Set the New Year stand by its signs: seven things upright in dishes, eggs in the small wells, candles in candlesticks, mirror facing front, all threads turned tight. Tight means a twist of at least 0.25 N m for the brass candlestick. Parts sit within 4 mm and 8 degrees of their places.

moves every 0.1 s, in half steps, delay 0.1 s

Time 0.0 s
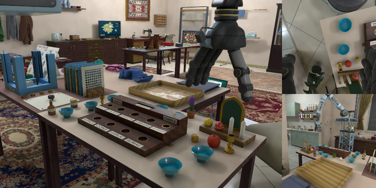C517 R555542415499600500450500587152t500408676i530590678m500590678r470590678e512365404

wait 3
R500498500e494502498
Re492502498
Re490504497
Re489504496
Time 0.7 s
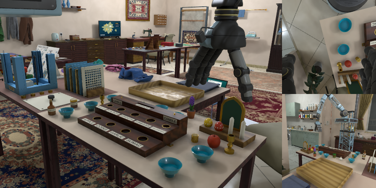C517 R555541415499600500450500587152t500408676i530590678m500590678r470590678e511366404

Re486506498
Re484506497
Re482508497
Re480508496
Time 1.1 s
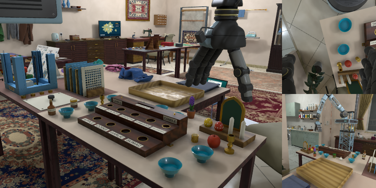C517 R555541415499600500450500587152t500408676i530590678m500590678r470590678e508367404

Re478510495
R500498500e476510495
Re475512494
Re475514494
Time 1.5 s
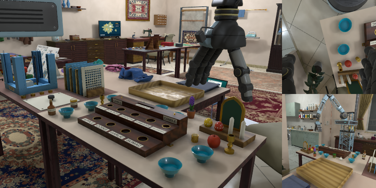C517 R555541415499600500450500587152t500408676i530590678m500590678r470590678e503370402

Re473516494
Re471516493
Re470518495
Re470518495
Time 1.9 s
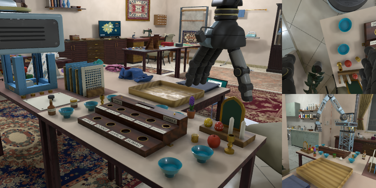C517 R555541415499600500450500586152t500408676i530590678m500590678r470590678e498372401

Re470520495
Re470520495
Re470520495
Re470522495
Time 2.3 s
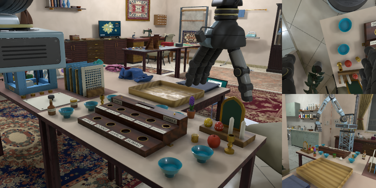C517 R555541415499600500450500587152t500408676i530590678m500590678r470590678e492376400

Re470522497
Re470524497
Re470524497
Re470526497
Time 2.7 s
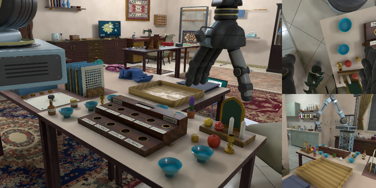C517 R555541415499600500450500586152t500408676i530590678m500590678r470590678e485381399

Re470526497
Re470526497
Re471526497
Re473528498
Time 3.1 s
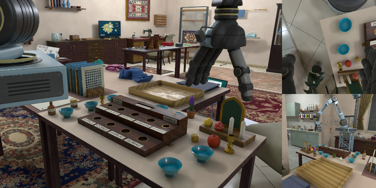C517 R555541415500600500450500587152t500408676i530590678m500590678r470590678e479387399

Re471528499
Re471530499
Re471530499
Re473530498
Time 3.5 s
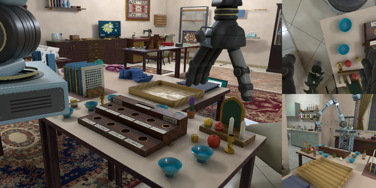C517 R555541415499600500450500587152t500408676i530590678m500590678r470590678e472393398

R500500500e475528499
Re479526500
Re484522499
Re487518500
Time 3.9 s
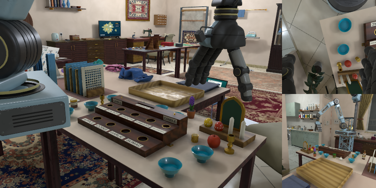C517 R555541415499600500450500587152t500408676i530590678m500590678r470590678e467399398

Re489516501
Re490516499
R500502500
Re494510500
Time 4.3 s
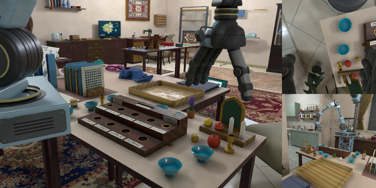C517 R555541415499600500450500587152t500408676i530590678m500590678r470590678e464403398

hold
hold
hold
hold
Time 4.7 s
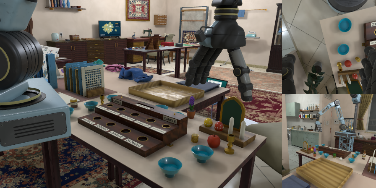C517 R555541415499600500450500587152t500408676i530590678m500590678r470590678e463404398

R500498508500496500500t500501500i500499500m500499500r500499500
R502498521500488500500t500504500i500495500m500495500r500495500
R504524541500480500500t500508500i500492500m500492500r500492500
R505558556502472501500t500510500i500491500m500491500r500491500
R505582564502468501500t500510499i500490499m500490499r500490499
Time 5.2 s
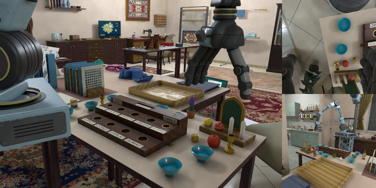C517 R555543419499600500443500582149t500412676i530585679m500585679r470585679e465404399

R504588562502468501500t500509499i500490499m500490499r500490499
R504590562500470500500t500507500i500490500m500490500r500490500
R505594558500472500500t500506500i500490500m500490500r500490500
R504596554503474499500t500507500i500489500m500489500r500489500
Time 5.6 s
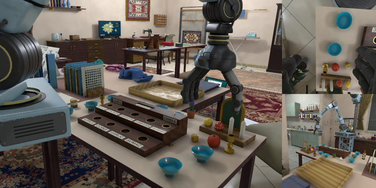C517 R556561433498600500426499567125t500423676i530572678m500572678r470572678e480411403

R502598547503476499500t500507500i500489500m500489500r500489500
R503598539503480499500t500508499i500495500m500495500r500495500
R503596530502484501500t500508499i500495500m500495500r500495500
R502584520500490500500t500509500
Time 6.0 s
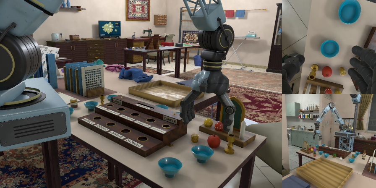C517 R557584444498600500414498551104t500432676i530560678m500560678r470560678e499425409

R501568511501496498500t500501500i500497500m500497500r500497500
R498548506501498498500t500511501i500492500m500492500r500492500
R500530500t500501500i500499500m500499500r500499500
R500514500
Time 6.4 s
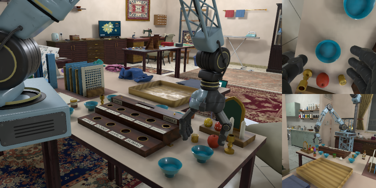C517 R557598446497600500412498548091t500440676i530554678m500554678r470554678e506432412

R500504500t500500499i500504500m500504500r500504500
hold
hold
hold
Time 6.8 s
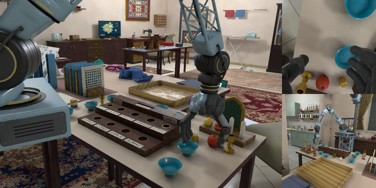C517 R557599446498600500412498548093t500440676i530557678m500557678r470557678e506432412

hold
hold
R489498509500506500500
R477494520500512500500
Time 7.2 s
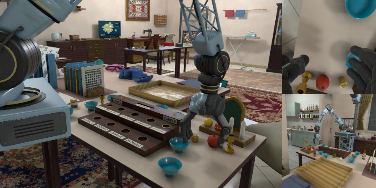C517 R557599446498600500412498548093t500441676i530557678m500557678r470557678e506432412

R465492533500520500500
R456492539500526500500
R455500538500526500500
R460506534500522500500
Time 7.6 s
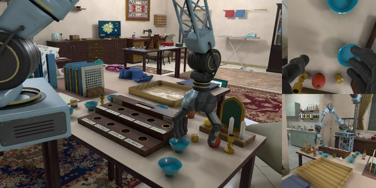C517 R550597452498600501420498560093t500441676i530557678m500557678r470557678e502429418

R474512521502514501500
R488514511502508501500
R494512505
hold
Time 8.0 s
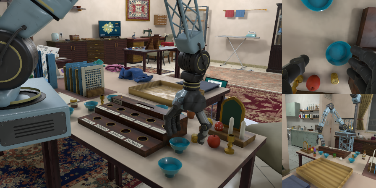C517 R544600457498600502428498569093t500441676i530557678m500557678r470557678e500429423

hold
hold
R500496500500492500500
R497494501500484500500e492498500
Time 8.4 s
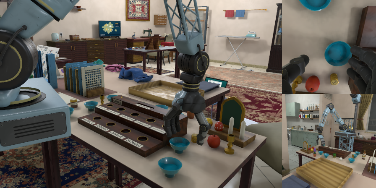C517 R544600457498600502428498569093t500441676i530557678m500557678r470557678e500429424

R497490501500476500500
R496488505500468500500
R496486505500464500500
R494488505500462500500
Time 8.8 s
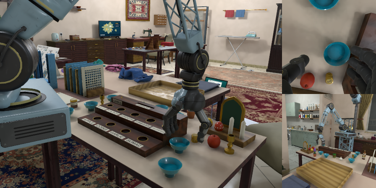C517 R544598458498600501417498556093t500441676i530557678m500557678r470557678e499429422

R494488505498462499500
R494488505500462500500
R494488505500460500500
R494488505500460500500
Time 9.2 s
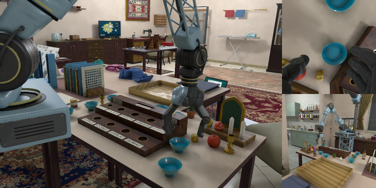C517 R542595459498600501404498527093t500441676i530557678m500557678r470557678e499427418

R494488506500462500500
R494488505500462500500
R494490505500462500500
R494492505500462500500
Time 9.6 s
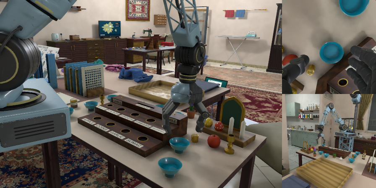C517 R541593460498600500400498501093t500441676i530557678m500557678r470557678e499427415

R494496505500462500500
R494500505500460500500
R494506505500462500500
R496512505500464500500
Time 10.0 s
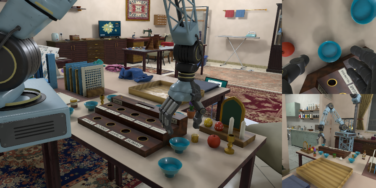C517 R540592460498600499404498472093t500441676i530557678m500557678r470557678e499427412

R496522505500470500500
R496530505500476500500
R497532503500484500500
R498528499
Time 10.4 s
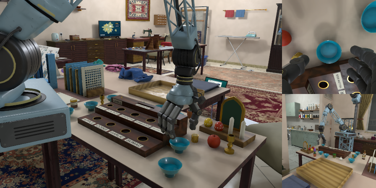C517 R539597462498600498414497450093t500441676i530557678m500557678r470557678e504431412

R500516500
R500506500500500500500
hold
hold
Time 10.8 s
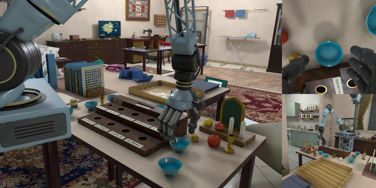C517 R539601462498600498415497448093t500441676i530557678m500557678r470557678e506433413

R500510500
R500522500t500502500i500498500m500498500r500498500
R500532500t500505500i500495500m500495500r500495500
R502532501i500498500m500498500r500498500
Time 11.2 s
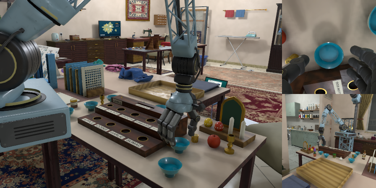C517 R539604462498600498415497448092t500442676i530557678m500557678r470557678e507434414

R500526500t500501500i500499500m500499500r500499500
R500518500t500501500i500499500m500499500r500499500
R500510500t500507500i500496500m500496500r500496500
Rt500501500i500498500m500498500r500498500
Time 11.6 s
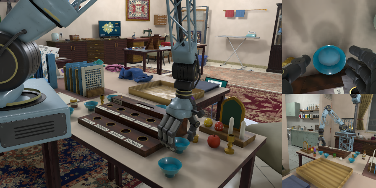C517 R539609462498600498415497448084t500446676i530553678m500553678r470553678e510438417

Rt500504500i500498500m500498500r500498500
Ri500498500m500498500r500498500
Rt500505500i500495500m500495500r500495500
Rt500505500i500495500m500495500r500495500
Rt500500501i500495500m500500501r500495500
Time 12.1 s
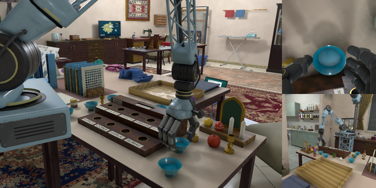C517 R539609462498600498415497448078t500449676i530549678m500551678r470549678e510438417

Rt500499500i500495500m500501500r500495500
Ri500495500r500495500
Ri500495500r500495500
Ri500495500r500495500
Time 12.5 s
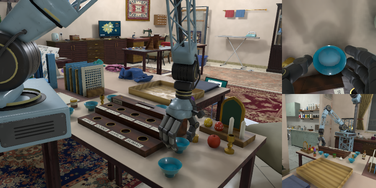C517 R539609462498600498415497448080t500449676i530543678m500552678r470543678e510438417

Ri500495500r500495500
Ri500495500r500495500
Ri500499500r500495500
Rr500499500
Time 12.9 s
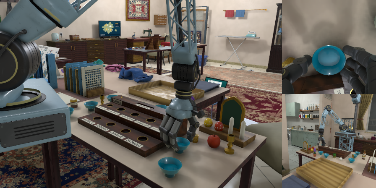C517 R539609462498600498415497448080t500448676i530539678m500552678r470539678e510438417

Rt500507500i500497500m500497500r500498500
Rt500513499i500494499m500493500r500495499
Rt500518498i500491499m500491500r500492499
Rt500516498i500491498m500493499r500492498
Rt500517498i500489498m500491499r500490498
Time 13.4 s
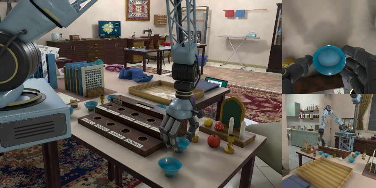C517 R539609462498600498415497448075t500451676i530539678m500549678r470538678e510438417

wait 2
R498478499
R498454499e473468485
R496426499500504500500
R493408502500506500500
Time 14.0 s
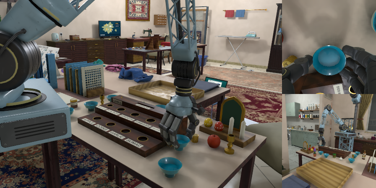C517 R539603462498600498414498448074t500451676i530538678m500549678r470537678e505432414

R486396506500514500500
R474396509500522500500
R462416513499530502500
R457442516499536502500
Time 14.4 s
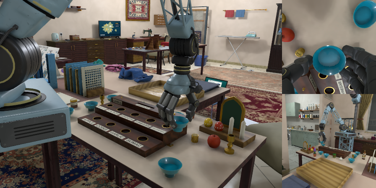C517 R535581463499600499409498460074t500451676i530538678m500549678r470537678e490419409

R455470517499538502500
R455490517499540502500
R455504515500540500500
R453516515498538499500
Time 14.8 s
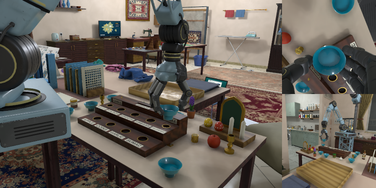C517 R526576466498600499401498484074t500451676i530538678m500549678r470537678e483415412

R455522517499538502500
R455526517499538502500
R455530515500538500500
R453534515500538500500
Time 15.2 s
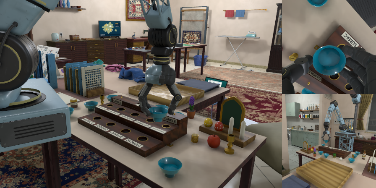C517 R517580469497600499401498513074t500451676i530538678m500549678r470537678e480414419

R455540515499538502500
R458546514499536502500
R465554512498528499500
R474554509498522499500
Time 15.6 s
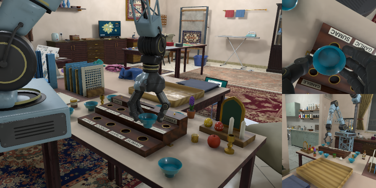C517 R507589473497600499408497540074t500451676i530538678m500549678r470537678e480417429

R486546506500512500500
R495532503
R496516499500502500500
hold
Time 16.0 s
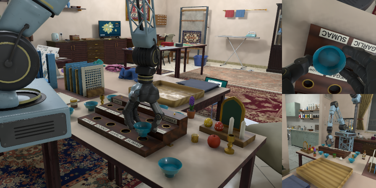C517 R503599474497600499413498549074t500451676i530538678m500549678r470537678e483422439

R500498500500500500500
hold
hold
hold
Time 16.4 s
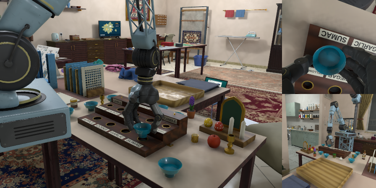C517 R503599474497600499413498550074t500451676i530538678m500549678r470537678e483422439

R501502498
R501508498503500499500
R500510500
R500510500
R500510500
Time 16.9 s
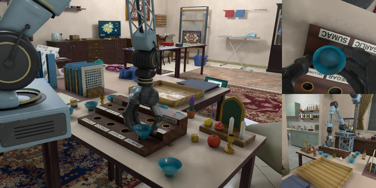C517 R504600474498600500413498550074t500451676i530538678m500549678r470537678e484423440

R500510500
R500508500
R500508500
R500510500
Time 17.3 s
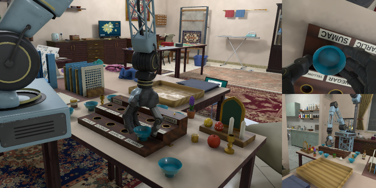C517 R504603474498600500413498550074t500451676i530538678m500549678r470537678e485424441

R500510500
R500508500
R500506500
R500500500
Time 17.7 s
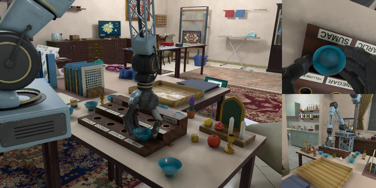C517 R503605474498600500413498550074t500451676i530538678m500549678r470537678e486426443

hold
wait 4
Rt500516498r500493499
R502500501t500508499i500495499m500496500r500496500
Rt500499500i500500501m500500501r500499500
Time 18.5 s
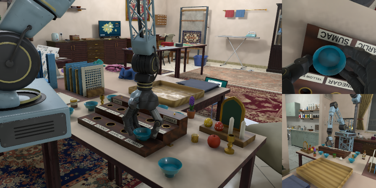C517 R503605474498600500413498550075t500451676i530539678m500549678r470537678e486426443

Ri500501500m500501500r500501500
Rt500499500
Ri500501500m500501500r500501500
Rt500499500i500501500m500502500r500502500
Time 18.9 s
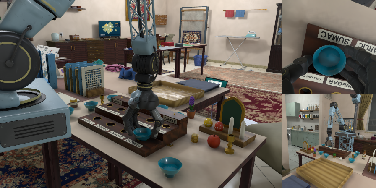C517 R504605474498600500413498550078t500449676i530540678m500550678r470538678e486426443

Rt500495500i500506500m500505500r500506500
Rt500491500i500513499m500507500r500511500
Rt500493500i500514499m500505500r500513500
Rt500498500i500508500m500501500
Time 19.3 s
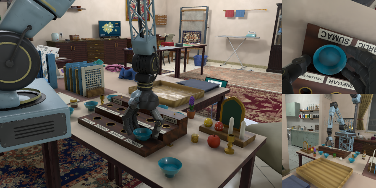C517 R504605474498600500413498550089t500444676i530549678m500556678r470546678e486426443

Rt500501500i500502500m500499500
Rt500501500i500501500m500499500r500504500
R501488498t500498500i500503500m500502500r500505500
R501472496m500501500
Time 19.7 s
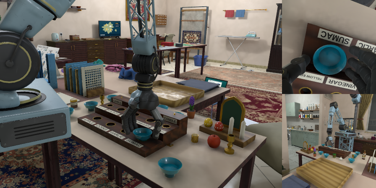C517 R504605474498600500413498550090t500443676i530554678m500556678r470554678e486426443

R505454485502498501500
R512440468502496501500
R524442445500494500500
R532460424500492500500
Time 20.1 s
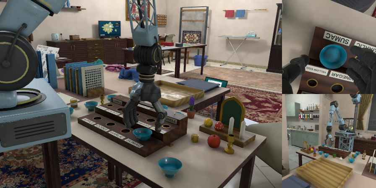C517 R506593467498600500412498547092t500441676i530557678m500557678r470557678e481417429

R538484411500492500500
R542500404500490500500
R541512404500490500500
R540520406500490500500
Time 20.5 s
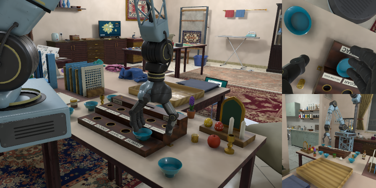C517 R514591451498600501409498541092t500441676i530557678m500557678r470557678e483416417

R539524409498490499500
R537524415498492499500
R532524426500494500500
R525522439500494500500
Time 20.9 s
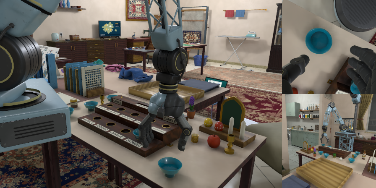C517 R522597430497600501406497535092t500441676i530557678m500557678r470557678e492420402

R518520457
R510518476499498497500
R505514489499498497500
hold
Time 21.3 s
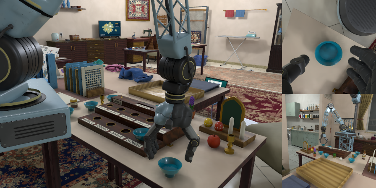C517 R525601424498600501405498532092t500441676i530557678m500557678r470557678e495422400

hold
hold
R499510502
R499520502t500502500i500498500m500499500r500498500
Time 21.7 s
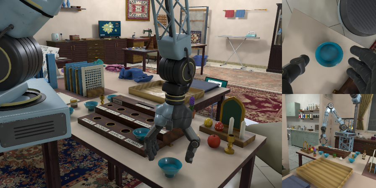C517 R525601424498600500405498532092t500441676i530557678m500557678r470557678e496422400

R499530502499500502500t500505500i500495500m500495500r500495500
R500530500
R500526500t500503500i500499500m500499500r500499500
R500518500t500508500i500496500m500497500r500496500
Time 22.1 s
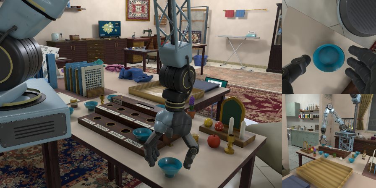C517 R525607424497600500405497532085t500445676i530553678m500553678r470553678e500426403

Rt500501500i500499500m500499500r500499500
hold
hold
R500500500t500504500i500496500m500497500r500496500
Rt500505500i500495500m500495500r500495500
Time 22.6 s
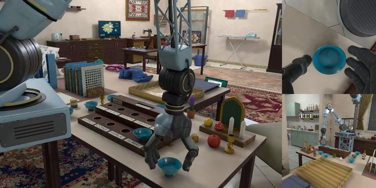C517 R525609424497600500405497532081t500447676i530551678m500552678r470551678e502428404

Ri500495500r500495500
Rt500499500i500495500m500500499r500495500
Rt500499500i500495500r500495500
Ri500495500r500495500
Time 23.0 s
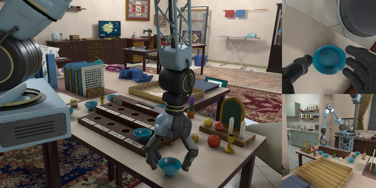C517 R525609424497600500405497532078t500449676i530545678m500551678r470546678e502428404

Ri500495500r500495500
Ri500495500m500500501r500495500
Ri500495500r500495500
Ri500495500r500495500
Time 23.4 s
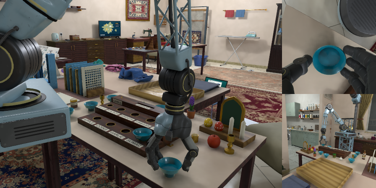C517 R525609424497600500405497532080t500448676i530539678m500551678r470539678e502428404

Ri500499500r500499500
Rt500507500i500498500m500497500r500498500
Rt500514499i500496499m500494499r500496499
Rt500518497i500493498m500492499r500492498
Ri500492498
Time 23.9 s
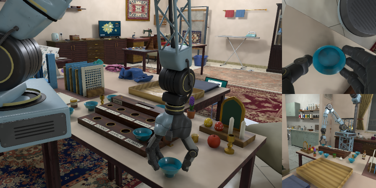C517 R525609424497600500405497532075t500451676i530538678m500549678r470539678e502428404

Rt500517497i500490498m500491499r500489498
hold
Rt500516498
hold
R499490502
R496472505e476480497
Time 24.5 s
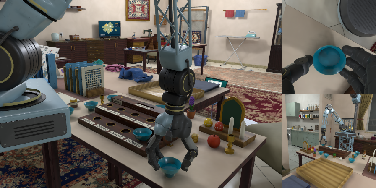C517 R525609424497600500405497532074t500452676i530538678m500549678r470538678e502428404

R488454517
R477442541
R463442564
R452448579
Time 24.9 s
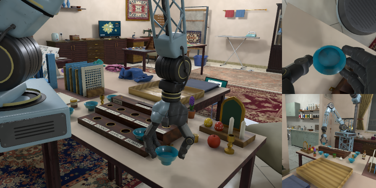C517 R522599430498600500405498532074t500452676i530537678m500549678r470538678e494422404

R448458586500502500500
R447466590
R446472592
R447476595
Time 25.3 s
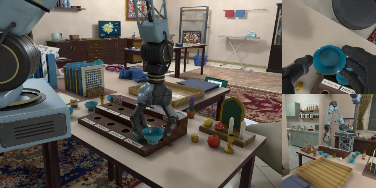C517 R510590448498600500406498533074t500452676i530537678m500549678r470538678e483415413

R445480594
R445482594
R445488594
R445496594
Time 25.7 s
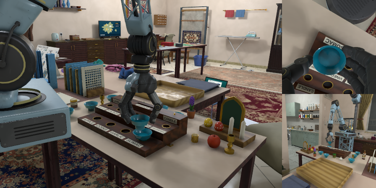C517 R499586468498600500406499533074t500452676i530537678m500549678r470538678e475413424

R446510592502502501500e480512569
R450524587e488520578
R458540568e500530575
R473550546500500500500e511534566
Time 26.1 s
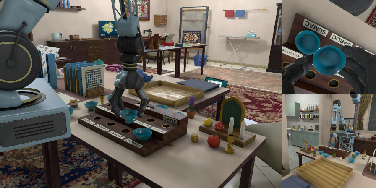C517 R488589487498600500406498534074t500452676i530537678m500549678r470538678e471415438

R485548522
R495536511
R499522504
hold
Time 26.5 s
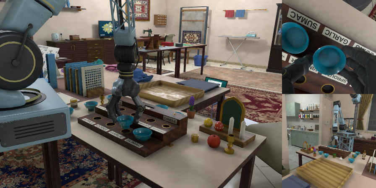C517 R485599492498600499406499534074t500452676i530537678m500549678r470538678e474422451

hold
hold
R500502500
R498506499
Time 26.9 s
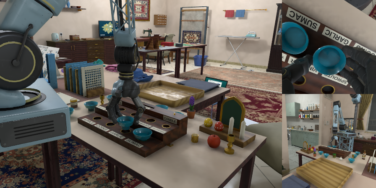C517 R485599492498600500406499534074t500452676i530537678m500549678r470538678e474422451

R498510499501500498500
R499510497
R500510500
R503510499
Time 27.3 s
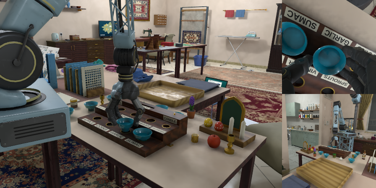C517 R485601492499600500406499534074t500452676i530537678m500549678r470538678e473423453

R500508500
R500508500
R500510500
R500510500
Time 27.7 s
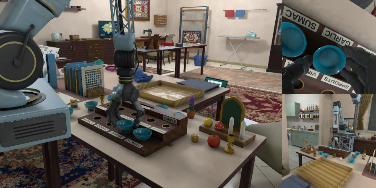C517 R485603492499600500406499534074t500452676i530537678m500549678r470538678e474425455

R500508500
R500504500
R500504500
R500500500
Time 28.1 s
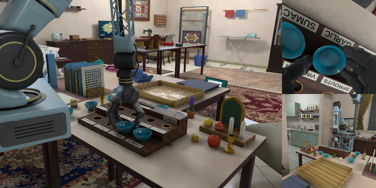C517 R485605492499600500406499534074t500452676i530537678m500549678r470538678e474426456

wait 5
Rt500513499i500493499m500493500r500491499
Rt500505500i500497500m500497500r500497500
Rt500499500i500501500m500501500r500501500
hold
Ri500501500m500501500r500501500
Rt500499500m500501500r500501500
Rt500498500i500502500m500503500r500502500
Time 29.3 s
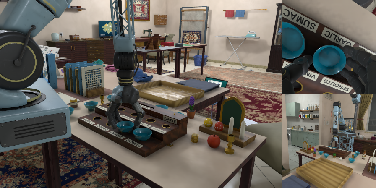C517 R485605492499600500406499534078t500450676i530539678m500550678r470540678e474426456

Rt500493500i500509500m500506500r500508500
Rt500493500i500515500m500507500r500513500
Rt500495500m500504500
Rt500499500i500506500m500501500
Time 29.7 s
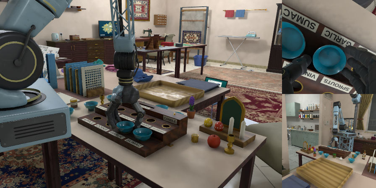C517 R485605492499600500406499534087t500445676i530547678m500556678r470547678e474426456

Rt500501500m500498500r500502500
R500498500t500499500i500502500m500501500r500503500
R502484501t500497500i500504500r500504500
R506466502m500501500
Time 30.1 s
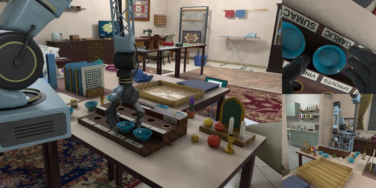C517 R485604492499600500406499534090t500443676i530554678m500557678r470554678e474426456

R516444509500504500500
R531428522500508500500
R554434536499512502500
R573452548499516502500
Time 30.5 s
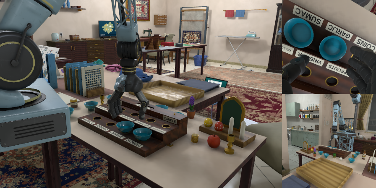C517 R492590496499600500408499539093t500441676i530557678m500557678r470556678e473419445

R585474556499520502500
R588488559500522500500
R590498560500522500500
R590502560500520500500
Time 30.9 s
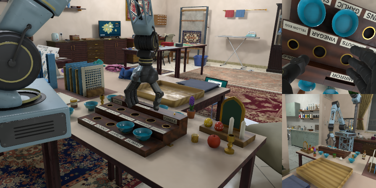C517 R508587507498600500414499551093t500441676i530557678m500557678r470556678e478422446

R590504560503520499500
R588504559503522499500e532542533
R588504559503522499500
R588508559501520498500
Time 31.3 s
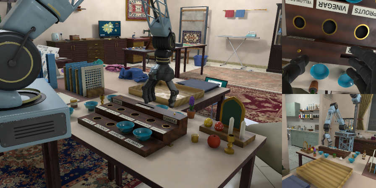C517 R527587520498600500423498564093t500441676i530557678m500557678r470556678e487431452

R583518555501518498500
R574532550503518499500
R555544538503512499500
R533550523501508498500
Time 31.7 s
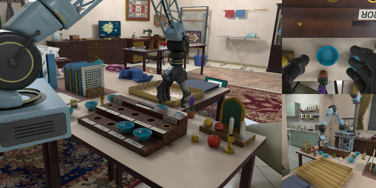C517 R545594532498600501433498574093t500441676i530557678m500557678r470556678e497447461

R514544509
R505532504
R502516501
R500506500502500501500
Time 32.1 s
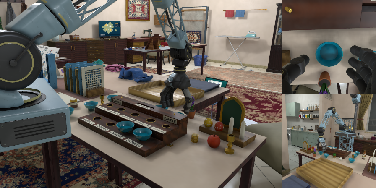C517 R547600533498600500434499575093t500441676i530557678m500557678r470556678e499452464

hold
R501498498
hold
hold
R500510500
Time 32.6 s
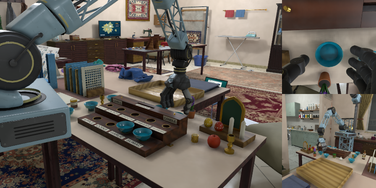C517 R547601533498600501434498575093t500441676i530557678m500557678r470556678e500452464

R499522502t500502500i500498500m500498500r500499500
R499530502t500505500i500495500m500495500r500496500
R499532502i500498500m500498500r500498500
R500526500t500501500m500499500
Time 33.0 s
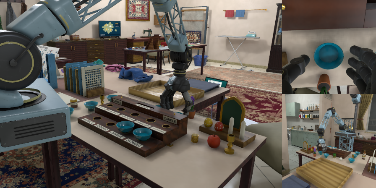C517 R547605534498600501434498575088t500443676i530554678m500555678r470555678e501456465

R500518500t500501500i500499500
R500508500t500506500i500496500m500496500r500496500
Rt500501500i500499500m500499500r500499500
Rt500503500i500498500m500498500r500498500
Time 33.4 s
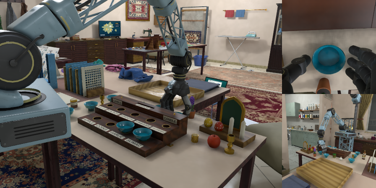C517 R547609534498600501434498575085t500445676i530553678m500554678r470554678e502457466

Ri500498500m500498500r500499500
Rt500505500i500495500m500495500r500495500
Ri500495500m500495500
Rt500505500i500495500m500495500r500495500
Rt500499500i500495500m500501500r500495500
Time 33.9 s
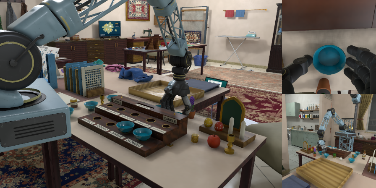C517 R547609534498600501434498575077t500449676i530548678m500550678r470549678e502457466

Ri500495500m500501500r500495500
Ri500495500r500495500
Ri500495500r500495500
Ri500495500r500495500
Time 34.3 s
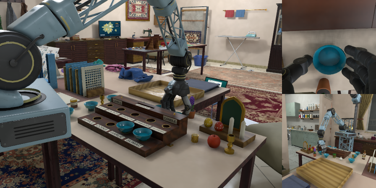C517 R547609534498600501434498575079t500449676i530543678m500551678r470544678e502457466

Ri500495500r500495500
Ri500499500r500495500
Rr500494500
Ri500501500r500494500
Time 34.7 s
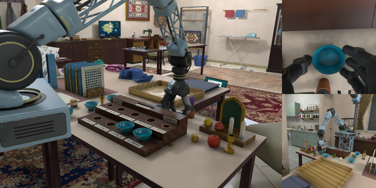C517 R547609534498600501434498575079t500448676i530539678m500551678r470538678e502457466

Rt500503500i500498500m500498500r500499500
Rt500510499i500495499m500495500r500497499
Rt500517498i500492498m500492499r500494498
Rt500517498i500491498m500493499r500492498
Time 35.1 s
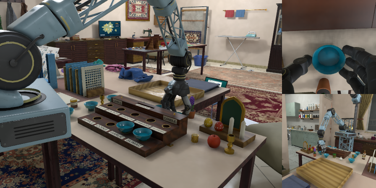C517 R547609534498600501434498575076t500450676i530539678m500549678r470537679e502457466

Rt500517498i500490498m500491499r500490498
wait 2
R500482500
R499462497
R495438494
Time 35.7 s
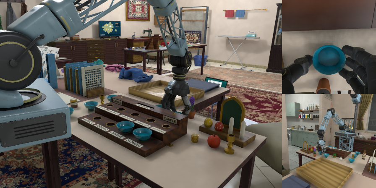C517 R547608534498600501434498575074t500451676i530538678m500548678r470536678e501457466

R489420488500496500500
R477412478498492499500
R464412468498490499500
R450422459500486500500
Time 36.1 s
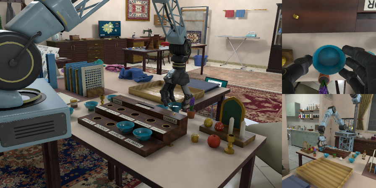C517 R544592531499600501432498573074t500451676i530538678m500548678r470536678e496446460

R441436448499482502500
R433454439499480502500e456436453
R430466436499480502500
R425480432497478501500
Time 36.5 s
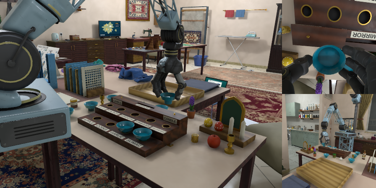C517 R530578519499600501422498563074t500451676i530538678m500548678r470536678e485427447

R427494433497478501500
R436522442499482502500
R451546455499486502500
R471558472499490502500
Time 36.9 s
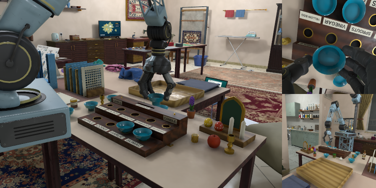C517 R517578507499600501415498552074t500451676i530538678m500548678r470536678e480421441

R485554487
R493542496
R499528497
R501514498
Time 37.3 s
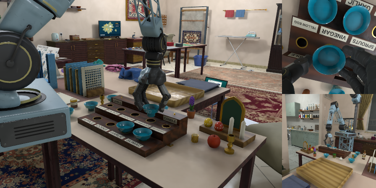C517 R513590503498600501413498549074t500451676i530538678m500548678r470536678e484425445

R500504500
hold
hold
R500500500
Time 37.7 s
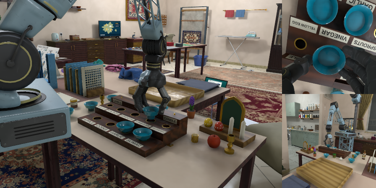C517 R513591503498600501413498549074t500451676i530538678m500548678r470536678e484426445

R500504500498498499500
R499508502
R499510502
R500510500
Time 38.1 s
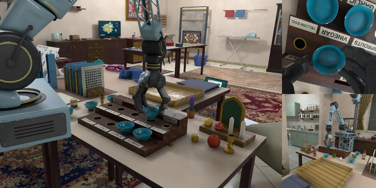C517 R513592504498600500412498548074t500451676i530538678m500548678r470536678e484426446

R501510498
R500510500
R500510500
R500508500
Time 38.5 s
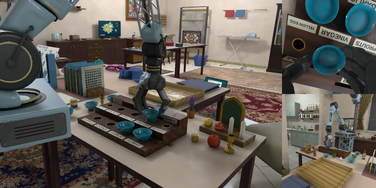C517 R513594504498600500412498548074t500451676i530538678m500548678r470536678e485428447

R499510497
R501510498
R500506500
R499504502
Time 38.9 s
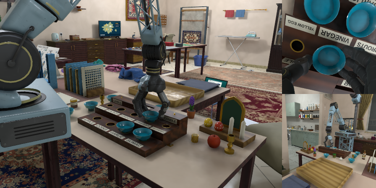C517 R513596503498600500412498548074t500451676i530538678m500548678r470536678e486429449

hold
R500502500
R500500500
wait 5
Rt500508499i500495500m500496500r500495499
Rt500501500i500499500m500499500r500499500
Rt500499500i500501500m500501500r500501500
hold
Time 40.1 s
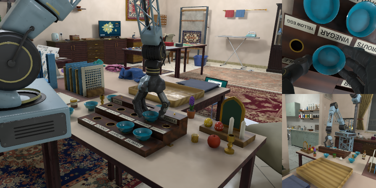C517 R513597504498600500412498548077t500449676i530539678m500549678r470537678e486429449

R501500498t500499500i500501500m500501500r500501500
Ri500501500m500501500r500501500
Rt500495500i500506500m500505500r500506500
Rt500491500i500514500m500508500r500514500
Rt500493500m500506500r500515500
Rt500497500i500508500m500503500
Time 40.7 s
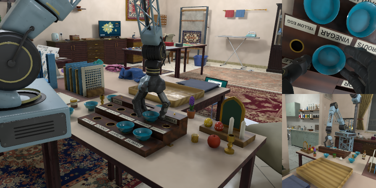C517 R513597503498600500412498548085t500445676i530545678m500553678r470543678e486429449

Rt500501500m500499500
Rt500503500m500498500
R499490502t500499500i500505500m500502500r500505500
R501476503m500502500
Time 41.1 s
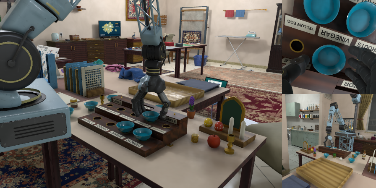C517 R513597503498600500412498548090t500442676i530553678m500555678r470553678e486429449

R505456512
R509440530499498502500i500501500
R516442555499496502500
R524458577500494500500
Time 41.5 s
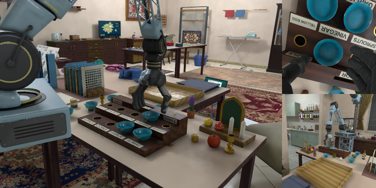C517 R514586508497600500412498547092t500441676i530557678m500557678r470557678e484426446

R526478592500492500500
R528494597500490500500
R530508597500490500500
R530516597501492498500
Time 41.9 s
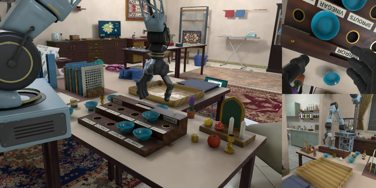C517 R520582527497600499409498541092t500441676i530557678m500557678r470557678e488434455

R528522597503492499500
R527528594503492499500
R527534588503492499500
R525542581503494499500
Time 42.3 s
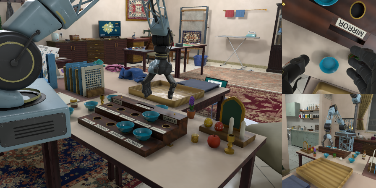C517 R526588548497600499407498536093t500441676i530557678m500557678r470557678e493448467

R520546565503494499500
R513550544
R507542525503498499500
R503532511
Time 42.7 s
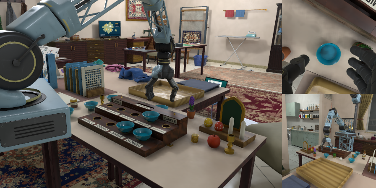C517 R530596559497600499405498533093t500441676i530557678m500557678r470557678e495459474

R503518503
R500510500
hold
hold
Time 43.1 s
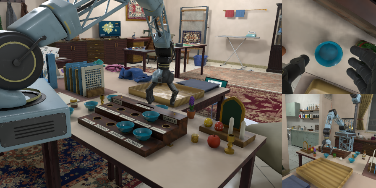C517 R530601561498600500405498532093t500441676i530557678m500557678r470557678e496462476

hold
hold
R503508499
R503520497t500502500i500498500m500498500r500499500
R503530499t500505500i500495500m500495500r500495500
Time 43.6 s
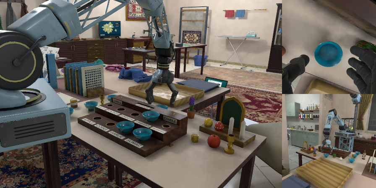C517 R530602561498600500405498532093t500441676i530557678m500557678r470557678e496462476

R500530500t500502500i500499500m500499500r500499500
R500526500t500507500i500497500m500496500r500496500
R501518498t500502500m500498500r500498500
R500508500t500504500i500497500m500497500r500497500
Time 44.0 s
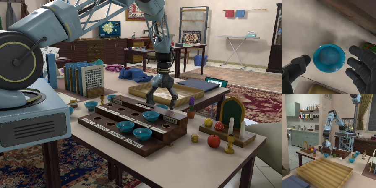C517 R530608561498600500405498532086t500444676i530554678m500554678r470554678e497466478

Rt500499500i500499500m500499500r500499500
Rt500501500i500499500m500498500r500499500
Rt500504500i500496500m500495500r500496500
Rt500505500i500495500r500495500
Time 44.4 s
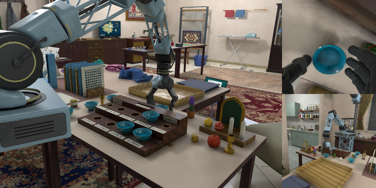C517 R530609561498600500405498532081t500447676i530552678m500551678r470552678e498467478

Rt500505500i500495500m500495500r500495500
Rt500499500i500495500m500500501r500495500
Rt500499500i500495500r500495500
Ri500495500r500495500
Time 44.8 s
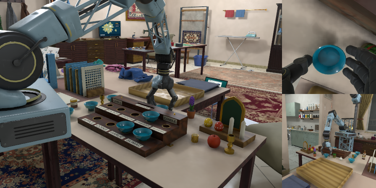C517 R530609561498600500405498532078t500449676i530545678m500550679r470545678e498467478

Ri500495500r500495500
Ri500495500m500500499r500495500
Ri500495500r500495500
Ri500495500r500495500
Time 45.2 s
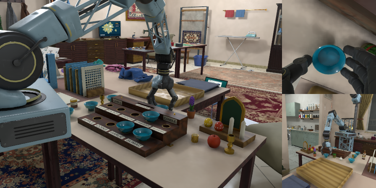C517 R530609561498600500405498532078t500448676i530540678m500549678r470540678e498467478

Ri500495500r500495500
Ri500500499r500494500
Ri500501500r500494500
Rt500501500i500499500m500499500r500499500
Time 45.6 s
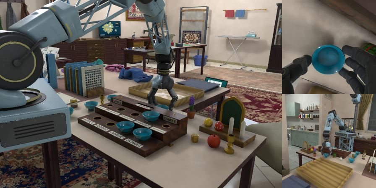C517 R530609561498600500405498532079t500448676i530539678m500549678r470535679e498467478

Rt500508499i500495499m500496500r500498499
Rt500514499i500492499m500493500r500495499
Rt500518498i500491499m500492500r500492498
Rt500516498r500491498
Rt500517498i500489498m500491499r500489498
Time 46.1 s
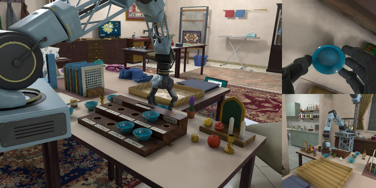C517 R530609561498600500405498532074t500450676i530537678m500547678r470535678e498467478

hold
Rr500490498
hold
R501496498
R499482497
R499462497
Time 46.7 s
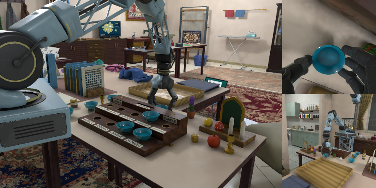C517 R530609561498600500405498532073t500450676i530537678m500547678r470534678e498467478

R494436494
R486420483
R470416468
R456422453
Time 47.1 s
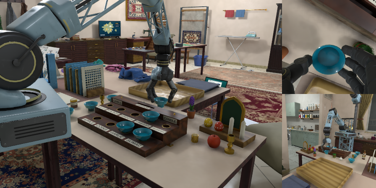C517 R528595558498600500405498532073t500450676i530537678m500547678r470534678e495458474

R445436441e459418458
R438450430497498501500
R433462427
R433468425
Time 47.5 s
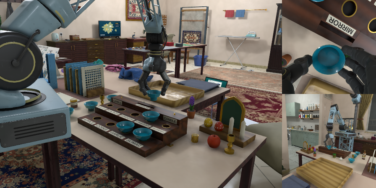C517 R516582545498600500405498532073t500450676i530537678m500547678r470534678e487440464

R432476422
R430488422
R436510430497498501500
R446530439
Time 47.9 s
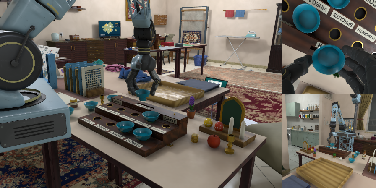C517 R502579529498600500405498531073t500450676i530537678m500547678r470534678e478427454

R463546459
R478550476
R490542491
R497528497
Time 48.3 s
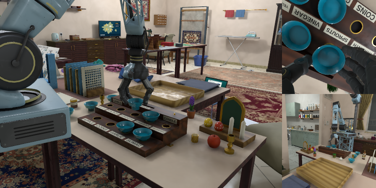C517 R495589521498600499405498531073t500450676i530537678m500547678r470534678e477427455

R501514498
hold
R500500500
hold
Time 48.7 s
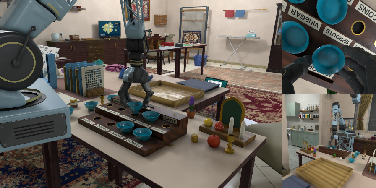C517 R495591521498600499405498531073t500450676i530537678m500547678r470534678e478428456

hold
R500504500
R500508500
R500510500503500499500
R500510500
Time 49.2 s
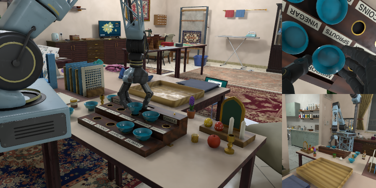C517 R495592521498600499405498531073t500450676i530537678m500547678r470534678e478428457

R500508500500500500500
R500508500
R500508500
R498510499
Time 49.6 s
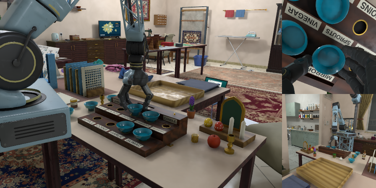C517 R495594521498600499405498531073t500450676i530537678m500547678r470534678e479430458

R500510500
R500510500
R500506500
R500504500
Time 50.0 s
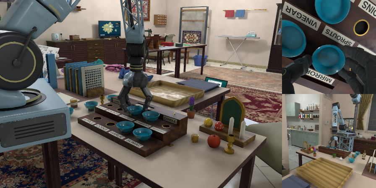C517 R495596521498600499405498531073t500450676i530537678m500547678r470534678e479431459

R500502500
hold
R500502500
R500500500
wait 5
Rt500511499i500493499m500495500r500494499
Rt500503500i500498500m500499500r500499500
Rt500499500i500501500m500501500r500501500
hold
Ri500501500m500501500r500501500
Rt500499500i500501500m500501500r500501500
Rt500496500i500504500m500504500r500504500
Rt500492500i500511500m500507500r500511500
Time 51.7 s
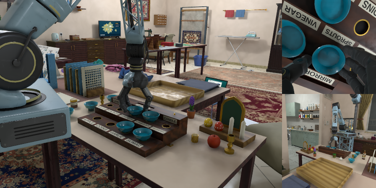C517 R495597521498600500405498531078t500448676i530539678m500549678r470536678e480431459

Rt500492500i500514500m500507500r500514500
Rt500496500m500504500r500514500
Rt500499500m500501500
Rt500502500m500498500
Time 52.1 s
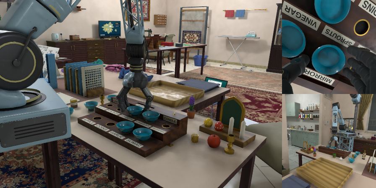C517 R495597521498600500405498531091t500441676i530552678m500555678r470551679e480431459

R500494500t500498500i500505500m500502500r500505500
R499478502t500499500
R494460513
R483446534
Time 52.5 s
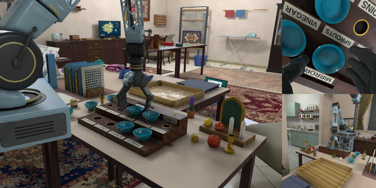C517 R495594522498600500405498531092t500441676i530556678m500556678r470556679e478429457

R475442559
R466454582
R460472594
R458488602
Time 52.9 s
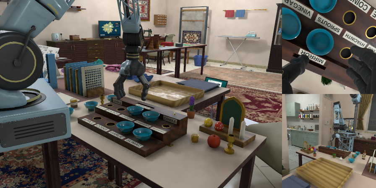C517 R490584533498600500405498531093t500441676i530557678m500557678r470556679e474427459

R458496602
R458502600
R458506600502502501500
R458510600
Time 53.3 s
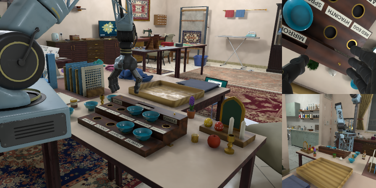C517 R481582554498600499405499531093t500441676i530557678m500557678r470557679e471434471

R458514600
R456516599
R458518600
R459522598
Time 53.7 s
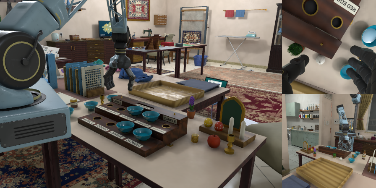C517 R472585576498600499405498532093t500441676i530557678m500557678r470557679e467446485

R459528596
R463534591503502499500
R467538580
R475542561
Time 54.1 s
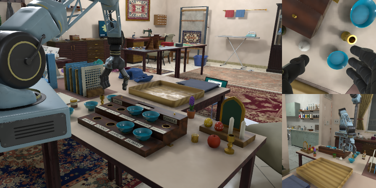C517 R462592599498600499405499533093t500441676i530557678m500557678r470557679e460465501

R482542543
R493536523
R497524510
R500512500
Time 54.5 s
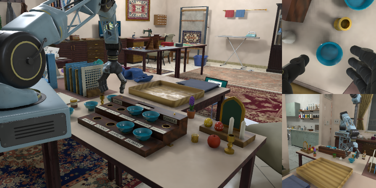C517 R459600607498600499405499532093t500441676i530557678m500557678r470557679e458473506

hold
hold
hold
hold
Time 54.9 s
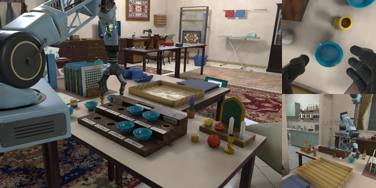C517 R459601607498600500405499532093t500441676i530557678m500557678r470557679e458474507

R499510502
R499520502t500502500i500499500m500498500r500499500
R500530500t500505500i500495500m500495500r500496500
R500530500
R500526500t500501500i500500499m500499500r500500499
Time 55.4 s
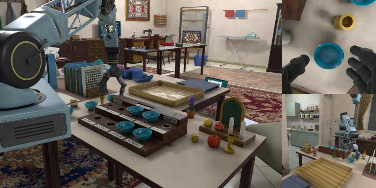C517 R459605607498600500405499532090t500442676i530556678m500555678r470556679e458476508

R500518500t500506500i500497500m500497500r500497500
Rt500500499i500499500m500499500r500500499
Rt500506500i500496500m500496500r500496500
Rt500501500i500499500m500499500r500499500
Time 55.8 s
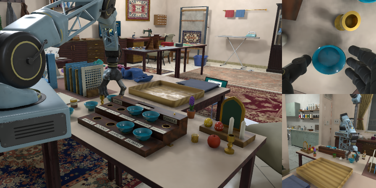C517 R459609607498600500405499532082t500446676i530552678m500552678r470553678e458479509

Rt500504500i500496500m500496500r500496500
Rt500505500i500495500m500495500r500495500
Ri500495500m500495500r500495500
Rt500499500i500495500m500501500r500495500
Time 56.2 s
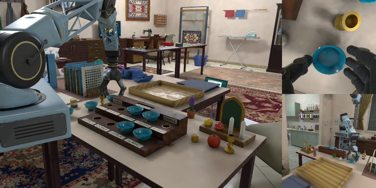C517 R459609607498600500405499532076t500450676i530548678m500549678r470548678e458479509

Rt500499500i500495500m500501500r500495500
Ri500495500r500495500
Ri500495500r500495500
Ri500495500r500495500
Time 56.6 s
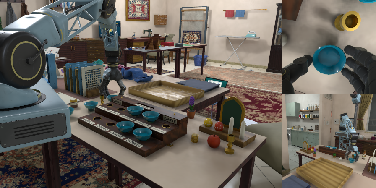C517 R459609607498600500405499532078t500449676i530542678m500550678r470542678e458479509

Ri500495500r500495500
Ri500495500r500495500
Ri500499500r500495500
Ri500501500r500495500
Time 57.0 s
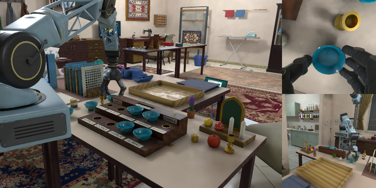C517 R459609607498600500405499532078t500448676i530538678m500550678r470537678e458479509

Rt500501500i500499500r500499500
Rt500507499i500496499m500496499r500498499
Rt500514499i500493499m500493500r500495499
Rt500517497i500491498m500492499r500492498
Rt500516498m500493500
Rt500517498i500489498m500491499r500490498
Rt500516498
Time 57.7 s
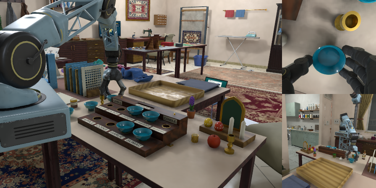C517 R459609607498600500405499532073t500451675i530537678m500548678r470536678e458479509

hold
R500496500
R501482498
R501462496
R504436487
R508418473
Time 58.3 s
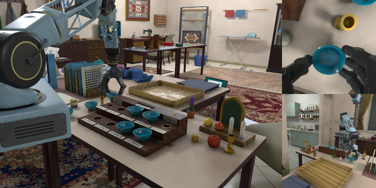C517 R459602606499600500405499532073t500451675i530537678m500548678r470536678e458473506

R513414452
R517420432
R520438416497498501500e513410439
R524454405
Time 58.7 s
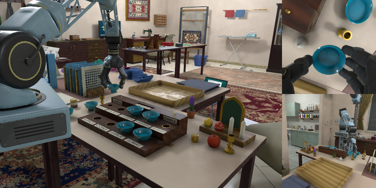C517 R463586593499600501405498532073t500451675i530537678m500548678r470536678e460454495

R527468400
R528478398
R528486396
R527492393
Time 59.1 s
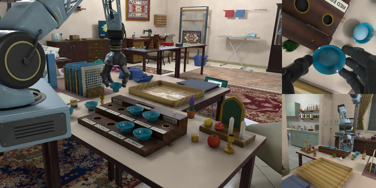C517 R468581574498600500405498532073t500451675i530537678m500547678r470536678e463442484

R527494393498498499500
R528500396
R527510401
R524522411
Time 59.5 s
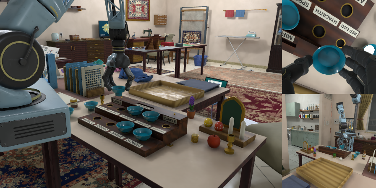C517 R473580552499600500405499531073t500451675i530537678m500547678r470536678e466431471

R517534432
R512542455
R507540477
R503528490
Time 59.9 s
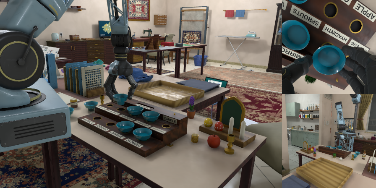C517 R477589539498600500405498531073t500451675i530537678m500547678r470536678e469430466

R499514497
R498504499
hold
hold
hold
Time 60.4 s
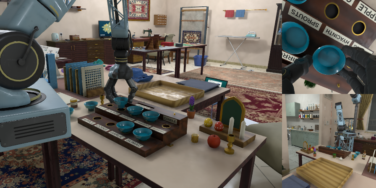C517 R477591538498600499405499531073t500451675i530537678m500547678r470536678e470431467

R500500500
R500504500
R500508500499500502500
R500510500
R502510501
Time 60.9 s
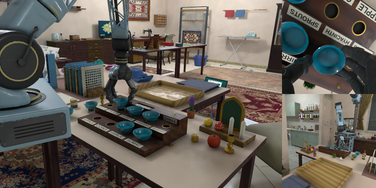C517 R477592538498600499405498531073t500451675i530537678m500547678r470536678e470431468

R500510500
R500510500
R500508500
R500508500
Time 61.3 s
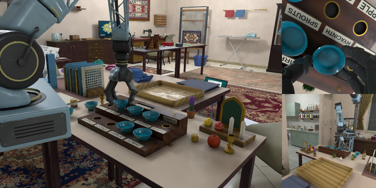C517 R477594538498600499405498531073t500451675i530537678m500547678r470536678e471433469

R500510500
R500510500
R501506498
R501504498
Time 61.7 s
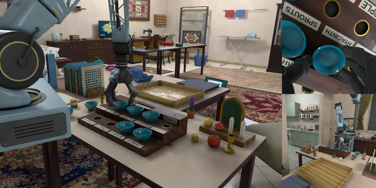C517 R477596538497600499405498531073t500451675i530537678m500547678r470536678e472434470

R500504500
hold
R500500500
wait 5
Rt500508499i500495499m500496500r500495499
Rt500501500i500499500m500499500r500499500
Rt500499500i500501500m500501500r500501500
hold
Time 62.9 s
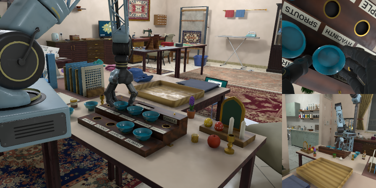C517 R477597538498600499405498531076t500449676i530538678m500548678r470536678e472434470

Rt500499500i500501500m500501500r500501500
Ri500501500m500501500r500501500
Rt500495500i500506500m500505500r500506500
Rt500491500i500514500m500508500r500515500
Rt500493500i500514500r500516500
Rt500497500i500509500m500503500r500511500
Rt500501500m500499500
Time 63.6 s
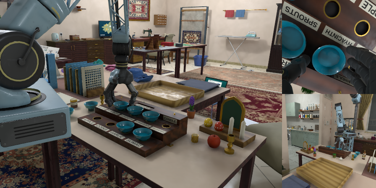C517 R477597538498600499405498531090t500442676i530550678m500555678r470549678e472434470

Rt500503500r500501500
R500490500t500499500i500504500m500502500r500504500
R497474501m500502500
R486454510
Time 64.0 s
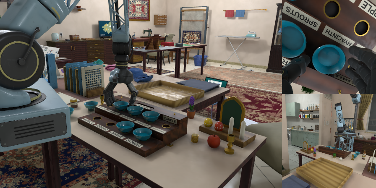C517 R477595538498600499405498531090t500443676i530555678m500556678r470555678e472434470

R468442523i500502500
R445450542
R428474555
R420500563
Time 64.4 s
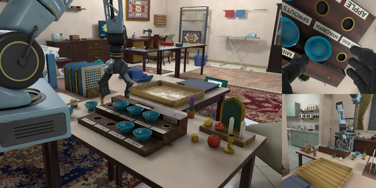C517 R468585545498600499405498531092t500441676i530557678m500557678r470557678e466429468

R416516566
R419526565500502500500
R420532563
R423536560
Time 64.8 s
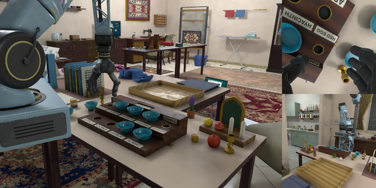C517 R451589559498600499405498532092t500441676i530557678m500557678r470557678e458434479

R426538556503500499500
R434536551
R445532542
R464526529
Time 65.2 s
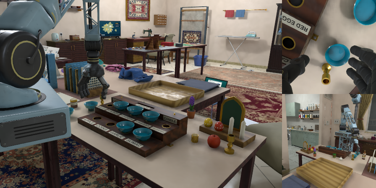C517 R435598571499600499405499532092t500441676i530557678m500557678r470557678e449445492

R478522516
R489514509
hold
hold
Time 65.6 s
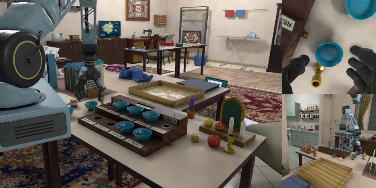C517 R432601574499600499405499532092t500441676i530557678m500557678r470557678e447448495

R501500498
hold
R500506500
R502514501
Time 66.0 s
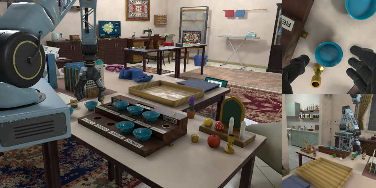C517 R432601574499600500405499532092t500441676i530557678m500557678r470557678e447448495

R502526501t500504500i500497500m500496500r500496500
R500532500t500502500i500499500m500499500r500499500
R500528500t500507500i500497500m500496500r500496500
R500522500t500502500
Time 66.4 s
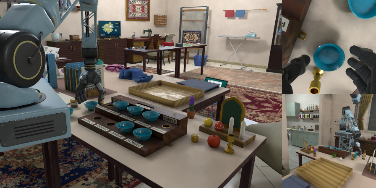C517 R432607574499600499405499532087t500444676i530556678m500555678r470555678e447452498

R500512500t500503500r500498500
Rt500509500i500495500m500494500r500495500
Rt500500501i500498500m500499500r500499500
Rt500501500m500499500r500499500
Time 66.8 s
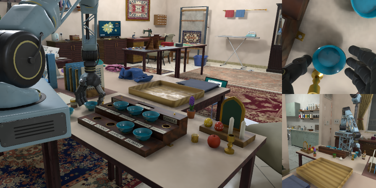C517 R432609574499600500405499532079t500448676i530552678m500551678r470551678e447453499

Rt500501500i500497500m500497500r500497500
Rt500500499i500495500m500495500r500495500
Rr500495500
Rt500499500i500495500m500500501r500495500
Ri500495500m500501500r500495500
Ri500495500r500495500
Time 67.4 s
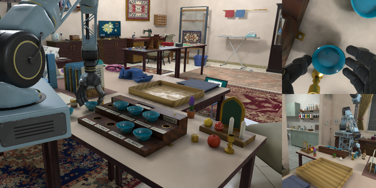C517 R432609574499600500405499532077t500448675i530547678m500548678r470546678e447453499

Ri500495500r500495500
Ri500495500r500495500
Ri500495500r500495500
Ri500495500r500495500
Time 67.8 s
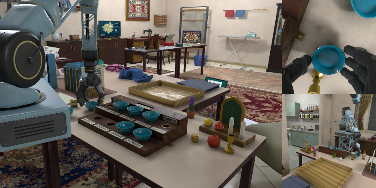C517 R432609574499600500405499532078t500448676i530541678m500549678r470540678e447453499

Ri500495500r500495500
Ri500495500r500495500
Ri500500499r500495500
Rt500507499i500498499m500497500r500498499
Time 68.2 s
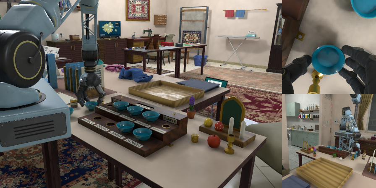C517 R432609574499600500405499532079t500447676i530536678m500549678r470535678e447453499

Rt500513499i500495499m500494500r500496499
Rt500518498i500492499m500491499r500494498
Ri500491498r500492498
Rt500517498i500489498m500491499r500490498
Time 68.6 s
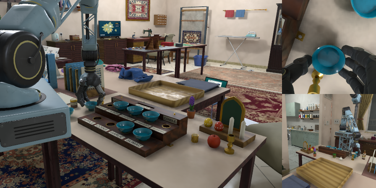C517 R432609574499600500405499532074t500450676i530537678m500547678r470535678e447453499

hold
hold
R501482498
R504460493
R511436478
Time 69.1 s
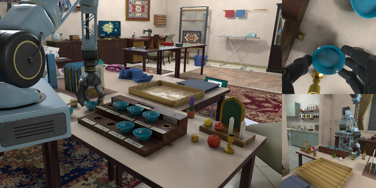C517 R432607574499600500405499532073t500450676i530536678m500546678r470534678e447450497

R521426460500502500500
R534428439
R543440423e517432432
R546454412e517438432
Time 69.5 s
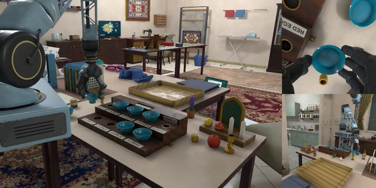C517 R437592564499600501405499533073t500450676i530536678m500546678r470534678e450436484

R548466408e521444433
R551476405e522452436
R553480405e520458437
R553484405
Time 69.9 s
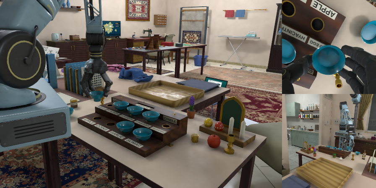C517 R446586547499600501406498533073t500450676i530536678m500546678r470534678e453427473

R553488403498502499500
R553496403
R551506405
R546526414
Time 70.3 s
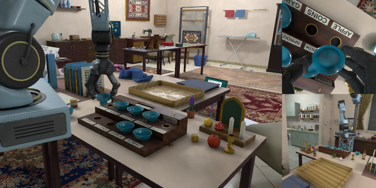C517 R457584527499600501406499533073t500450676i530536678m500546678r470534678e457420460

R542544427
R528556452
R515558473
R506546487
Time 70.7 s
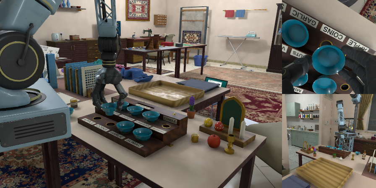C517 R466592511498600500406498533073t500450676i530536678m500546678r470534678e463420457

R501530496
R500514500
R500504500
R500500500500502500500
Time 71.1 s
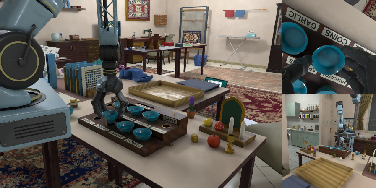C517 R466599510498600500406499533073t500450676i530536678m500546678r470534678e464424462

hold
hold
R500504500
R500508500
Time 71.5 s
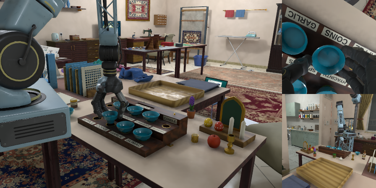C517 R466599510498600500406499534073t500450676i530536678m500546678r470534678e464424462

R500510500
R500510500
R500510500
R500508500
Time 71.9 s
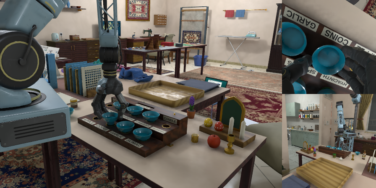C517 R466602510498600500406499534073t500450676i530536678m500546678r470534678e465426465

R500508500
R500510500
R500510500
R501508498
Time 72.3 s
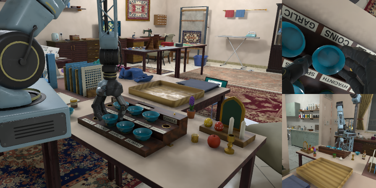C517 R466603510498600500406499534073t500450676i530536678m500546678r470534678e465427466

R501506498
R500504500
R500502500
R500500500
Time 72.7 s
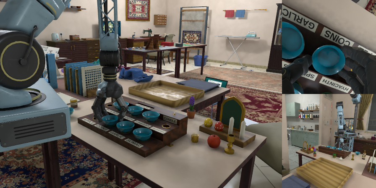C517 R466605510498600500406499534073t500450676i530536678m500546678r470534678e465428467

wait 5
Rt500510499i500494499m500495500r500495499
Rt500502500i500499500m500499500r500499500
Rt500499500i500501500m500501500r500501500
hold
Rt500499500i500501500m500501500r500501500
Ri500501500m500501500r500501500
Rt500496500i500504500m500504500r500504500
Rt500492500i500512500m500507500r500512500
Ri500515500m500507500r500516500
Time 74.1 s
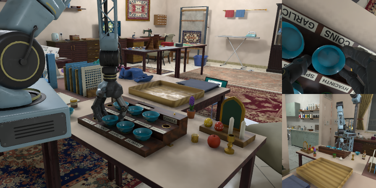C517 R466605510498600500406499534078t500447676i530539678m500549678r470537678e465428467

Rt500496500m500504500r500514500
Rt500500501i500506500m500501500r500507500
Rt500502500i500502500m500499500r500503500
R500492500t500498500i500504500m500502500r500505500
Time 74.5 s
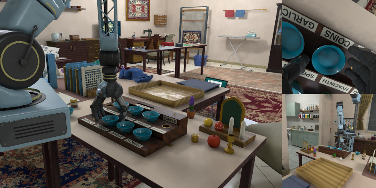C517 R466605510498600500406499534090t500441676i530553678m500555678r470552678e465428467

R497476501t500499500i500504500
R487458507
R467442517500498500500
R446440533m500501500
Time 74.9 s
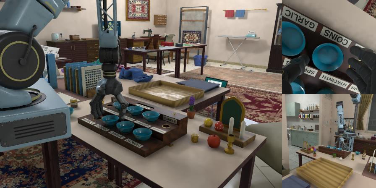C517 R465600510499600500406499534092t500441676i530556678m500556678r470557678e464425464

R425456546500496500500
R414476553
R407492555499496502500
R407502557499496502500
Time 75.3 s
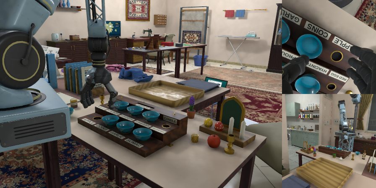C517 R449590521499600500405499532093t500441676i530557678m500557678r470557678e452421465

R407512555500496500500
R407516557500496500500
R407518555500496500500
R410518554501496503500
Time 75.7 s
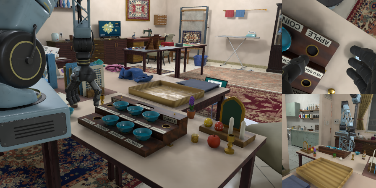C517 R429593533499600499404499529093t500441676i530557678m500557678r470557678e442426475

R412520552501496503500
R421520546
R433520540502498501500
R451518529502498501500
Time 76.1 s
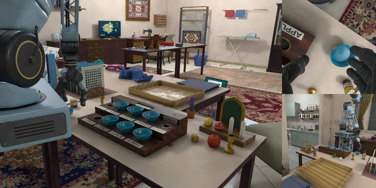C517 R411597543498600499404499527093t500441676i530557678m500557678r470557678e434433485

R469518518
R482514509
R492506504
hold
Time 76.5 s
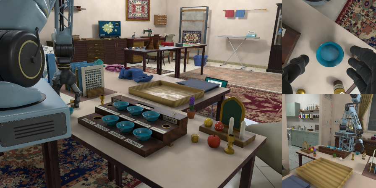C517 R405601547498600499404499526093t500441676i530557678m500557678r470557678e431435488

hold
R500510500500498500500
R500522500t500502500i500498500m500498500r500498500
R500532500t500505500i500495500m500495500r500495500
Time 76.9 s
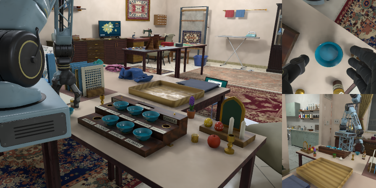C517 R405602547498600500403498526093t500441676i530557678m500557678r470557678e431436488

R500532500t500504500i500498500m500498500r500498500
R501526498t500500499m500499500
R503518499t500502500i500498500m500498500r500498500
Rt500505500i500497500m500497500r500497500
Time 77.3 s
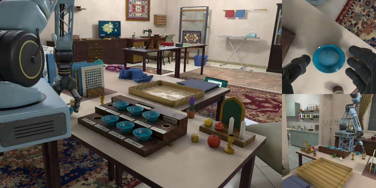C517 R405608547498600499403498525087t500444676i530554678m500554678r470554678e430440492

R500500500t500501500i500499500m500498500r500499500
Rt500503500i500498500m500498500r500498500
Rt500508500i500495500m500495500r500495500
Rt500503500i500497500m500497500r500497500
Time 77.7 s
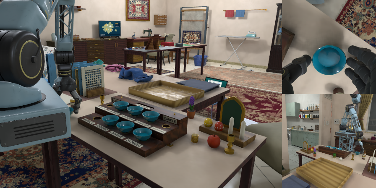C517 R405609547498600500403498525081t500447676i530552678m500551678r470552678e430441493

Rt500505500i500495500m500495500r500495500
Rt500499500i500495500m500499500r500495500
Ri500495500r500495500
Ri500495500r500495500
Ri500495500r500495500
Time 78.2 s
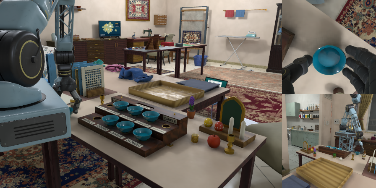C517 R405609547498600500403498525078t500449676i530545678m500550678r470545678e430441493

Ri500495500r500495500
Ri500495500r500495500
Ri500495500r500495500
Ri500495500r500495500
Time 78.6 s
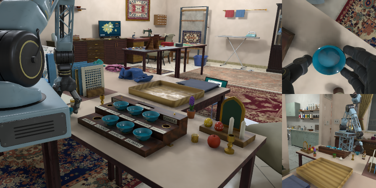C517 R405609547498600500403498525078t500448676i530539678m500550678r470539678e430441493

Ri500500499r500495500
Ri500501500r500495500
Rt500506499i500497499m500497500r500498499
Rt500513499i500493499m500494500r500496499
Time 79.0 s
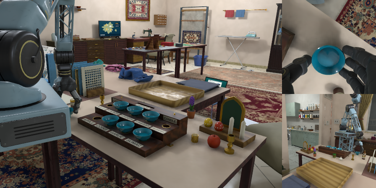C517 R405609547498600500403498525077t500449676i530538678m500548678r470536678e430440493

Rt500518498i500491499m500492500r500493498
Rr500492498
Rt500517498i500490499m500491499r500490498
Ri500489498
hold
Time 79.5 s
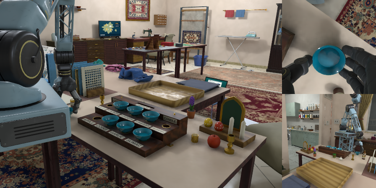C517 R405609547498600500403498525073t500451676i530537678m500547678r470536678e430441493

R500496500i500490498
R503482499
R508466496
R527450487500502500500e513462464
R551444476
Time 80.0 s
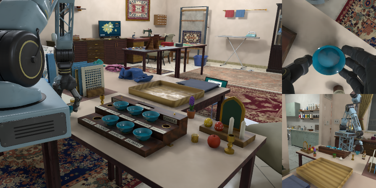C517 R405605547498600500403498525073t500451676i530537678m500547678r470536678e431438490

R573452466500504500500
R590470459500506500500
R595486456498506499500
R595496456498506499500
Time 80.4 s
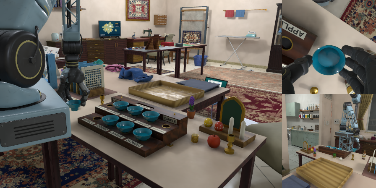C517 R420596540498600500404498528073t500451676i530537678m500547678r470536678e439429480

R592500460498506499500
R586504460
R573508466498504499500
R558512474
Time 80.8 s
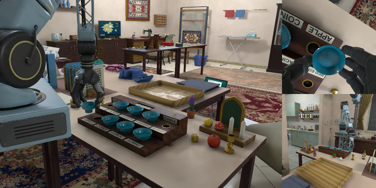C517 R439596532498600499405498532073t500451676i530537678m500547678r470535678e450427474

R538514485
R522514490500502500500
R508508494
hold
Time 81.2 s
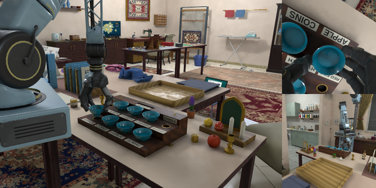C517 R448599527498600499406498534073t500451676i530537678m500547678r470535678e455428473

hold
hold
R500502500
R500506500
R499510502
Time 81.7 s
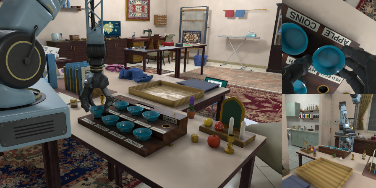C517 R448599527498600499406498534073t500451676i530537678m500547678r470535678e455428473

R499510502
R500510500
R501508498
R500508500
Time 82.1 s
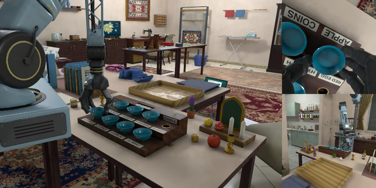C517 R448602528498600499406499534073t500451676i530537678m500547678r470535678e455430475

R500510500
R500510500
R500510500
R500506500
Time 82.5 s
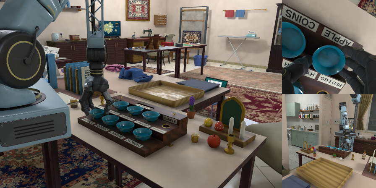C517 R448604527498600499406499534073t500451676i530537678m500547678r470535678e455432477

R500504500
R500502500
R500502500
hold
R500500500
hold
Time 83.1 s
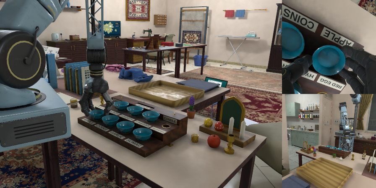C517 R448605528498600499406499534073t500451676i530537678m500547678r470535678e455432477

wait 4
R503500499t500512499i500493499m500494500r500494500
Rt500503500i500498500m500498500r500498500
Rt500499500i500501500m500501500r500501500
R500500500
Rt500499500i500501500m500501500
Rt500499500i500501500m500501500r500501500
Rt500497500i500503500m500503500r500503500
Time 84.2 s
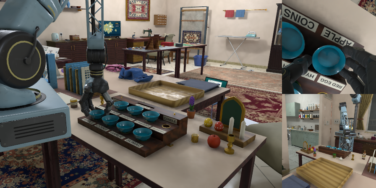C517 R448605527498600499406498534077t500449676i530539678m500549678r470537678e455432477

Rt500493500i500510500m500506500r500511500
Rt500492500i500514500m500507500r500515500
Rt500496500m500504500r500513500
Rt500499500m500501500
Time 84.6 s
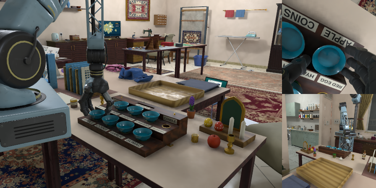C517 R448605528498600499406499534087t500443676i530547678m500554678r470546678e455432477

Rt500502500m500498500
R500498500t500503500
R500488500
R500476500
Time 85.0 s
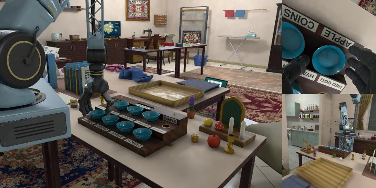C517 R448605528498600499406499534088t500443676i530553678m500554678r470553678e455432477

R501466498
R500464500
R500472500
R500482500
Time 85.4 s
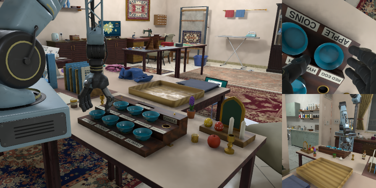C517 R448599527498600499406499534086t500444676i530553678m500554678r470553678e455428473

R501492498
hold
hold
hold
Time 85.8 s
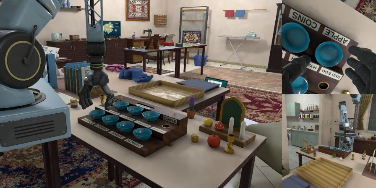C517 R448596527498600499406499534086t500444676i530553678m500554678r470553678e455427471

Rt500498501i500505500m500502501r500505500
Rt500488503i500521500m500512502r500521500
Rt500476503i500549493m500525502r500549493
Rt500467499i500557484m500528500r500557485
Rt500477498i500545481m500524497r500545481
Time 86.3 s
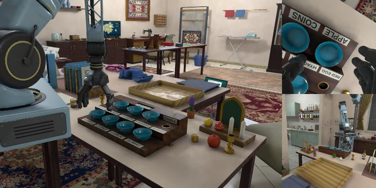C517 R448596527498600499406499534120t500428679i530588677m500572681r470588677e455427471

Rt500487498i500524485
Rt500492498i500512491r500508493
Rt500495499m500502500r500505496
Rt500498499m500499500r500507494
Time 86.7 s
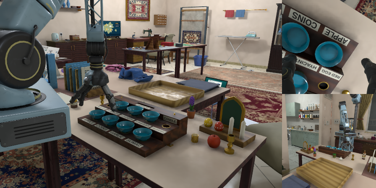C517 R448596527498600499406498534152t500409677i530624658m500590678r470618663e455427471

R505490497t500504499m500495500
R514474494500498500500t500507500m500492500
R536462484500496500500t500509500m500491500
R566462470500492500500t500510500m500490500
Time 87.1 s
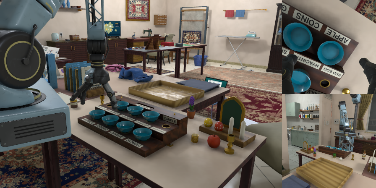C517 R450593527498600499406499533147t500413676i530625657m500583678r470624657e456425469

R588468460500490500500t500510500m500489500
R600476456500488500500t500508499m500489500
R604484455500488500500t500506499m500489500
R606490456500488500500t500506499m500489500
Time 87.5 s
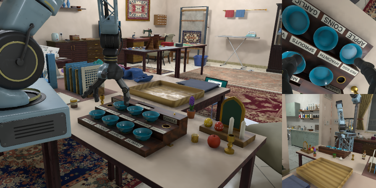C517 R469586518498600499403498525122t500424676i530625657m500570678r470625657e465421457

R606494456500488500500t500507500m500489500
R604496455500488500500t500508500m500489500
R605498453500488500500t500509500m500489500
R605498453500488500500t500509500m500489500
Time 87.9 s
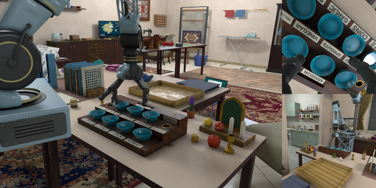C517 R491585509497600499401498516101t500432676i530625657m500556678r470625657e477421446

R605500453500488500500t500509500m500489500
R605502453500488500500t500509500m500495500
R604504455500488500500t500509500m500495500
R604504455501488498500t500510500e541518463
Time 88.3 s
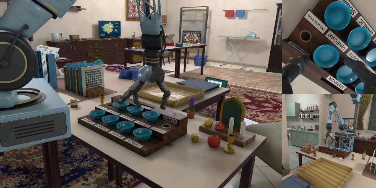C517 R514585499497600499400497507081t500442676i530625657m500546678r470625657e488424435

R604504455501488498500t500509500
R604504455501488498500t500509500
R605508453500488500500t500503500i500499501m500493499r500499500
R605510453500488500500i500499500m500499500r500500499
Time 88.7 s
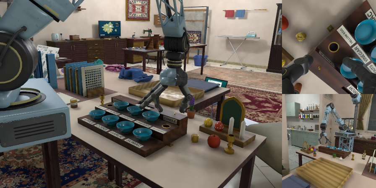C517 R536586489497600499400497497068t500452676i530625657m500543678r470624657e498429426

R602512454498488499500t500503500m500501500r500501499
R602514454499488497500i500501499
R602520456501488498500i500503497
R597524457501488498500i500503497
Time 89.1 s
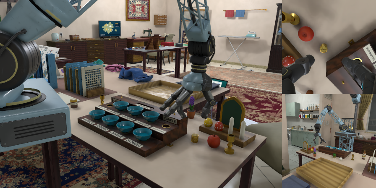C517 R558589480496600499401496488065t500454676i530621661m500542678r470625656e509437418

R583530463501490498500i500505496
R565536472501494498500i500503497
R543534482501496498500
R522530490i500505496
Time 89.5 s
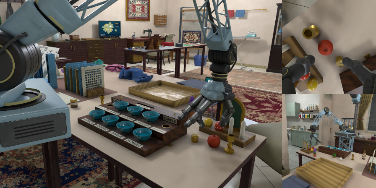C517 R575596473496600499402496481065t500455676i530621661m500543678r470625657e518447412

R508518496i500503497
R500508500
Ri500505496
Ri500505496
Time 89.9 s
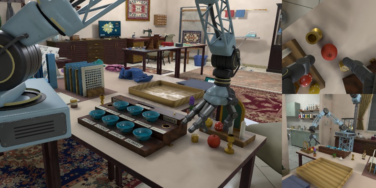C517 R576599472497600499402497481065t500455676i530619662m500543678r470625657e521450411

hold
R500508500
R498522499
R498538499
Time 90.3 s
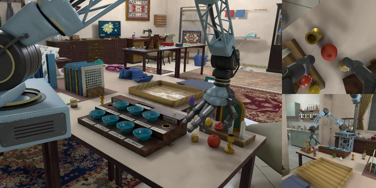C517 R576601472497600499402497481065t500455676i530624657m500543678r470625657e522452412

R498546499
R500540500t500504500m500496500
R500530500t500505500m500495500
R500514500t500505500m500495500
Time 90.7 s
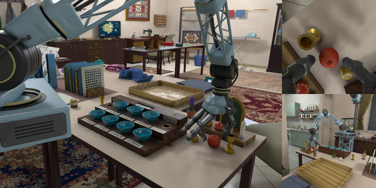C517 R576610472497600499402497481060t500457676i530624657m500540678r470625657e525456414

R500506500t500503499r500499501
Rt500506499i500497502m500492499r500495504
Rt500501500i500500499m500499500r500499500
Rt500504499i500499501m500495499r500498501
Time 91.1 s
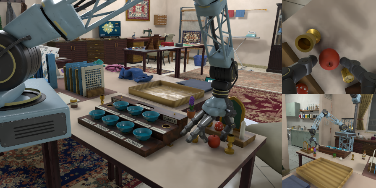C517 R576611472497600499402497481050t500461676i530622659m500535678r470622659e525457414

Rt500501500i500503498m500499500r500503497
Rt500505500m500496500
Rm500496501
Rt500500501m500499500
Rt500502500i500498502m500495499r500499501
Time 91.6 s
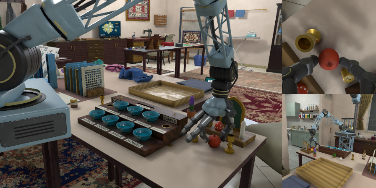C517 R576611472497600499402497481046t500464676i530625657m500533678r470624657e525457414

Rt500505498i500494505m500490497r500496504
Rt500506498i500491508r500493506
Rt500508498i500492507m500489497r500492506
Ri500492506m500490498r500492506
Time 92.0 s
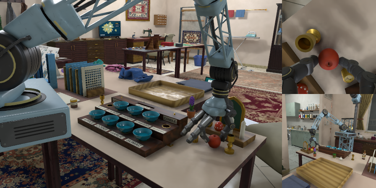C517 R576611472497600499402497481044t500464675i530618662m500532678r470619661e525457414

Ri500492506r500492506
Ri500494504r500492505
Rt500507499r500492505
R499488502r500492505
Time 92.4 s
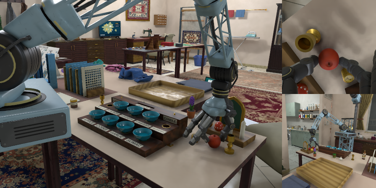C517 R576611472497600499402497481044t500464675i530608670m500532678r470611667e525457414

R497470501i500502499r500492504
R486448506r500492504
R469428513499504502500r500493504
R449424522499506502500
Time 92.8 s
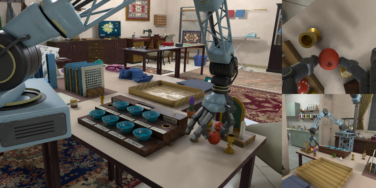C517 R575605472497600499402497481044t500464676i530605672m500532678r470601673e522453413

R432430529500508500500r500496503
R417442537500510500500
R410450541500510500500
R407460542499510502500
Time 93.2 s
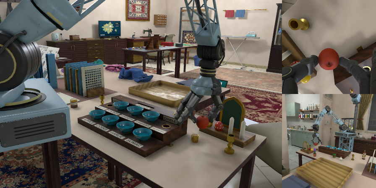C517 R561590478497600499401497487044t500465676i530607671m500532678r470596676e512439415

R405468542499510502500
R405474542499510502500
R403478543499512502500e446462538
R401480542499512502500e446466538
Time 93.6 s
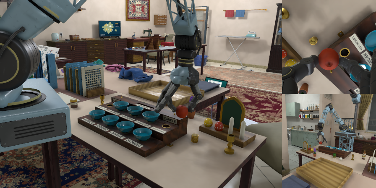C517 R541583487497600499400497494044t500465676i530607671m500532678r470595677e500429421

R401482542499512502500
R401486542500510500500
R403488543500510500500
R400488544499512502500
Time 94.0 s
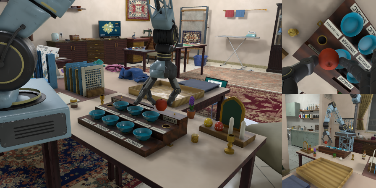C517 R520579496497600499400498503044t500465676i530607671m500532678r470595677e489422429

R401490542499512502500
R401494542499510502500
R400496544500510500500
R400498544502512501500
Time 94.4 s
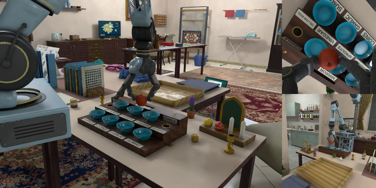C517 R499577505497600499401498512044t500465676i530607671m500532678r470595677e479418436

R400500544502512501500
R401504542499512502500
R403510543499510502500
R403516543499510502500
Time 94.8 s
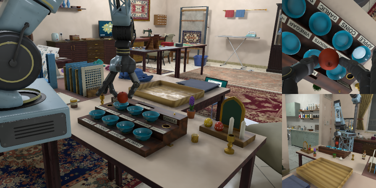C517 R478578515498600499402498521044t500465676i530607671m500532678r470595677e469417445

R403524541502510501500
R410536539502510501500
R420548534500510500500
R439554527
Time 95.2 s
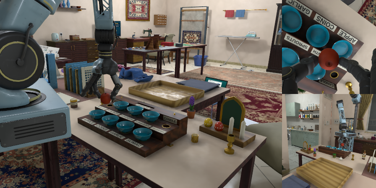C517 R458583523498600500404498528044t500465676i530607671m500532678r470595677e461419457

R459556517502504501500
R479546506
R491534501
R497522501
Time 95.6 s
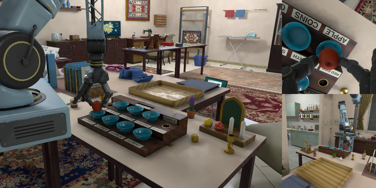C517 R448594527498600500405498532044t500465676i530607671m500532678r470595677e457426469

R500508500500500500500
hold
hold
hold
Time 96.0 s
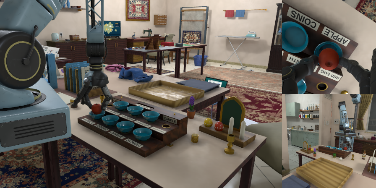C517 R448597528498600500405498532044t500465676i530607671m500532678r470595677e457427471

R501502498
R503508499
R502510501
R502510501
R500508500
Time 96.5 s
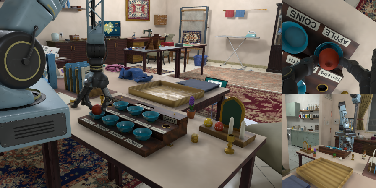C517 R448599528498600500405498532044t500465676i530607671m500532678r470595677e457428472

R500506500
R500504500
R501504498
hold
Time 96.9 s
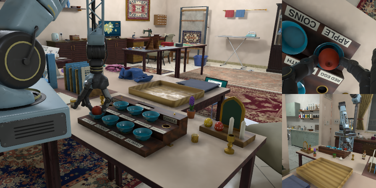C517 R448600528498600500405498532044t500465676i530607671m500532678r470595677e457429473

R500500500
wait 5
Rt500506499m500490498r500500499
Rt500503499i500501500m500496499r500500499
Rt500499500m500501500r500501500
Rr500501500
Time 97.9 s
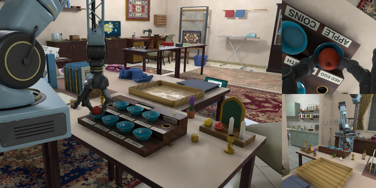C517 R448600528498600500405498532045t500464676i530606671m500533678r470595676e457429473

Rt500499500i500501500
Rt500499500i500498501m500501500
Rt500498500i500499501m500502500
Rt500494500i500503498m500507500r500505498
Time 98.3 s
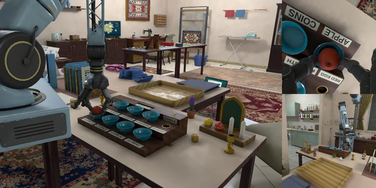C517 R448600528498600500405498532048t500463676i530603673m500534678r470595676e457429473

Rt500494500i500511492m500506500r500516491
Rt500496500i500515489m500504500r500520487
Rt500501500i500517486m500499500r500523483
R498486499t500503500i500514488m500496500r500515488
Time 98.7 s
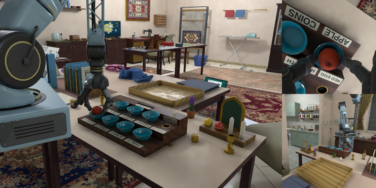C517 R448600528498600500405498532058t500458676i530615666m500539678r470615664e457429473

R497468501t500500501i500510491m500499500r500510493
R487446515t500501500i500505496
R474432536i500505496
R456440560i500505496
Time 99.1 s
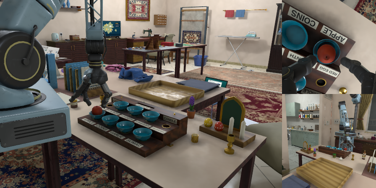C517 R445590531498600500405498532055t500459676i530621661m500538678r470625657e455424468

R443466576i500504496
R435494587
R432510590499500502500i500503497
R433516588i500503497
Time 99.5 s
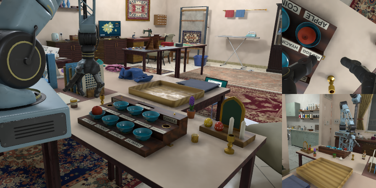C517 R432587549498600499405498532055t500460676i530621660m500538678r470625657e450429476

R433520588
R433522588
R433524588i500503497
R436524585
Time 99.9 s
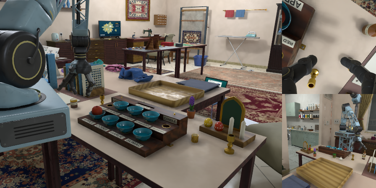C517 R420591565498600499405498532055t500460676i530620661m500538678r470625657e445437486

R439526581
R446526571i500503497
R456524560
R468520540i500503497
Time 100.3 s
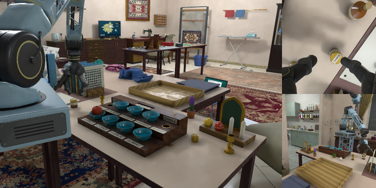C517 R407596582498600499405498532055t500460676i530619662m500538678r470625657e437450498

R482518524i500503497
R493512510i500503497m500499500
hold
hold
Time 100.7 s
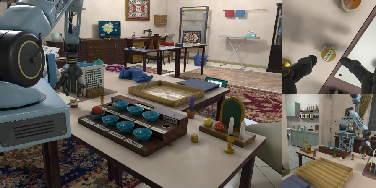C517 R404600586498600500405498532055t500460676i530616664m500538678r470625657e434456503

hold
R500500500
R500504500i500506495
R500516500
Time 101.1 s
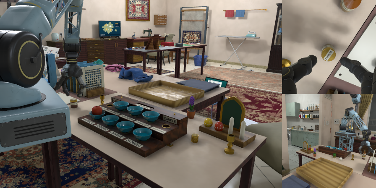C517 R404600586497600500405498532054t500460676i530616665m500537678r470625657e434456503

R502528501t500502500i500509492m500498500
R502540501502500501500t500505500m500495500
R501540498
R501532498t500501500i500505496m500498500
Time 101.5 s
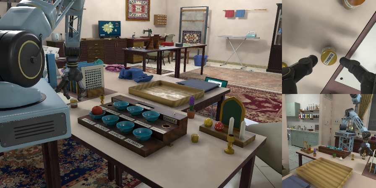C517 R404607586497600500405497532047t500463676i530620661m500534678r470625657e434460505

R500520500t500507499i500502498m500490498r500497503
Rt500502500i500503497m500499500r500500501
Rt500501500i500502498m500501500
Rt500500501m500501501
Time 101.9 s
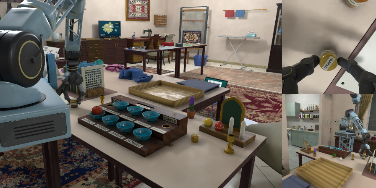C517 R404610587497600501405497532040t500466676i530623658m500530677r470624658e434462506

Rt500508498i500498502m500488497r500499501
R500500500t500515496i500493506m500476493r500496504
Rt500501500i500501499m500500501r500502498
Rt500507498i500499500m500491498r500501499
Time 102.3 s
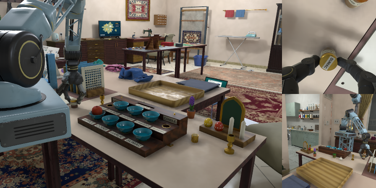C517 R404610587497600501405497532036t500468675i530620661m500527677r470621660e434462506

Rt500515496i500496503m500480493r500497502
Rt500520494i500492506m500472489r500492506
Ri500492506r500492506
Rt500519494i500492506m500472489r500492506
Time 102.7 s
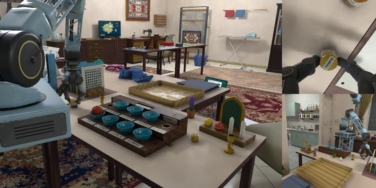C517 R404610587497600501405497532034t500469675i530615664m500527677r470616664e434462506

Ri500492505r500492505
Ri500492505r500492505
Ri500492505r500492505
R501486496i500492505r500492505
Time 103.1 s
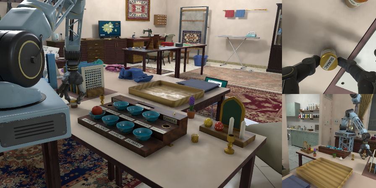C517 R404610587497600501405497532034t500469675i530607670m500527677r470608669e434462506

R504468493i500492504r500492505
R517448480i500493504r500492504
R535434463
R551434443i500496502r500496502
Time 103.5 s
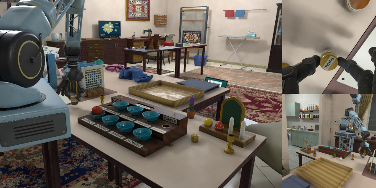C517 R408601582497600501405497532034t500469675i530597675m500527677r470597675e437453501

R562442429
R568456423
R571462422
R571468420
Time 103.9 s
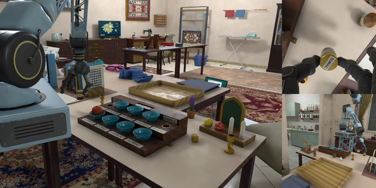C517 R421590567497600501405497532034t500469675i530594677m500527677r470596676e445439488

R571472420
R572476418
R574478418e527456439
R574480416
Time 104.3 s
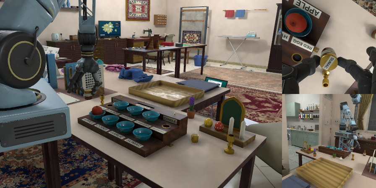C517 R437585549497600501405497532034t500469675i530594677m500527677r470596676e453428474

R574480418
R574484416
R574484416
R574486416
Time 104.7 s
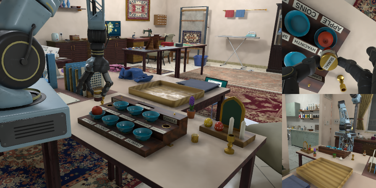C517 R450582534497600501405497532034t500469675i530594677m500527677r470596676e457422464

R574488416
R574490416
R574492416
R574494416
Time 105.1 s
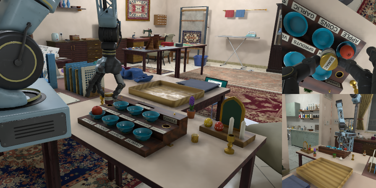C517 R466579516497600501405496532034t500469675i530594677m500527677r470596676e463417450

R574496416
R574500416
R574504416
R574512416
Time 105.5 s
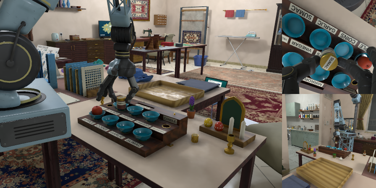C517 R484579496496600501405496532034t500469675i530594677m500527677r470596676e470413434

R574520418
R568532423
R562544429499502497500
R548552446
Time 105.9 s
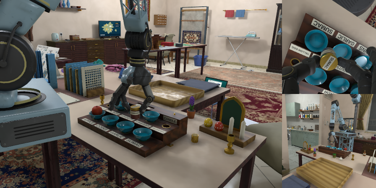C517 R497585481496600501405496532034t500469675i530594677m500527677r470596676e477414428

R530556465
R516548482498500499500
R507536492
R503520499
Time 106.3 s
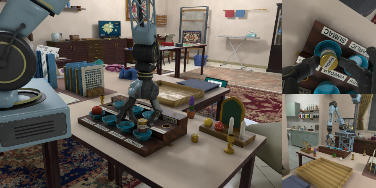C517 R503595475496600500406496533034t500469675i530594677m500527677r470596676e485420430

hold
hold
hold
hold
R500500500
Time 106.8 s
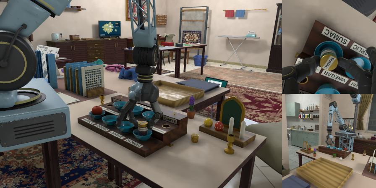C517 R503597474497600500405497533034t500469675i530594677m500527677r470596676e487422432

R500504500502500501500
R500510500
R500512500501500503500
R500508500
R502506501
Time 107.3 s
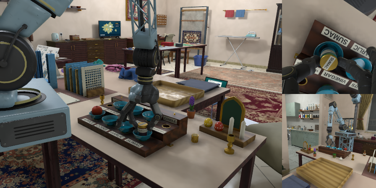C517 R503599475496600501405496532034t500469675i530594677m500527677r470596676e489423432

R500504500
R500504500
R500500500
hold
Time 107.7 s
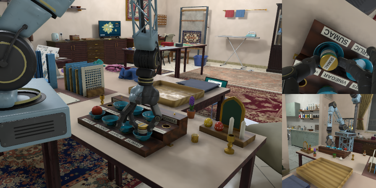C517 R503600475496600501406496532034t500469675i530594677m500527677r470596676e489424432

R500500500
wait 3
Rt500515496m500477492r500499500
Rt500506499m500491498
Rt500499500m500500501r500501500
Rm500501500r500501500
Rt500499500
Rm500500499
Rt500498500m500502500
Rt500495500i500509496m500506500r500508496
Rt500494500i500517491m500506500r500516491
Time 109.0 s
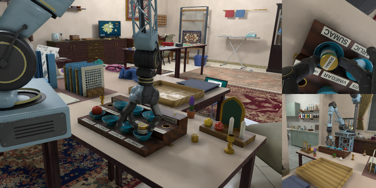C517 R503600475496600501406495532040t500467676i530595677m500530678r470596676e489424432

Rt500496500i500521487m500504500r500521487
R500498500t500499500i500519487r500518487
R500484500i500513490r500512491
R500466500t500501500i500509492m500499500r500509493
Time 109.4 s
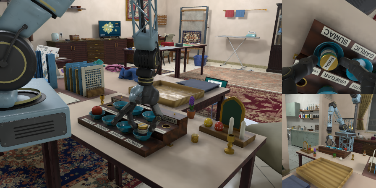C517 R503599475496600501406495532049t500462676i530621661m500535678r470620661e489423431

R504438499m500500501
R512422495t500505499i500503497m500493499r500501499
R542432492t500501500i500505496m500499500r500501499
R575456488m500499500
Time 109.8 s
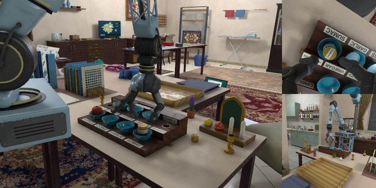C517 R505586474496600501405496532044t500465675i530620661m500532678r470623659e483417424

R599484485t500507499i500503498m500489498r500500499
R607502481t500500501i500503497m500500501r500502498
R606510483t500503500m500496500
R606512483t500499501m500505501r500503497
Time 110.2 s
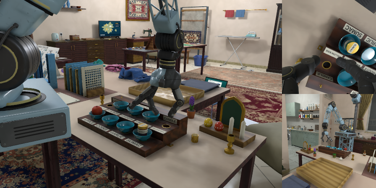C517 R528583471495600501406495532038t500467676i530624658m500528678r470621661e492421414

R604510482r500505496
R604510482t500499500
R606510483
R606512483
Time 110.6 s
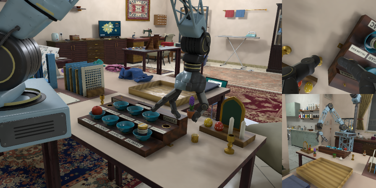C517 R548585468495600501405495532041t500466676i530625657m500531678r470622659e500427411

R606512483499500497500
R603512484
R599514485
R593516485
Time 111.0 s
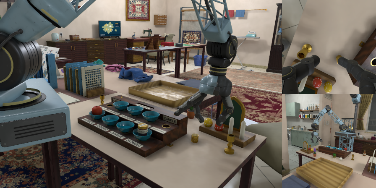C517 R573588464495600501405495532042t500466676i530625657m500531678r470623658e514440407

R579516487
R564516489
R544516493
R526514496
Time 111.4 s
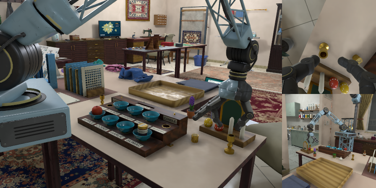C517 R586591461495600501405495532042t500466676i530625657m500531678r470623658e519447406

R513508500
hold
hold
R498500499
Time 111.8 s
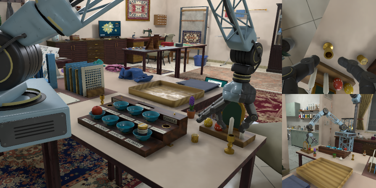C517 R589593461496600501405496532042t500466676i530625657m500531678r470623658e521450406

R498502499
R501512498
R501526498t500501500m500499500r500502498
R500538500t500505500m500495500
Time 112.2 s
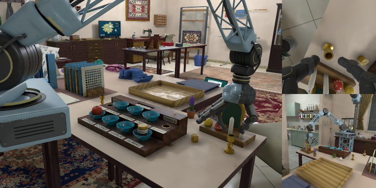C517 R589595461496600501405496532042t500466676i530625657m500531678r470623658e522450406

R498542499
R500534500t500501500m500499500r500502498
R499524502t500506499i500498502m500492498r500501499
R499512502t500501500i500500501m500499500r500502498
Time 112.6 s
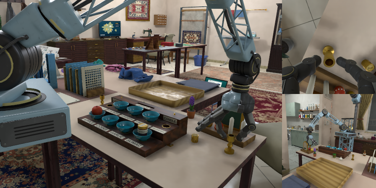C517 R589603461496600501405496532033t500470676i530624657m500527678r470622660e525456408

Rt500504499i500499501m500495499
Rt500500501i500500499m500502501r500504496
Rm500500501r500503497
Rt500503501m500497501
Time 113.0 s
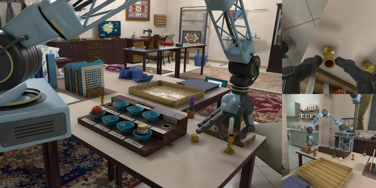C517 R589604461496600501405496532029t500472676i530620661m500525678r470621660e525456408

Rt500505500m500495500
Rt500506500m500495500
Rt500504499m500495499
Rt500512496i500503498m500482493r500501499
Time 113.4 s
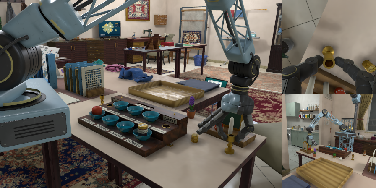C517 R589604461496600501405496532024t500475677i530619662m500523679r470621661e525456408

Rt500520491i500499501m500469485r500497502
Rt500524489i500495504m500464482r500494505
Rt500523490i500491507m500466483r500494505
Ri500492506m500465483r500495503
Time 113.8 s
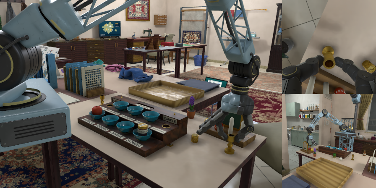C517 R589604461496600501405496532020t500477675i530617664m500521678r470614666e525456408

Ri500494504r500496503
Ri500495503r500496503
Ri500495503r500495503
R500496500i500494504r500498501
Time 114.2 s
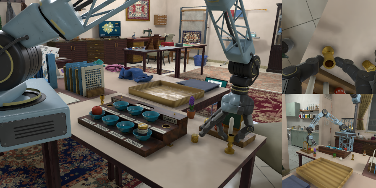C517 R589604461496600501405496532020t500477675i530608670m500521678r470609670e525456408

R497484501i500494504
R495468503500498500500i500496502r500497501
R481448515500492500500i500499500r500496502
R466438529499486502500r500495503
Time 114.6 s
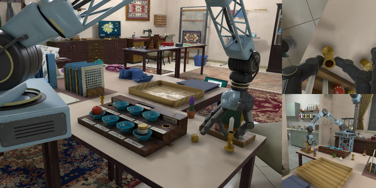C517 R588599462496600501405496531020t500477675i530602674m500521678r470605672e524454407

R450436545500480500500i500497501r500494503
R437446556500474500500
R428454561499472502500i500495502
R428462563499470502500i500495502r500497501
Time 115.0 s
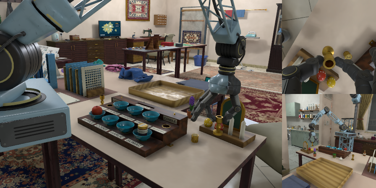C517 R576587472496600500401496515020t500477675i530600674m500521678r470598675e517444409

R428468563499470502500
R425470565499470502500i500497501r500497501e471474531
R425472565499470502500
R425474567499470502500
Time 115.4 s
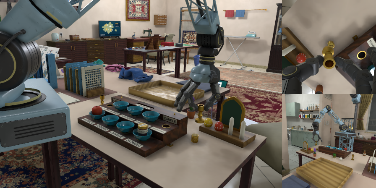C517 R561580485495600498400495493020t500477675i530595676m500521678r470595676e511438415

R428478561500472500500
R432480558502472501500
R442486551501476503500
R454492540499482502500
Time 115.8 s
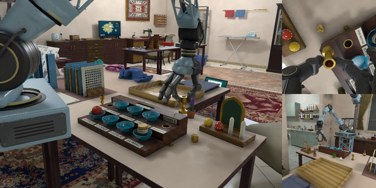C517 R546576498496600498404495472020t500477675i530594676m500521678r470595676e505434421

R468502528499488502500
R480504517500492500500
R491504508
hold
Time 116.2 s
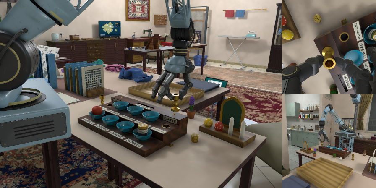C517 R540576503496600497407495464020t500477675i530594676m500521678r470595676e504434424

R500500500
hold
hold
hold
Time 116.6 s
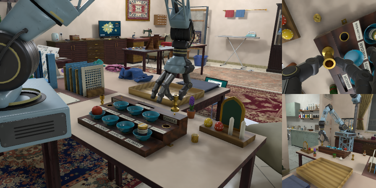C517 R540576504495600497407495464020t500477675i530594676m500521678r470595676e504434425

R500500500
R500506500
R500510500499498502500
R498510499
R500510500
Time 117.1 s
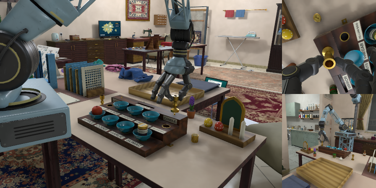C517 R540578504495600497407494464020t500477675i530594676m500521678r470595676e506435425

R500508500
R500508500
R498506499
R498506499
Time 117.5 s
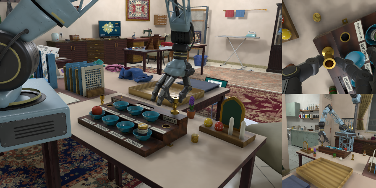C517 R540580504495600497407494464020t500477675i530594676m500521678r470595676e506436425

R500504500
R500504500
R500498500
hold
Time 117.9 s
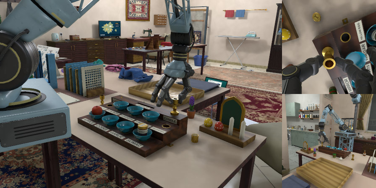C517 R540581504495600497407494464020t500477675i530594676m500520678r470595676e507437426

hold
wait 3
R498498499504512493500
R498500499505528489500
R498498499505556491500
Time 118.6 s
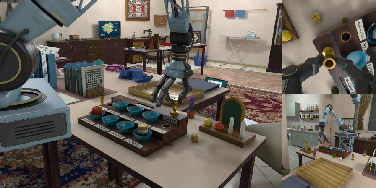C517 R539581504497600499405497469020t500477675i530594676m500520677r470595676e505436426

R500500500501582496500
R500500500500596500500
R500498500500600500500
R500498500500602500500
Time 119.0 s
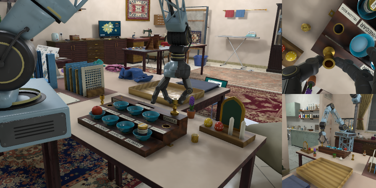C517 R539581504499600500407499538020t500477675i530594676m500520677r470595676e497430433

R500500500500602500500
R500500500500600500500
R500500500498600499500
R500500500498600499500
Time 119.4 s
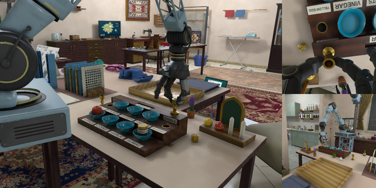C517 R539581504500600500450499587020t500477675i530594676m500520677r470595676e492428439

R500500500500600500500
R500500500500602500500
R500500500500604500500
R500500500500606500500
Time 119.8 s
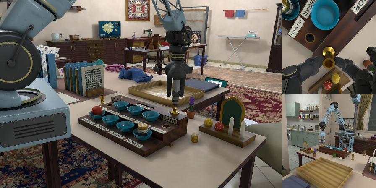C517 R539581504500600500532500595020t500477675i530594676m500520677r470595676e483427448

R500500500500606500500
R500500500499604502500
R500500500499602502500
R498500499500602500500
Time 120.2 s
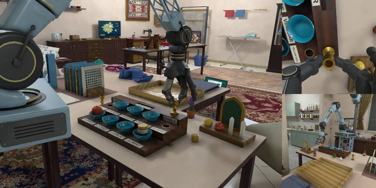C517 R540581504500600501590500545020t500477675i530594676m500520677r470595676e477427456

R498500499498602499500
R500500500499600502500
R500500500499600502500
R498500499500600500500
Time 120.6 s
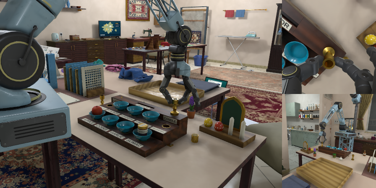C517 R540581503500600500598500480020t500477675i530594676m500520677r470595676e471428462

R498500499500602500500
R500500500500602500500e465516544
R500500500499600502500
R500500500499600502500
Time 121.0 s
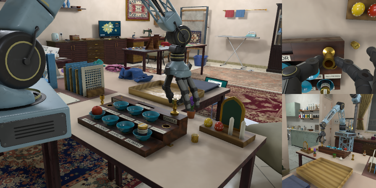C517 R540581503500600500558500418020t500477675i530594676m500520677r470595676e464430470

R500502500502600501500
R500502500502600501500
R500500500500600500500
R500502500500598500500
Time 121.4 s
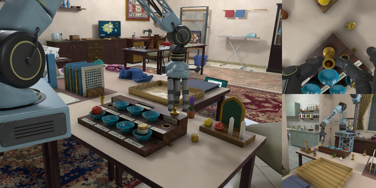C517 R539581503500600500487500401020t500477675i530594676m500520677r470595676e458434478

R500502500500596500500
R500502500502596501500
R500502500500596500500e468530540
R500502500500596500500
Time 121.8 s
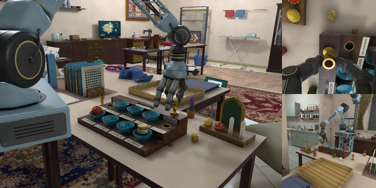C517 R539581504500600500419500441020t500477675i530594676m500520677r470595676e450441488

R500502500500584500500
R500502500501550498500
hold
hold
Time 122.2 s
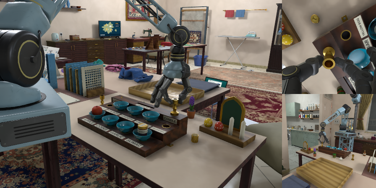C517 R539581504500600500403500477020t500477675i530594676m500520677r470595676e446444493

R500502500502498501500t500521492m500469486
Rt500510497m500485495
R500502500500500500500t500499500m500499500
Rm500501500
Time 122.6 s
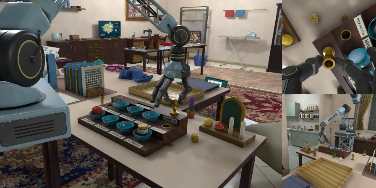C517 R539581504500600500403500477021t500476676i530594676m500520677r470595676e446444492

hold
Rt500500499
Rt500498500i500502499m500501500r500502499
Rt500496500m500503500
Rm500503500
Rt500498500i500504498r500504498
Ri500514493r500515492
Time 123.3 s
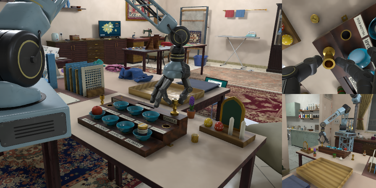C517 R539581504500600500403500477030t500472676i530596675m500525678r470596675e446444493

R501500498500492500500t500497500i500517491m500504500r500520488
R500500500500480500500i500519488r500519488
R500500500500452500500i500515489r500514490
R500498500500424500500i500511491r500509493
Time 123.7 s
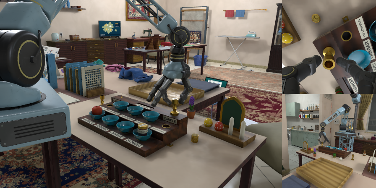C517 R539581504500600500404500471035t500470676i530613666m500528678r470615665e447444492

R501498498500408500500
R501498498500404500500r500502498e525474466
R500498500500404500500i500502499
R500500500500406500500r500501499
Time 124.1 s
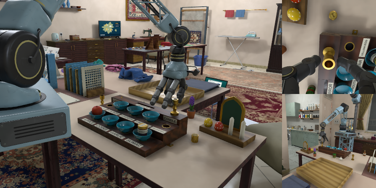C517 R539581503500600500447500415037t500469676i530624658m500529678r470623658e454437483

R500500500500404500500r500503497
R500500500500402500500
R500498500500402500500
R500498500500400500500
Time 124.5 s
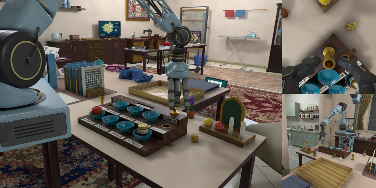C517 R539581504500600499508499400037t500469676i530625657m500529678r470622659e459434478

R500498500502400501500
R500500500502400501500
R501498498500400500500
R500500500500400500500
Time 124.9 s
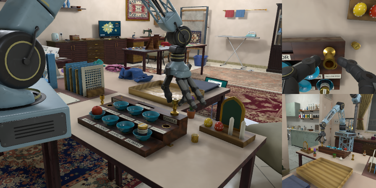C517 R539581504500600500573500432037t500469676i530625657m500529678r470622659e466430469

R500500500500400500500
R501500498500400500500
R501498498500398500500
R500498500500396500500
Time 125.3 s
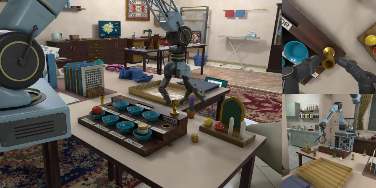C517 R539581504500600500599500510037t500469676i530625657m500529678r470622659e474427459

R500500500500396500500
R498500499500396500500
R500500500500394500500e530498465
R501500498500394500500
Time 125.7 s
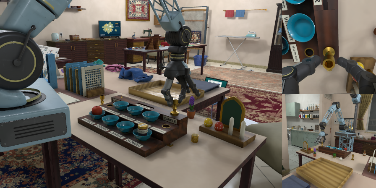C517 R539581504500600500563500577037t500469676i530625657m500529678r470622659e481427452

R501500498500396500500
R500500500500396500500
R500500500500396500500
R500500500500396500500
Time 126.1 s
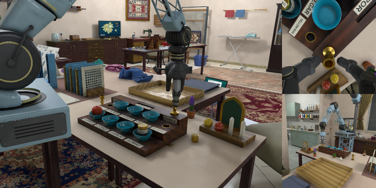C517 R539581504500600500500500600037t500469676i530625657m500529678r470622659e486427446

R501500498500398500500
R501500498500400500500
R500500500500400500500
R500500500500400500500
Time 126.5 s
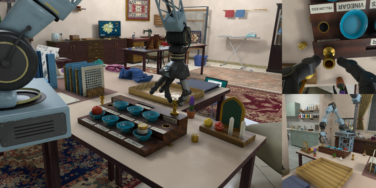C517 R539581503500600500430500572037t500469676i530625657m500529678r470622659e493429438

R500500500500402500500
R500500500500402500500
R500498500500400500500
R500500500500400500500e529518467
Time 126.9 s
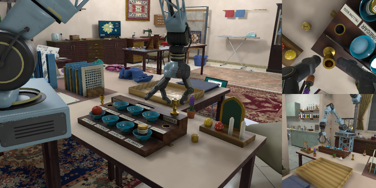C517 R539581504500600500400500497037t500469676i530625657m500529678r470622659e502433428

R500500500500400500500
R500500500500400500500t500502500m500498500r500502498
R500500500500402500500t500504499i500499501m500495499
R500500500500412500500t500501500i500500499m500499500
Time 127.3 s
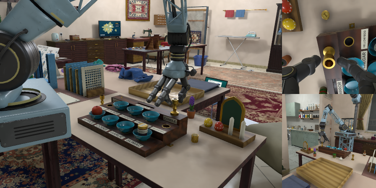C517 R539581503500600500429500429035t500469676i530625657m500528678r470622660e509438421

R499500502502444501500t500503499i500499500m500496499
R500500500t500511497i500496503m500484495r500500499
Rt500502500i500501500m500497500r500503497
Rt500506499i500498502m500491498r500501499
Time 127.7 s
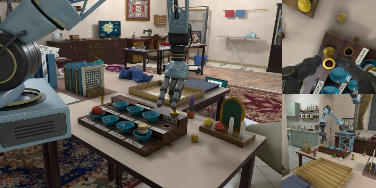C517 R539581504499600500457500410026t500473675i530623658m500523676r470620661e512440418

Rt500515495i500493505m500476490r500500499
Rt500525489i500492506m500462480r500496503
Ri500492506r500495504
Rt500526489i500492505m500461480r500496503
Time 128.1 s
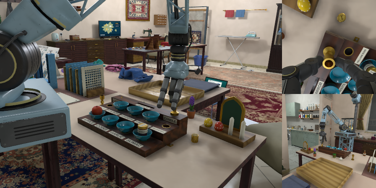C517 R539581504499600500456500410021t500477674i530617663m500521676r470615665e511440418

Ri500492505r500497502
Rt500520492i500492505m500468485r500496502
Rt500514495i500492505m500475490r500495503
Rt500509497i500492505m500483494r500493504
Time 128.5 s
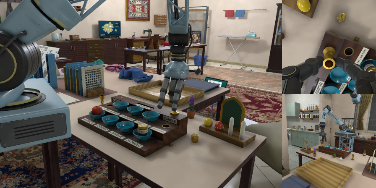C517 R539581504499600500456500410020t500477674i530608669m500521676r470609670e512440418

R500500500501502498500i500492504r500493504
R500500500501510498500i500492504
R500500500500526500500i500493503r500497502
R500500500499556502500t500512496m500480493r500498501
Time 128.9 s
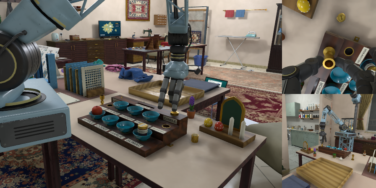C517 R539581504500600500453500411021t500477675i530598674m500521676r470601674e511439418

R500500500500582500500t500514495i500498501m500477491
R500500500500596500500t500517494m500472488r500500499
R500500500500600500500t500520492m500468485r500499500
R500500500499600502500t500524490m500464482r500498501
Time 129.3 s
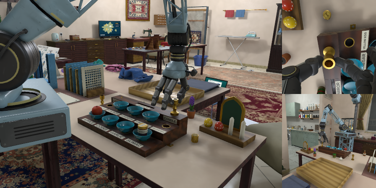C517 R539581504500600500410500456020t500477675i530594676m500520676r470599674e504434426

R500500500500600500500t500525489m500461480r500496502
R500500500500600500500
R500500500500600500500
R500500500499600502500
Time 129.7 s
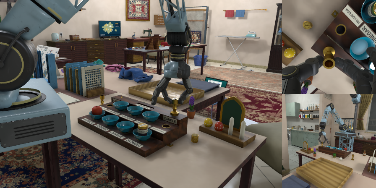C517 R539581504500600500404500529020t500477674i530594676m500520676r470596676e497430433

R500500500500600500500
R500500500500602500500
R500500500500604500500
R500500500499604502500
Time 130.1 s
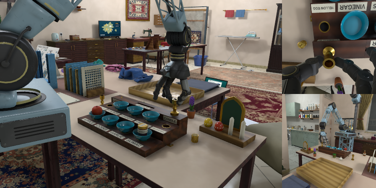C517 R539581504500600500450500587020t500477674i530594676m500520676r470596676e490428441

R500500500499604502500
R500502500500604500500
R500500500500606500500
R500500500500606500500
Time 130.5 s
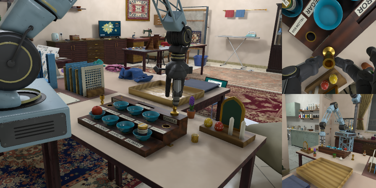C517 R540581504500600500516500599020t500477674i530594676m500520676r470596676e485427447

R500502500500606500500
R500502500500604500500
R500502500500604500500
R500502500500606500500
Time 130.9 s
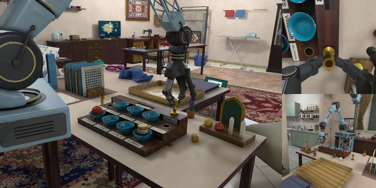C517 R540581504500600500586500551020t500477674i530594676m500520676r470596676e476427457

R500502500500606500500
R500502500500604500500
R500502500500602500500
R500502500500600500500e465512544
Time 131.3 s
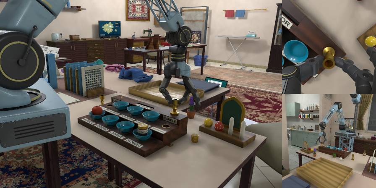C517 R540581504500600500599500484020t500477674i530594676m500520676r470596676e471428463

R500502500500600500500
R500502500500600500500
R500502500500600500500
R500502500500600500500
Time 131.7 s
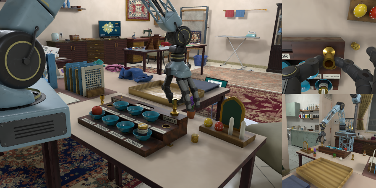C517 R539581503500600500562500421020t500477674i530594676m500520676r470596676e464431471

R500502500500600500500
R500502500500600500500
R500502500500598500500
R500502500500596500500
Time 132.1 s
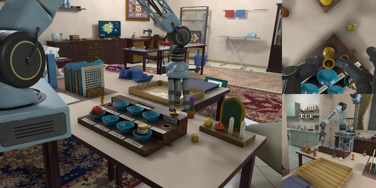C517 R539581504500600500492500400020t500477674i530594676m500520676r470596676e457434479

R500502500502596501500
R500502500502596501500
R500502500499596502500
R500502500499596502500e468536542
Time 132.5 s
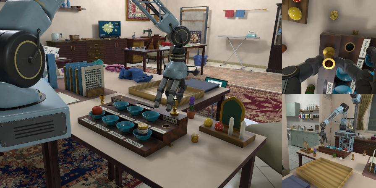C517 R539581504500600501422500437020t500477674i530594676m500520676r470596676e450441488

R500502500500578500500
R500502500500540500500
hold
R500502500500500500500
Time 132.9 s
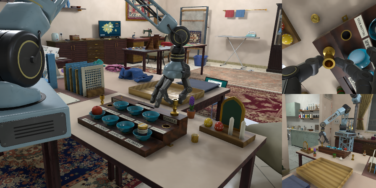C517 R539581504500600500403500477020t500477674i530594676m500520676r470596676e446445493

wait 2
Rt500514495m500477491
Rt500501500m500497500
Rt500499500m500500501
Rm500500499
Rt500500499m500500499
Rt500499499m500500499
Rt500499500
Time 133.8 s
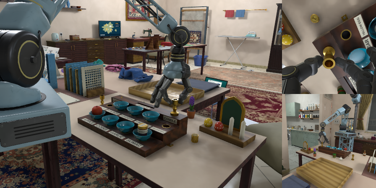C517 R539581504500600500403500477024t500475675i530594676m500523677r470596676e446445493

hold
R501502498500494500500t500496500m500503500
R501500498500484500500m500504500
R500500500500462500500t500497500
R500500500500432500500t500498501i500513494m500503501r500512494
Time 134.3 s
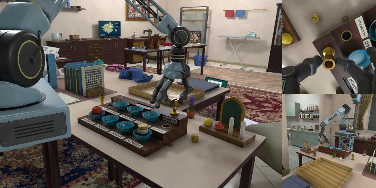C517 R540582504500600500405500469031t500471674i530594676m500525677r470596676e447444491

R501498498500412500500t500498501i500517491m500503501r500517490
R501498498501406498500i500517490r500520487
R500498500501404498500i500516489r500517488
R500500500500404500500i500513490r500512490
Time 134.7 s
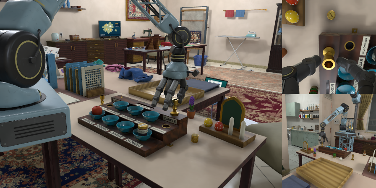C517 R539582504500600500443500418035t500470675i530611667m500528677r470614666e453437484

R500498500500404500500i500510492r500507494
R500498500500404500500t500499501i500506495m500501501
R500498500500402500500r500503497
R500500500500400500500t500499500r500503497
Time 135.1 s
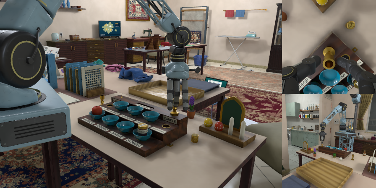C517 R539581504500600500502500400036t500469676i530623658m500529678r470620661e458434478

R500500500501400498500
R498498499500400500500r500503497
R500498500500400500500r500506494
R503500499500400500500
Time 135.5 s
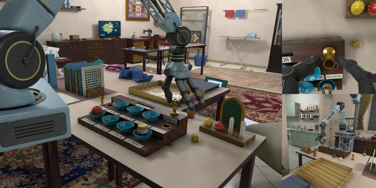C517 R539581504500600500576500435038t500468676i530624657m500530678r470618663e467429468

R501500498500400500500e527492467
R500498500500400500500
R498498499500398500500
R500500500500396500500
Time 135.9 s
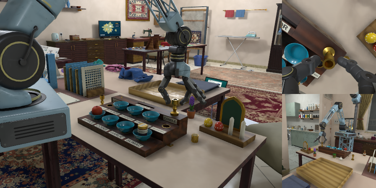C517 R539581504500600500600500504038t500468676i530624657m500530678r470619662e473428460

R500502500500396500500
R500500500500396500500
R501498498500394500500r500503497
R501498498500394500500
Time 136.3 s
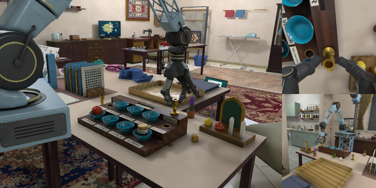C517 R539582504500600500575500566038t500468676i530624657m500530678r470619662e478427454

R500500500500396500500r500506495
R500500500500396500500
R500500500500396500500r500508493
R501500498500396500500r500503497
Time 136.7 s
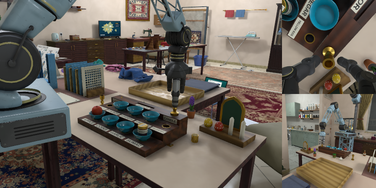C517 R539581504500600500506500600038t500468676i530624657m500530678r470622660e485427446

R500500500500396500500
R500500500500396500500
R500500500500398500500
R501500498500400500500
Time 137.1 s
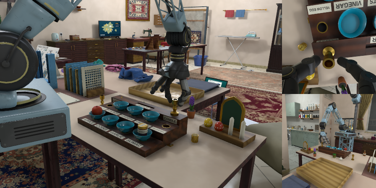C517 R539581504500600500427500568038t500468676i530624657m500530678r470624657e495430436

R500500500500400500500
R500500500500400500500
R500500500500400500500e529514469
R500500500500400500500
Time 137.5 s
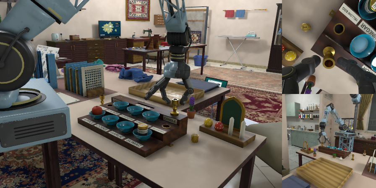C517 R539581504500600500400500500038t500468676i530624657m500530678r470624657e502433429

R500500500501400498500
R501500498501402498500t500501500m500497499
R498500499500402500500t500502500m500496499
R500502500500406500500t500500501m500499500
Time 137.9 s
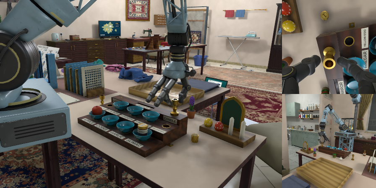C517 R539581503500600500426500432036t500468676i530624657m500528678r470625657e508437421

R502502501500436500500t500501500m500499500
R500500500t500509497i500496503m500487496r500496503
Rt500501500i500501500m500499500r500501500
Rt500503499i500501500m500496499r500501500
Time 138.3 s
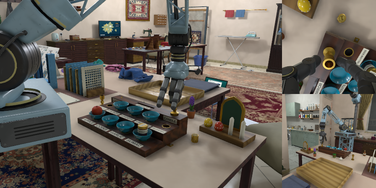C517 R540582504500600500457500410030t500471675i530623658m500524677r470623658e511440418

Rt500509498i500497503m500486496r500497503
R500500500500500500500t500519493i500493506m500471487r500493506
Rt500525489i500491508m500462480r500491508
Ri500493505r500493505
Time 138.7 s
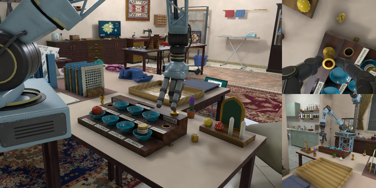C517 R539582503500600500456500410022t500476674i530619662m500521677r470619662e511440418

Rt500521492i500494504m500466484r500494504
Rt500516495i500492505m500474489r500492505
Rt500510498i500492505m500482494r500492505
R500498500t500509497i500492505m500483494r500492505
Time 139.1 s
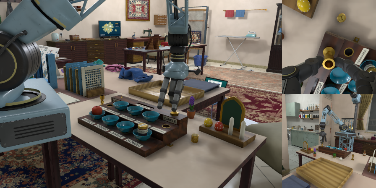C517 R539582504500600500456500410020t500477674i530610669m500521676r470610669e511440418

Ri500493504r500493504
R500500500500510500500
R500500500500522500500
R500500500500548500500i500498501r500498501
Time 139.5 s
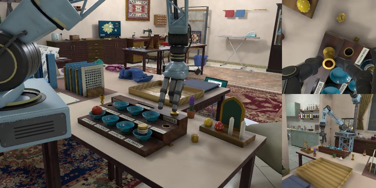C517 R539582504500600500454500411021t500476675i530601674m500521677r470601674e511439418

R500500500500576500500
R500500500500590500500t500512496i500498501m500478492r500498501
R500500500502594501500t500515494m500474489
R500500500502594501500t500518493m500470486
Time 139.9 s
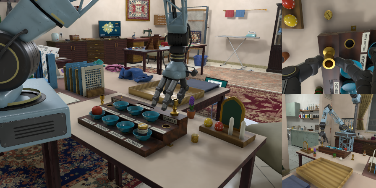C517 R539582504500600500418500443021t500476675i530599675m500521677r470599675e506436424

R500500500499594502500t500521491i500499500m500466483r500499500
R500500500499594502500t500524490m500463481
R500500500500594500500t500525489i500499500m500462480r500498500
R500498500500594500500i500497501r500497501
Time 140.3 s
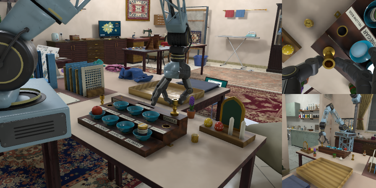C517 R539582504500600500401499510020t500477674i530598675m500520677r470598675e500432430

R500500500500592500500
R500500500500584500500
R500498500499574502500
R500500500499566502500
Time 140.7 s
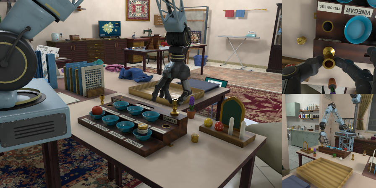C517 R539582504500600500433500575020t500477674i530595676m500520677r470595676e492429439

R500500500500564500500
R500500500500566500500
R500500500500566500500
R500500500500564500500
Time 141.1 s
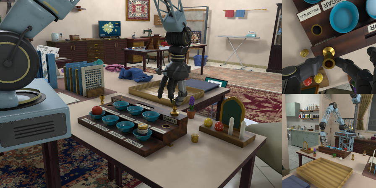C517 R539582504500600500470500596020t500477674i530595676m500520677r470595676e489428442

R500500500500564500500
R500500500500566500500
R500500500500566500500
R500500500500564500500
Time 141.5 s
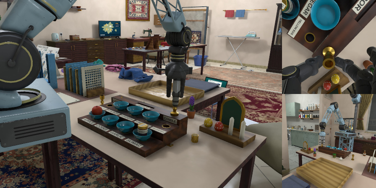C517 R539582504500600500519500598020t500477674i530595676m500520677r470595676e485427447

R500500500500564500500
R500500500500566500500
R500500500500566500500
R500500500500564500500
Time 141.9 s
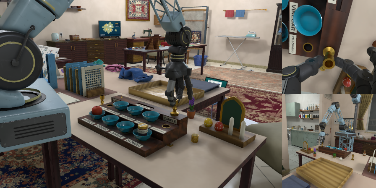C517 R540582504500600500567500574020t500477674i530595676m500520677r470595676e479427454

R500500500500564500500
R500500500500566500500
R500500500500566500500
R500500500502564501500
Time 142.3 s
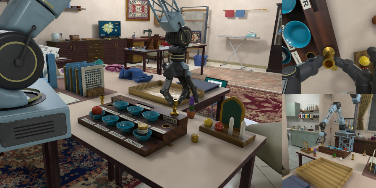C517 R540582504500600500592500540020t500477674i530595676m500520677r470595676e476427457

R500500500502564501500
R500500500499566502500t500523490m500463481r500499500
R500500500499566502500t500521492i500499501m500467484
R498500499500566500500
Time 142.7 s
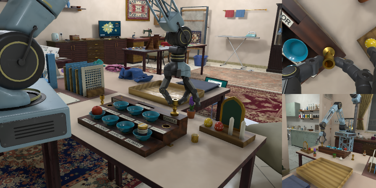C517 R540582504499600500599501486019t500477674i530595676m500520676r470594676e471428463

R498500499500564500500t500523490i500499500m500464481
R500500500500480500500
Rm500463481
hold
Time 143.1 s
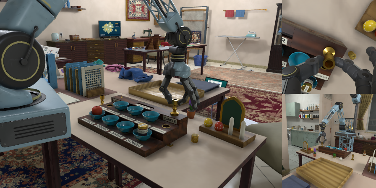C517 R539582504500600500594500467019t500478674i530594677m500520676r470594676e470429464

hold
hold
R501500498500510500500t500524489m500461479
R500500500500522500500
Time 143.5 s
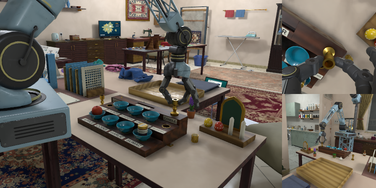C517 R540582504500600500597500476019t500477674i530594676m500520676r470594676e471428463

R500500500500526500500
R500500500499524502500t500522491m500465482
R500500500499516502500t500523490m500464481
Rt500524489m500462479
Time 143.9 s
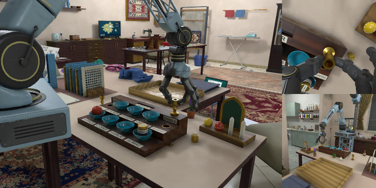C517 R540582504499600500591501459019t500477674i530594676m500520676r470594676e469429466

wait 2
Rt500513496m500479492
Rt500500501m500499500
Rt500499500m500501500
hold
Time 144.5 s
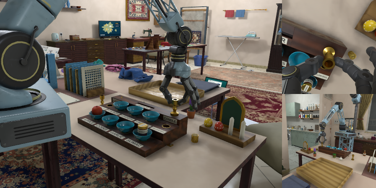C517 R540582504499600500591501458022t500476675i530594676m500521677r470594676e469429465

Rt500500499
Rt500499500i500502499m500501500r500502499
Rt500495500i500504498m500505500r500504498
Rt500493500i500517491m500507500r500517491
Rt500493501i500520489m500506501r500520489
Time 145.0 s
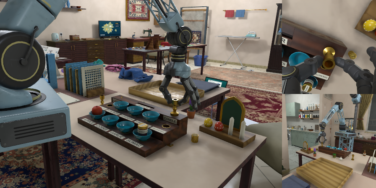C517 R540582504499600500590501457026t500474675i530595676m500524677r470595675e469429466

Rt500497501i500516490r500516490
R501488498t500497501i500514490m500503501r500513491
R501470498501502498500i500511492r500510492
R504448495501508498500i500508494m500502500r500508494
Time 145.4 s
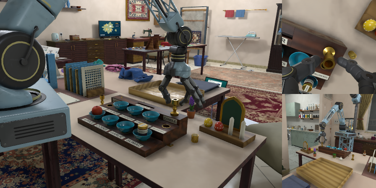C517 R540581503499600500590501457038t500468676i530616664m500529678r470616664e469429465

R509430490500518500500
R516434484500528500500i500501499r500502498
R519456481498534499500
R521482479498536499500r500501499
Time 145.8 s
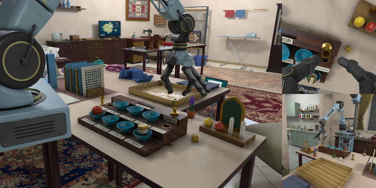C517 R541568501500600500584500446041t500467676i530624657m500531678r470624657e464423461

R521498479498538499500i500502498r500503497
R519508479498538499500i500503497r500503497
R521516479498538499500r500504496
R521522479498538499500
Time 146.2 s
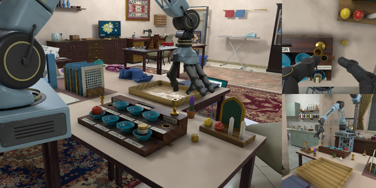C517 R546567497501600499564499423041t500467676i530622659m500531678r470621660e464425463

R521526479498538499500r500503497
R519528479498538499500r500503497
R521532479500538500500
R522534477500538500500r500503497
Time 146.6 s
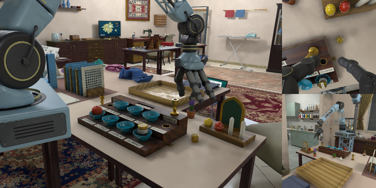C517 R550572493500600498542498409041t500467676i530622659m500531678r470620661e466428467

R522536477498538499500
R519542479498538499500
R521548479498538499500r500503497
R521558479498538499500
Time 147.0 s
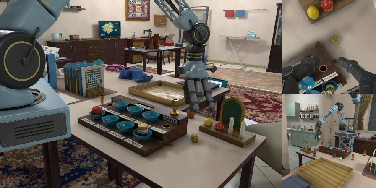C517 R555580488499600497515497401041t500467676i530622659m500531678r470619662e470434471

R519570481498536499500r500506495
R516576484498530499500r500507494
R511570487500520500500r500505496
R505558491501512498500r500503497
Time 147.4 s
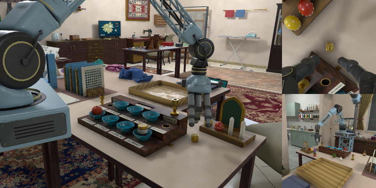C517 R559594484498600495489495401041t500467676i530622659m500531678r470622660e477445477

R503542497501506498500
R500524500
hold
hold
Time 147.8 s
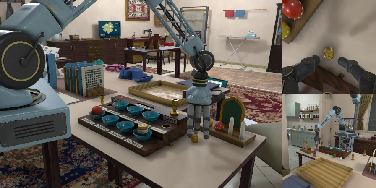C517 R559604483498600495483495402041t500467676i530622659m500531678r470624657e481450480

hold
hold
R501510498
R501522498t500502500i500503497m500499500
R500532500t500504500m500495500
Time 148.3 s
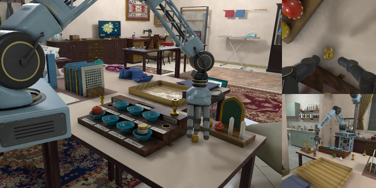C517 R559605483499600496483495402041t500467676i530622659m500531678r470625657e482452480

R499532502t500503499i500502498m500495499r500499501
R500526500t500501500i500503497m500499500r500501500
R501518498m500500501
R500508500t500504499i500502498m500494499r500498502
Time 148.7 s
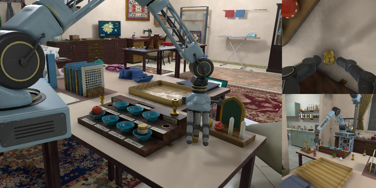C517 R559611483498600495483495402034t500470676i530621660m500527677r470625657e484455481

Rt500501500i500504496m500499500r500499501
R500500500t500503500i500504497m500496499
Rt500506499i500501499m500492498r500497502
Rt500510497i500496503m500486495r500493506
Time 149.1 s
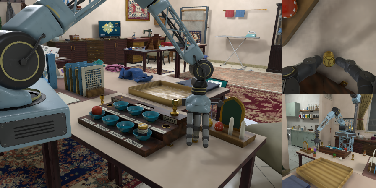C517 R559612483499600496483495402030t500471675i530621660m500525678r470624658e485455481

Rt500511497i500492506m500484495r500493506
Rt500511497i500492506r500492506
Ri500492506r500492506
Ri500492505m500485495r500492506
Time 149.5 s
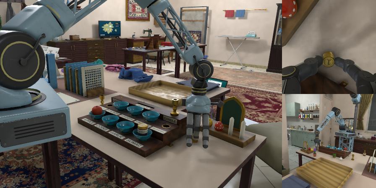C517 R560612483499600496483495402024t500474675i530615665m500522677r470616664e485455481

Ri500492505r500492505
Ri500492505r500494504
Ri500492505r500497502
R500488500i500492504r500496502
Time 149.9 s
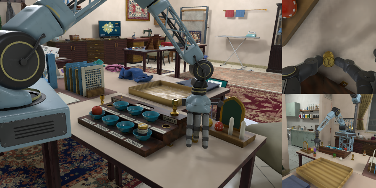C517 R560612483499600496483495402024t500475675i530606671m500522677r470606671e485455481

R498470499i500495502r500498501
R496446499i500497501r500498501e472468495
R490422497500498500500i500496502r500497501
R480406498500496500500
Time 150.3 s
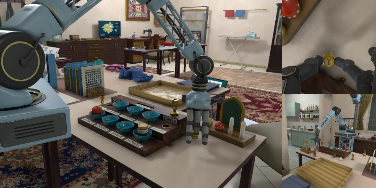C517 R559606483499600496483496402024t500475675i530598675m500522677r470604673e482452480

R465400491500496500500
R444412491499492502500i500499500r500496502
R423430491499488502500r500495502
R406454494497486501500
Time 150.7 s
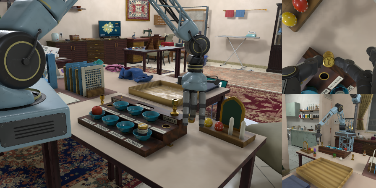C517 R552587482499600496487496401024t500475675i530594677m500522677r470600674e470437474

R396476497497484501500
R393494502499484502500
R391504508499482502500
R391508514499482502500
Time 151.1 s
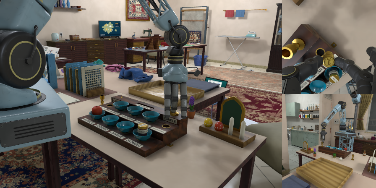C517 R531580481499600496498496400024t500475675i530594676m500522677r470595676e455425469

R391510520499482502500
R395508528499484502500
R396506532499484502500
R400508540499482502500
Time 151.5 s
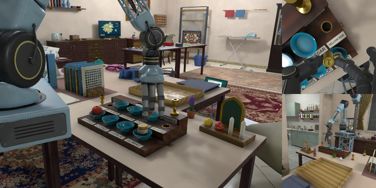C517 R508582485499600496511496401024t500475675i530594676m500522677r470595676e444420466

R402508547499482502500
R404510552499484502500
R407512557500484500500
R413520559500484500500
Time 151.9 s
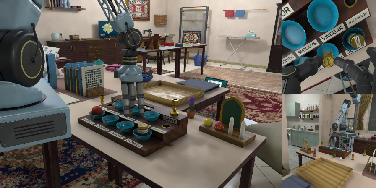C517 R487584495499600495524495403024t500475675i530594676m500522677r470595676e432418467

R421530559499484502500
R438540550499488502500
R457546537502492501500
R474542521502496501500
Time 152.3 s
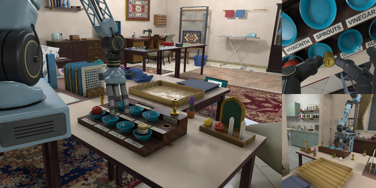C517 R470591506500600494534494406024t500475675i530594676m500522677r470595676e424422474

R491534510
R497522503
R500508500
hold
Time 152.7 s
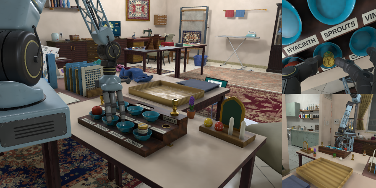C517 R467598510500600494536495407024t500475675i530594676m500522677r470595676e424427479

hold
hold
R500500500
R500506500503500497500
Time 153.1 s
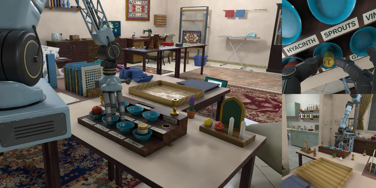C517 R467599509500600495536495407024t500475675i530594676m500522677r470595676e425427479

R500510500504500495500
R500510500503500497500
R500508500
R503506499
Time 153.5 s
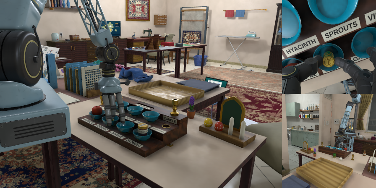C517 R466601510502600497536496407024t500475675i530594676m500522677r470595676e425427480

R501504498
R498504499
hold
R500498500
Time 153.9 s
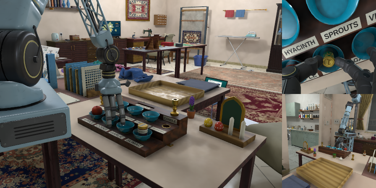C517 R467602510502600497536496407024t500475675i530594676m500522677r470595676e426428481

hold
hold
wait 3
Rt500509497m500485495r500499500
R500500500t500504499m500493498
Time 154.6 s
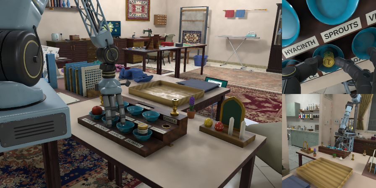C517 R467602510502600497536496407024t500475675i530594676m500522677r470595676e426428481

Rt500499500m500500501r500501500
Rm500501500r500501500
hold
Rt500499500m500501500
Rm500501500
Rt500497500m500503500
hold
Ri500506497r500505497
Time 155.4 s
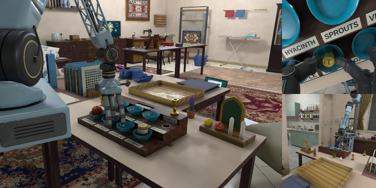C517 R467602510502600497536496407031t500471676i530594676m500526678r470596676e426428481

Ri500517491r500516491
R497490501i500529481r500528481
R495472503500498500500t500503499i500522485m500495499r500522486
R478452510500494500500t500507498i500506496m500489497r500506496
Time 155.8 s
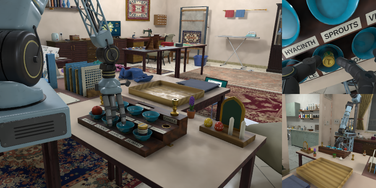C517 R467601510502600497536496407033t500470675i530611668m500527678r470611667e426428480

R457440522500490500500t500511497i500493505m500484495r500493505
R434442536498486499500t500500501i500504497m500502501r500504497
R419454546498482499500t500499501i500506495m500502502r500506495
R411470552498478499500t500496502i500507494m500509503r500507494
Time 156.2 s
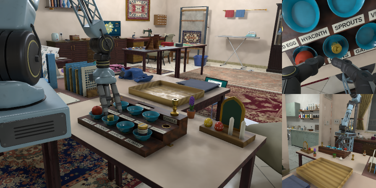C517 R456589515503600497544496410018t500477674i530620661m500518676r470621660e412421472

R405480554500478500500m500505502
R404490554500478500500t500498501
R404494554499478502500r500503497
R404498554499478502500
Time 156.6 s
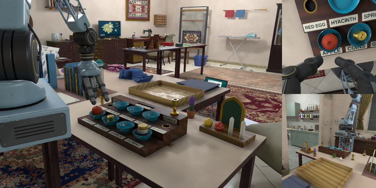C517 R439585525504600497556495417027t500474675i530624657m500524678r470620661e402421471

R404502554500476500500
R402504551500476500500r500503497
R404504554499478502500
R404506554499478502500r500503497
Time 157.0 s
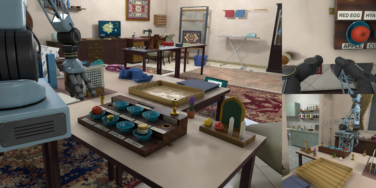C517 R418585537504600496569494428028t500474676i530624657m500524678r470619662e392424472

R405508554500478500500r500506494
R406508552500478500500
R409508549500478500500
R422510543500482500500
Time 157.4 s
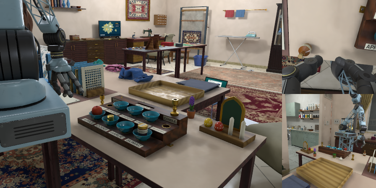C517 R398587548505600496580494441028t500474676i530624657m500524678r470618663e382430476

R432512535501486503500
R452512527501488503500
R469512518
R485510508502496501500
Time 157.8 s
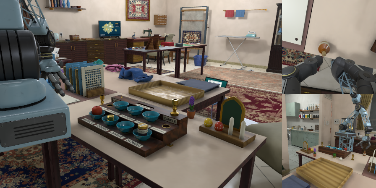C517 R383589556505600496587494450028t500474676i530624657m500524678r470619662e376436479

hold
hold
hold
R500502500
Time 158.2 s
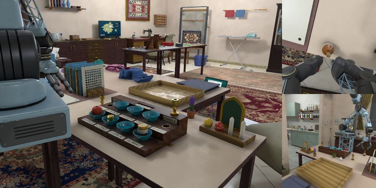C517 R381590557505600497587494452028t500474676i530624657m500524678r470619662e375437480

R500514500
R500530500t500502500m500498500
R500546500t500505500m500495500
R501550498m500495500
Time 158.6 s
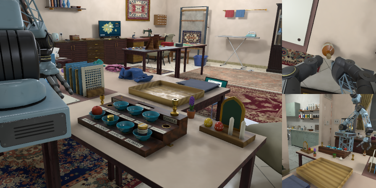C517 R381593558505600497588494452027t500474676i530624657m500524678r470619662e375439481

R500540500t500502500m500496499
R501528498t500508497i500496504m500487495r500503497
R500512500500500500500t500501500i500501500m500498500r500506495
Rt500506498i500497503m500492497r500504497
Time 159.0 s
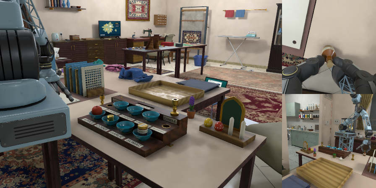C517 R381603557505600497588494452012t500480675i530623658m500515676r470618663e374445486

Rt500507498i500494505m500489496r500499501
Rt500509497i500491507m500486494r500493506
Rt500514494i500491507m500479490r500491507
Rt500515493i500492506m500477489r500492506
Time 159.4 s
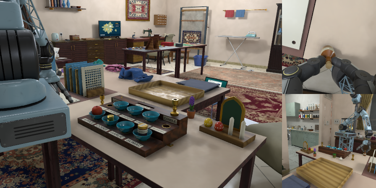C517 R381603557505600497588494452010t500481675i530618663m500514676r470618663e374445486

Rt500516493i500492505m500476489r500494504
Rt500516494i500493505r500494504
Ri500493504r500495503
Ri500494503r500494503
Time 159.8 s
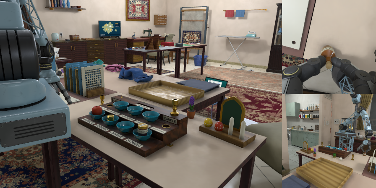C517 R381603557505600497588494452009t500482674i530608670m500514676r470609669e374445486

R503496499i500497501r500495503
R504482499i500496502r500495503
R509464497500498500500i500494503r500494503
R527444487500490500500r500497502
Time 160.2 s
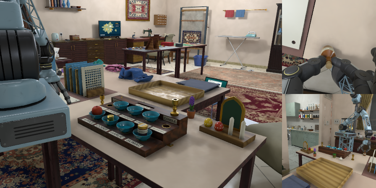C517 R382602557505600497588494452009t500482675i530602673m500514676r470603673e374444485

R548432479500484500500r500498501
R570432471500478500500i500497501r500498501
R582440467500472500500r500499500
R589452463498470499500
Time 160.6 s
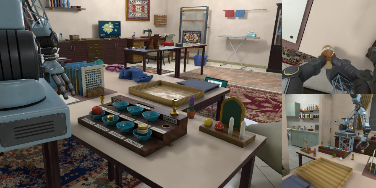C517 R393587553505600498593494464009t500482675i530596676m500514676r470598675e385430476

R592458462498468499500r500499500
R594462460500468500500
R596466461500468500500r500497501
R599468460498468499500
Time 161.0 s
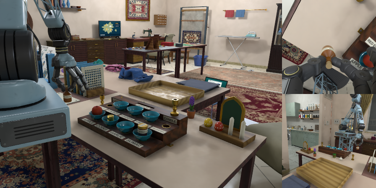C517 R410579546505600499599494484009t500482675i530595676m500514676r470597675e396423471

R596472461498468499500
R597474459498468499500
R599476460500468500500
R599476460500466500500
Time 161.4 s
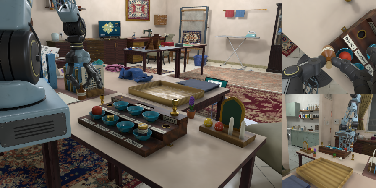C517 R431574537505600500599495509009t500482675i530595676m500514676r470595676e410416464

R601478458498466499500
R599480460498468499500
R599482460500468500500
R600484460500466500500
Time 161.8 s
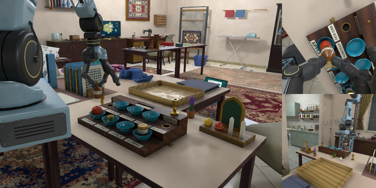C517 R454569528505600501593495536009t500482675i530595676m500514676r470595676e426411456

R601484458500466500500
R599488458498466499500
R599490458498466499500
R601494458500466500500
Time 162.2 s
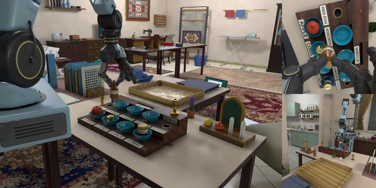C517 R475566519504600502581496558009t500482675i530595676m500514676r470595676e438409450

R601500458501468498500
R601508458501468498500
R599516460500466500500
R591532464500468500500
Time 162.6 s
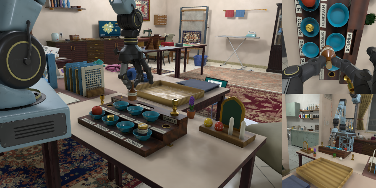C517 R497566510503600503564496577009t500482675i530595676m500514676r470595676e451411447

R580544466500474500500e562526511
R555550477500482500500
R534550485501490498500
R515542492501494498500
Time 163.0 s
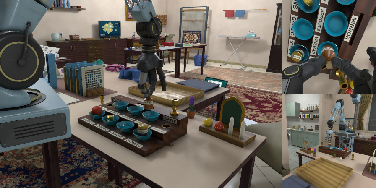C517 R511576504501600504550496587009t500482675i530595676m500514676r470595676e463416450

R505530497
R500514500
R498506499
hold
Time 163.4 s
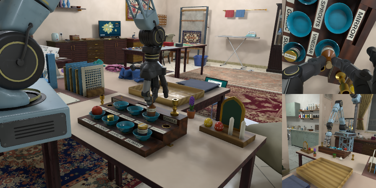C517 R513582504502600504548496587009t500482675i530595676m500514676r470595676e465418451

hold
hold
R500502500
R500508500
R500510500
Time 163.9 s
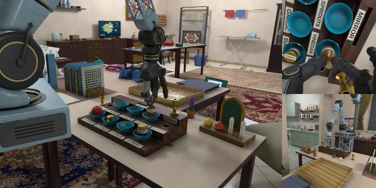C517 R513582503502600504548496587009t500482675i530595676m500514676r470595676e466419452

R500510500
R500506500
R500504500
R498504499
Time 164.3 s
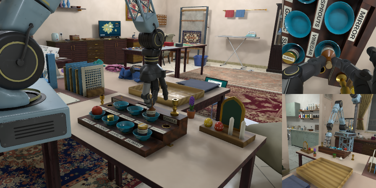C517 R513584504502600504548496587009t500482675i530595676m500514676r470595676e467420453

hold
R500500500
hold
hold
hold
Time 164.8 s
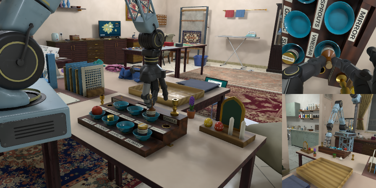C517 R513584504502600504548496587011t500481675i530595676m500515677r470595676e467420453

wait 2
Rt500513495m500479490r500499500
Rt500505498m500491497
Rt500499500m500500501r500501500
Rm500501500r500501500
hold
Rt500499500m500501499
Rt500498500m500502500
Rt500497500m500502500
hold
Ri500511494m500503500r500511494
R501498498t500498501i500519489m500503501r500517491
R501484498i500520488m500503501r500519488
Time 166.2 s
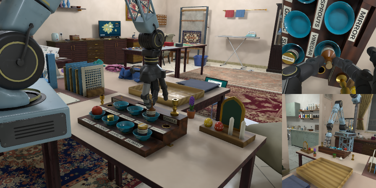C517 R513585504502600504548496587018t500478675i530597675m500519677r470597675e467420453

R500464500t500499501i500521486m500502501r500520485
R498434506500498500500i500512491r500514489
R496414513500496500500i500508494
R486422539500486500500
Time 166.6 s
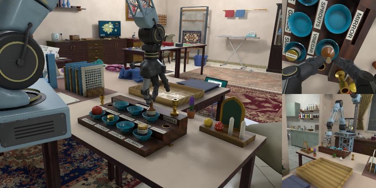C517 R513577504502600504548496588022t500476676i530621660m500521678r470622659e463416449

R475450572500478500500
R470490597500472500500
R468522603500470500500
R468540601500468500500
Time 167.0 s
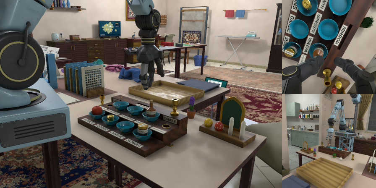C517 R508566517502600505535495593022t500476676i530625657m500521678r470625657e458414449

R470544602502470501500
R468546601502470501500
R467546599503470499500
R466544601503470499500
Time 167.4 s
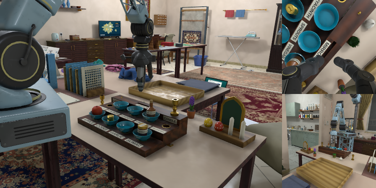C517 R502575539500600504513496599022t500476676i530625657m500521678r470625657e463424463

R469544599504470499500
R469546599504470501500
R470546597502470501500
R468546597502472501500
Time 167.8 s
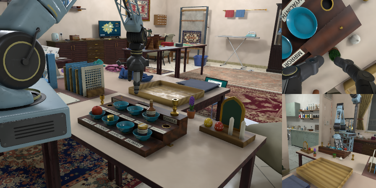C517 R495585560499600505490495599022t500476676i530625657m500521678r470625657e466437477

R469546591504472499500
R476542578504476499500
R482538565503480499500
R486530544503488499500
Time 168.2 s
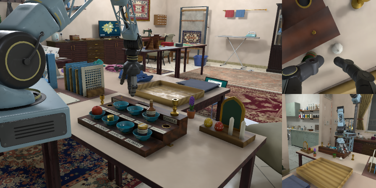C517 R488594580497600505470494595022t500476676i530625657m500521678r470625657e467452489

R492524525502492501500
R496512511
hold
hold
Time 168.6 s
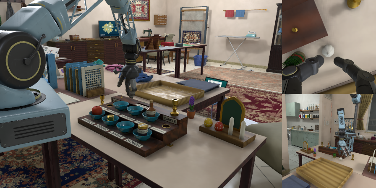C517 R486600586497600505464494593022t500476676i530625657m500521678r470625657e467459494

hold
hold
hold
R501510498
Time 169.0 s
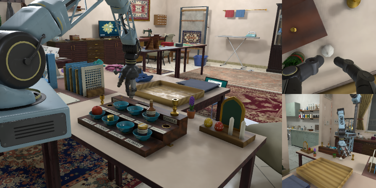C517 R486600587497600506464494593022t500476676i530625657m500521678r470625657e467459494

R500522500t500502500m500499501
R500532500501500498500t500505500m500496501
R500532500t500502500m500499500
R498526499t500504499i500499501m500494498r500498502
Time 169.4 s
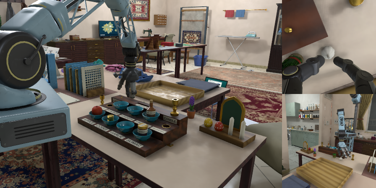C517 R486605587498600506464494593017t500479676i530625657m500519679r470625657e467462496

R500520500t500502500i500500499m500497500r500499500
Rt500503499i500499500m500496499r500499501
R501502498t500505498i500497503m500493497r500496503
Rt500501500i500503497m500499500r500501499
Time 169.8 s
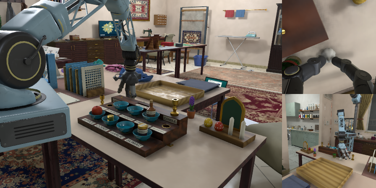C517 R486608587498600506464494593011t500481675i530620661m500516677r470624658e468463497

Rt500503501m500498502
Rm500499502
Rt500504501m500496501
Rt500505500m500494500
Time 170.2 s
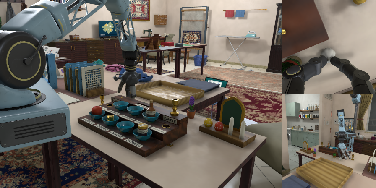C517 R486608586498600506464494593005t500484676i530624657m500513678r470624657e468463497

Rt500501499m500497499
Rt500504498i500497502m500493497r500498502
Rt500506496i500493506m500489494r500493506
Rt500507497i500492506m500490495
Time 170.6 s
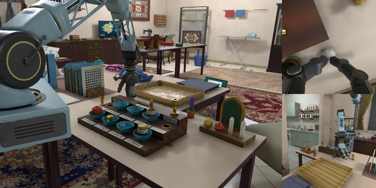C517 R486608586498600506464494593003t500485676i530622658m500511679r470623658e468463497

Rt500508497i500492506m500489495r500492506
Ri500492506r500492506
Ri500492505r500492506
Ri500492505r500492505
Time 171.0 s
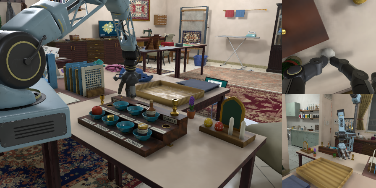C517 R486608586498600506464494593002t500486676i530613666m500511678r470613666e468463497

R500496500i500492505r500492505
R500478500i500493504r500492505e493486496
R499456497i500493504r500492505e491472489
R499428491500496500500i500493504r500493504e491454474
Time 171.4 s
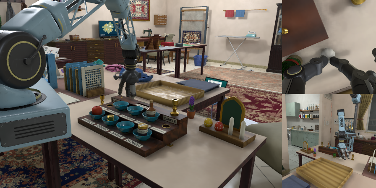C517 R486605587498600506464493593002t500486676i530603672m500511678r470604672e467462497

R502410482500494500500e493440462
R502398467500490500500i500494503
R499402449499484502500
R499422424499476502500
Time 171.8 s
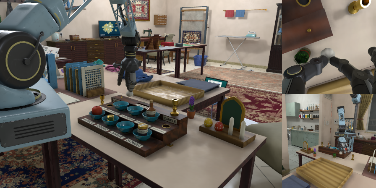C517 R486586581498600507458493591002t500486676i530596675m500511678r470598675e466450489

R501446404497470501500
R500474391498466499500
R500496387500464500500
R500508385497464501500
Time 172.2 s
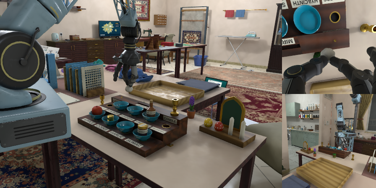C517 R486577561496600506439493579002t500486676i530595676m500511678r470598675e468434473

R500508385497464501500r500498500
R498510386497464501500
R498510384499464502500r500498501
R500510385499464502500
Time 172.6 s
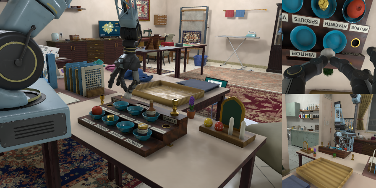C517 R485579533494600505418493557002t500486676i530595676m500511678r470596675e472424455

R500510385498464499500
R500508387498464499500
R500510387497464501500
R500522391497466501500
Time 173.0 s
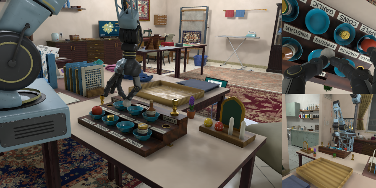C517 R485581509493600503406493533002t500486676i530595676m500511678r470596676e475418441

R499536403499470502500
R499548429499478502500
R500554454498486499500
R500546479498492499500
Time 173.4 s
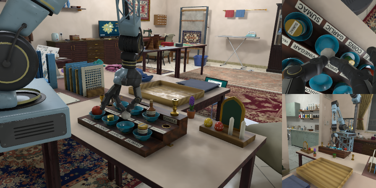C517 R485589494492600502402492517002t500486676i530595676m500511678r470596676e479419436

R498532493
R501516496
hold
hold
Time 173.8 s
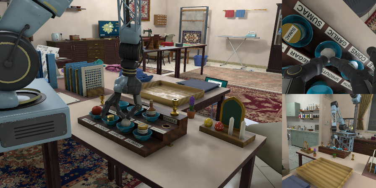C517 R485595492492600501401492515002t500486676i530595676m500511678r470595676e482422440

hold
R500500500
R498504499
R498510499
R498512499
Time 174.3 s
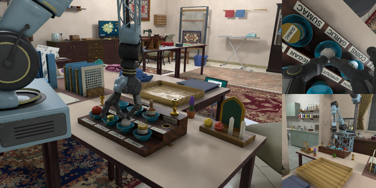C517 R485595492492600501401492515002t500486676i530595676m500511678r470595676e482422440

R500510500
R500506500
R500504500502500501500
R500504500
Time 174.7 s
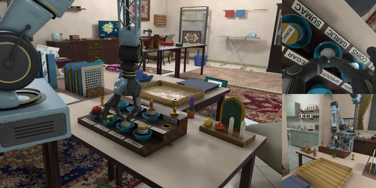C517 R485597492492600501401492515002t500486676i530595676m500511678r470595676e483424442

R500504500
hold
R500500500
hold
hold
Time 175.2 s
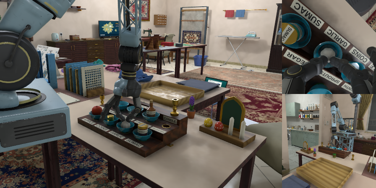C517 R485598492492600501401492515002t500486676i530595676m500511678r470595676e484424442

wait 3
Rt500504499m500495498
Rt500499500m500499500
Rm500501500
Rt500499500
Rt500499500m500501500
Rt500499500m500501500
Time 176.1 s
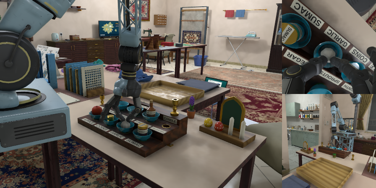C517 R485598492492600501401492515005t500484676i530595676m500513678r470595676e484424442

Rt500495500i500502499m500505500r500502499
Rt500492500i500515492m500507500r500515492
Rt500495500i500517491r500517490
Rt500498500i500516490m500503500r500516490
Ri500515490r500514490
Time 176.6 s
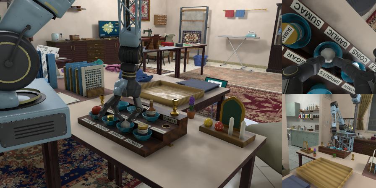C517 R485598492492600501401492515017t500478676i530609669m500519678r470609669e484424442

Ri500513491r500512490
R499490504t500497500i500509493m500503500r500509493
R495474511500498500500t500494500m500507500
R486462531501494498500t500491500i500503497m500510500
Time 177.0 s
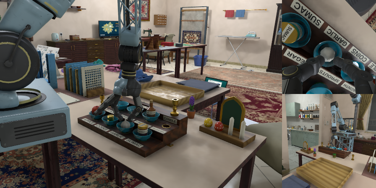C517 R485596493492600501401492515020t500477676i530622659m500521678r470623658e483424442

R475460559499488497500t500490500m500510500
R467466586498482499500
R461476599500480500500
R458486600500480500500
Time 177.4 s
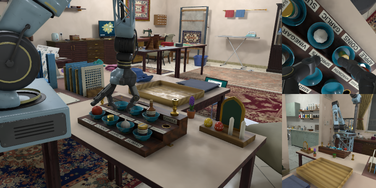C517 R478588509493600500400493503041t500467676i530622659m500531678r470624657e478422446

R455492603500478500500i500504496
R456496606501478498500
R457498604501478498500
R457500604501478498500
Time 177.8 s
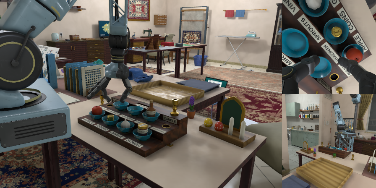C517 R470587529494600499401494489042t500466676i530622659m500532678r470624657e477427455

R459502605503478499500
R457504604503480499500
R457506604503480499500
R457506604501478498500
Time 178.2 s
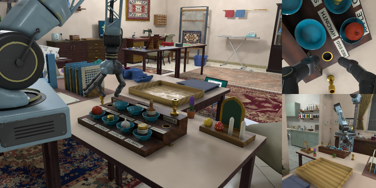C517 R460588554495600498404494471042t500466676i530622659m500532678r470624657e475439473

R459508605501478498500
R458508602503480499500
R459510598503480499500
R464510587503482499500
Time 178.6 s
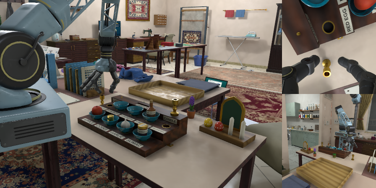C517 R452590573496600497409495459042t500466676i530622659m500532678r470624657e473448483

R468512574503484499500
R477512554503488499500
R487512536
R494510519502496501500
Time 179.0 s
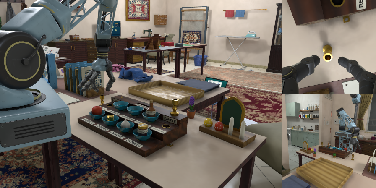C517 R446592588497600497414496449042t500466676i530622659m500532678r470624657e468460495

hold
hold
hold
hold
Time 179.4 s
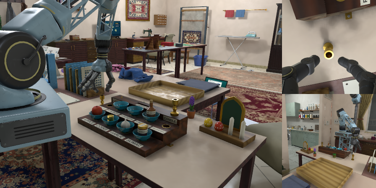C517 R445593589497600497415496448042t500466676i530622659m500532678r470624657e468461496

hold
R500512500
R500528500t500502500i500502498m500497500
R500540500t500506500m500494500
R500540500t500506499i500502498m500491498r500499501
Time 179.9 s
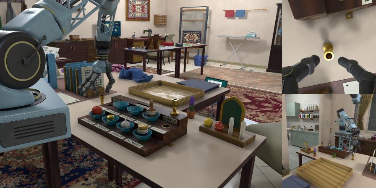C517 R445596589497600497415496448042t500466676i530622659m500531678r470624657e468463496

R501534498t500501500i500503497m500499500r500500499
R501522498t500502499m500497499
R501510498t500501500i500505496m500501501r500501499
hold
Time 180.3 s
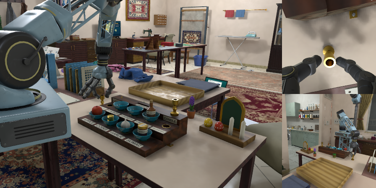C517 R446603589497600497415496448032t500471676i530621661m500526678r470623658e468467499

hold
R500500500t500502500i500501499m500497500
Rt500504500m500494499
Rt500504500
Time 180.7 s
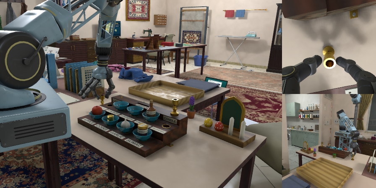C517 R446603589497600497415496448031t500472676i530625657m500526678r470625657e468467499

Rt500504500m500500499
Rt500503499i500499501m500494498r500499501
Rt500512496i500495504m500480493r500494505
Rt500519492i500493506m500467486r500493506
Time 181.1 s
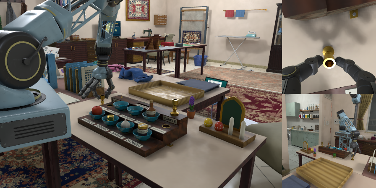C517 R446604589497600497415496448024t500475676i530625657m500523678r470624657e468467499

Rt500522491i500493506m500466484r500492506
Rt500523491i500492506m500466484r500492506
Ri500492506r500492506
Ri500492506r500492505
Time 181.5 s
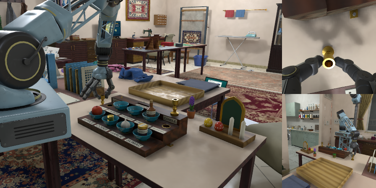C517 R446604589497600497415496448021t500476675i530617664m500521677r470616664e468467499

Ri500492505r500492505
Ri500492505r500492505
Ri500494504r500492505
Ri500493504r500492505
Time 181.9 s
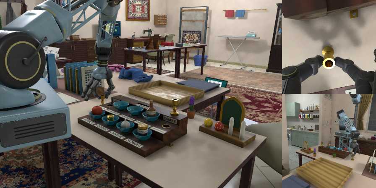C517 R446604589497600497415496448021t500476675i530606671m500521677r470606670e468467499

Ri500496502r500493503
hold
Ri500498501r500497501
Ri500497501r500498501
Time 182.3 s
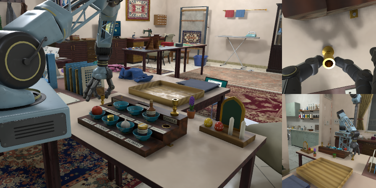C517 R446604589497600497415496448021t500476675i530599675m500521677r470596676e468467499

hold
R501494498
R501480498i500497501
R503460499
R506432495
R514410488500496500500
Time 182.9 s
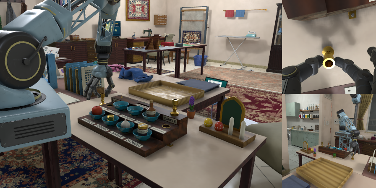C517 R446600589497600497415496448021t500476675i530596676m500521677r470595676e468465497

R529404475500490500500
R545412464498486499500
R561432452498480499500
R573452441498476499500
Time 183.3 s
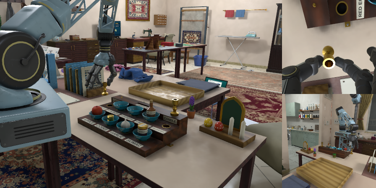C517 R451581584497600497418496443021t500476675i530595676m500521677r470595676e471453488

R580472437500474500500
R578486438500476500500
R567496448498478499500
R553502458498482499500
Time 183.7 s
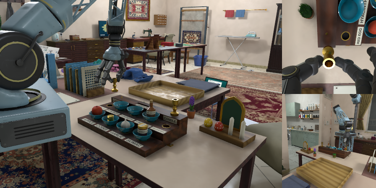C517 R469574570498600497431496427021t500476675i530595676m500521677r470595676e483445473

R536508473498488499500
R520512483
R509510492500498500500
hold
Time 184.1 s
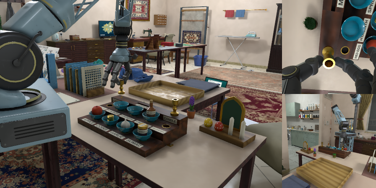C517 R476576565498600496437496422021t500476675i530595676m500521677r470595676e486445470

hold
hold
hold
R500498500
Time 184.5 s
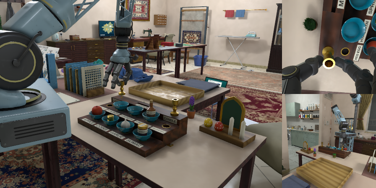C517 R476576565498600496437496422021t500476675i530595676m500521677r470595676e486445470

R500500500
R499506502
R499510502
R500510500
R501510498
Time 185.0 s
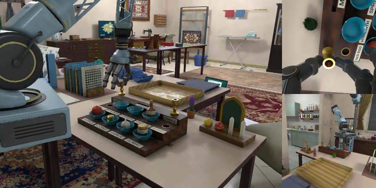C517 R476578565498600496437496422021t500476675i530595676m500521677r470595676e486445471

R501508498
R500508500
R500508500
R500506500
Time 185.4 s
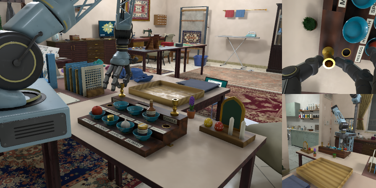C517 R476580565498600496437496422021t500476675i530595676m500521677r470595676e486447472

R501504498
R501502498
R500502500
hold
R500498500
hold
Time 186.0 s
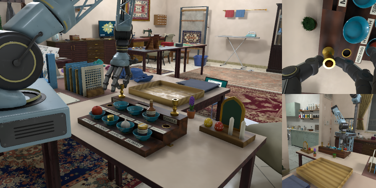C517 R476581565498600496437496422021t500476675i530595676m500521677r470595676e486447472

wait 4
R500500500503512497500
R500500500508528496500
R500500500506554495500
R500500500503580499500
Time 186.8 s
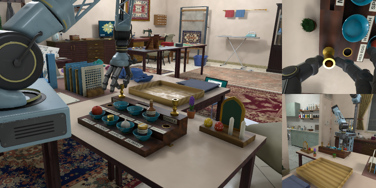C517 R476581565500600499430499429021t500477675i530595676m500521677r470595676e485445471

R499500502500594500500
R502500501502598501500
R502500501501598498500
R502500501501598498500
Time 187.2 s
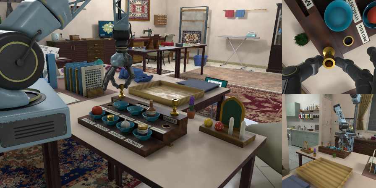C517 R476581565500600500400500494021t500477675i530595676m500521677r470595676e474440474

R502500501500598500500
R500500500500600500500
R500500500500600500500
R500500500500598500500
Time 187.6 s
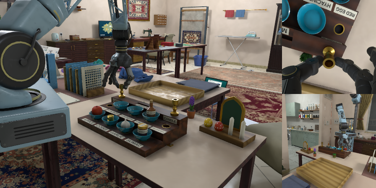C517 R476581565500600500417500555021t500476675i530595676m500521677r470595676e467437476

R502500501500598500500
R500500500500598500500
R500500500498598499500
R500500500498598499500
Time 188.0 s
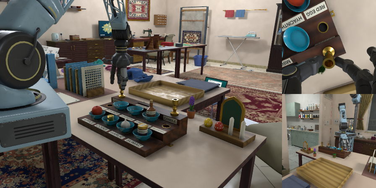C517 R476581565500600500475499597021t500476675i530595676m500521677r470595676e458435479

R500500500500598500500
R500500500500600500500
R500500500500604500500
R500500500500604500500
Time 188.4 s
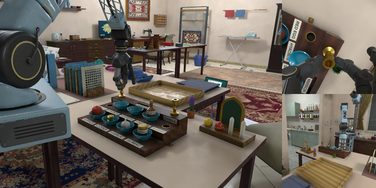C517 R476581565500600500547500588021t500476675i530595676m500521677r470595676e449435483

R500500500500602500500t500523490m500467485
R500500500499600502500
R500502500499600502500
R500502500500600500500
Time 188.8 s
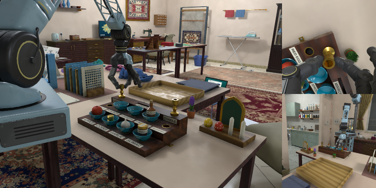C517 R476581565500600500595500531021t500476675i530595676m500521677r470595676e439435486

R500500500500598500500
R500502500500598500500e450514520
R500502500500598500500
R500502500500598500500
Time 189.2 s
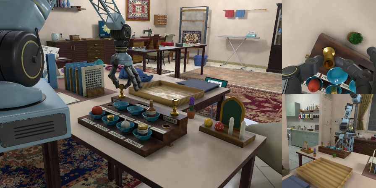C517 R476581565500600500591500459021t500476675i530595676m500521677r470595676e429437489

R500502500499598502500
R500502500499598502500
R500502500502598501500
R500502500502598501500
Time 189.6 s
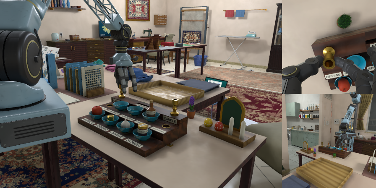C517 R476581565500600499541499409021t500476675i530595676m500521677r470595676e420440493

R500502500500598500500
R499502502500598500500
R500502500500596500500
R500502500502576501500
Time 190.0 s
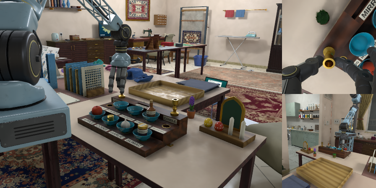C517 R476581565500600500469500405021t500477675i530595676m500521677r470595676e411445496

R500502500502540501500
hold
hold
R500500500500500500500
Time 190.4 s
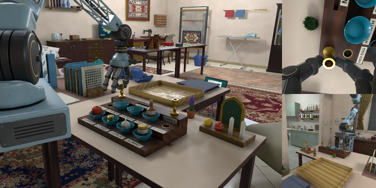C517 R476581565500600500438500422021t500477675i530595676m500521677r470595676e407447498

hold
hold
hold
R500498500500500500500
hold
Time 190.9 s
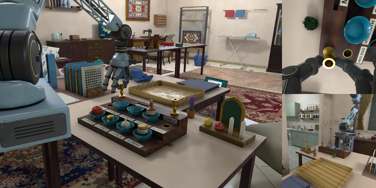C517 R476581565500600500438499422021t500476675i530595676m500521677r470595676e407447498

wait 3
R500500500t500512496m500482494
Rt500499500m500499500
Rm500501500
hold
Rt500500499
Rt500499500m500500499
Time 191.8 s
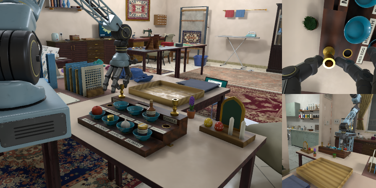C517 R476581565499600500438499422026t500474675i530595676m500523678r470595676e407447498

Rt500497500m500502500
Rm500502500
R500500500501492498500t500497500m500503500
R500502500501480498500t500496500i500514493m500504500r500515492
R500502500500458500500i500520489m500504500r500517491
R501500498500432500500i500522486r500520488
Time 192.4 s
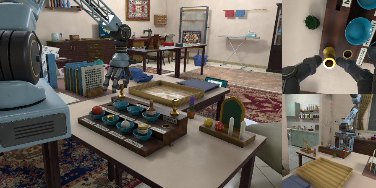C517 R476581565500600500443500418033t500471676i530598675m500527678r470598675e408447497

R503500499500412500500i500515489r500516489
R500498500500406500500i500510492r500512490
R500498500500406500500i500506495r500507494
R500498500500404500500r500504496
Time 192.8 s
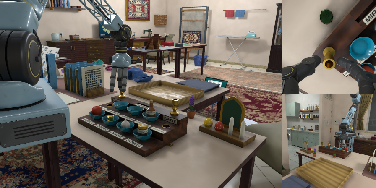C517 R476581565500600500498500400037t500469676i530621660m500529678r470620661e415443495

R500498500500402500500i500502498
R500500500500400500500
R500500500500402500500
R501498498500402500500
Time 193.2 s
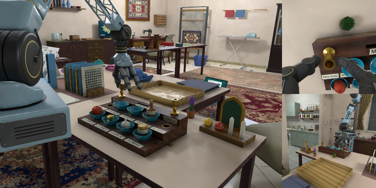C517 R476581565500600499572499431037t500469676i530624657m500529678r470624657e427438491

R501500498500402500500
R500498500500402500500
R500498500500402500500
R500500500500402500500
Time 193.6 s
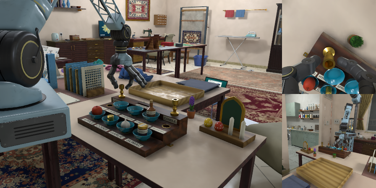C517 R476581565501600499599499488037t500469676i530624657m500529678r470624657e434436488

R501500498500400500500e540494485
R501500498500400500500
R501498498500402500500
R501500498500402500500
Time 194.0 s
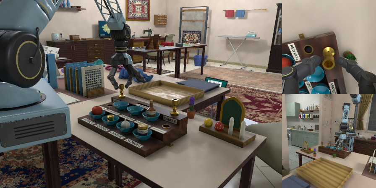C517 R476581565501600500575499566037t500469676i530624657m500529678r470624657e445435484

R500500500500402500500
R500500500500402500500
R503498499500402500500
R501498498498402499500
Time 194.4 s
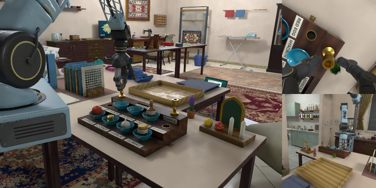C517 R476581565501600500521500598037t500469676i530624657m500529678r470624657e452435482

R500500500498402499500
R500500500500402500500
R503500499500402500500
R501500498500402500500
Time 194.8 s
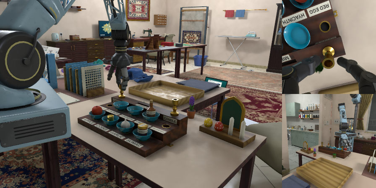C517 R476581565501600500442500582037t500469676i530624657m500529678r470624657e464437477

R500500500500402500500
R500500500500402500500
R500500500500400500500
R500500500500400500500
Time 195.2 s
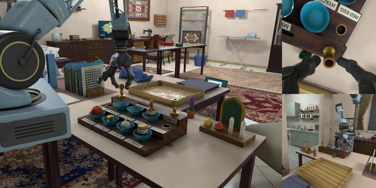C517 R476581565501600500405500531037t500469676i530624657m500529678r470624657e472439475

R500500500498402499500e537516489
R501500498500404500500
R500500500500404500500
R503500499500406500500
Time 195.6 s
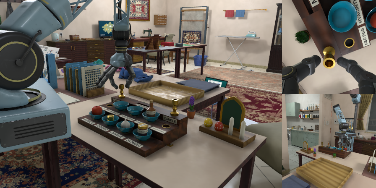C517 R476581565500600500413500451037t500469676i530624657m500529678r470624657e483444472

R500500500500406500500
R498500499500406500500t500501500
R500500500500406500500m500498500
R500500500501406498500t500510497i500496503m500485496r500496503
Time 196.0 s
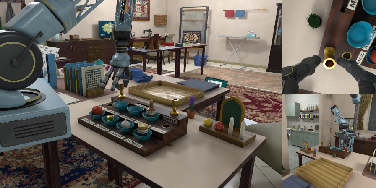C517 R476581565500600500466500406037t500469676i530624657m500529678r470624657e492449469

R500500500500430500500t500502500i500501500m500498500r500501500
R500500500500468500500t500508498i500498502m500489497r500498502
Rt500498502i500502498m500504502r500502499
R500500500t500498501i500501499m500504502
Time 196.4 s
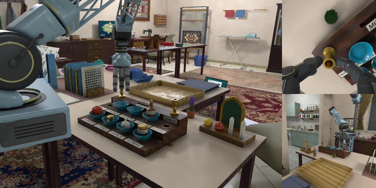C517 R476581565500600500506500400027t500474675i530624658m500523677r470624658e495452468

Rt500503500i500501500m500494499r500500499
Rt500516495i500496504m500475491r500496503
Rt500526489i500493506m500461481r500493506
Rt500526489i500493506m500460479r500492506
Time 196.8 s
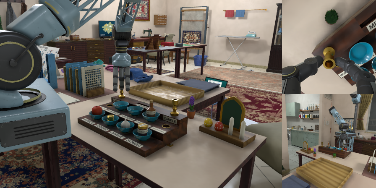C517 R476581565500600500506500400022t500477675i530622659m500522677r470622659e495452468

Rt500526488i500492506m500459478r500492506
Ri500492506r500492506
Ri500492506r500492505
Ri500492505r500492505
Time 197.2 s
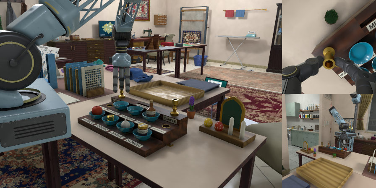C517 R476581565500600500506500400020t500478674i530614666m500521677r470613666e495452468

Ri500492505r500492505
R500498500500506500500r500492505
R500498500500518500500i500494503r500492504
R500498500502544501500r500493504
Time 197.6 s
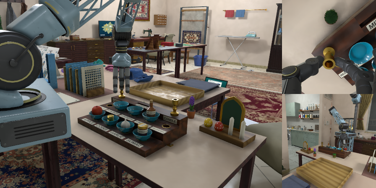C517 R476581565500600499502499400020t500478674i530604672m500521677r470602673e494451468

R500498500502572501500i500495502r500494503
R500498500500590500500i500495502
R500498500500594500500
R500498500500594500500i500496502
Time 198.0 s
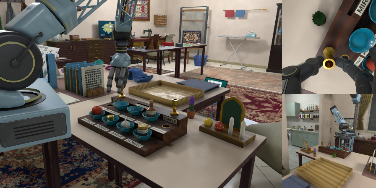C517 R476581565500600500458500409020t500478674i530598675m500521677r470596676e489448470

R499498502500594500500
R499498502500596500500
R499498502502596501500
R499498502502598501500
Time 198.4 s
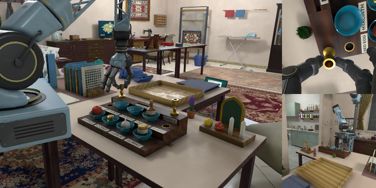C517 R476581565500600499409500458020t500478674i530595676m500521677r470595676e481443473

R499498502500600500500
R499498502500600500500
R501498503500598500500
R501498503500598500500
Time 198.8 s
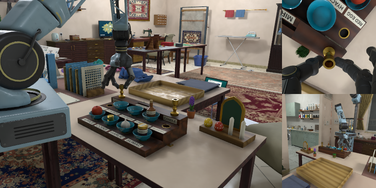C517 R476581565500600500405500530020t500478674i530594677m500521677r470595676e471439475

R501498503500600500500
R501498503500600500500
R501500503500598500500
R501500503500598500500
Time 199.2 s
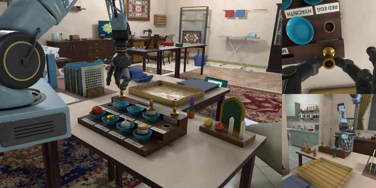C517 R476581565500600500449500586020t500478674i530594677m500520677r470595676e462436478

R502500501500600500500
R502500501500600500500
R502500501500598500500
R502500501500598500500
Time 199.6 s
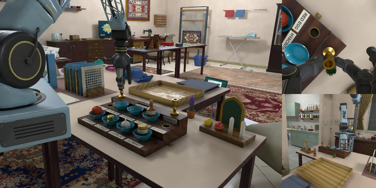C517 R476581565500600500521500598020t500477674i530594677m500520677r470595676e453435482

R502500501500600500500
R502500501500600500500
R500500500500600500500
R500500500500598500500
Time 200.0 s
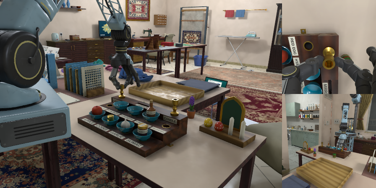C517 R476581565500600500581500559020t500477674i530594677m500520677r470595676e444435485

R500500500500598500500
R501500498500600500500
R501500498500600500500
R500500500499600502500
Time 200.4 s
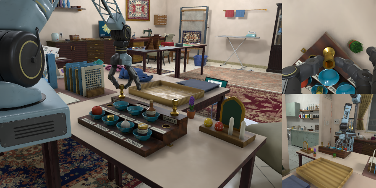C517 R476581565500600500599500489020t500477674i530594677m500520677r470595676e434436488

R500500500499598502500
R500500500500598500500
R500500500500600500500e448518519
R500500500500600500500
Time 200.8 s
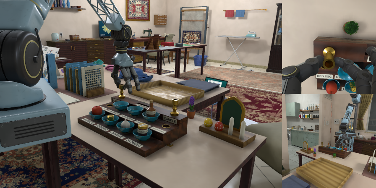C517 R476581565500600500559500419020t500478674i530594677m500521677r470595676e422440492

R500500500500598500500
R500500500500596500500
R500500500500594500500
R498500499500594500500
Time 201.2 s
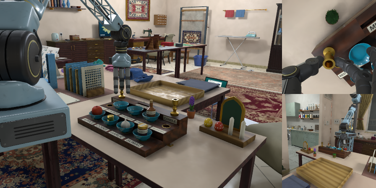C517 R476581565500600500499500400020t500478674i530594677m500521677r470595676e415443495

R498502499500594500500
R499500502500568500500
R499500502500530500500
hold
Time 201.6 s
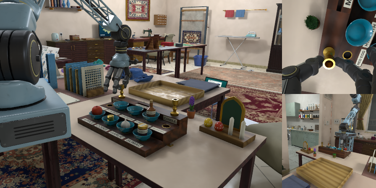C517 R476581565500600499440500420020t500478674i530594677m500521677r470595676e408447498

hold
R500500500500500500500
hold
hold
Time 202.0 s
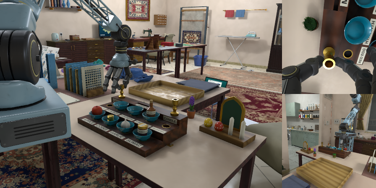C517 R476581565500600499437500422020t500478674i530594677m500521677r470595676e407448498

hold
R500500500500500500500
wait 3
Rt500522491m500465483
Rt500509497m500484495
Rt500499500m500499500
Rm500500499
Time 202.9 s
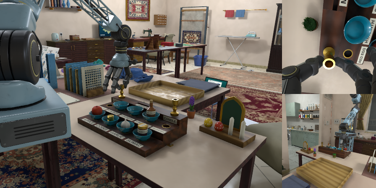C517 R476581565500600499436500423021t500477675i530594677m500521677r470595676e407448498

Rm500500499
Rt500499500
R501500498500498500500m500499500
R500500500500486500500t500495500i500502499m500504500r500502499
R500500500502474501500t500493500i500516492m500506500r500515492
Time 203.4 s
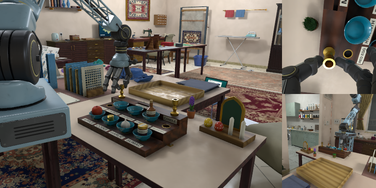C517 R476581565500600499440500420027t500474675i530595676m500524677r470595676e408447498

R500500500502448501500t500493501i500517491m500507501r500522487
R498500499500422500500t500497501i500516490m500504501r500522486
R500500500500408500500i500512491m500501501r500514490
R500500500500404500500i500512490r500508493
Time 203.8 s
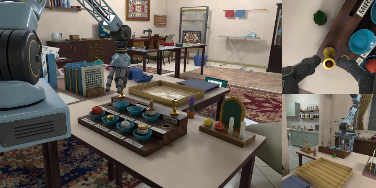C517 R476581565500600500478500402038t500468676i530612667m500530678r470618663e412445496

R501500498500404500500i500510492r500505496
R500498500500402500500r500503497
R500498500500400500500r500505496
R501498498500400500500i500501499
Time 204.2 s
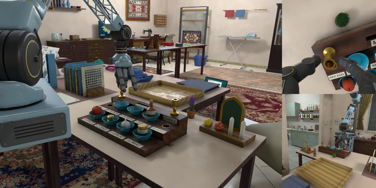C517 R476581565500600500548500412038t500469676i530624658m500530678r470621660e421440493

R501498498500400500500r500503497
R500500500500400500500
R500500500500400500500
R500498500500400500500
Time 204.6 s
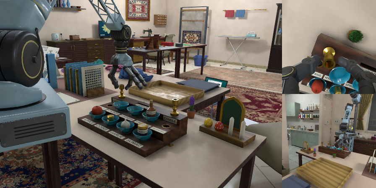C517 R476582565500600499598499478037t500469676i530624657m500530678r470625657e433437489

R501498498500400500500
R501500498500400500500
R500500500500402500500
R500500500500402500500
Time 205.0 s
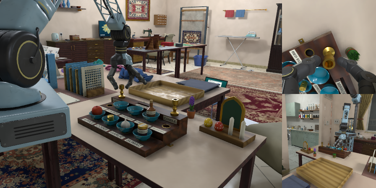C517 R476581565501600500587500550037t500469676i530624657m500530678r470625657e443435485

R500500500500400500500e540498485
R503498499500400500500
R501498498500400500500
R501500498500400500500
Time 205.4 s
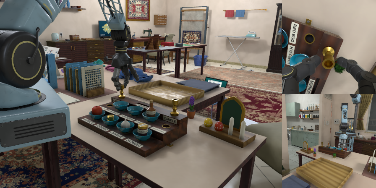C517 R476581565501600500538500592037t500469676i530624657m500530678r470625657e449435483

R500500500500400500500
R500500500500400500500
R501500498498400499500
R501500498498402499500
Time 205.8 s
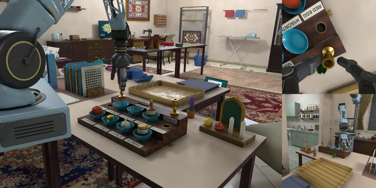C517 R476581565501600500465500594037t500469676i530624657m500530678r470625657e459436479

R500500500500402500500
R502500501500400500500
R503500499500400500500
R500500500500400500500
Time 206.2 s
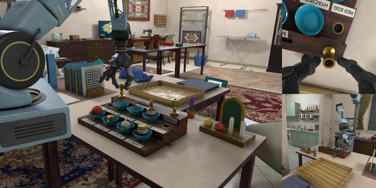C517 R476581565501600500407501536037t500469676i530624657m500530678r470625657e471439475

R500500500500402500500
R500498500500404500500
R501500498500406500500
R501500498500406500500t500501500m500498500
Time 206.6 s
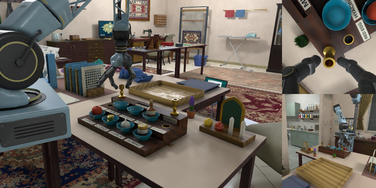C517 R476581565500600500403500474037t500469676i530624657m500530678r470625657e478442473

R500500500500406500500t500502500m500496499
R500500500500406500500t500501500m500499500
R500500500500432500500t500502500m500496499
R500500500500470500500t500509498i500495504m500487496r500495504
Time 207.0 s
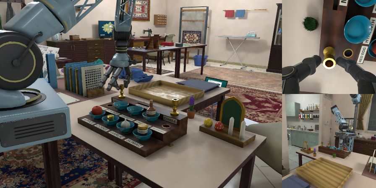C517 R476581565500600500442500419034t500470676i530624657m500527678r470625657e488446470

Rt500501500i500501500m500499500r500500501
hold
Rt500500501m500500501
Rt500512497i500496503m500482494r500497503
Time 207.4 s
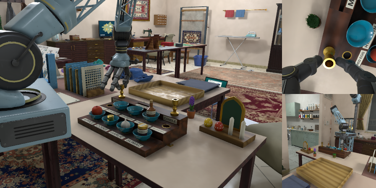C517 R476581565500600500447500415029t500473675i530625657m500525678r470624658e489448470

Rt500523491i500493506m500466485r500493506
Rt500527488i500493506m500459479r500492506
Ri500492506m500461479r500492506
Rt500526489i500492506m500459479r500492506
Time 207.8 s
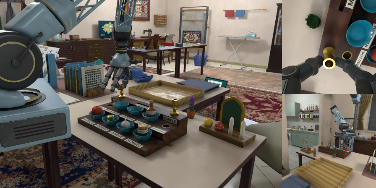C517 R476582565500600500447500415021t500477675i530617663m500521677r470616664e489448470

Ri500492506m500460479r500492505
Ri500492505r500492505
Ri500492505r500492505
Ri500492505r500492505
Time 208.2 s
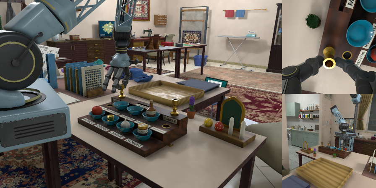C517 R476582565500600500447500415020t500477675i530607670m500521677r470606670e489448470

Ri500492505r500492505
R500498500500508500500i500493504r500493503
R500498500500520500500
R500498500500546500500
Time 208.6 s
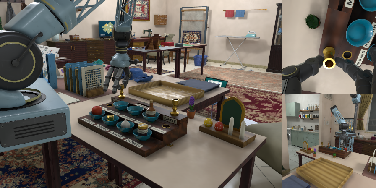C517 R476582565500600499443499418020t500478675i530599675m500521677r470597675e489448470

R500498500500574500500r500498501
R500498500501590498500
R500498500501596498500
R500498500500596500500
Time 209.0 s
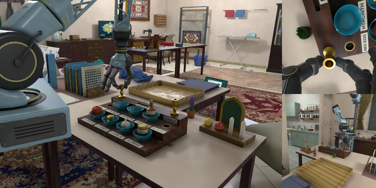C517 R476582565500600500409500459020t500478675i530598675m500521677r470595676e483444472

R500498500502598501500
R500498500502598501500
R500498500500598500500
R500498500500598500500
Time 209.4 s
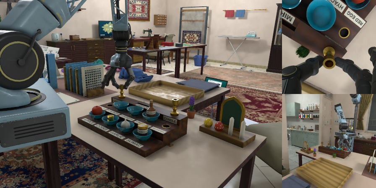C517 R476582565500600500408500539020t500478675i530598675m500521677r470595676e471439476

R499498502500600500500
R499498502500600500500
R500498500500600500500
R500498500500598500500
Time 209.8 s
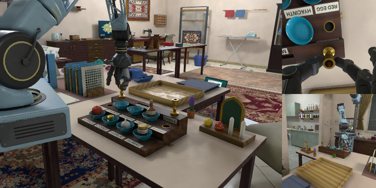C517 R476582565500600500450500587020t500477675i530598675m500521677r470595676e464437478

R502500501500598500500
R499500502500600500500
R500498500500600500500
R500500500500598500500e451496516
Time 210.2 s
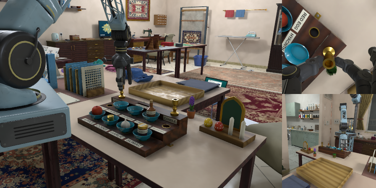C517 R476582565500600500522500598020t500477675i530598675m500520677r470595676e455435481

R500500500502598501500
R500500500500600500500
R502500501500590500500
R500500500500574500500
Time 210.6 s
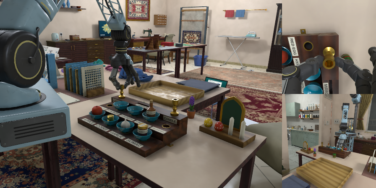C517 R476582565500600500586500552020t500477675i530598675m500520677r470595676e443435485

R500500500500566500500
R500500500500564500500
R500500500500562500500
R500500500500562500500
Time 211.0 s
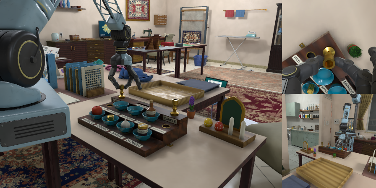C517 R476582565500600500599500512020t500477675i530598675m500521677r470595676e438436487

R500500500500562500500
R500500500500562500500
R500500500500562500500
R500500500500564500500
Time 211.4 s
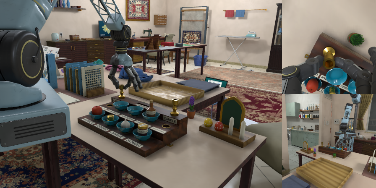C517 R476582565500600500594500466020t500477675i530598675m500520677r470595676e433437489

R500500500500564500500
R500500500500564500500
R500500500500564500500
R500500500500500500500
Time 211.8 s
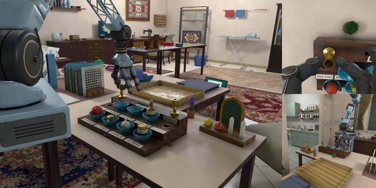C517 R476582565501600500564500423019t500478675i530598675m500520677r470595676e425439491

hold
hold
hold
hold
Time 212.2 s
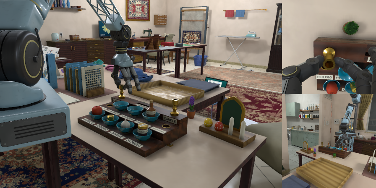C517 R476582565501600500572500431019t500478675i530598675m500521677r470595676e427438491

R499500497500502500500
R499500497500510500500
R499500497500520500500
R499500497499528502500
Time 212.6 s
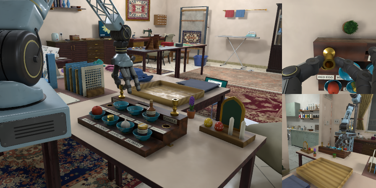C517 R476582565501600500567500426019t500478675i530598675m500520677r470595676e425438491

R499500497499528502500
R499500497500518500500
hold
hold
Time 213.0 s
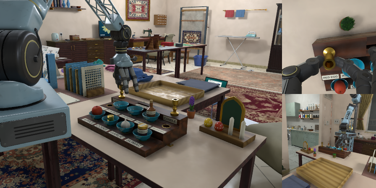C517 R476582565501600500558500418019t500478675i530598675m500521677r470595676e424439492

Rt500519492m500469486
Rt500507498m500489497
Rt500499500m500500501
Rm500501500
hold
R502500501t500500499m500500499
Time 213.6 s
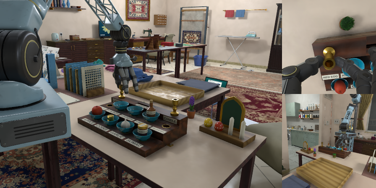C517 R476581565501600500557500418023t500476675i530598675m500523678r470595676e424439492

Rt500497499m500502499
Rt500493500i500509495m500505500r500510495
Rt500492501i500516491m500506501r500517491
Rt500495501i500520487r500517490
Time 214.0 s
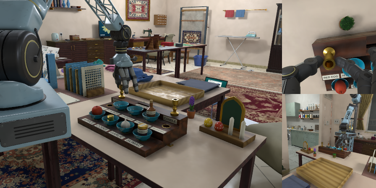C517 R476582565501600500557500418031t500472675i530602673m500526677r470600674e424439492

R500496500t500497501i500516488r500516489
R500482500t500495500i500508493m500505500r500514490
R504462499t500492500i500506494m500508500r500511492
R518436495t500491500i500505496m500509500
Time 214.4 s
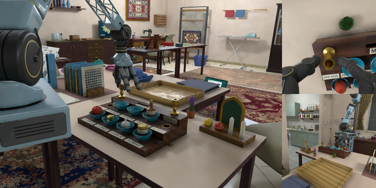C517 R476579565501600500557500418041t500467676i530620661m500531678r470621661e424437490

R538424491r500502498
R571440489r500502498
R595470486498502499500
R608498483
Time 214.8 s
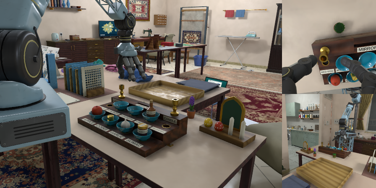C517 R487566563501600500556500417056t500460676i530625657m500539678r470622659e429434486

R608510483497502501500
R608516482
R610518482500502500500
R608518482501502498500
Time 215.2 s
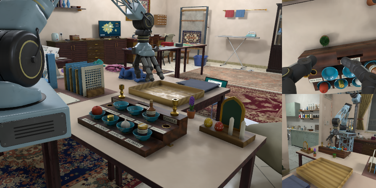C517 R510568560500600498555499417056t500459676i530625657m500539678r470623659e443440489

R608516482501502498500
R608518483499502497500
R608518483
R608520483500502500500
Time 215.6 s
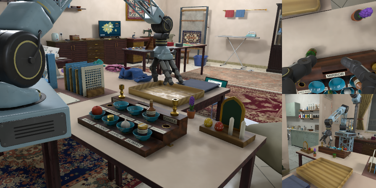C517 R530571557501600498554498416056t500459676i530625657m500539678r470623659e454446491

R608520482500504500500
R606520483
R597520484
R584520486501502498500
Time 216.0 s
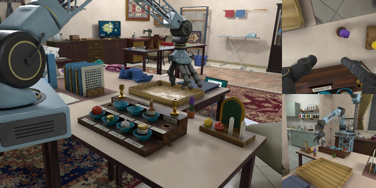C517 R553576553500600497553497415056t500459676i530625657m500539678r470623659e469457492

R567522487
R544520493
R525516495
R511508497
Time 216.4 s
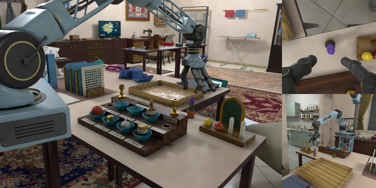C517 R568581551501600497552497415056t500459676i530625657m500539678r470623659e481467492

hold
hold
hold
R498516499498500499500
R499536497
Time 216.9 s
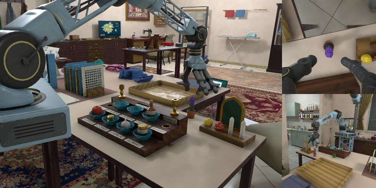C517 R569581551501600497552497415056t500459676i530625657m500539678r470623659e481467492

R500558500e502532515
R502566501
R500570500
R501568498t500501500m500498500r500502498
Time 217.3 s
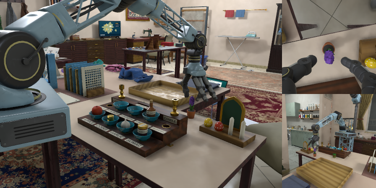C517 R569592550501600496552496415056t500459676i530625657m500539678r470623659e482473494

R501566498t500505500m500495500
R500560500
R500546500t500502500m500497499r500502498
R500528500t500505499i500497502m500492498r500499500
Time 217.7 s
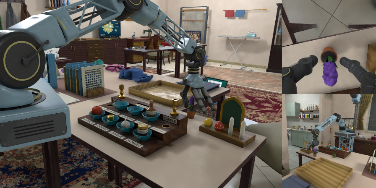C517 R569606550501600496552496415050t500462676i530625657m500535678r470622660e484481496

R498514499t500500501i500500499m500499500r500503497
Rt500503500i500499500m500496500r500503497
Rt500500501i500503498m500503501
Rt500501500m500500501r500505495
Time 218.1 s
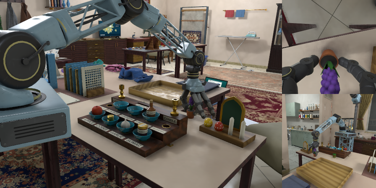C517 R569611550501600496552496415044t500464676i530623658m500532677r470619662e485484497

Rt500504500m500497500
Rt500505500m500495500
Rt500505500m500495500
Rt500502499i500499501m500497499
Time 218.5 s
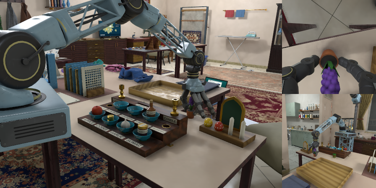C517 R569610550501600496552496415040t500467676i530625657m500530678r470619662e485483497

Rt500504499i500497503m500492498r500503498
Rt500506498i500492507m500489497r500498502
Ri500491507r500494505
Rt500508498i500491507m500489497r500491507
Ri500492506r500492506
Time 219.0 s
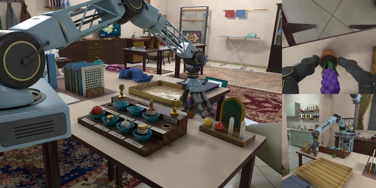C517 R569610550501600496552496415038t500468676i530617664m500529678r470616664e485483497

Ri500492505r500494504
R501496498i500492505
R500482500i500492505r500498502
R494464498i500492505r500496502
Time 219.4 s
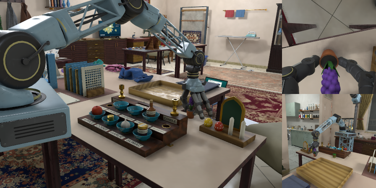C517 R569610550501600496552496415038t500468676i530608670m500529678r470609670e485483497

R478442497500496500500
R459428496500494500500r500499500
R437426493500490500500
R422434488500488500500
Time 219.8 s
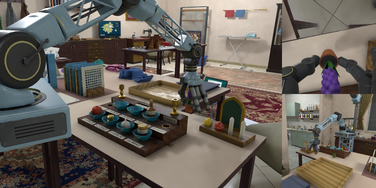C517 R565599550502600497554497416038t500468676i530600674m500529678r470600675e480473495

R409446488497486501500
R406452487497484501500
R403462489497484501500
R399466487497484501500
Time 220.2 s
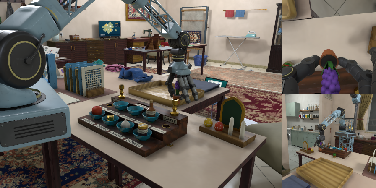C517 R544586547502600497563496423038t500468676i530600675m500529678r470601675e463451491

R397470487497484501500
R397472487499482502500
R397476487499482502500
R397478487497484501500
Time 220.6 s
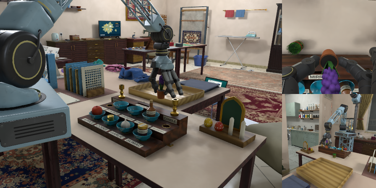C517 R522580544502600497573497431038t500468676i530600675m500529678r470601675e450438486

R395482486497484501500e435458480
R397486489498484499500
R395494486499482502500
R397502487499482502500
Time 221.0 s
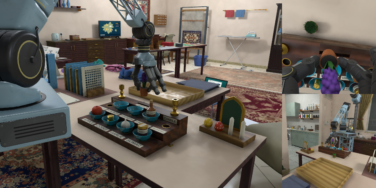C517 R503577542503600497579496439038t500468676i530600675m500529678r470601675e440431482

R404514487497484501500
R413528490498486499500
R435542492499490502500
R460546494499494502500
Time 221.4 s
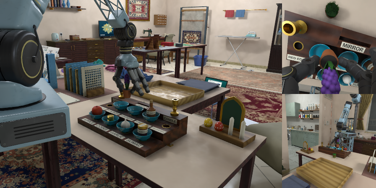C517 R482580539503600497586495450038t500468676i530600675m500529678r470601675e430427479

R482538497
R494528498
hold
R501504498
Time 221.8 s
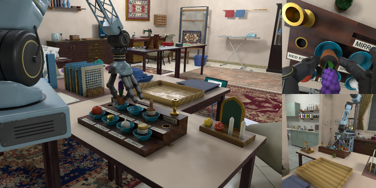C517 R477589538503600496588496452038t500468676i530600675m500529678r470601675e430430483

hold
hold
R502500501
R501504503
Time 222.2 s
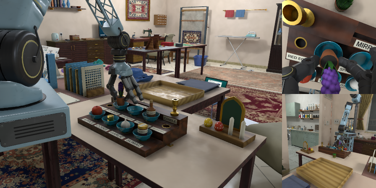C517 R477589538503600496588496452038t500468676i530600675m500529678r470601675e430430483

R499508502
R499510502
R500508500
R501506498
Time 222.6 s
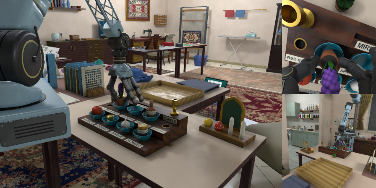C517 R477591539503600496588496452038t500468676i530600675m500529678r470601675e430431484

R501506498
R500504500
R500502500
R500502500
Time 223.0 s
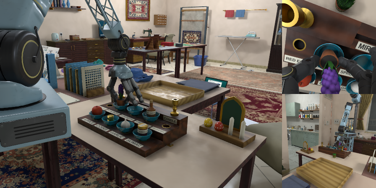C517 R477592539503600496588496452038t500468676i530600675m500529678r470601675e431432484

hold
hold
R500500500
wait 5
R501500498t500504499m500494498r500504498
Rt500501500m500499500r500501500
Rt500499500m500501500
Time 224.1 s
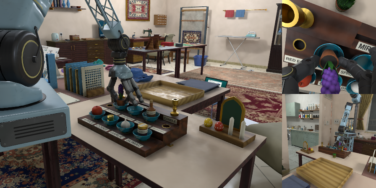C517 R477592539503600496588496452038t500468676i530600675m500529678r470601675e431432485

hold
Rt500499500m500501500
Rt500498500r500501499
Rt500495500i500506497m500505500r500507496
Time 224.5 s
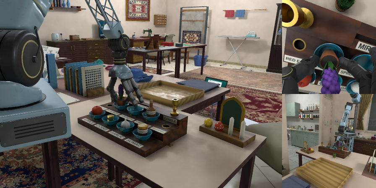C517 R477592538503600496588496452042t500466676i530600675m500531678r470599676e431432484

Rt500493500i500514491m500506500r500513492
Rt500493500r500519487
Ri500510493m500502500r500513491
R500492500t500498500i500512491m500502500r500514489
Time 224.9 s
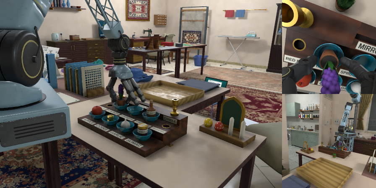C517 R477592538503600496588496452053t500460676i530612667m500537678r470611668e431432484

R500474500t500498500i500511491m500503500
R505448504m500503500r500509493
R511424512
R522416524500502500500r500503497
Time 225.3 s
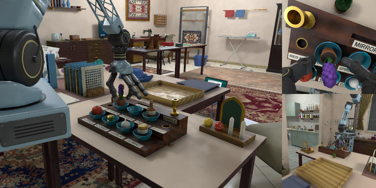C517 R478584539503600497587496452058t500458676i530623658m500539678r470622659e430429482

R539422542i500501499
R556446562500504500500
R569480574500504500500
R573514575500504500500
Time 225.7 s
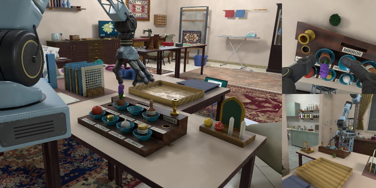C517 R487570549503600497586496450059t500458676i530625657m500540678r470624657e430427479

R568544571
R557568560503502499500
R541586544503502499500
R525588527
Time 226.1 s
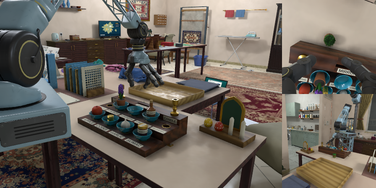C517 R500581563503600496585496448059t500458676i530625657m500540678r470624657e439441491

R515578513503502499500
R506562506
R501544503
R500528500
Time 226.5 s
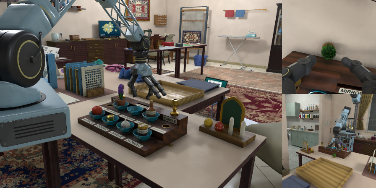C517 R503596566503600497585496447059t500458676i530625657m500540678r470624657e444452499

hold
hold
hold
R501516498
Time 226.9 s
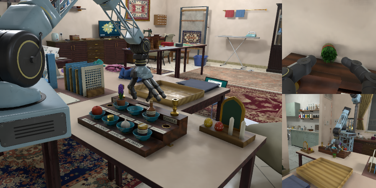C517 R503598566503600497585496447059t500458676i530625657m500540678r470624657e445454500

R503532499t500502500m500498500
R502546501t500505500m500495500
R500548500t500509500m500491500
R498540499t500505500m500495500
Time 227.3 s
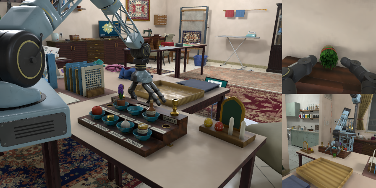C517 R503607566503600497585496447050t500462676i530625657m500535678r470624657e446459503

R500526500t500505500m500495500
R500510500t500502500m500499500
Rt500503499i500497503m500495499r500497502
Rt500503500i500494505m500495499r500493506
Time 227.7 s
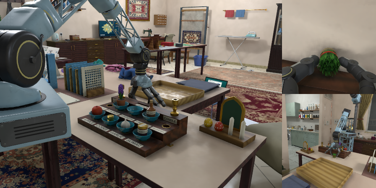C517 R503610566503600497585496447043t500465676i530625657m500532678r470624657e447461504

R500500500i500493506m500495499r500493506
Rm500496499r500494505
Rt500503499i500494504m500496499r500493505
Rr500494504
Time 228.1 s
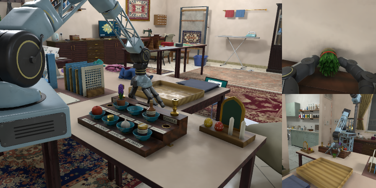C517 R503610566503600497585496447038t500467676i530618663m500529678r470617664e447461504

Ri500496503
Ri500496503
Rr500498501
R500496500
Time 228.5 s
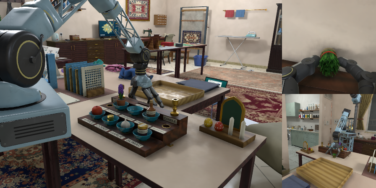C517 R503610566503600497585496447037t500468675i530611667m500528677r470611667e447461504

R500480500
R500458500
R500428500
R501406498
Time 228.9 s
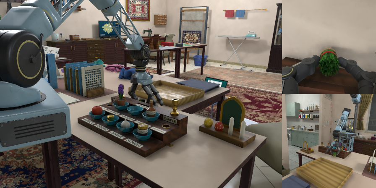C517 R503604566503600497585496447037t500468675i530611668m500528677r470610668e446459502

R500392487500496500500
R496392474499490502500
R491406449499480502500
R487428422499472502500
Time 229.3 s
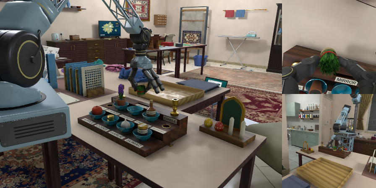C517 R502582563503600498588496452037t500468675i530611668m500528677r470610668e443445494

R485454407500466500500
R485474401498462499500
R482488398497460501500
R481498400499462502500
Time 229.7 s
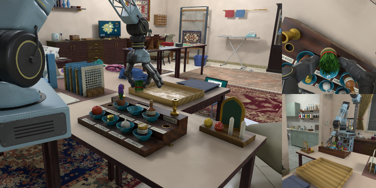C517 R499574543503600499597496476037t500468675i530611668m500528677r470610668e442428478

R484520403499464502500
R485542414497468501500
R489558442497476501500
R494560467499488502500
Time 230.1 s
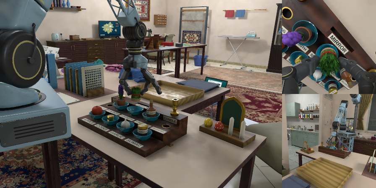C517 R495579524503600500600497502037t500468675i530611668m500528677r470610668e445421467

R498550485500496500500
R499534496
R500516500
hold
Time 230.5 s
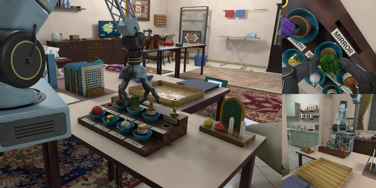C517 R495589521503600500600497505037t500468675i530611668m500528677r470610668e449424470

hold
hold
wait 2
R498504499
R498508499499498497500
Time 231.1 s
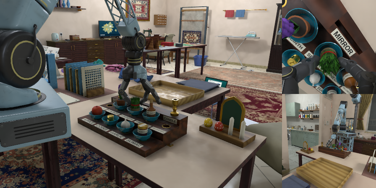C517 R495589521503600500600497505037t500468675i530611668m500528677r470610668e450425471

R498510499
R500510500
R500508500
R500506500
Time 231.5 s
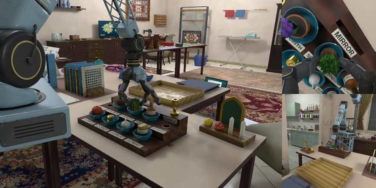C517 R495591521504600499600496506037t500468675i530611668m500528677r470610668e450426473

hold
R501502498
R501502498
hold
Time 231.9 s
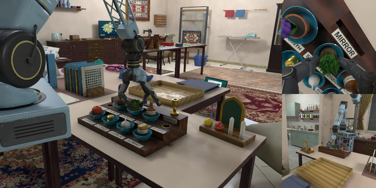C517 R495592521504600500600496506037t500468675i530611668m500528677r470610668e450426473

hold
R500500500
hold
R500502500
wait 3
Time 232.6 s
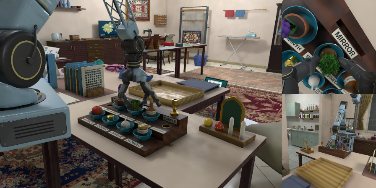C517 R495592521504600500600496506036t500468675i530611668m500528677r470611667e450426473

Rt500501500i500501499m500498500r500502499
Rt500496500i500507495m500504500r500507495
Rt500492501i500513490m500509501r500511493
Rt500492501i500512490m500509501r500511492
Rt500493501m500507501r500508493
Rt500494500
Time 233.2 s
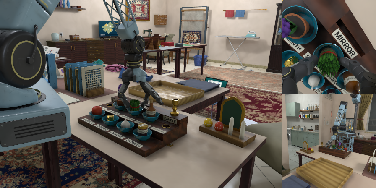C517 R495592521504600500600496506052t500461676i530623658m500537678r470622659e450426473

Rt500497500i500502499r500502498
Rt500499500
R500488500t500501500
R500472500m500499500
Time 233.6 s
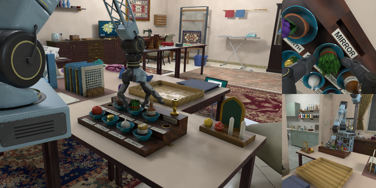C517 R495592521504600499600496506057t500458676i530625656m500538679r470625657e450426473

R503446499t500504500m500495500
R507422498t500507500m500492500
R531418495500496500500t500510500m500490500
R564436489500488500500t500512500m500494500
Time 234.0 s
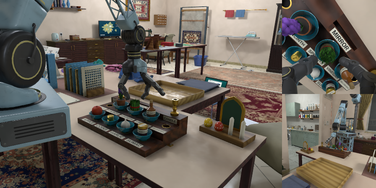C517 R497577520504600500600496507044t500464676i530625657m500531679r470625657e446419464

R593462485498484499500t500506500m500494500e533498481
R606478483498484499500t500506500m500495500e544510493
R606488483500482500500t500502499i500499501m500495498r500499501
R608490483501482498500t500504499i500496503m500494498r500495505
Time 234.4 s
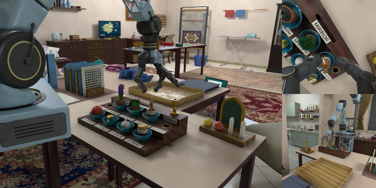C517 R515571518504600500598496518030t500472676i530625657m500525678r470625657e452419462

R608490482501482498500t500501500i500499500m500498500r500501500
R606490483501482498500t500501500i500501499m500501501r500501499
R607490481500482500500
R606490483500484500500i500502499r500502498
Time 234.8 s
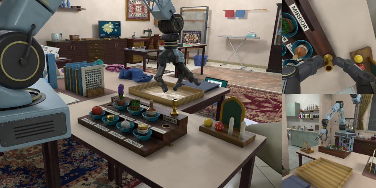C517 R538569514504600501595496531026t500473676i530624657m500523678r470623659e465423460

R608488483501484498500r500504496
R606490483503482499500r500504496
R607490481503482499500
R608492482501482498500r500504496
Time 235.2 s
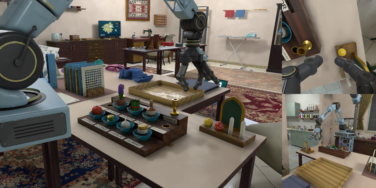C517 R561567511504600502590496543027t500473676i530624658m500523678r470622659e479429457

R606492483501482498500
R606492483501482498500
R604494482501484498500
R599496485501484498500
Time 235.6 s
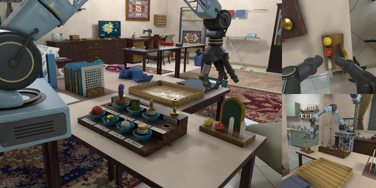C517 R584565507504600502583496555027t500473676i530624658m500523678r470622660e493438455

R588500486503486499500
R574502485503488499500
R554506490501490498500
R535508496501494498500
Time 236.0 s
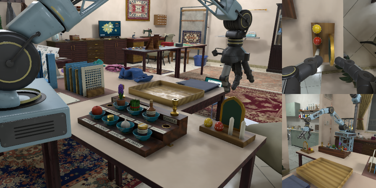C517 R601565504503600503577495563027t500473676i530624658m500524678r470622660e505448452

R520506498
R507502498
hold
hold
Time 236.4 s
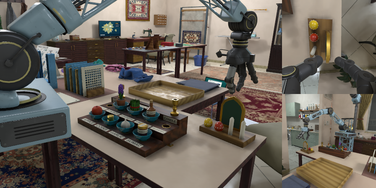C517 R605567504504600504576495564027t500473676i530624658m500523678r470622660e508452452

R500504500
R500518500500498500500
R500538500
R501556498500498500500
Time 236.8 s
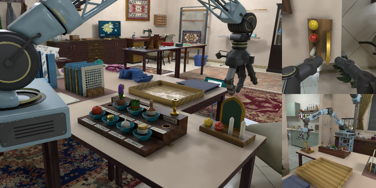C517 R605569504504600504576495565027t500473676i530624658m500523678r470622660e508453452

R500566500t500501500m500498500r500503497
R500568500t500504500m500495500
R500562500
R500548500t500504500m500496500
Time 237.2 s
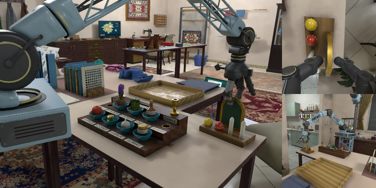C517 R605585504504600503575495565021t500476676i530624658m500520678r470621660e512460454

R500532500t500504500
R500514500t500505498i500500499m500492497r500502498
R498504499t500500501i500501499m500499500r500504497
Rt500501500m500498500
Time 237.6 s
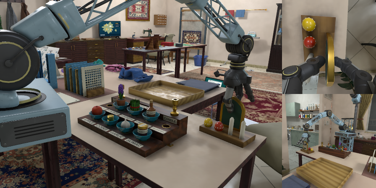C517 R605589504504600504575495566012t500480675i530622660m500515677r470620661e513462454

Rt500506498i500501499m500491497r500501499
Rt500500501i500503497m500500501r500502498
Rt500499501
Rt500507498i500502498m500490496r500498501
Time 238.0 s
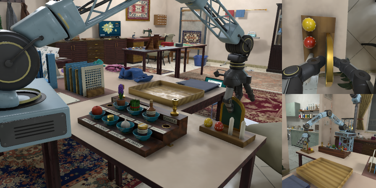C517 R605589504504600504575495566010t500481675i530621661m500514677r470624658e513462454

Rt500517493i500499501m500475488r500493506
Rt500523490i500495504m500467482r500492506
Ri500493506m500469483r500492506
Ri500492506r500492506
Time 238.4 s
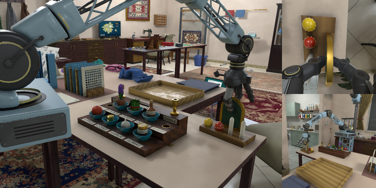C517 R605589504504600504575495566005t500483675i530617664m500511676r470617663e513462454

Rt500521490i500493505r500492505
Rr500492505
Ri500499501r500492505
Rr500492505
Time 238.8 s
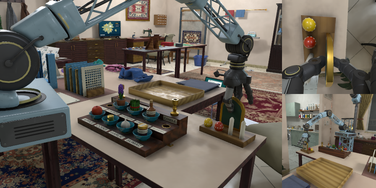C517 R605589504504600504575495566005t500483675i530607671m500511676r470608669e513462454

Rr500492505
R501498498r500492504
R501496498
hold
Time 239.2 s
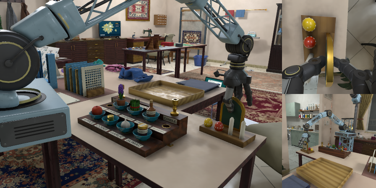C517 R605589504504600504575495566005t500483675i530608670m500511676r470598675e513462454

Rr500497501
hold
R500496500
R500480500
R500458500
R498428499
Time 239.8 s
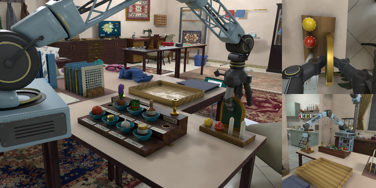C517 R605588504504600504575495565005t500483675i530608670m500511676r470594676e513461454

R497404501500498500500
R488382505500488500500
R475380507500476500500
R458406512500462500500
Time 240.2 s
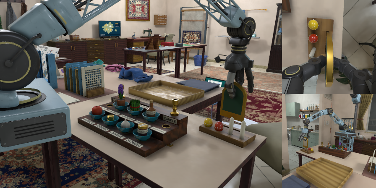C517 R604569504504600504573494568005t500483675i530608670m500511676r470594676e508452451

R447444515498450499500
R442470518497444501500
R442480519499444502500
R442482518499444502500e478470489
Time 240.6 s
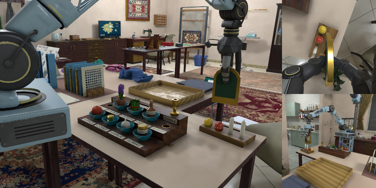C517 R593555507503600505546494589005t500483675i530608670m500511676r470594676e501441447

R442484518500444500500
R439484521500444500500
R442484518499446502500
R442482518499444502500
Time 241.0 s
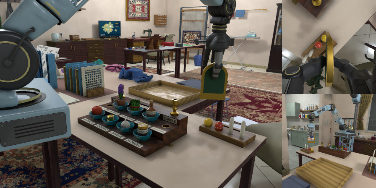C517 R579551512500600506501494600005t500483675i530608670m500511676r470594676e496433443

R442482519500444500500
R442482519500444500500
R442482518499446502500
R442484518499444502500
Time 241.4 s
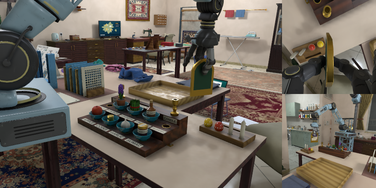C517 R567548516498600505460495591005t500483675i530608670m500511676r470594676e492429440

R442482519500444500500
R440484519500444500500
R442486518500446500500
R442486518499446502500
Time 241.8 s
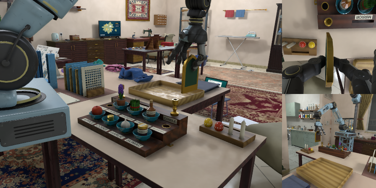C517 R556545519496600504430495571005t500483675i530608670m500511676r470594676e489426438

R442484519499444502500
R440488519500444500500
R442490519500444500500
R440492519500444500500
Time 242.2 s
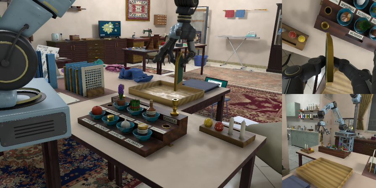C517 R543543523495600502407495536005t500483675i530608670m500511676r470594676e487423436

R442496519499444502500
R442498519499446502500
R442504518500446500500
R440508517502444501500
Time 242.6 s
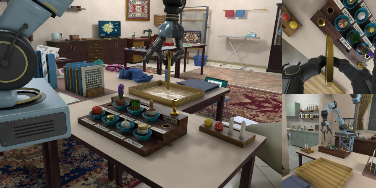C517 R529542528494600499401494490005t500483675i530608670m500511676r470594676e485422436

R440512519501444503500
R443522520499446502500
R444534518500448500500
R447550515500452500500
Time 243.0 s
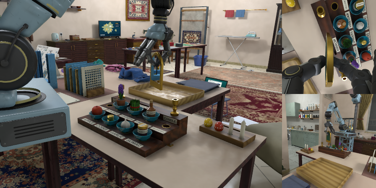C517 R518545531494600497411494456005t500483675i530608670m500511676r470594676e485423437

R456562513500458500500
R472566510501472503500
R481556507502484501500
R492544500
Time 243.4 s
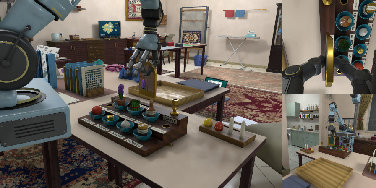C517 R509559534495600496429493430005t500483675i530608670m500511676r470594676e490428442

R496532501500498500500
R500518500
hold
hold
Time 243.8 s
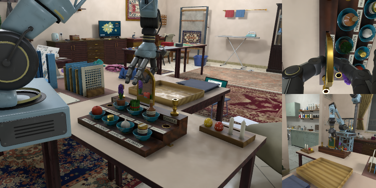C517 R508565534495600496431493428005t500483675i530608670m500511676r470594676e491430444

hold
hold
R501502498500498500500
R501506498
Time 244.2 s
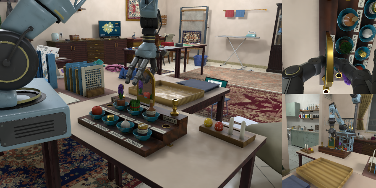C517 R508565534495600496430493428005t500483675i530608670m500511676r470594676e491430444

R501510498
R499510497
R498508499
R500508500
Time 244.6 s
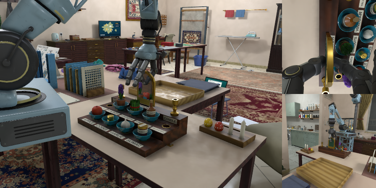C517 R508568534495600496431493428005t500483675i530608670m500511676r470594676e492431445

R500508500
R500508500
R500508500
R500510500
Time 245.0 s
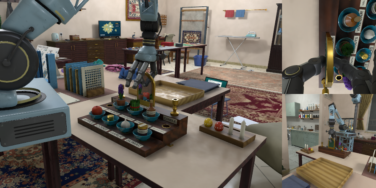C517 R508570534495600496431493428005t500483675i530608670m500511676r470594676e493432445

R501510498
R501510498
R500508500
R500504500
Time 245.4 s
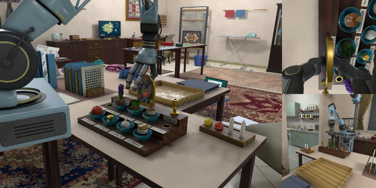C517 R508572534495600495431493428005t500483675i530608670m500511676r470594676e494433446

R500502500
hold
R500502500
R500500500
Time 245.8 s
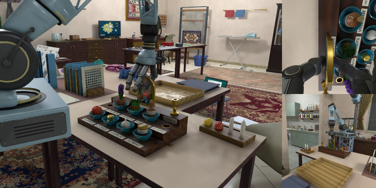C517 R508573534495600496431493428005t500483675i530608670m500511676r470594676e494434446

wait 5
R500500500
hold
hold
R501502498t500511495m500484493
Rt500501500m500499500
Rt500499500m500501500
hold
Rt500499500
Rt500499500m500500499
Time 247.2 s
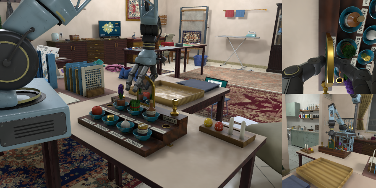C517 R508573534495600496431493428009t500481675i530608670m500513677r470594676e494434447

Rt500495500i500501499m500504500r500502499
Rt500493500i500508494m500508501r500515492
Ri500512491m500508501r500520489
Rt500498500i500511492m500505501r500517490
R500488500t500497501i500509493m500504501r500514490
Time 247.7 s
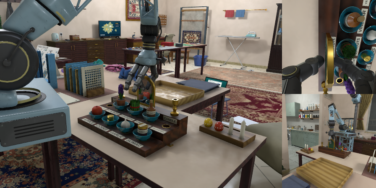C517 R508574534495600496431493428021t500476675i530615665m500520677r470607670e494434447

R500472500t500496501i500505495m500505501r500512491
R500448500i500504496
R500424500t500498500m500503500r500505496e469464480
R501406498e462460474
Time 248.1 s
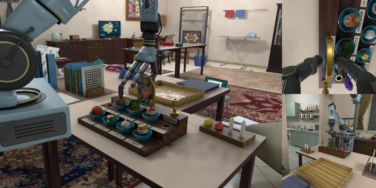C517 R508568534495600496431494428029t500472676i530623658m500525678r470623658e492431444

R501396498e464460468
R521412488498506499500e479470468
R553446472498514499500
R579488462500520500500
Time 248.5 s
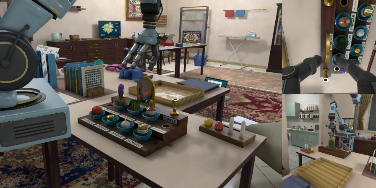C517 R511546532496600496429494430031t500472676i530624657m500526678r470625657e485422437

R592520455500522500500
R590536455500522500500
R590540455500522500500
R590540453500522500500
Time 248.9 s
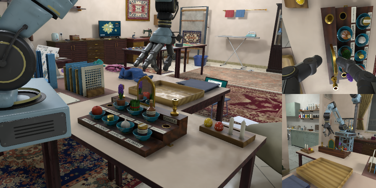C517 R527550524495600496420494440031t500472676i530624657m500526678r470625657e490425433

R590540453500522500500
R590540455501522498500
R590540455501522498500
R590538455499522497500
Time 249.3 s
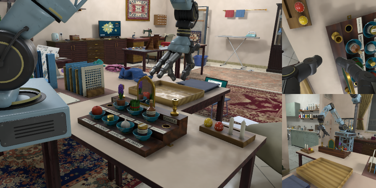C517 R546558514494600497411493454031t500472676i530624657m500526678r470625657e499431430

R590540453499522497500
R588540454501522498500
R588540452501522498500
R588540454500522500500
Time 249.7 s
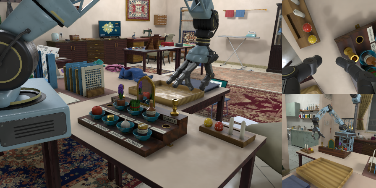C517 R565567505494600498405494470031t500472676i530624657m500526678r470625657e508438428

R589542457500522500500
R587542456501520498500
R583542457499520497500
R570540463499518497500
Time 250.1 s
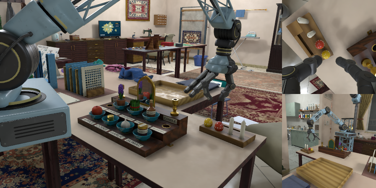C517 R584575495493600499401493485031t500472676i530624657m500526678r470625657e517449426

R560536470501514498500
R543528476501510498500
R528522486501506498500
R512516495501504498500
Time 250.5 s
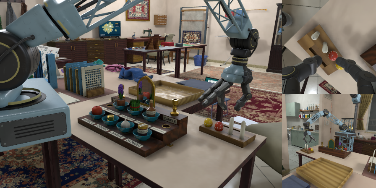C517 R597583488494600499400494496031t500472676i530624657m500526678r470625657e523458425

R505506497
hold
hold
hold
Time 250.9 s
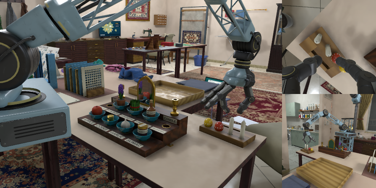C517 R599585488494600500400494498031t500472676i530624657m500526678r470625657e524459425

R499512502
R499526504
R499542504
R499550502t500502500m500498500
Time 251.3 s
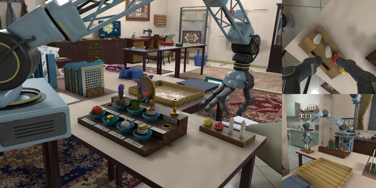C517 R599589488494600500400494498031t500472676i530624657m500526678r470625657e525461425

R500548500t500505500m500495500
R501542498t500507498i500498502m500489497r500499501
R501532498t500501500i500501500m500499500r500500499
R500522500t500502500m500498500
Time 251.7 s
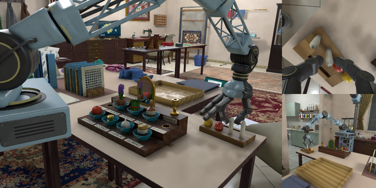C517 R599599488494600499400494498019t500477675i530624657m500519677r470624658e528467427

Rt500510497i500496503m500486495r500498501
Rt500500501i500499500m500500501r500503497
Rt500499501i500503497r500503497
Rt500508497i500504496m500489496
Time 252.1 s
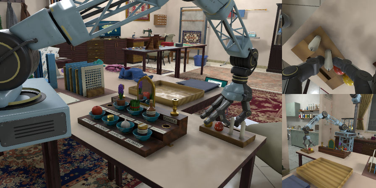C517 R599601488494600500400494498017t500478676i530619662m500519678r470619662e528468427

R500500500t500520492i500501500m500470486r500501499
Rt500524489i500496504m500465481r500497502
Ri500493505m500467483r500495504
Rt500523490i500492506m500466482r500495504
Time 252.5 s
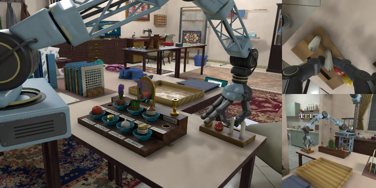C517 R599601488494600500400494498010t500481674i530616664m500515676r470612667e528468427

Rt500523489i500492505m500466481r500497502
Rt500524489i500492505m500465481
Ri500492505m500464480r500498501
Rt500525488i500492505m500463479r500497502
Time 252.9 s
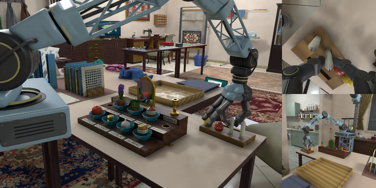C517 R599601488494600500400494498010t500481674i530607670m500515676r470609669e528468427

R500490500i500493504m500462478r500496502
R500472500r500496502
R500444500
R500416500i500498501r500496502
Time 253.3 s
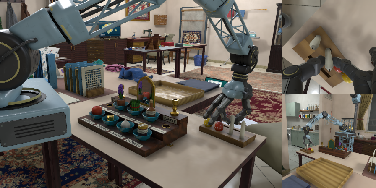C517 R599595488495600500400495498010t500481674i530600675m500515676r470604672e527465426

R492398504500502500500i500498501r500495503
R479394512500506500500
R461404525497514501500
R440420538497522501500
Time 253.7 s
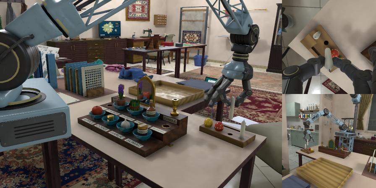C517 R595574491495600500400495503010t500481674i530598675m500515676r470599675e519452425

R424440549499528502500
R412458554500530500500
R409468557500532500500
R406472559499534502500
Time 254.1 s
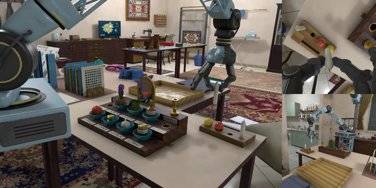C517 R579564500495600500403495522010t500481674i530598675m500515676r470599675e511442428

R409472557499534502500e442458536
R409474557499534502500
R406474559499534502500
R406472559499534502500
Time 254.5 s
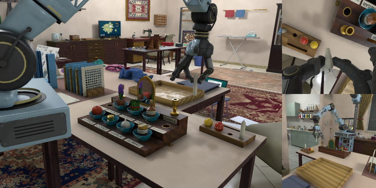C517 R560558513495600501411495546010t500481674i530598675m500515676r470599675e498432436

R409472557500532500500
R406472559500532500500
R406474559499534502500
R406474559499534502500
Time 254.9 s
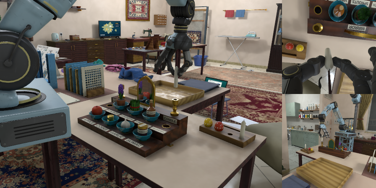C517 R540553525496600502426496567010t500481674i530598675m500515676r470599675e486425442

R409476557499532502500
R406476559501532503500
R406480559502534501500
R406482559500534500500
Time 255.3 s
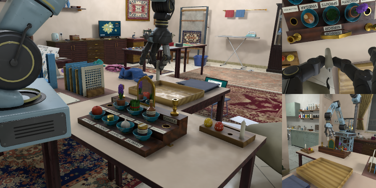C517 R518547539497600503447495585010t500481674i530598675m500515676r470599675e472420449

R404484558499534502500
R406490559499534502500
R406494559500534500500
R404502560500534500500
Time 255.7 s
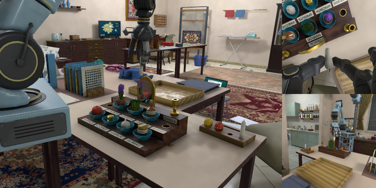C517 R500545550497600503468496595010t500481674i530598675m500515676r470599675e464419454

R406514559500534500500
R416530553502532501500
R430542543502524501500
R453552529500516500500
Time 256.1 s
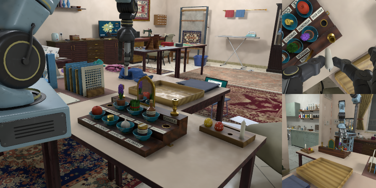C517 R480551563499600504493496600010t500481674i530598675m500515676r470599675e454422465

R474548517500510500500
R489540507
R496522499
R501510498502500501500
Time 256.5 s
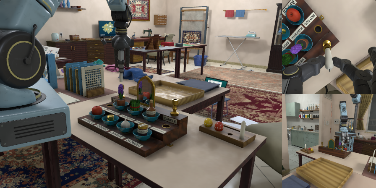C517 R476559565499600504498496600010t500481674i530598675m500515676r470599675e453425469

hold
hold
hold
R501500498
R501506498501500498500
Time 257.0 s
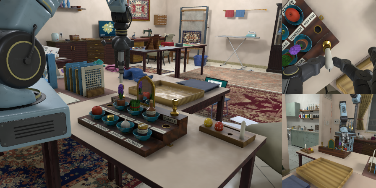C517 R476559565499600504498496600010t500481674i530598675m500515676r470599675e453425470

R501510498
R501510498501500498500
R503510499
R501510498
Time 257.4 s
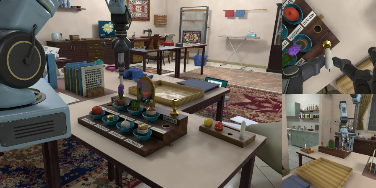C517 R476562565500600505498495600010t500481674i530598675m500515676r470599675e453425470

R500510500
R500510500
R500510500
R500512500
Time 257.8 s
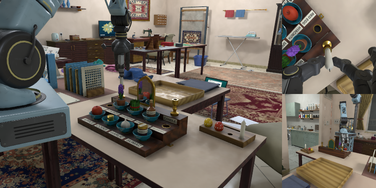C517 R476564565500600505498495600010t500481674i530598675m500515676r470599675e453426471

R500512500
R500514500
R500514500
R500514500
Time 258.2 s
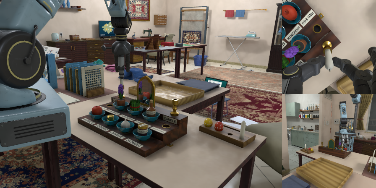C517 R476566565500600505498495600010t500481674i530598675m500515676r470599675e454427472

R498514499
R498516499
R500514500
R500500500
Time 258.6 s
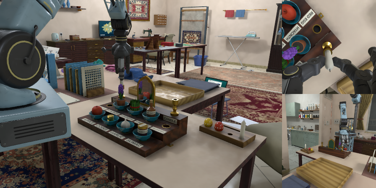C517 R476568565500600505498495600010t500482674i530598675m500515676r470599675e454428473

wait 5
Rt500524489i500499500m500463480
Rt500512495m500481492
Rt500499500i500501500m500499500
Ri500501500m500501500
hold
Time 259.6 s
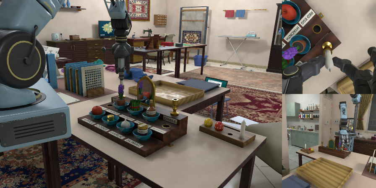C517 R476568565500600505498495600014t500480675i530598675m500517677r470599675e454428473

Rt500500499
Rt500499500m500501500
Rt500496500m500503500
Rt500495500m500504500
Rm500503500
Rt500499500i500512493m500502500r500511493
R501488498t500496501i500515491m500505501r500515491
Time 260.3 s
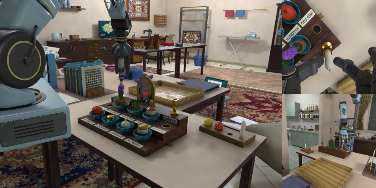C517 R476568565500600505498495600022t500475674i530598675m500521677r470599675e454428473

R501470498t500492501i500515490m500509501r500515490
R503442497t500489501i500513490m500512501r500513491
R508416496500502500500t500489501i500512490m500511500r500510492
R528410486500508500500i500509492m500507500r500511491
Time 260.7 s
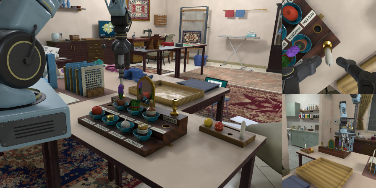C517 R476562565500600505498495600036t500469675i530615665m500529678r470614666e453425470

R553422471498516499500i500506495
R578454457498522499500i500503498r500503497
R591486451499526502500
R596508448499528502500
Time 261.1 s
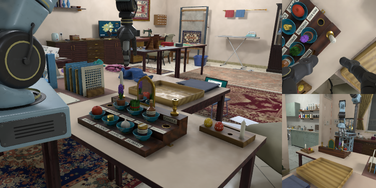C517 R487546559501600505508495600050t500462676i530625657m500535678r470624658e453419461

R598516447498528499500r500503497
R596518446498528499500r500504496
R596518446500528500500
R598518447500528500500
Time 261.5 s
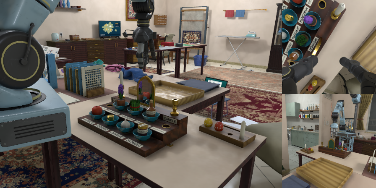C517 R507548548501600504528496596050t500462676i530625657m500536678r470622660e460419458

R598520447498528499500r500503497
R596520448498528499500
R598520447500528500500
R598522447500528500500
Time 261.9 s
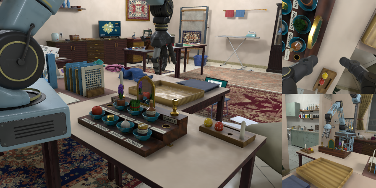C517 R530553536502600503550497586050t500462676i530625657m500536678r470621660e470423456

R596526448500526500500r500503497
R593530450501526498500
R592534447499526497500
R591540449498526499500r500503497
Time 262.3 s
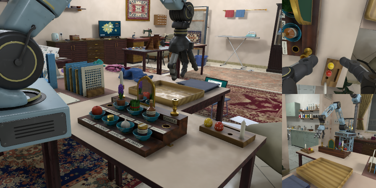C517 R551559525502600502566497575050t500462676i530625657m500536678r470620661e479429456

R588550454500526500500
R583558455500524500500r500503497
R576566457500522500500r500503497
R566578464501520498500r500506494
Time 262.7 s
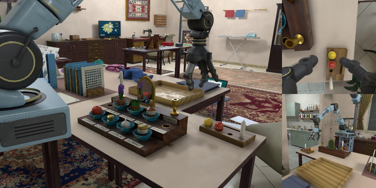C517 R569570515502600501579498561050t500462676i530625657m500536678r470618663e491439457

R555584471501516498500
R538580480501510498500
R521570488501506498500
R510554495
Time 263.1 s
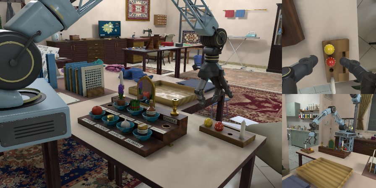C517 R579587509502600501585498553050t500462676i530625657m500536678r470619662e500449460

R503540497
R503524499
R500510500
hold
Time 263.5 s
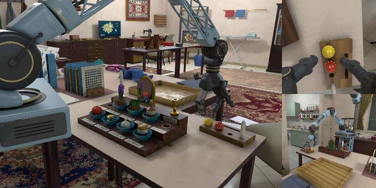C517 R580595509502600501585498552050t500462676i530625657m500536678r470619662e502453461

hold
R498502499
R498518499
R498534499
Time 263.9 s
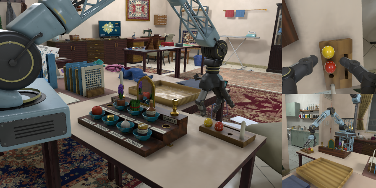C517 R580595509503600501585497552050t500462676i530625657m500536678r470619662e502453461

R500548500500502500500
R500552500t500502500m500499500
R500544500t500501500
R500530500t500504499i500498501m500495499r500504496
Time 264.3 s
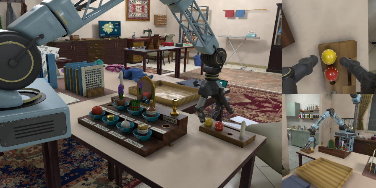C517 R580604509502600501586497551050t500462676i530625657m500535678r470619662e505458463

R499514497t500501500i500500499m500499500r500506495
R500504500i500501499
Rt500503500i500500501m500496500r500504496
Rt500501500i500501500m500499500r500503497
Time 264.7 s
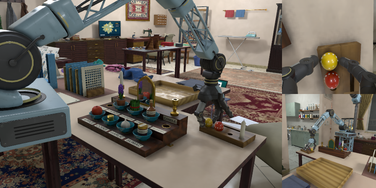C517 R580608509503600501586497551046t500464676i530624657m500533678r470622660e506460463

Rt500504500m500496500
Rt500505500m500496500
hold
Rt500504500m500500501
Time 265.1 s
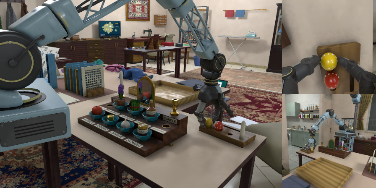C517 R580608509503600501586497551039t500467676i530625657m500530678r470624657e506460463

Rt500501500m500498500
Rt500503499i500498502m500493498r500496503
Rt500504499i500493506m500490497r500493506
Rt500505499i500490508r500493506
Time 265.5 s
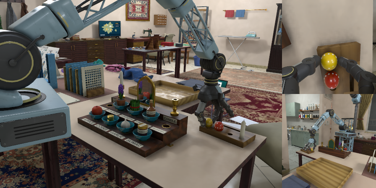C517 R580608509503600501586497551037t500469676i530624658m500529678r470624658e506460463

Rt500506499i500491507m500491498r500492506
Ri500492506r500492506
Ri500492505r500492506
Ri500492505r500492505
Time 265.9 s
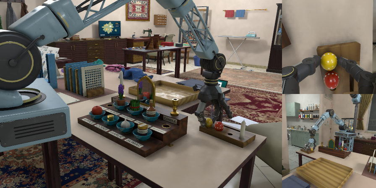C517 R580608509503600501586497551035t500470676i530613666m500528678r470614665e506460463

R500496500i500493505r500492505
R499482497i500492504r500492505
R497466495i500495503r500492505
R488446477500506500500i500499500r500493504
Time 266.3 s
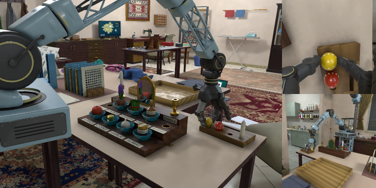C517 R580606509503600501586497551035t500470676i530602674m500528678r470604672e505458463

R475436459500514500500i500498501r500496502e464438480
R460438441500522500500e457428476
R446450431499526502500e454428473
R434464429499530502500i500498501r500498500
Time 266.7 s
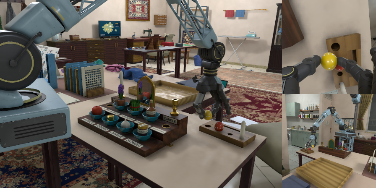C517 R575595501503600501590496543035t500470676i530600674m500528678r470598675e499447459

R424474434499534502500
R413478450499536502500i500498501r500497501
R406480464497536501500
R401482482497536501500
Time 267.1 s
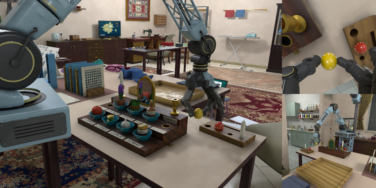C517 R557588487503600501599497517035t500470676i530598675m500528678r470595676e484430454

R399488496497534501500
R403502507497532501500
R411516516499526502500
R434534517499518502500
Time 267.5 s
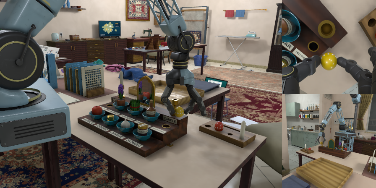C517 R536587486503600499600497492035t500470676i530598675m500528678r470595676e471424457

R461542511499512502500
R481540507
R492528504500502500500
hold
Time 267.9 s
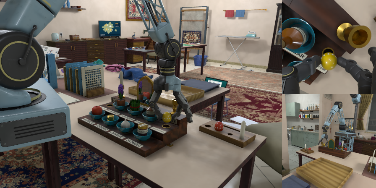C517 R528595488503600499599497485035t500470676i530598676m500528678r470595676e471428462

R500504500
hold
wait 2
R503504499
R503510499
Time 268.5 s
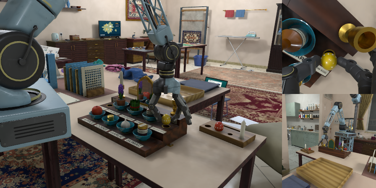C517 R528596488503600499599497484035t500470676i530598675m500528678r470595676e472428462

R503512499
R500510500
R500508500
R500508500
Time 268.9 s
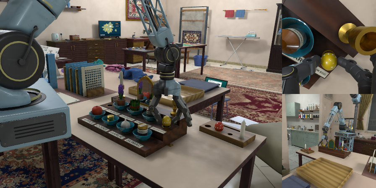C517 R529598488503600499599497484035t500470676i530598675m500528678r470595676e473430463

R500506500
R500504500
R500504500
R500504500
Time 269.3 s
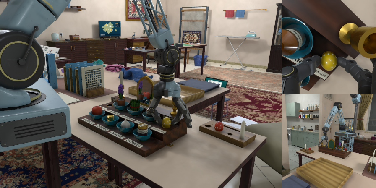C517 R529599488503600499599497484035t500470676i530598675m500528678r470595676e474430464

hold
R500500500
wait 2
R501500498
hold
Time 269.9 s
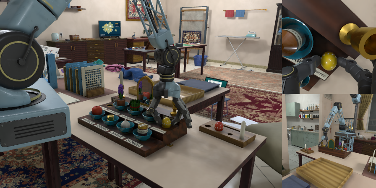C517 R529599488503600499599497484035t500470676i530598675m500528678r470595676e474430464

hold
Rt500503499m500495499
Rt500501500m500499500
Rt500499500m500501500
hold
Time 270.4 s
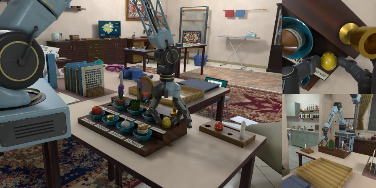C517 R529599488503600499599497484036t500469676i530598675m500528678r470595676e474430464

Rt500499500m500501500
Rt500499500m500501500
Rt500495500m500505500
Rt500495500m500504500
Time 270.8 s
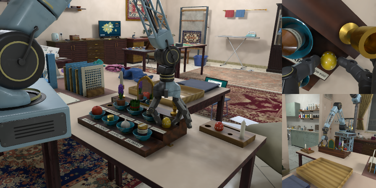C517 R529599488503600499599497484041t500467676i530598675m500531678r470595676e474430464

Ri500503498r500504498
Rt500499500i500515491r500516492
R500492500i500520487m500501500r500517491
R500474500r500516490
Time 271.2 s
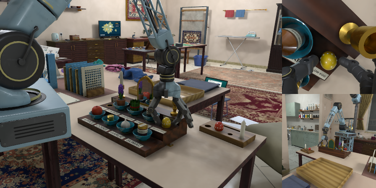C517 R529599488503600499599497484047t500463676i530610668m500534678r470607670e474430463

R507452498t500504500i500515489m500497500r500517487
R520430496t500506500m500495500
R544426493m500495500
R570438490t500506500m500495500
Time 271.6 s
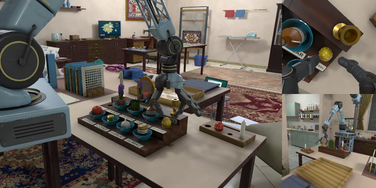C517 R532588488503600499599497484040t500467676i530623658m500530678r470623659e470425460

R592462489t500504499i500499501m500495499r500499500
R603482486t500502500i500501499m500499500r500501499
R605496485t500501500m500499500
R607502485i500501499
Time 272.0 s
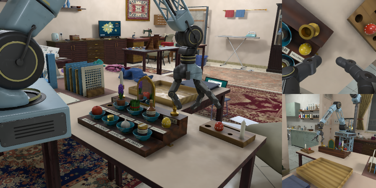C517 R554581485502600499599497485032t500471676i530624657m500527678r470625657e478428456

R607502487501500498500
R607502487
R605502485
R605504485
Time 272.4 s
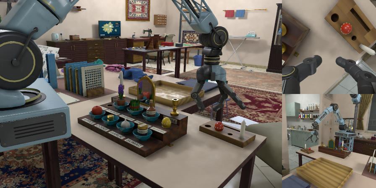C517 R574581482503600499599497485032t500471676i530625657m500526678r470625656e488434455

R603504484499500496500
R600506487
R590508488
R576510490
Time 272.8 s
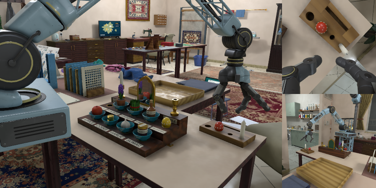C517 R596582480504600498599496485032t500471676i530625657m500526678r470625656e500445454

R557510493
R535512496
R518512497
hold
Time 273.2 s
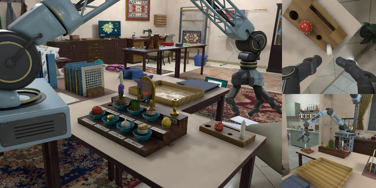C517 R606585478504600498599496485032t500471676i530625657m500526678r470625656e508454453

hold
R500500500
hold
R500506500
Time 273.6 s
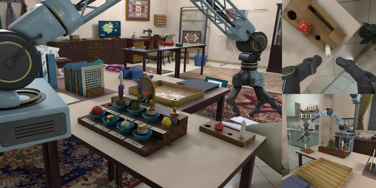C517 R607585478504600498599495485032t500471676i530625657m500526678r470625656e509455453

R500516500
R500530500
R500544500
R500550500t500503500m500497500
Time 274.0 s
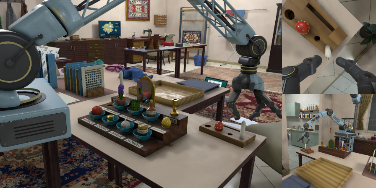C517 R607590478504600498599495485032t500471676i530625657m500526678r470625656e510457454

R500548500t500505500m500495500
R500538500t500505500
R498526499t500506498i500498502m500491497r500498502
R500516500t500501500i500499500m500499500r500500501
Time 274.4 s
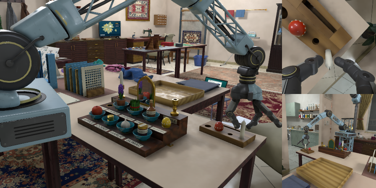C517 R607600478504600498599495485021t500476676i530625657m500520677r470625657e513463455

R501506498t500504499i500499501m500495499r500499501
Rt500510497i500494505m500487496r500496504
Rt500499501i500501499m500502501r500501499
R500500500t500501500m500498500r500502498
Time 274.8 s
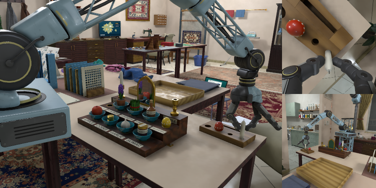C517 R607601478504600498599495485013t500480675i530621660m500516676r470622660e514463455

Rt500512495i500498501m500482492r500499500
Rt500523490i500493506m500466482r500494505
Rt500526487i500492506m500463478r500492506
Rt500526488i500492506m500463479r500492506
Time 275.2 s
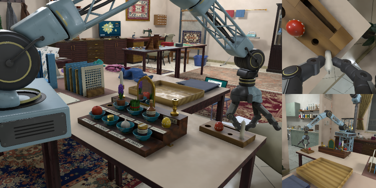C517 R607601478504600498599495485011t500481675i530618662m500515676r470620661e514463455

Ri500492506r500492506
Ri500492505r500492505
Ri500492505r500492505
Ri500492505r500492505
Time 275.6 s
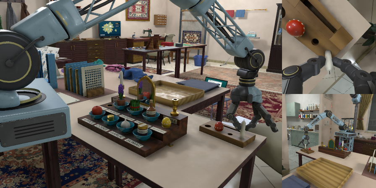C517 R607601478504600498599495485010t500481674i530607669m500515676r470608669e514463455

R500492500i500492505r500492505
R500476500i500492504r500492505
R500452500i500493503r500492504
R498428499
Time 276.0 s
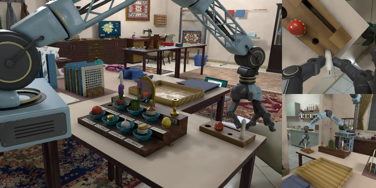C517 R607597478505600499599495485010t500481674i530599674m500515676r470600674e513462455

R496412501i500497501
R486402504500496500500i500498501r500498501
R471406512500492500500
R449416522499488502500
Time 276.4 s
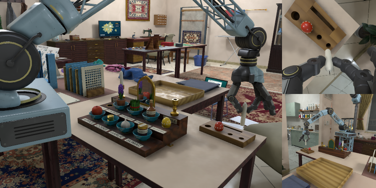C517 R604576479505600499599495487010t500481674i530595676m500515676r470595676e505448452

R430434529499486502500
R416454533497482501500
R407470536497480501500e434446511
R405478537497478501500
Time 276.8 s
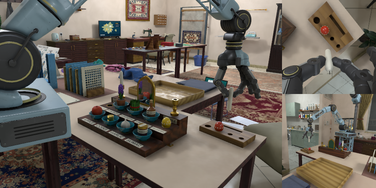C517 R587565486505600499600495500010t500481674i530595676m500515676r470595676e491435452

R405480537497478501500
R405480537497480501500
R405480537497480501500
R405482537500478500500
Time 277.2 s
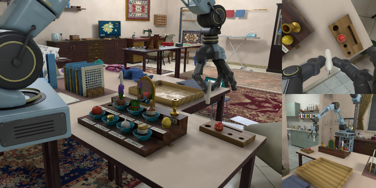C517 R569562493505600498599495514010t500481674i530595676m500515676r470595676e481428453

R407482536500478500500
R410486535497480501500
R418490533497482501500
R431496527497486501500
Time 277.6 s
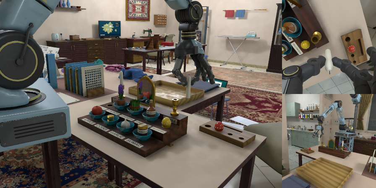C517 R548558501506600499595494531010t500481674i530595676m500515676r470595676e467419451

R448500517499490502500
R467506513499492502500
R483508507
hold
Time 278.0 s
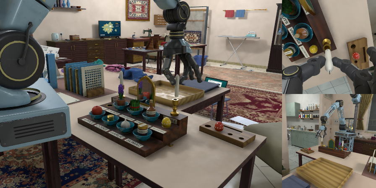C517 R540559504506600498593495536010t500481674i530595676m500515676r470595676e463417451

hold
hold
R500502500502500501500
R499506502504500501500
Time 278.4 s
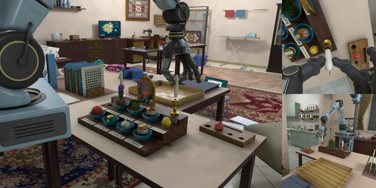C517 R539559504505600499593495536010t500481674i530595676m500515676r470595676e464417451

R500510500504500501500
R500510500504500501500
R500510500
R501510498
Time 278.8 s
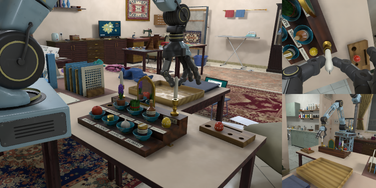C517 R539561504505600501593495536010t500481674i530595676m500515676r470595676e465418451

R501512498
R498512499
R498510499
R500510500
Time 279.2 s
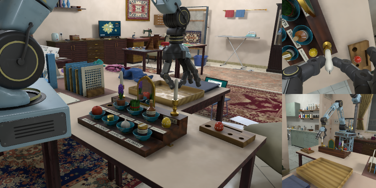C517 R539564504505600501593495536010t500481674i530595676m500515676r470595676e466418452

R500512500
R500514500
R500514500
R500512500
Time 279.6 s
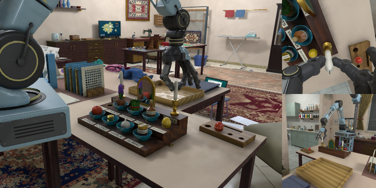C517 R539566504505600501593495536010t500481674i530595676m500515676r470595676e467419452

R500512500
R500514500
R500514500
R500512500
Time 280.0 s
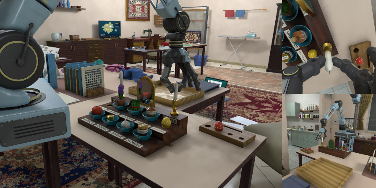C517 R539568504505600501593495536010t500482674i530595676m500515676r470595676e468420453

R500500500
hold
hold
hold
hold
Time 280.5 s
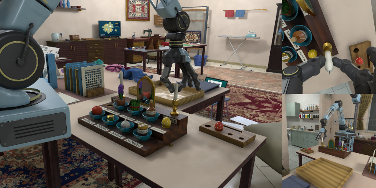C517 R539568504505600501593495536013t500480675i530595676m500516676r470595676e467420453

hold
Rt500513495m500480491
Rt500499500m500499500
Rm500501500
hold
Rt500500499
Rt500499500m500500499
Rt500496500m500503500
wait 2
Ri500514493m500503501r500513493
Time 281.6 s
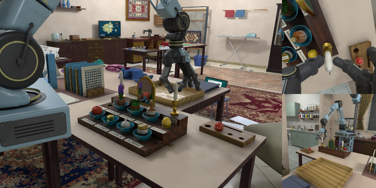C517 R539568504505600501593495536020t500476674i530595676m500520676r470595676e468420453

R500490500t500495501i500517491m500506501r500517491
R500472500t500492501i500517490m500510501r500517490
R502446501t500489501i500516489m500512501r500516489
R507420498500498500500t500489501i500513490m500511501r500512490
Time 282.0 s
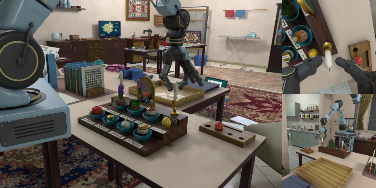C517 R539564504505600501593495536033t500471675i530612667m500527677r470612667e467419452

R529418494499494502500i500509492r500509492
R561434492499488502500i500505496r500504496
R589470490499484502500r500503497
R602506488499480502500i500501499r500503497
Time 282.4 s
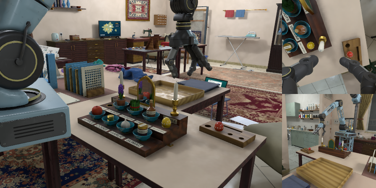C517 R548549503504600501591495542050t500462676i530624657m500536678r470619662e465415446

R605532487500480500500
R603544486500480500500i500501499r500507494
R596552488500480500500i500503497
R588564488500482500500i500503497
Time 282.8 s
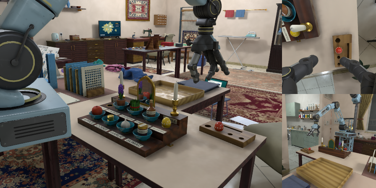C517 R570555501503600501583497555050t500462676i530621660m500536678r470620662e481425448

R576578490500486500500i500504496
R563588492501488498500
R550596495501490498500
R535600496503494499500
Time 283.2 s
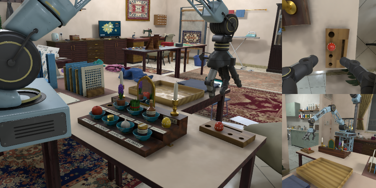C517 R585572499502600501577498564051t500462676i530621660m500536678r470624658e497439451

R521592498503496499500
R511574499
R504556499
R503542499
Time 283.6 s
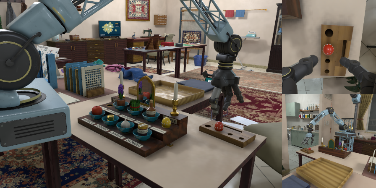C517 R589590498501600502575498566051t500462676i530622660m500536678r470624657e506451453

R501528498
R500510500
hold
hold
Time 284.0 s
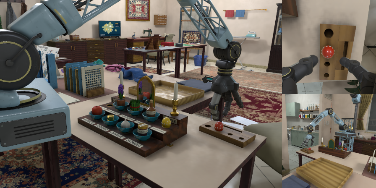C517 R590595498502600502575497566051t500462676i530622660m500536678r470624657e508454454

hold
R498518499
R498536499498498499500
R498552499
R500552500t500502500i500503497m500498500
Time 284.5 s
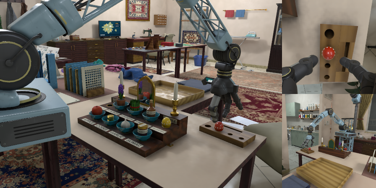C517 R589600498502600501575498566051t500462676i530622660m500536678r470624657e510458456

R500542500t500501500m500499500
R500530500t500504499i500502498m500494499r500499501
R500514500t500502500i500504496m500499500r500500499
Ri500504496m500498500
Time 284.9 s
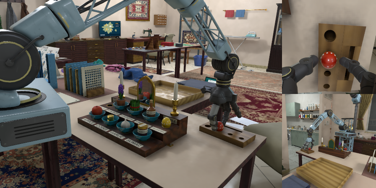C517 R589608498502600501575498566045t500464676i530620661m500533678r470624658e512462457

Rt500504499i500503498m500495499r500499500
Rt500502500i500504496m500497500r500504497
Rt500505500i500504496m500496500
Rm500496501
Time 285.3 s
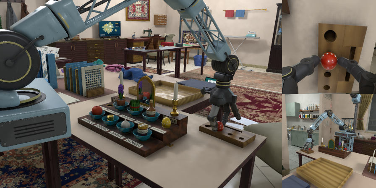C517 R589608498502600501575497566040t500467675i530622659m500530678r470620661e512462457

Rt500504500
Rt500501500m500499500
Rt500503499i500497503m500494498r500500499
Rt500505499i500493506m500491497r500495504
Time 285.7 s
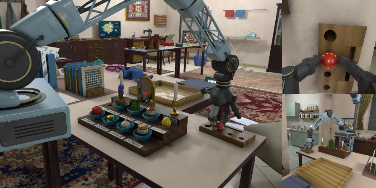C517 R589608498502600501575497566037t500469676i530624657m500529679r470623659e512462457

Ri500493506r500492507
Rt500506499i500492506m500491498r500493506
Ri500492506r500494504
Ri500492506
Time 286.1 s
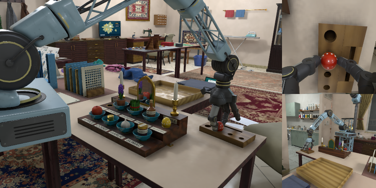C517 R589608498502600501575497566035t500469676i530617663m500528678r470614666e512462457

R500498500i500492505r500498502
R498480499i500492505m500490497
R497458503i500492505
R491430510500498500500i500492505r500499500
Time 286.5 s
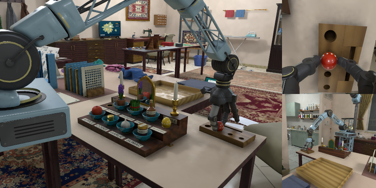C517 R589607498502600501575498566035t500470676i530607670m500528678r470607671e511461456

R479412519500494500500i500493504r500497502
R463406530500490500500i500496502r500495503
R451408541500488500500
R440418550499484502500e445448510
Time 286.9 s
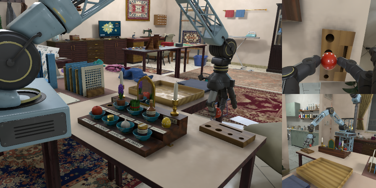C517 R584587503503600502571497570035t500469676i530599675m500528678r470604672e501446455

R432428556499482502500i500498500
R425436560499480502500
R421442559500480500500i500497501r500498501
R417448558500480500500
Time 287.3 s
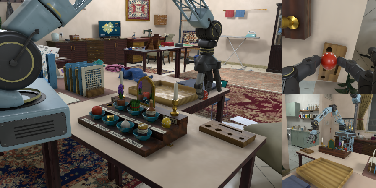C517 R569572515502600502561497579035t500469676i530596675m500528678r470603673e489436457

R413454557497478501500
R411458556499478502500
R407462555499478502500
R407462550500476500500
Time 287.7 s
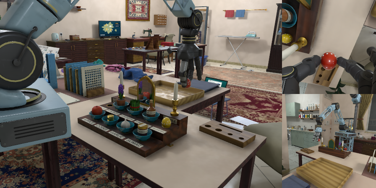C517 R553564526502600502550497587035t500469676i530595676m500528678r470601674e481431458

R403466549500476500500
R401470549499476502500
R400470544499476502500
R397472541500476500500
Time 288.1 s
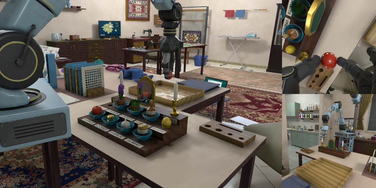C517 R529556537501600502531497595035t500469676i530595676m500528678r470601674e468424458

R396470537500478500500
R395472534499478502500
R396472532499476502500
R393474527500476500500
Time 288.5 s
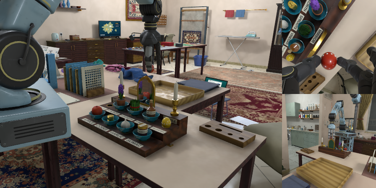C517 R510550544501600502517497599035t500469676i530595676m500528678r470601674e461420457

R392472525500476500500
R392478523499478502500
R393488521499478502500
R397520514499478502500
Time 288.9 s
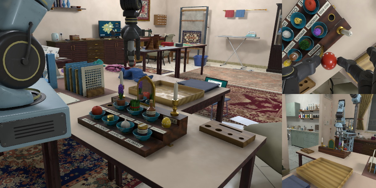C517 R484545551501600503497497600035t500469676i530595676m500528678r470601674e450415456

R408550511500480500500
R430580510500486500500
R448596507499490502500
R464606501499492502500
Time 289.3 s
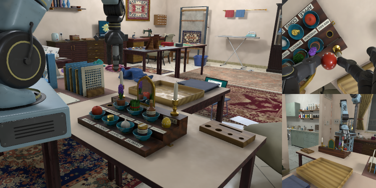C517 R467557553501600502484498599035t500469676i530595676m500528678r470601674e448418463

R475610500502494501500
R483608501
R489600501502498501500
R496584499
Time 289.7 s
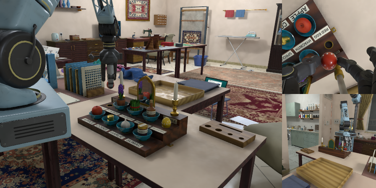C517 R461580553500600502481498598035t500469676i530595676m500528678r470601674e450428475

R499564497
R500550500
R500542500
R500524500
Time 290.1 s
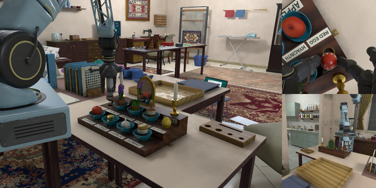C517 R461594553500600502480498598035t500469676i530595676m500528678r470601674e452434481

hold
hold
hold
R500500500
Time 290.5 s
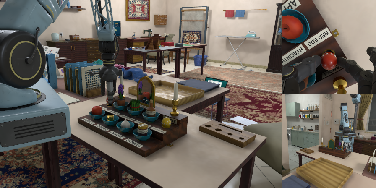C517 R461596553500600503480497598035t500469676i530595676m500528678r470601674e452435482

R500504500
R500508500
R499512502
R500512500
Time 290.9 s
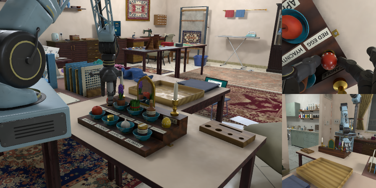C517 R461597553500600503480497598035t500469676i530595676m500528678r470601674e452435482

R500510500t500506498m500492498r500499500
R500508500
R500506500r500498501
Rm500491498r500497501
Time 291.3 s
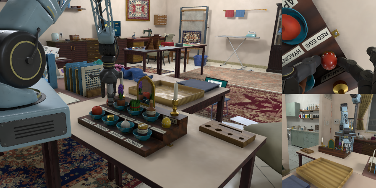C517 R461599553500600503480497598035t500470676i530595676m500528678r470600674e452437483

R500502500
R500504500
R500500500r500497501
hold
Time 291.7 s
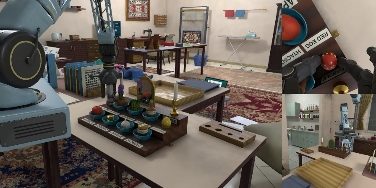C517 R461600553500600503480497598035t500469676i530595676m500528678r470597675e452437484

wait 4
Rm500492498
Rt500503499m500496499
Rt500499500m500500501
Rm500501500
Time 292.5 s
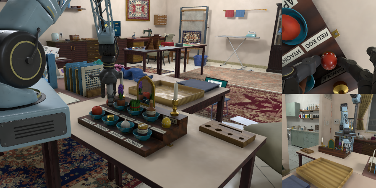C517 R461599553500600503480497598036t500469676i530595676m500528678r470595676e452437484

Rt500499500
Rt500499500m500501499
Rt500498500m500502500
Rt500495500m500505500
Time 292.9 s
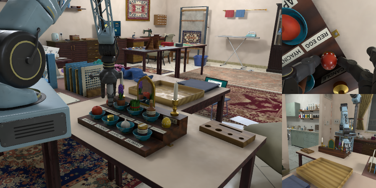C517 R461599553500600503480497598039t500467676i530595676m500529678r470595676e452437484

Rm500504500
Rt500498500i500511494m500503500r500511494
Ri500519489r500517491
R501488498i500520488r500517490
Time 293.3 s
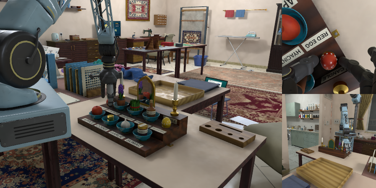C517 R461600553500600503480497598047t500464676i530600673m500534678r470600673e452437484

R501470498i500518488r500515490
R500442500r500513491
R500416500i500508494r500510493
R500398500r500506495
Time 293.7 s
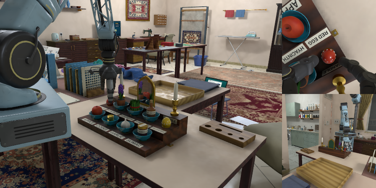C517 R461591554500600503480497598047t500464676i530621660m500534678r470620661e452433480

R501390498
R500390500i500501499r500502498
R500394500r500504496
R502406501
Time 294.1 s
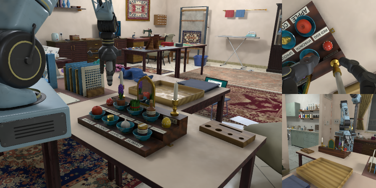C517 R461568553500600503480497598047t500464676i530624658m500534678r470621660e449422468

R502420501
R500442500r500503497
R498460499
R500478500
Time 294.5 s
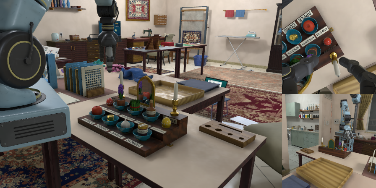C517 R461552553500600503480497598047t500464676i530624657m500534678r470621660e446415458

hold
Rr500503497
hold
hold
Rr500503497
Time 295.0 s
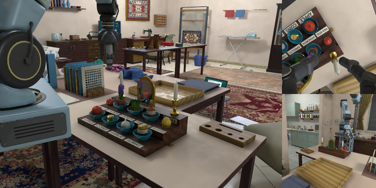C517 R461551554500600503480497598047t500464676i530624657m500534678r470619662e446415458

hold
Rr500503497
Rr500503497
Rr500503497
Rr500503497
Rr500503497
Rr500504496
hold
Rr500506495
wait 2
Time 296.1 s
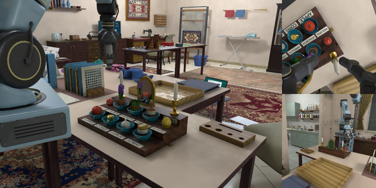C517 R461551554500600503480497598047t500464676i530624657m500534678r470616665e446415458

Rr500505496
Rr500505496
Rr500505496
Rr500504496
Rr500503497
done
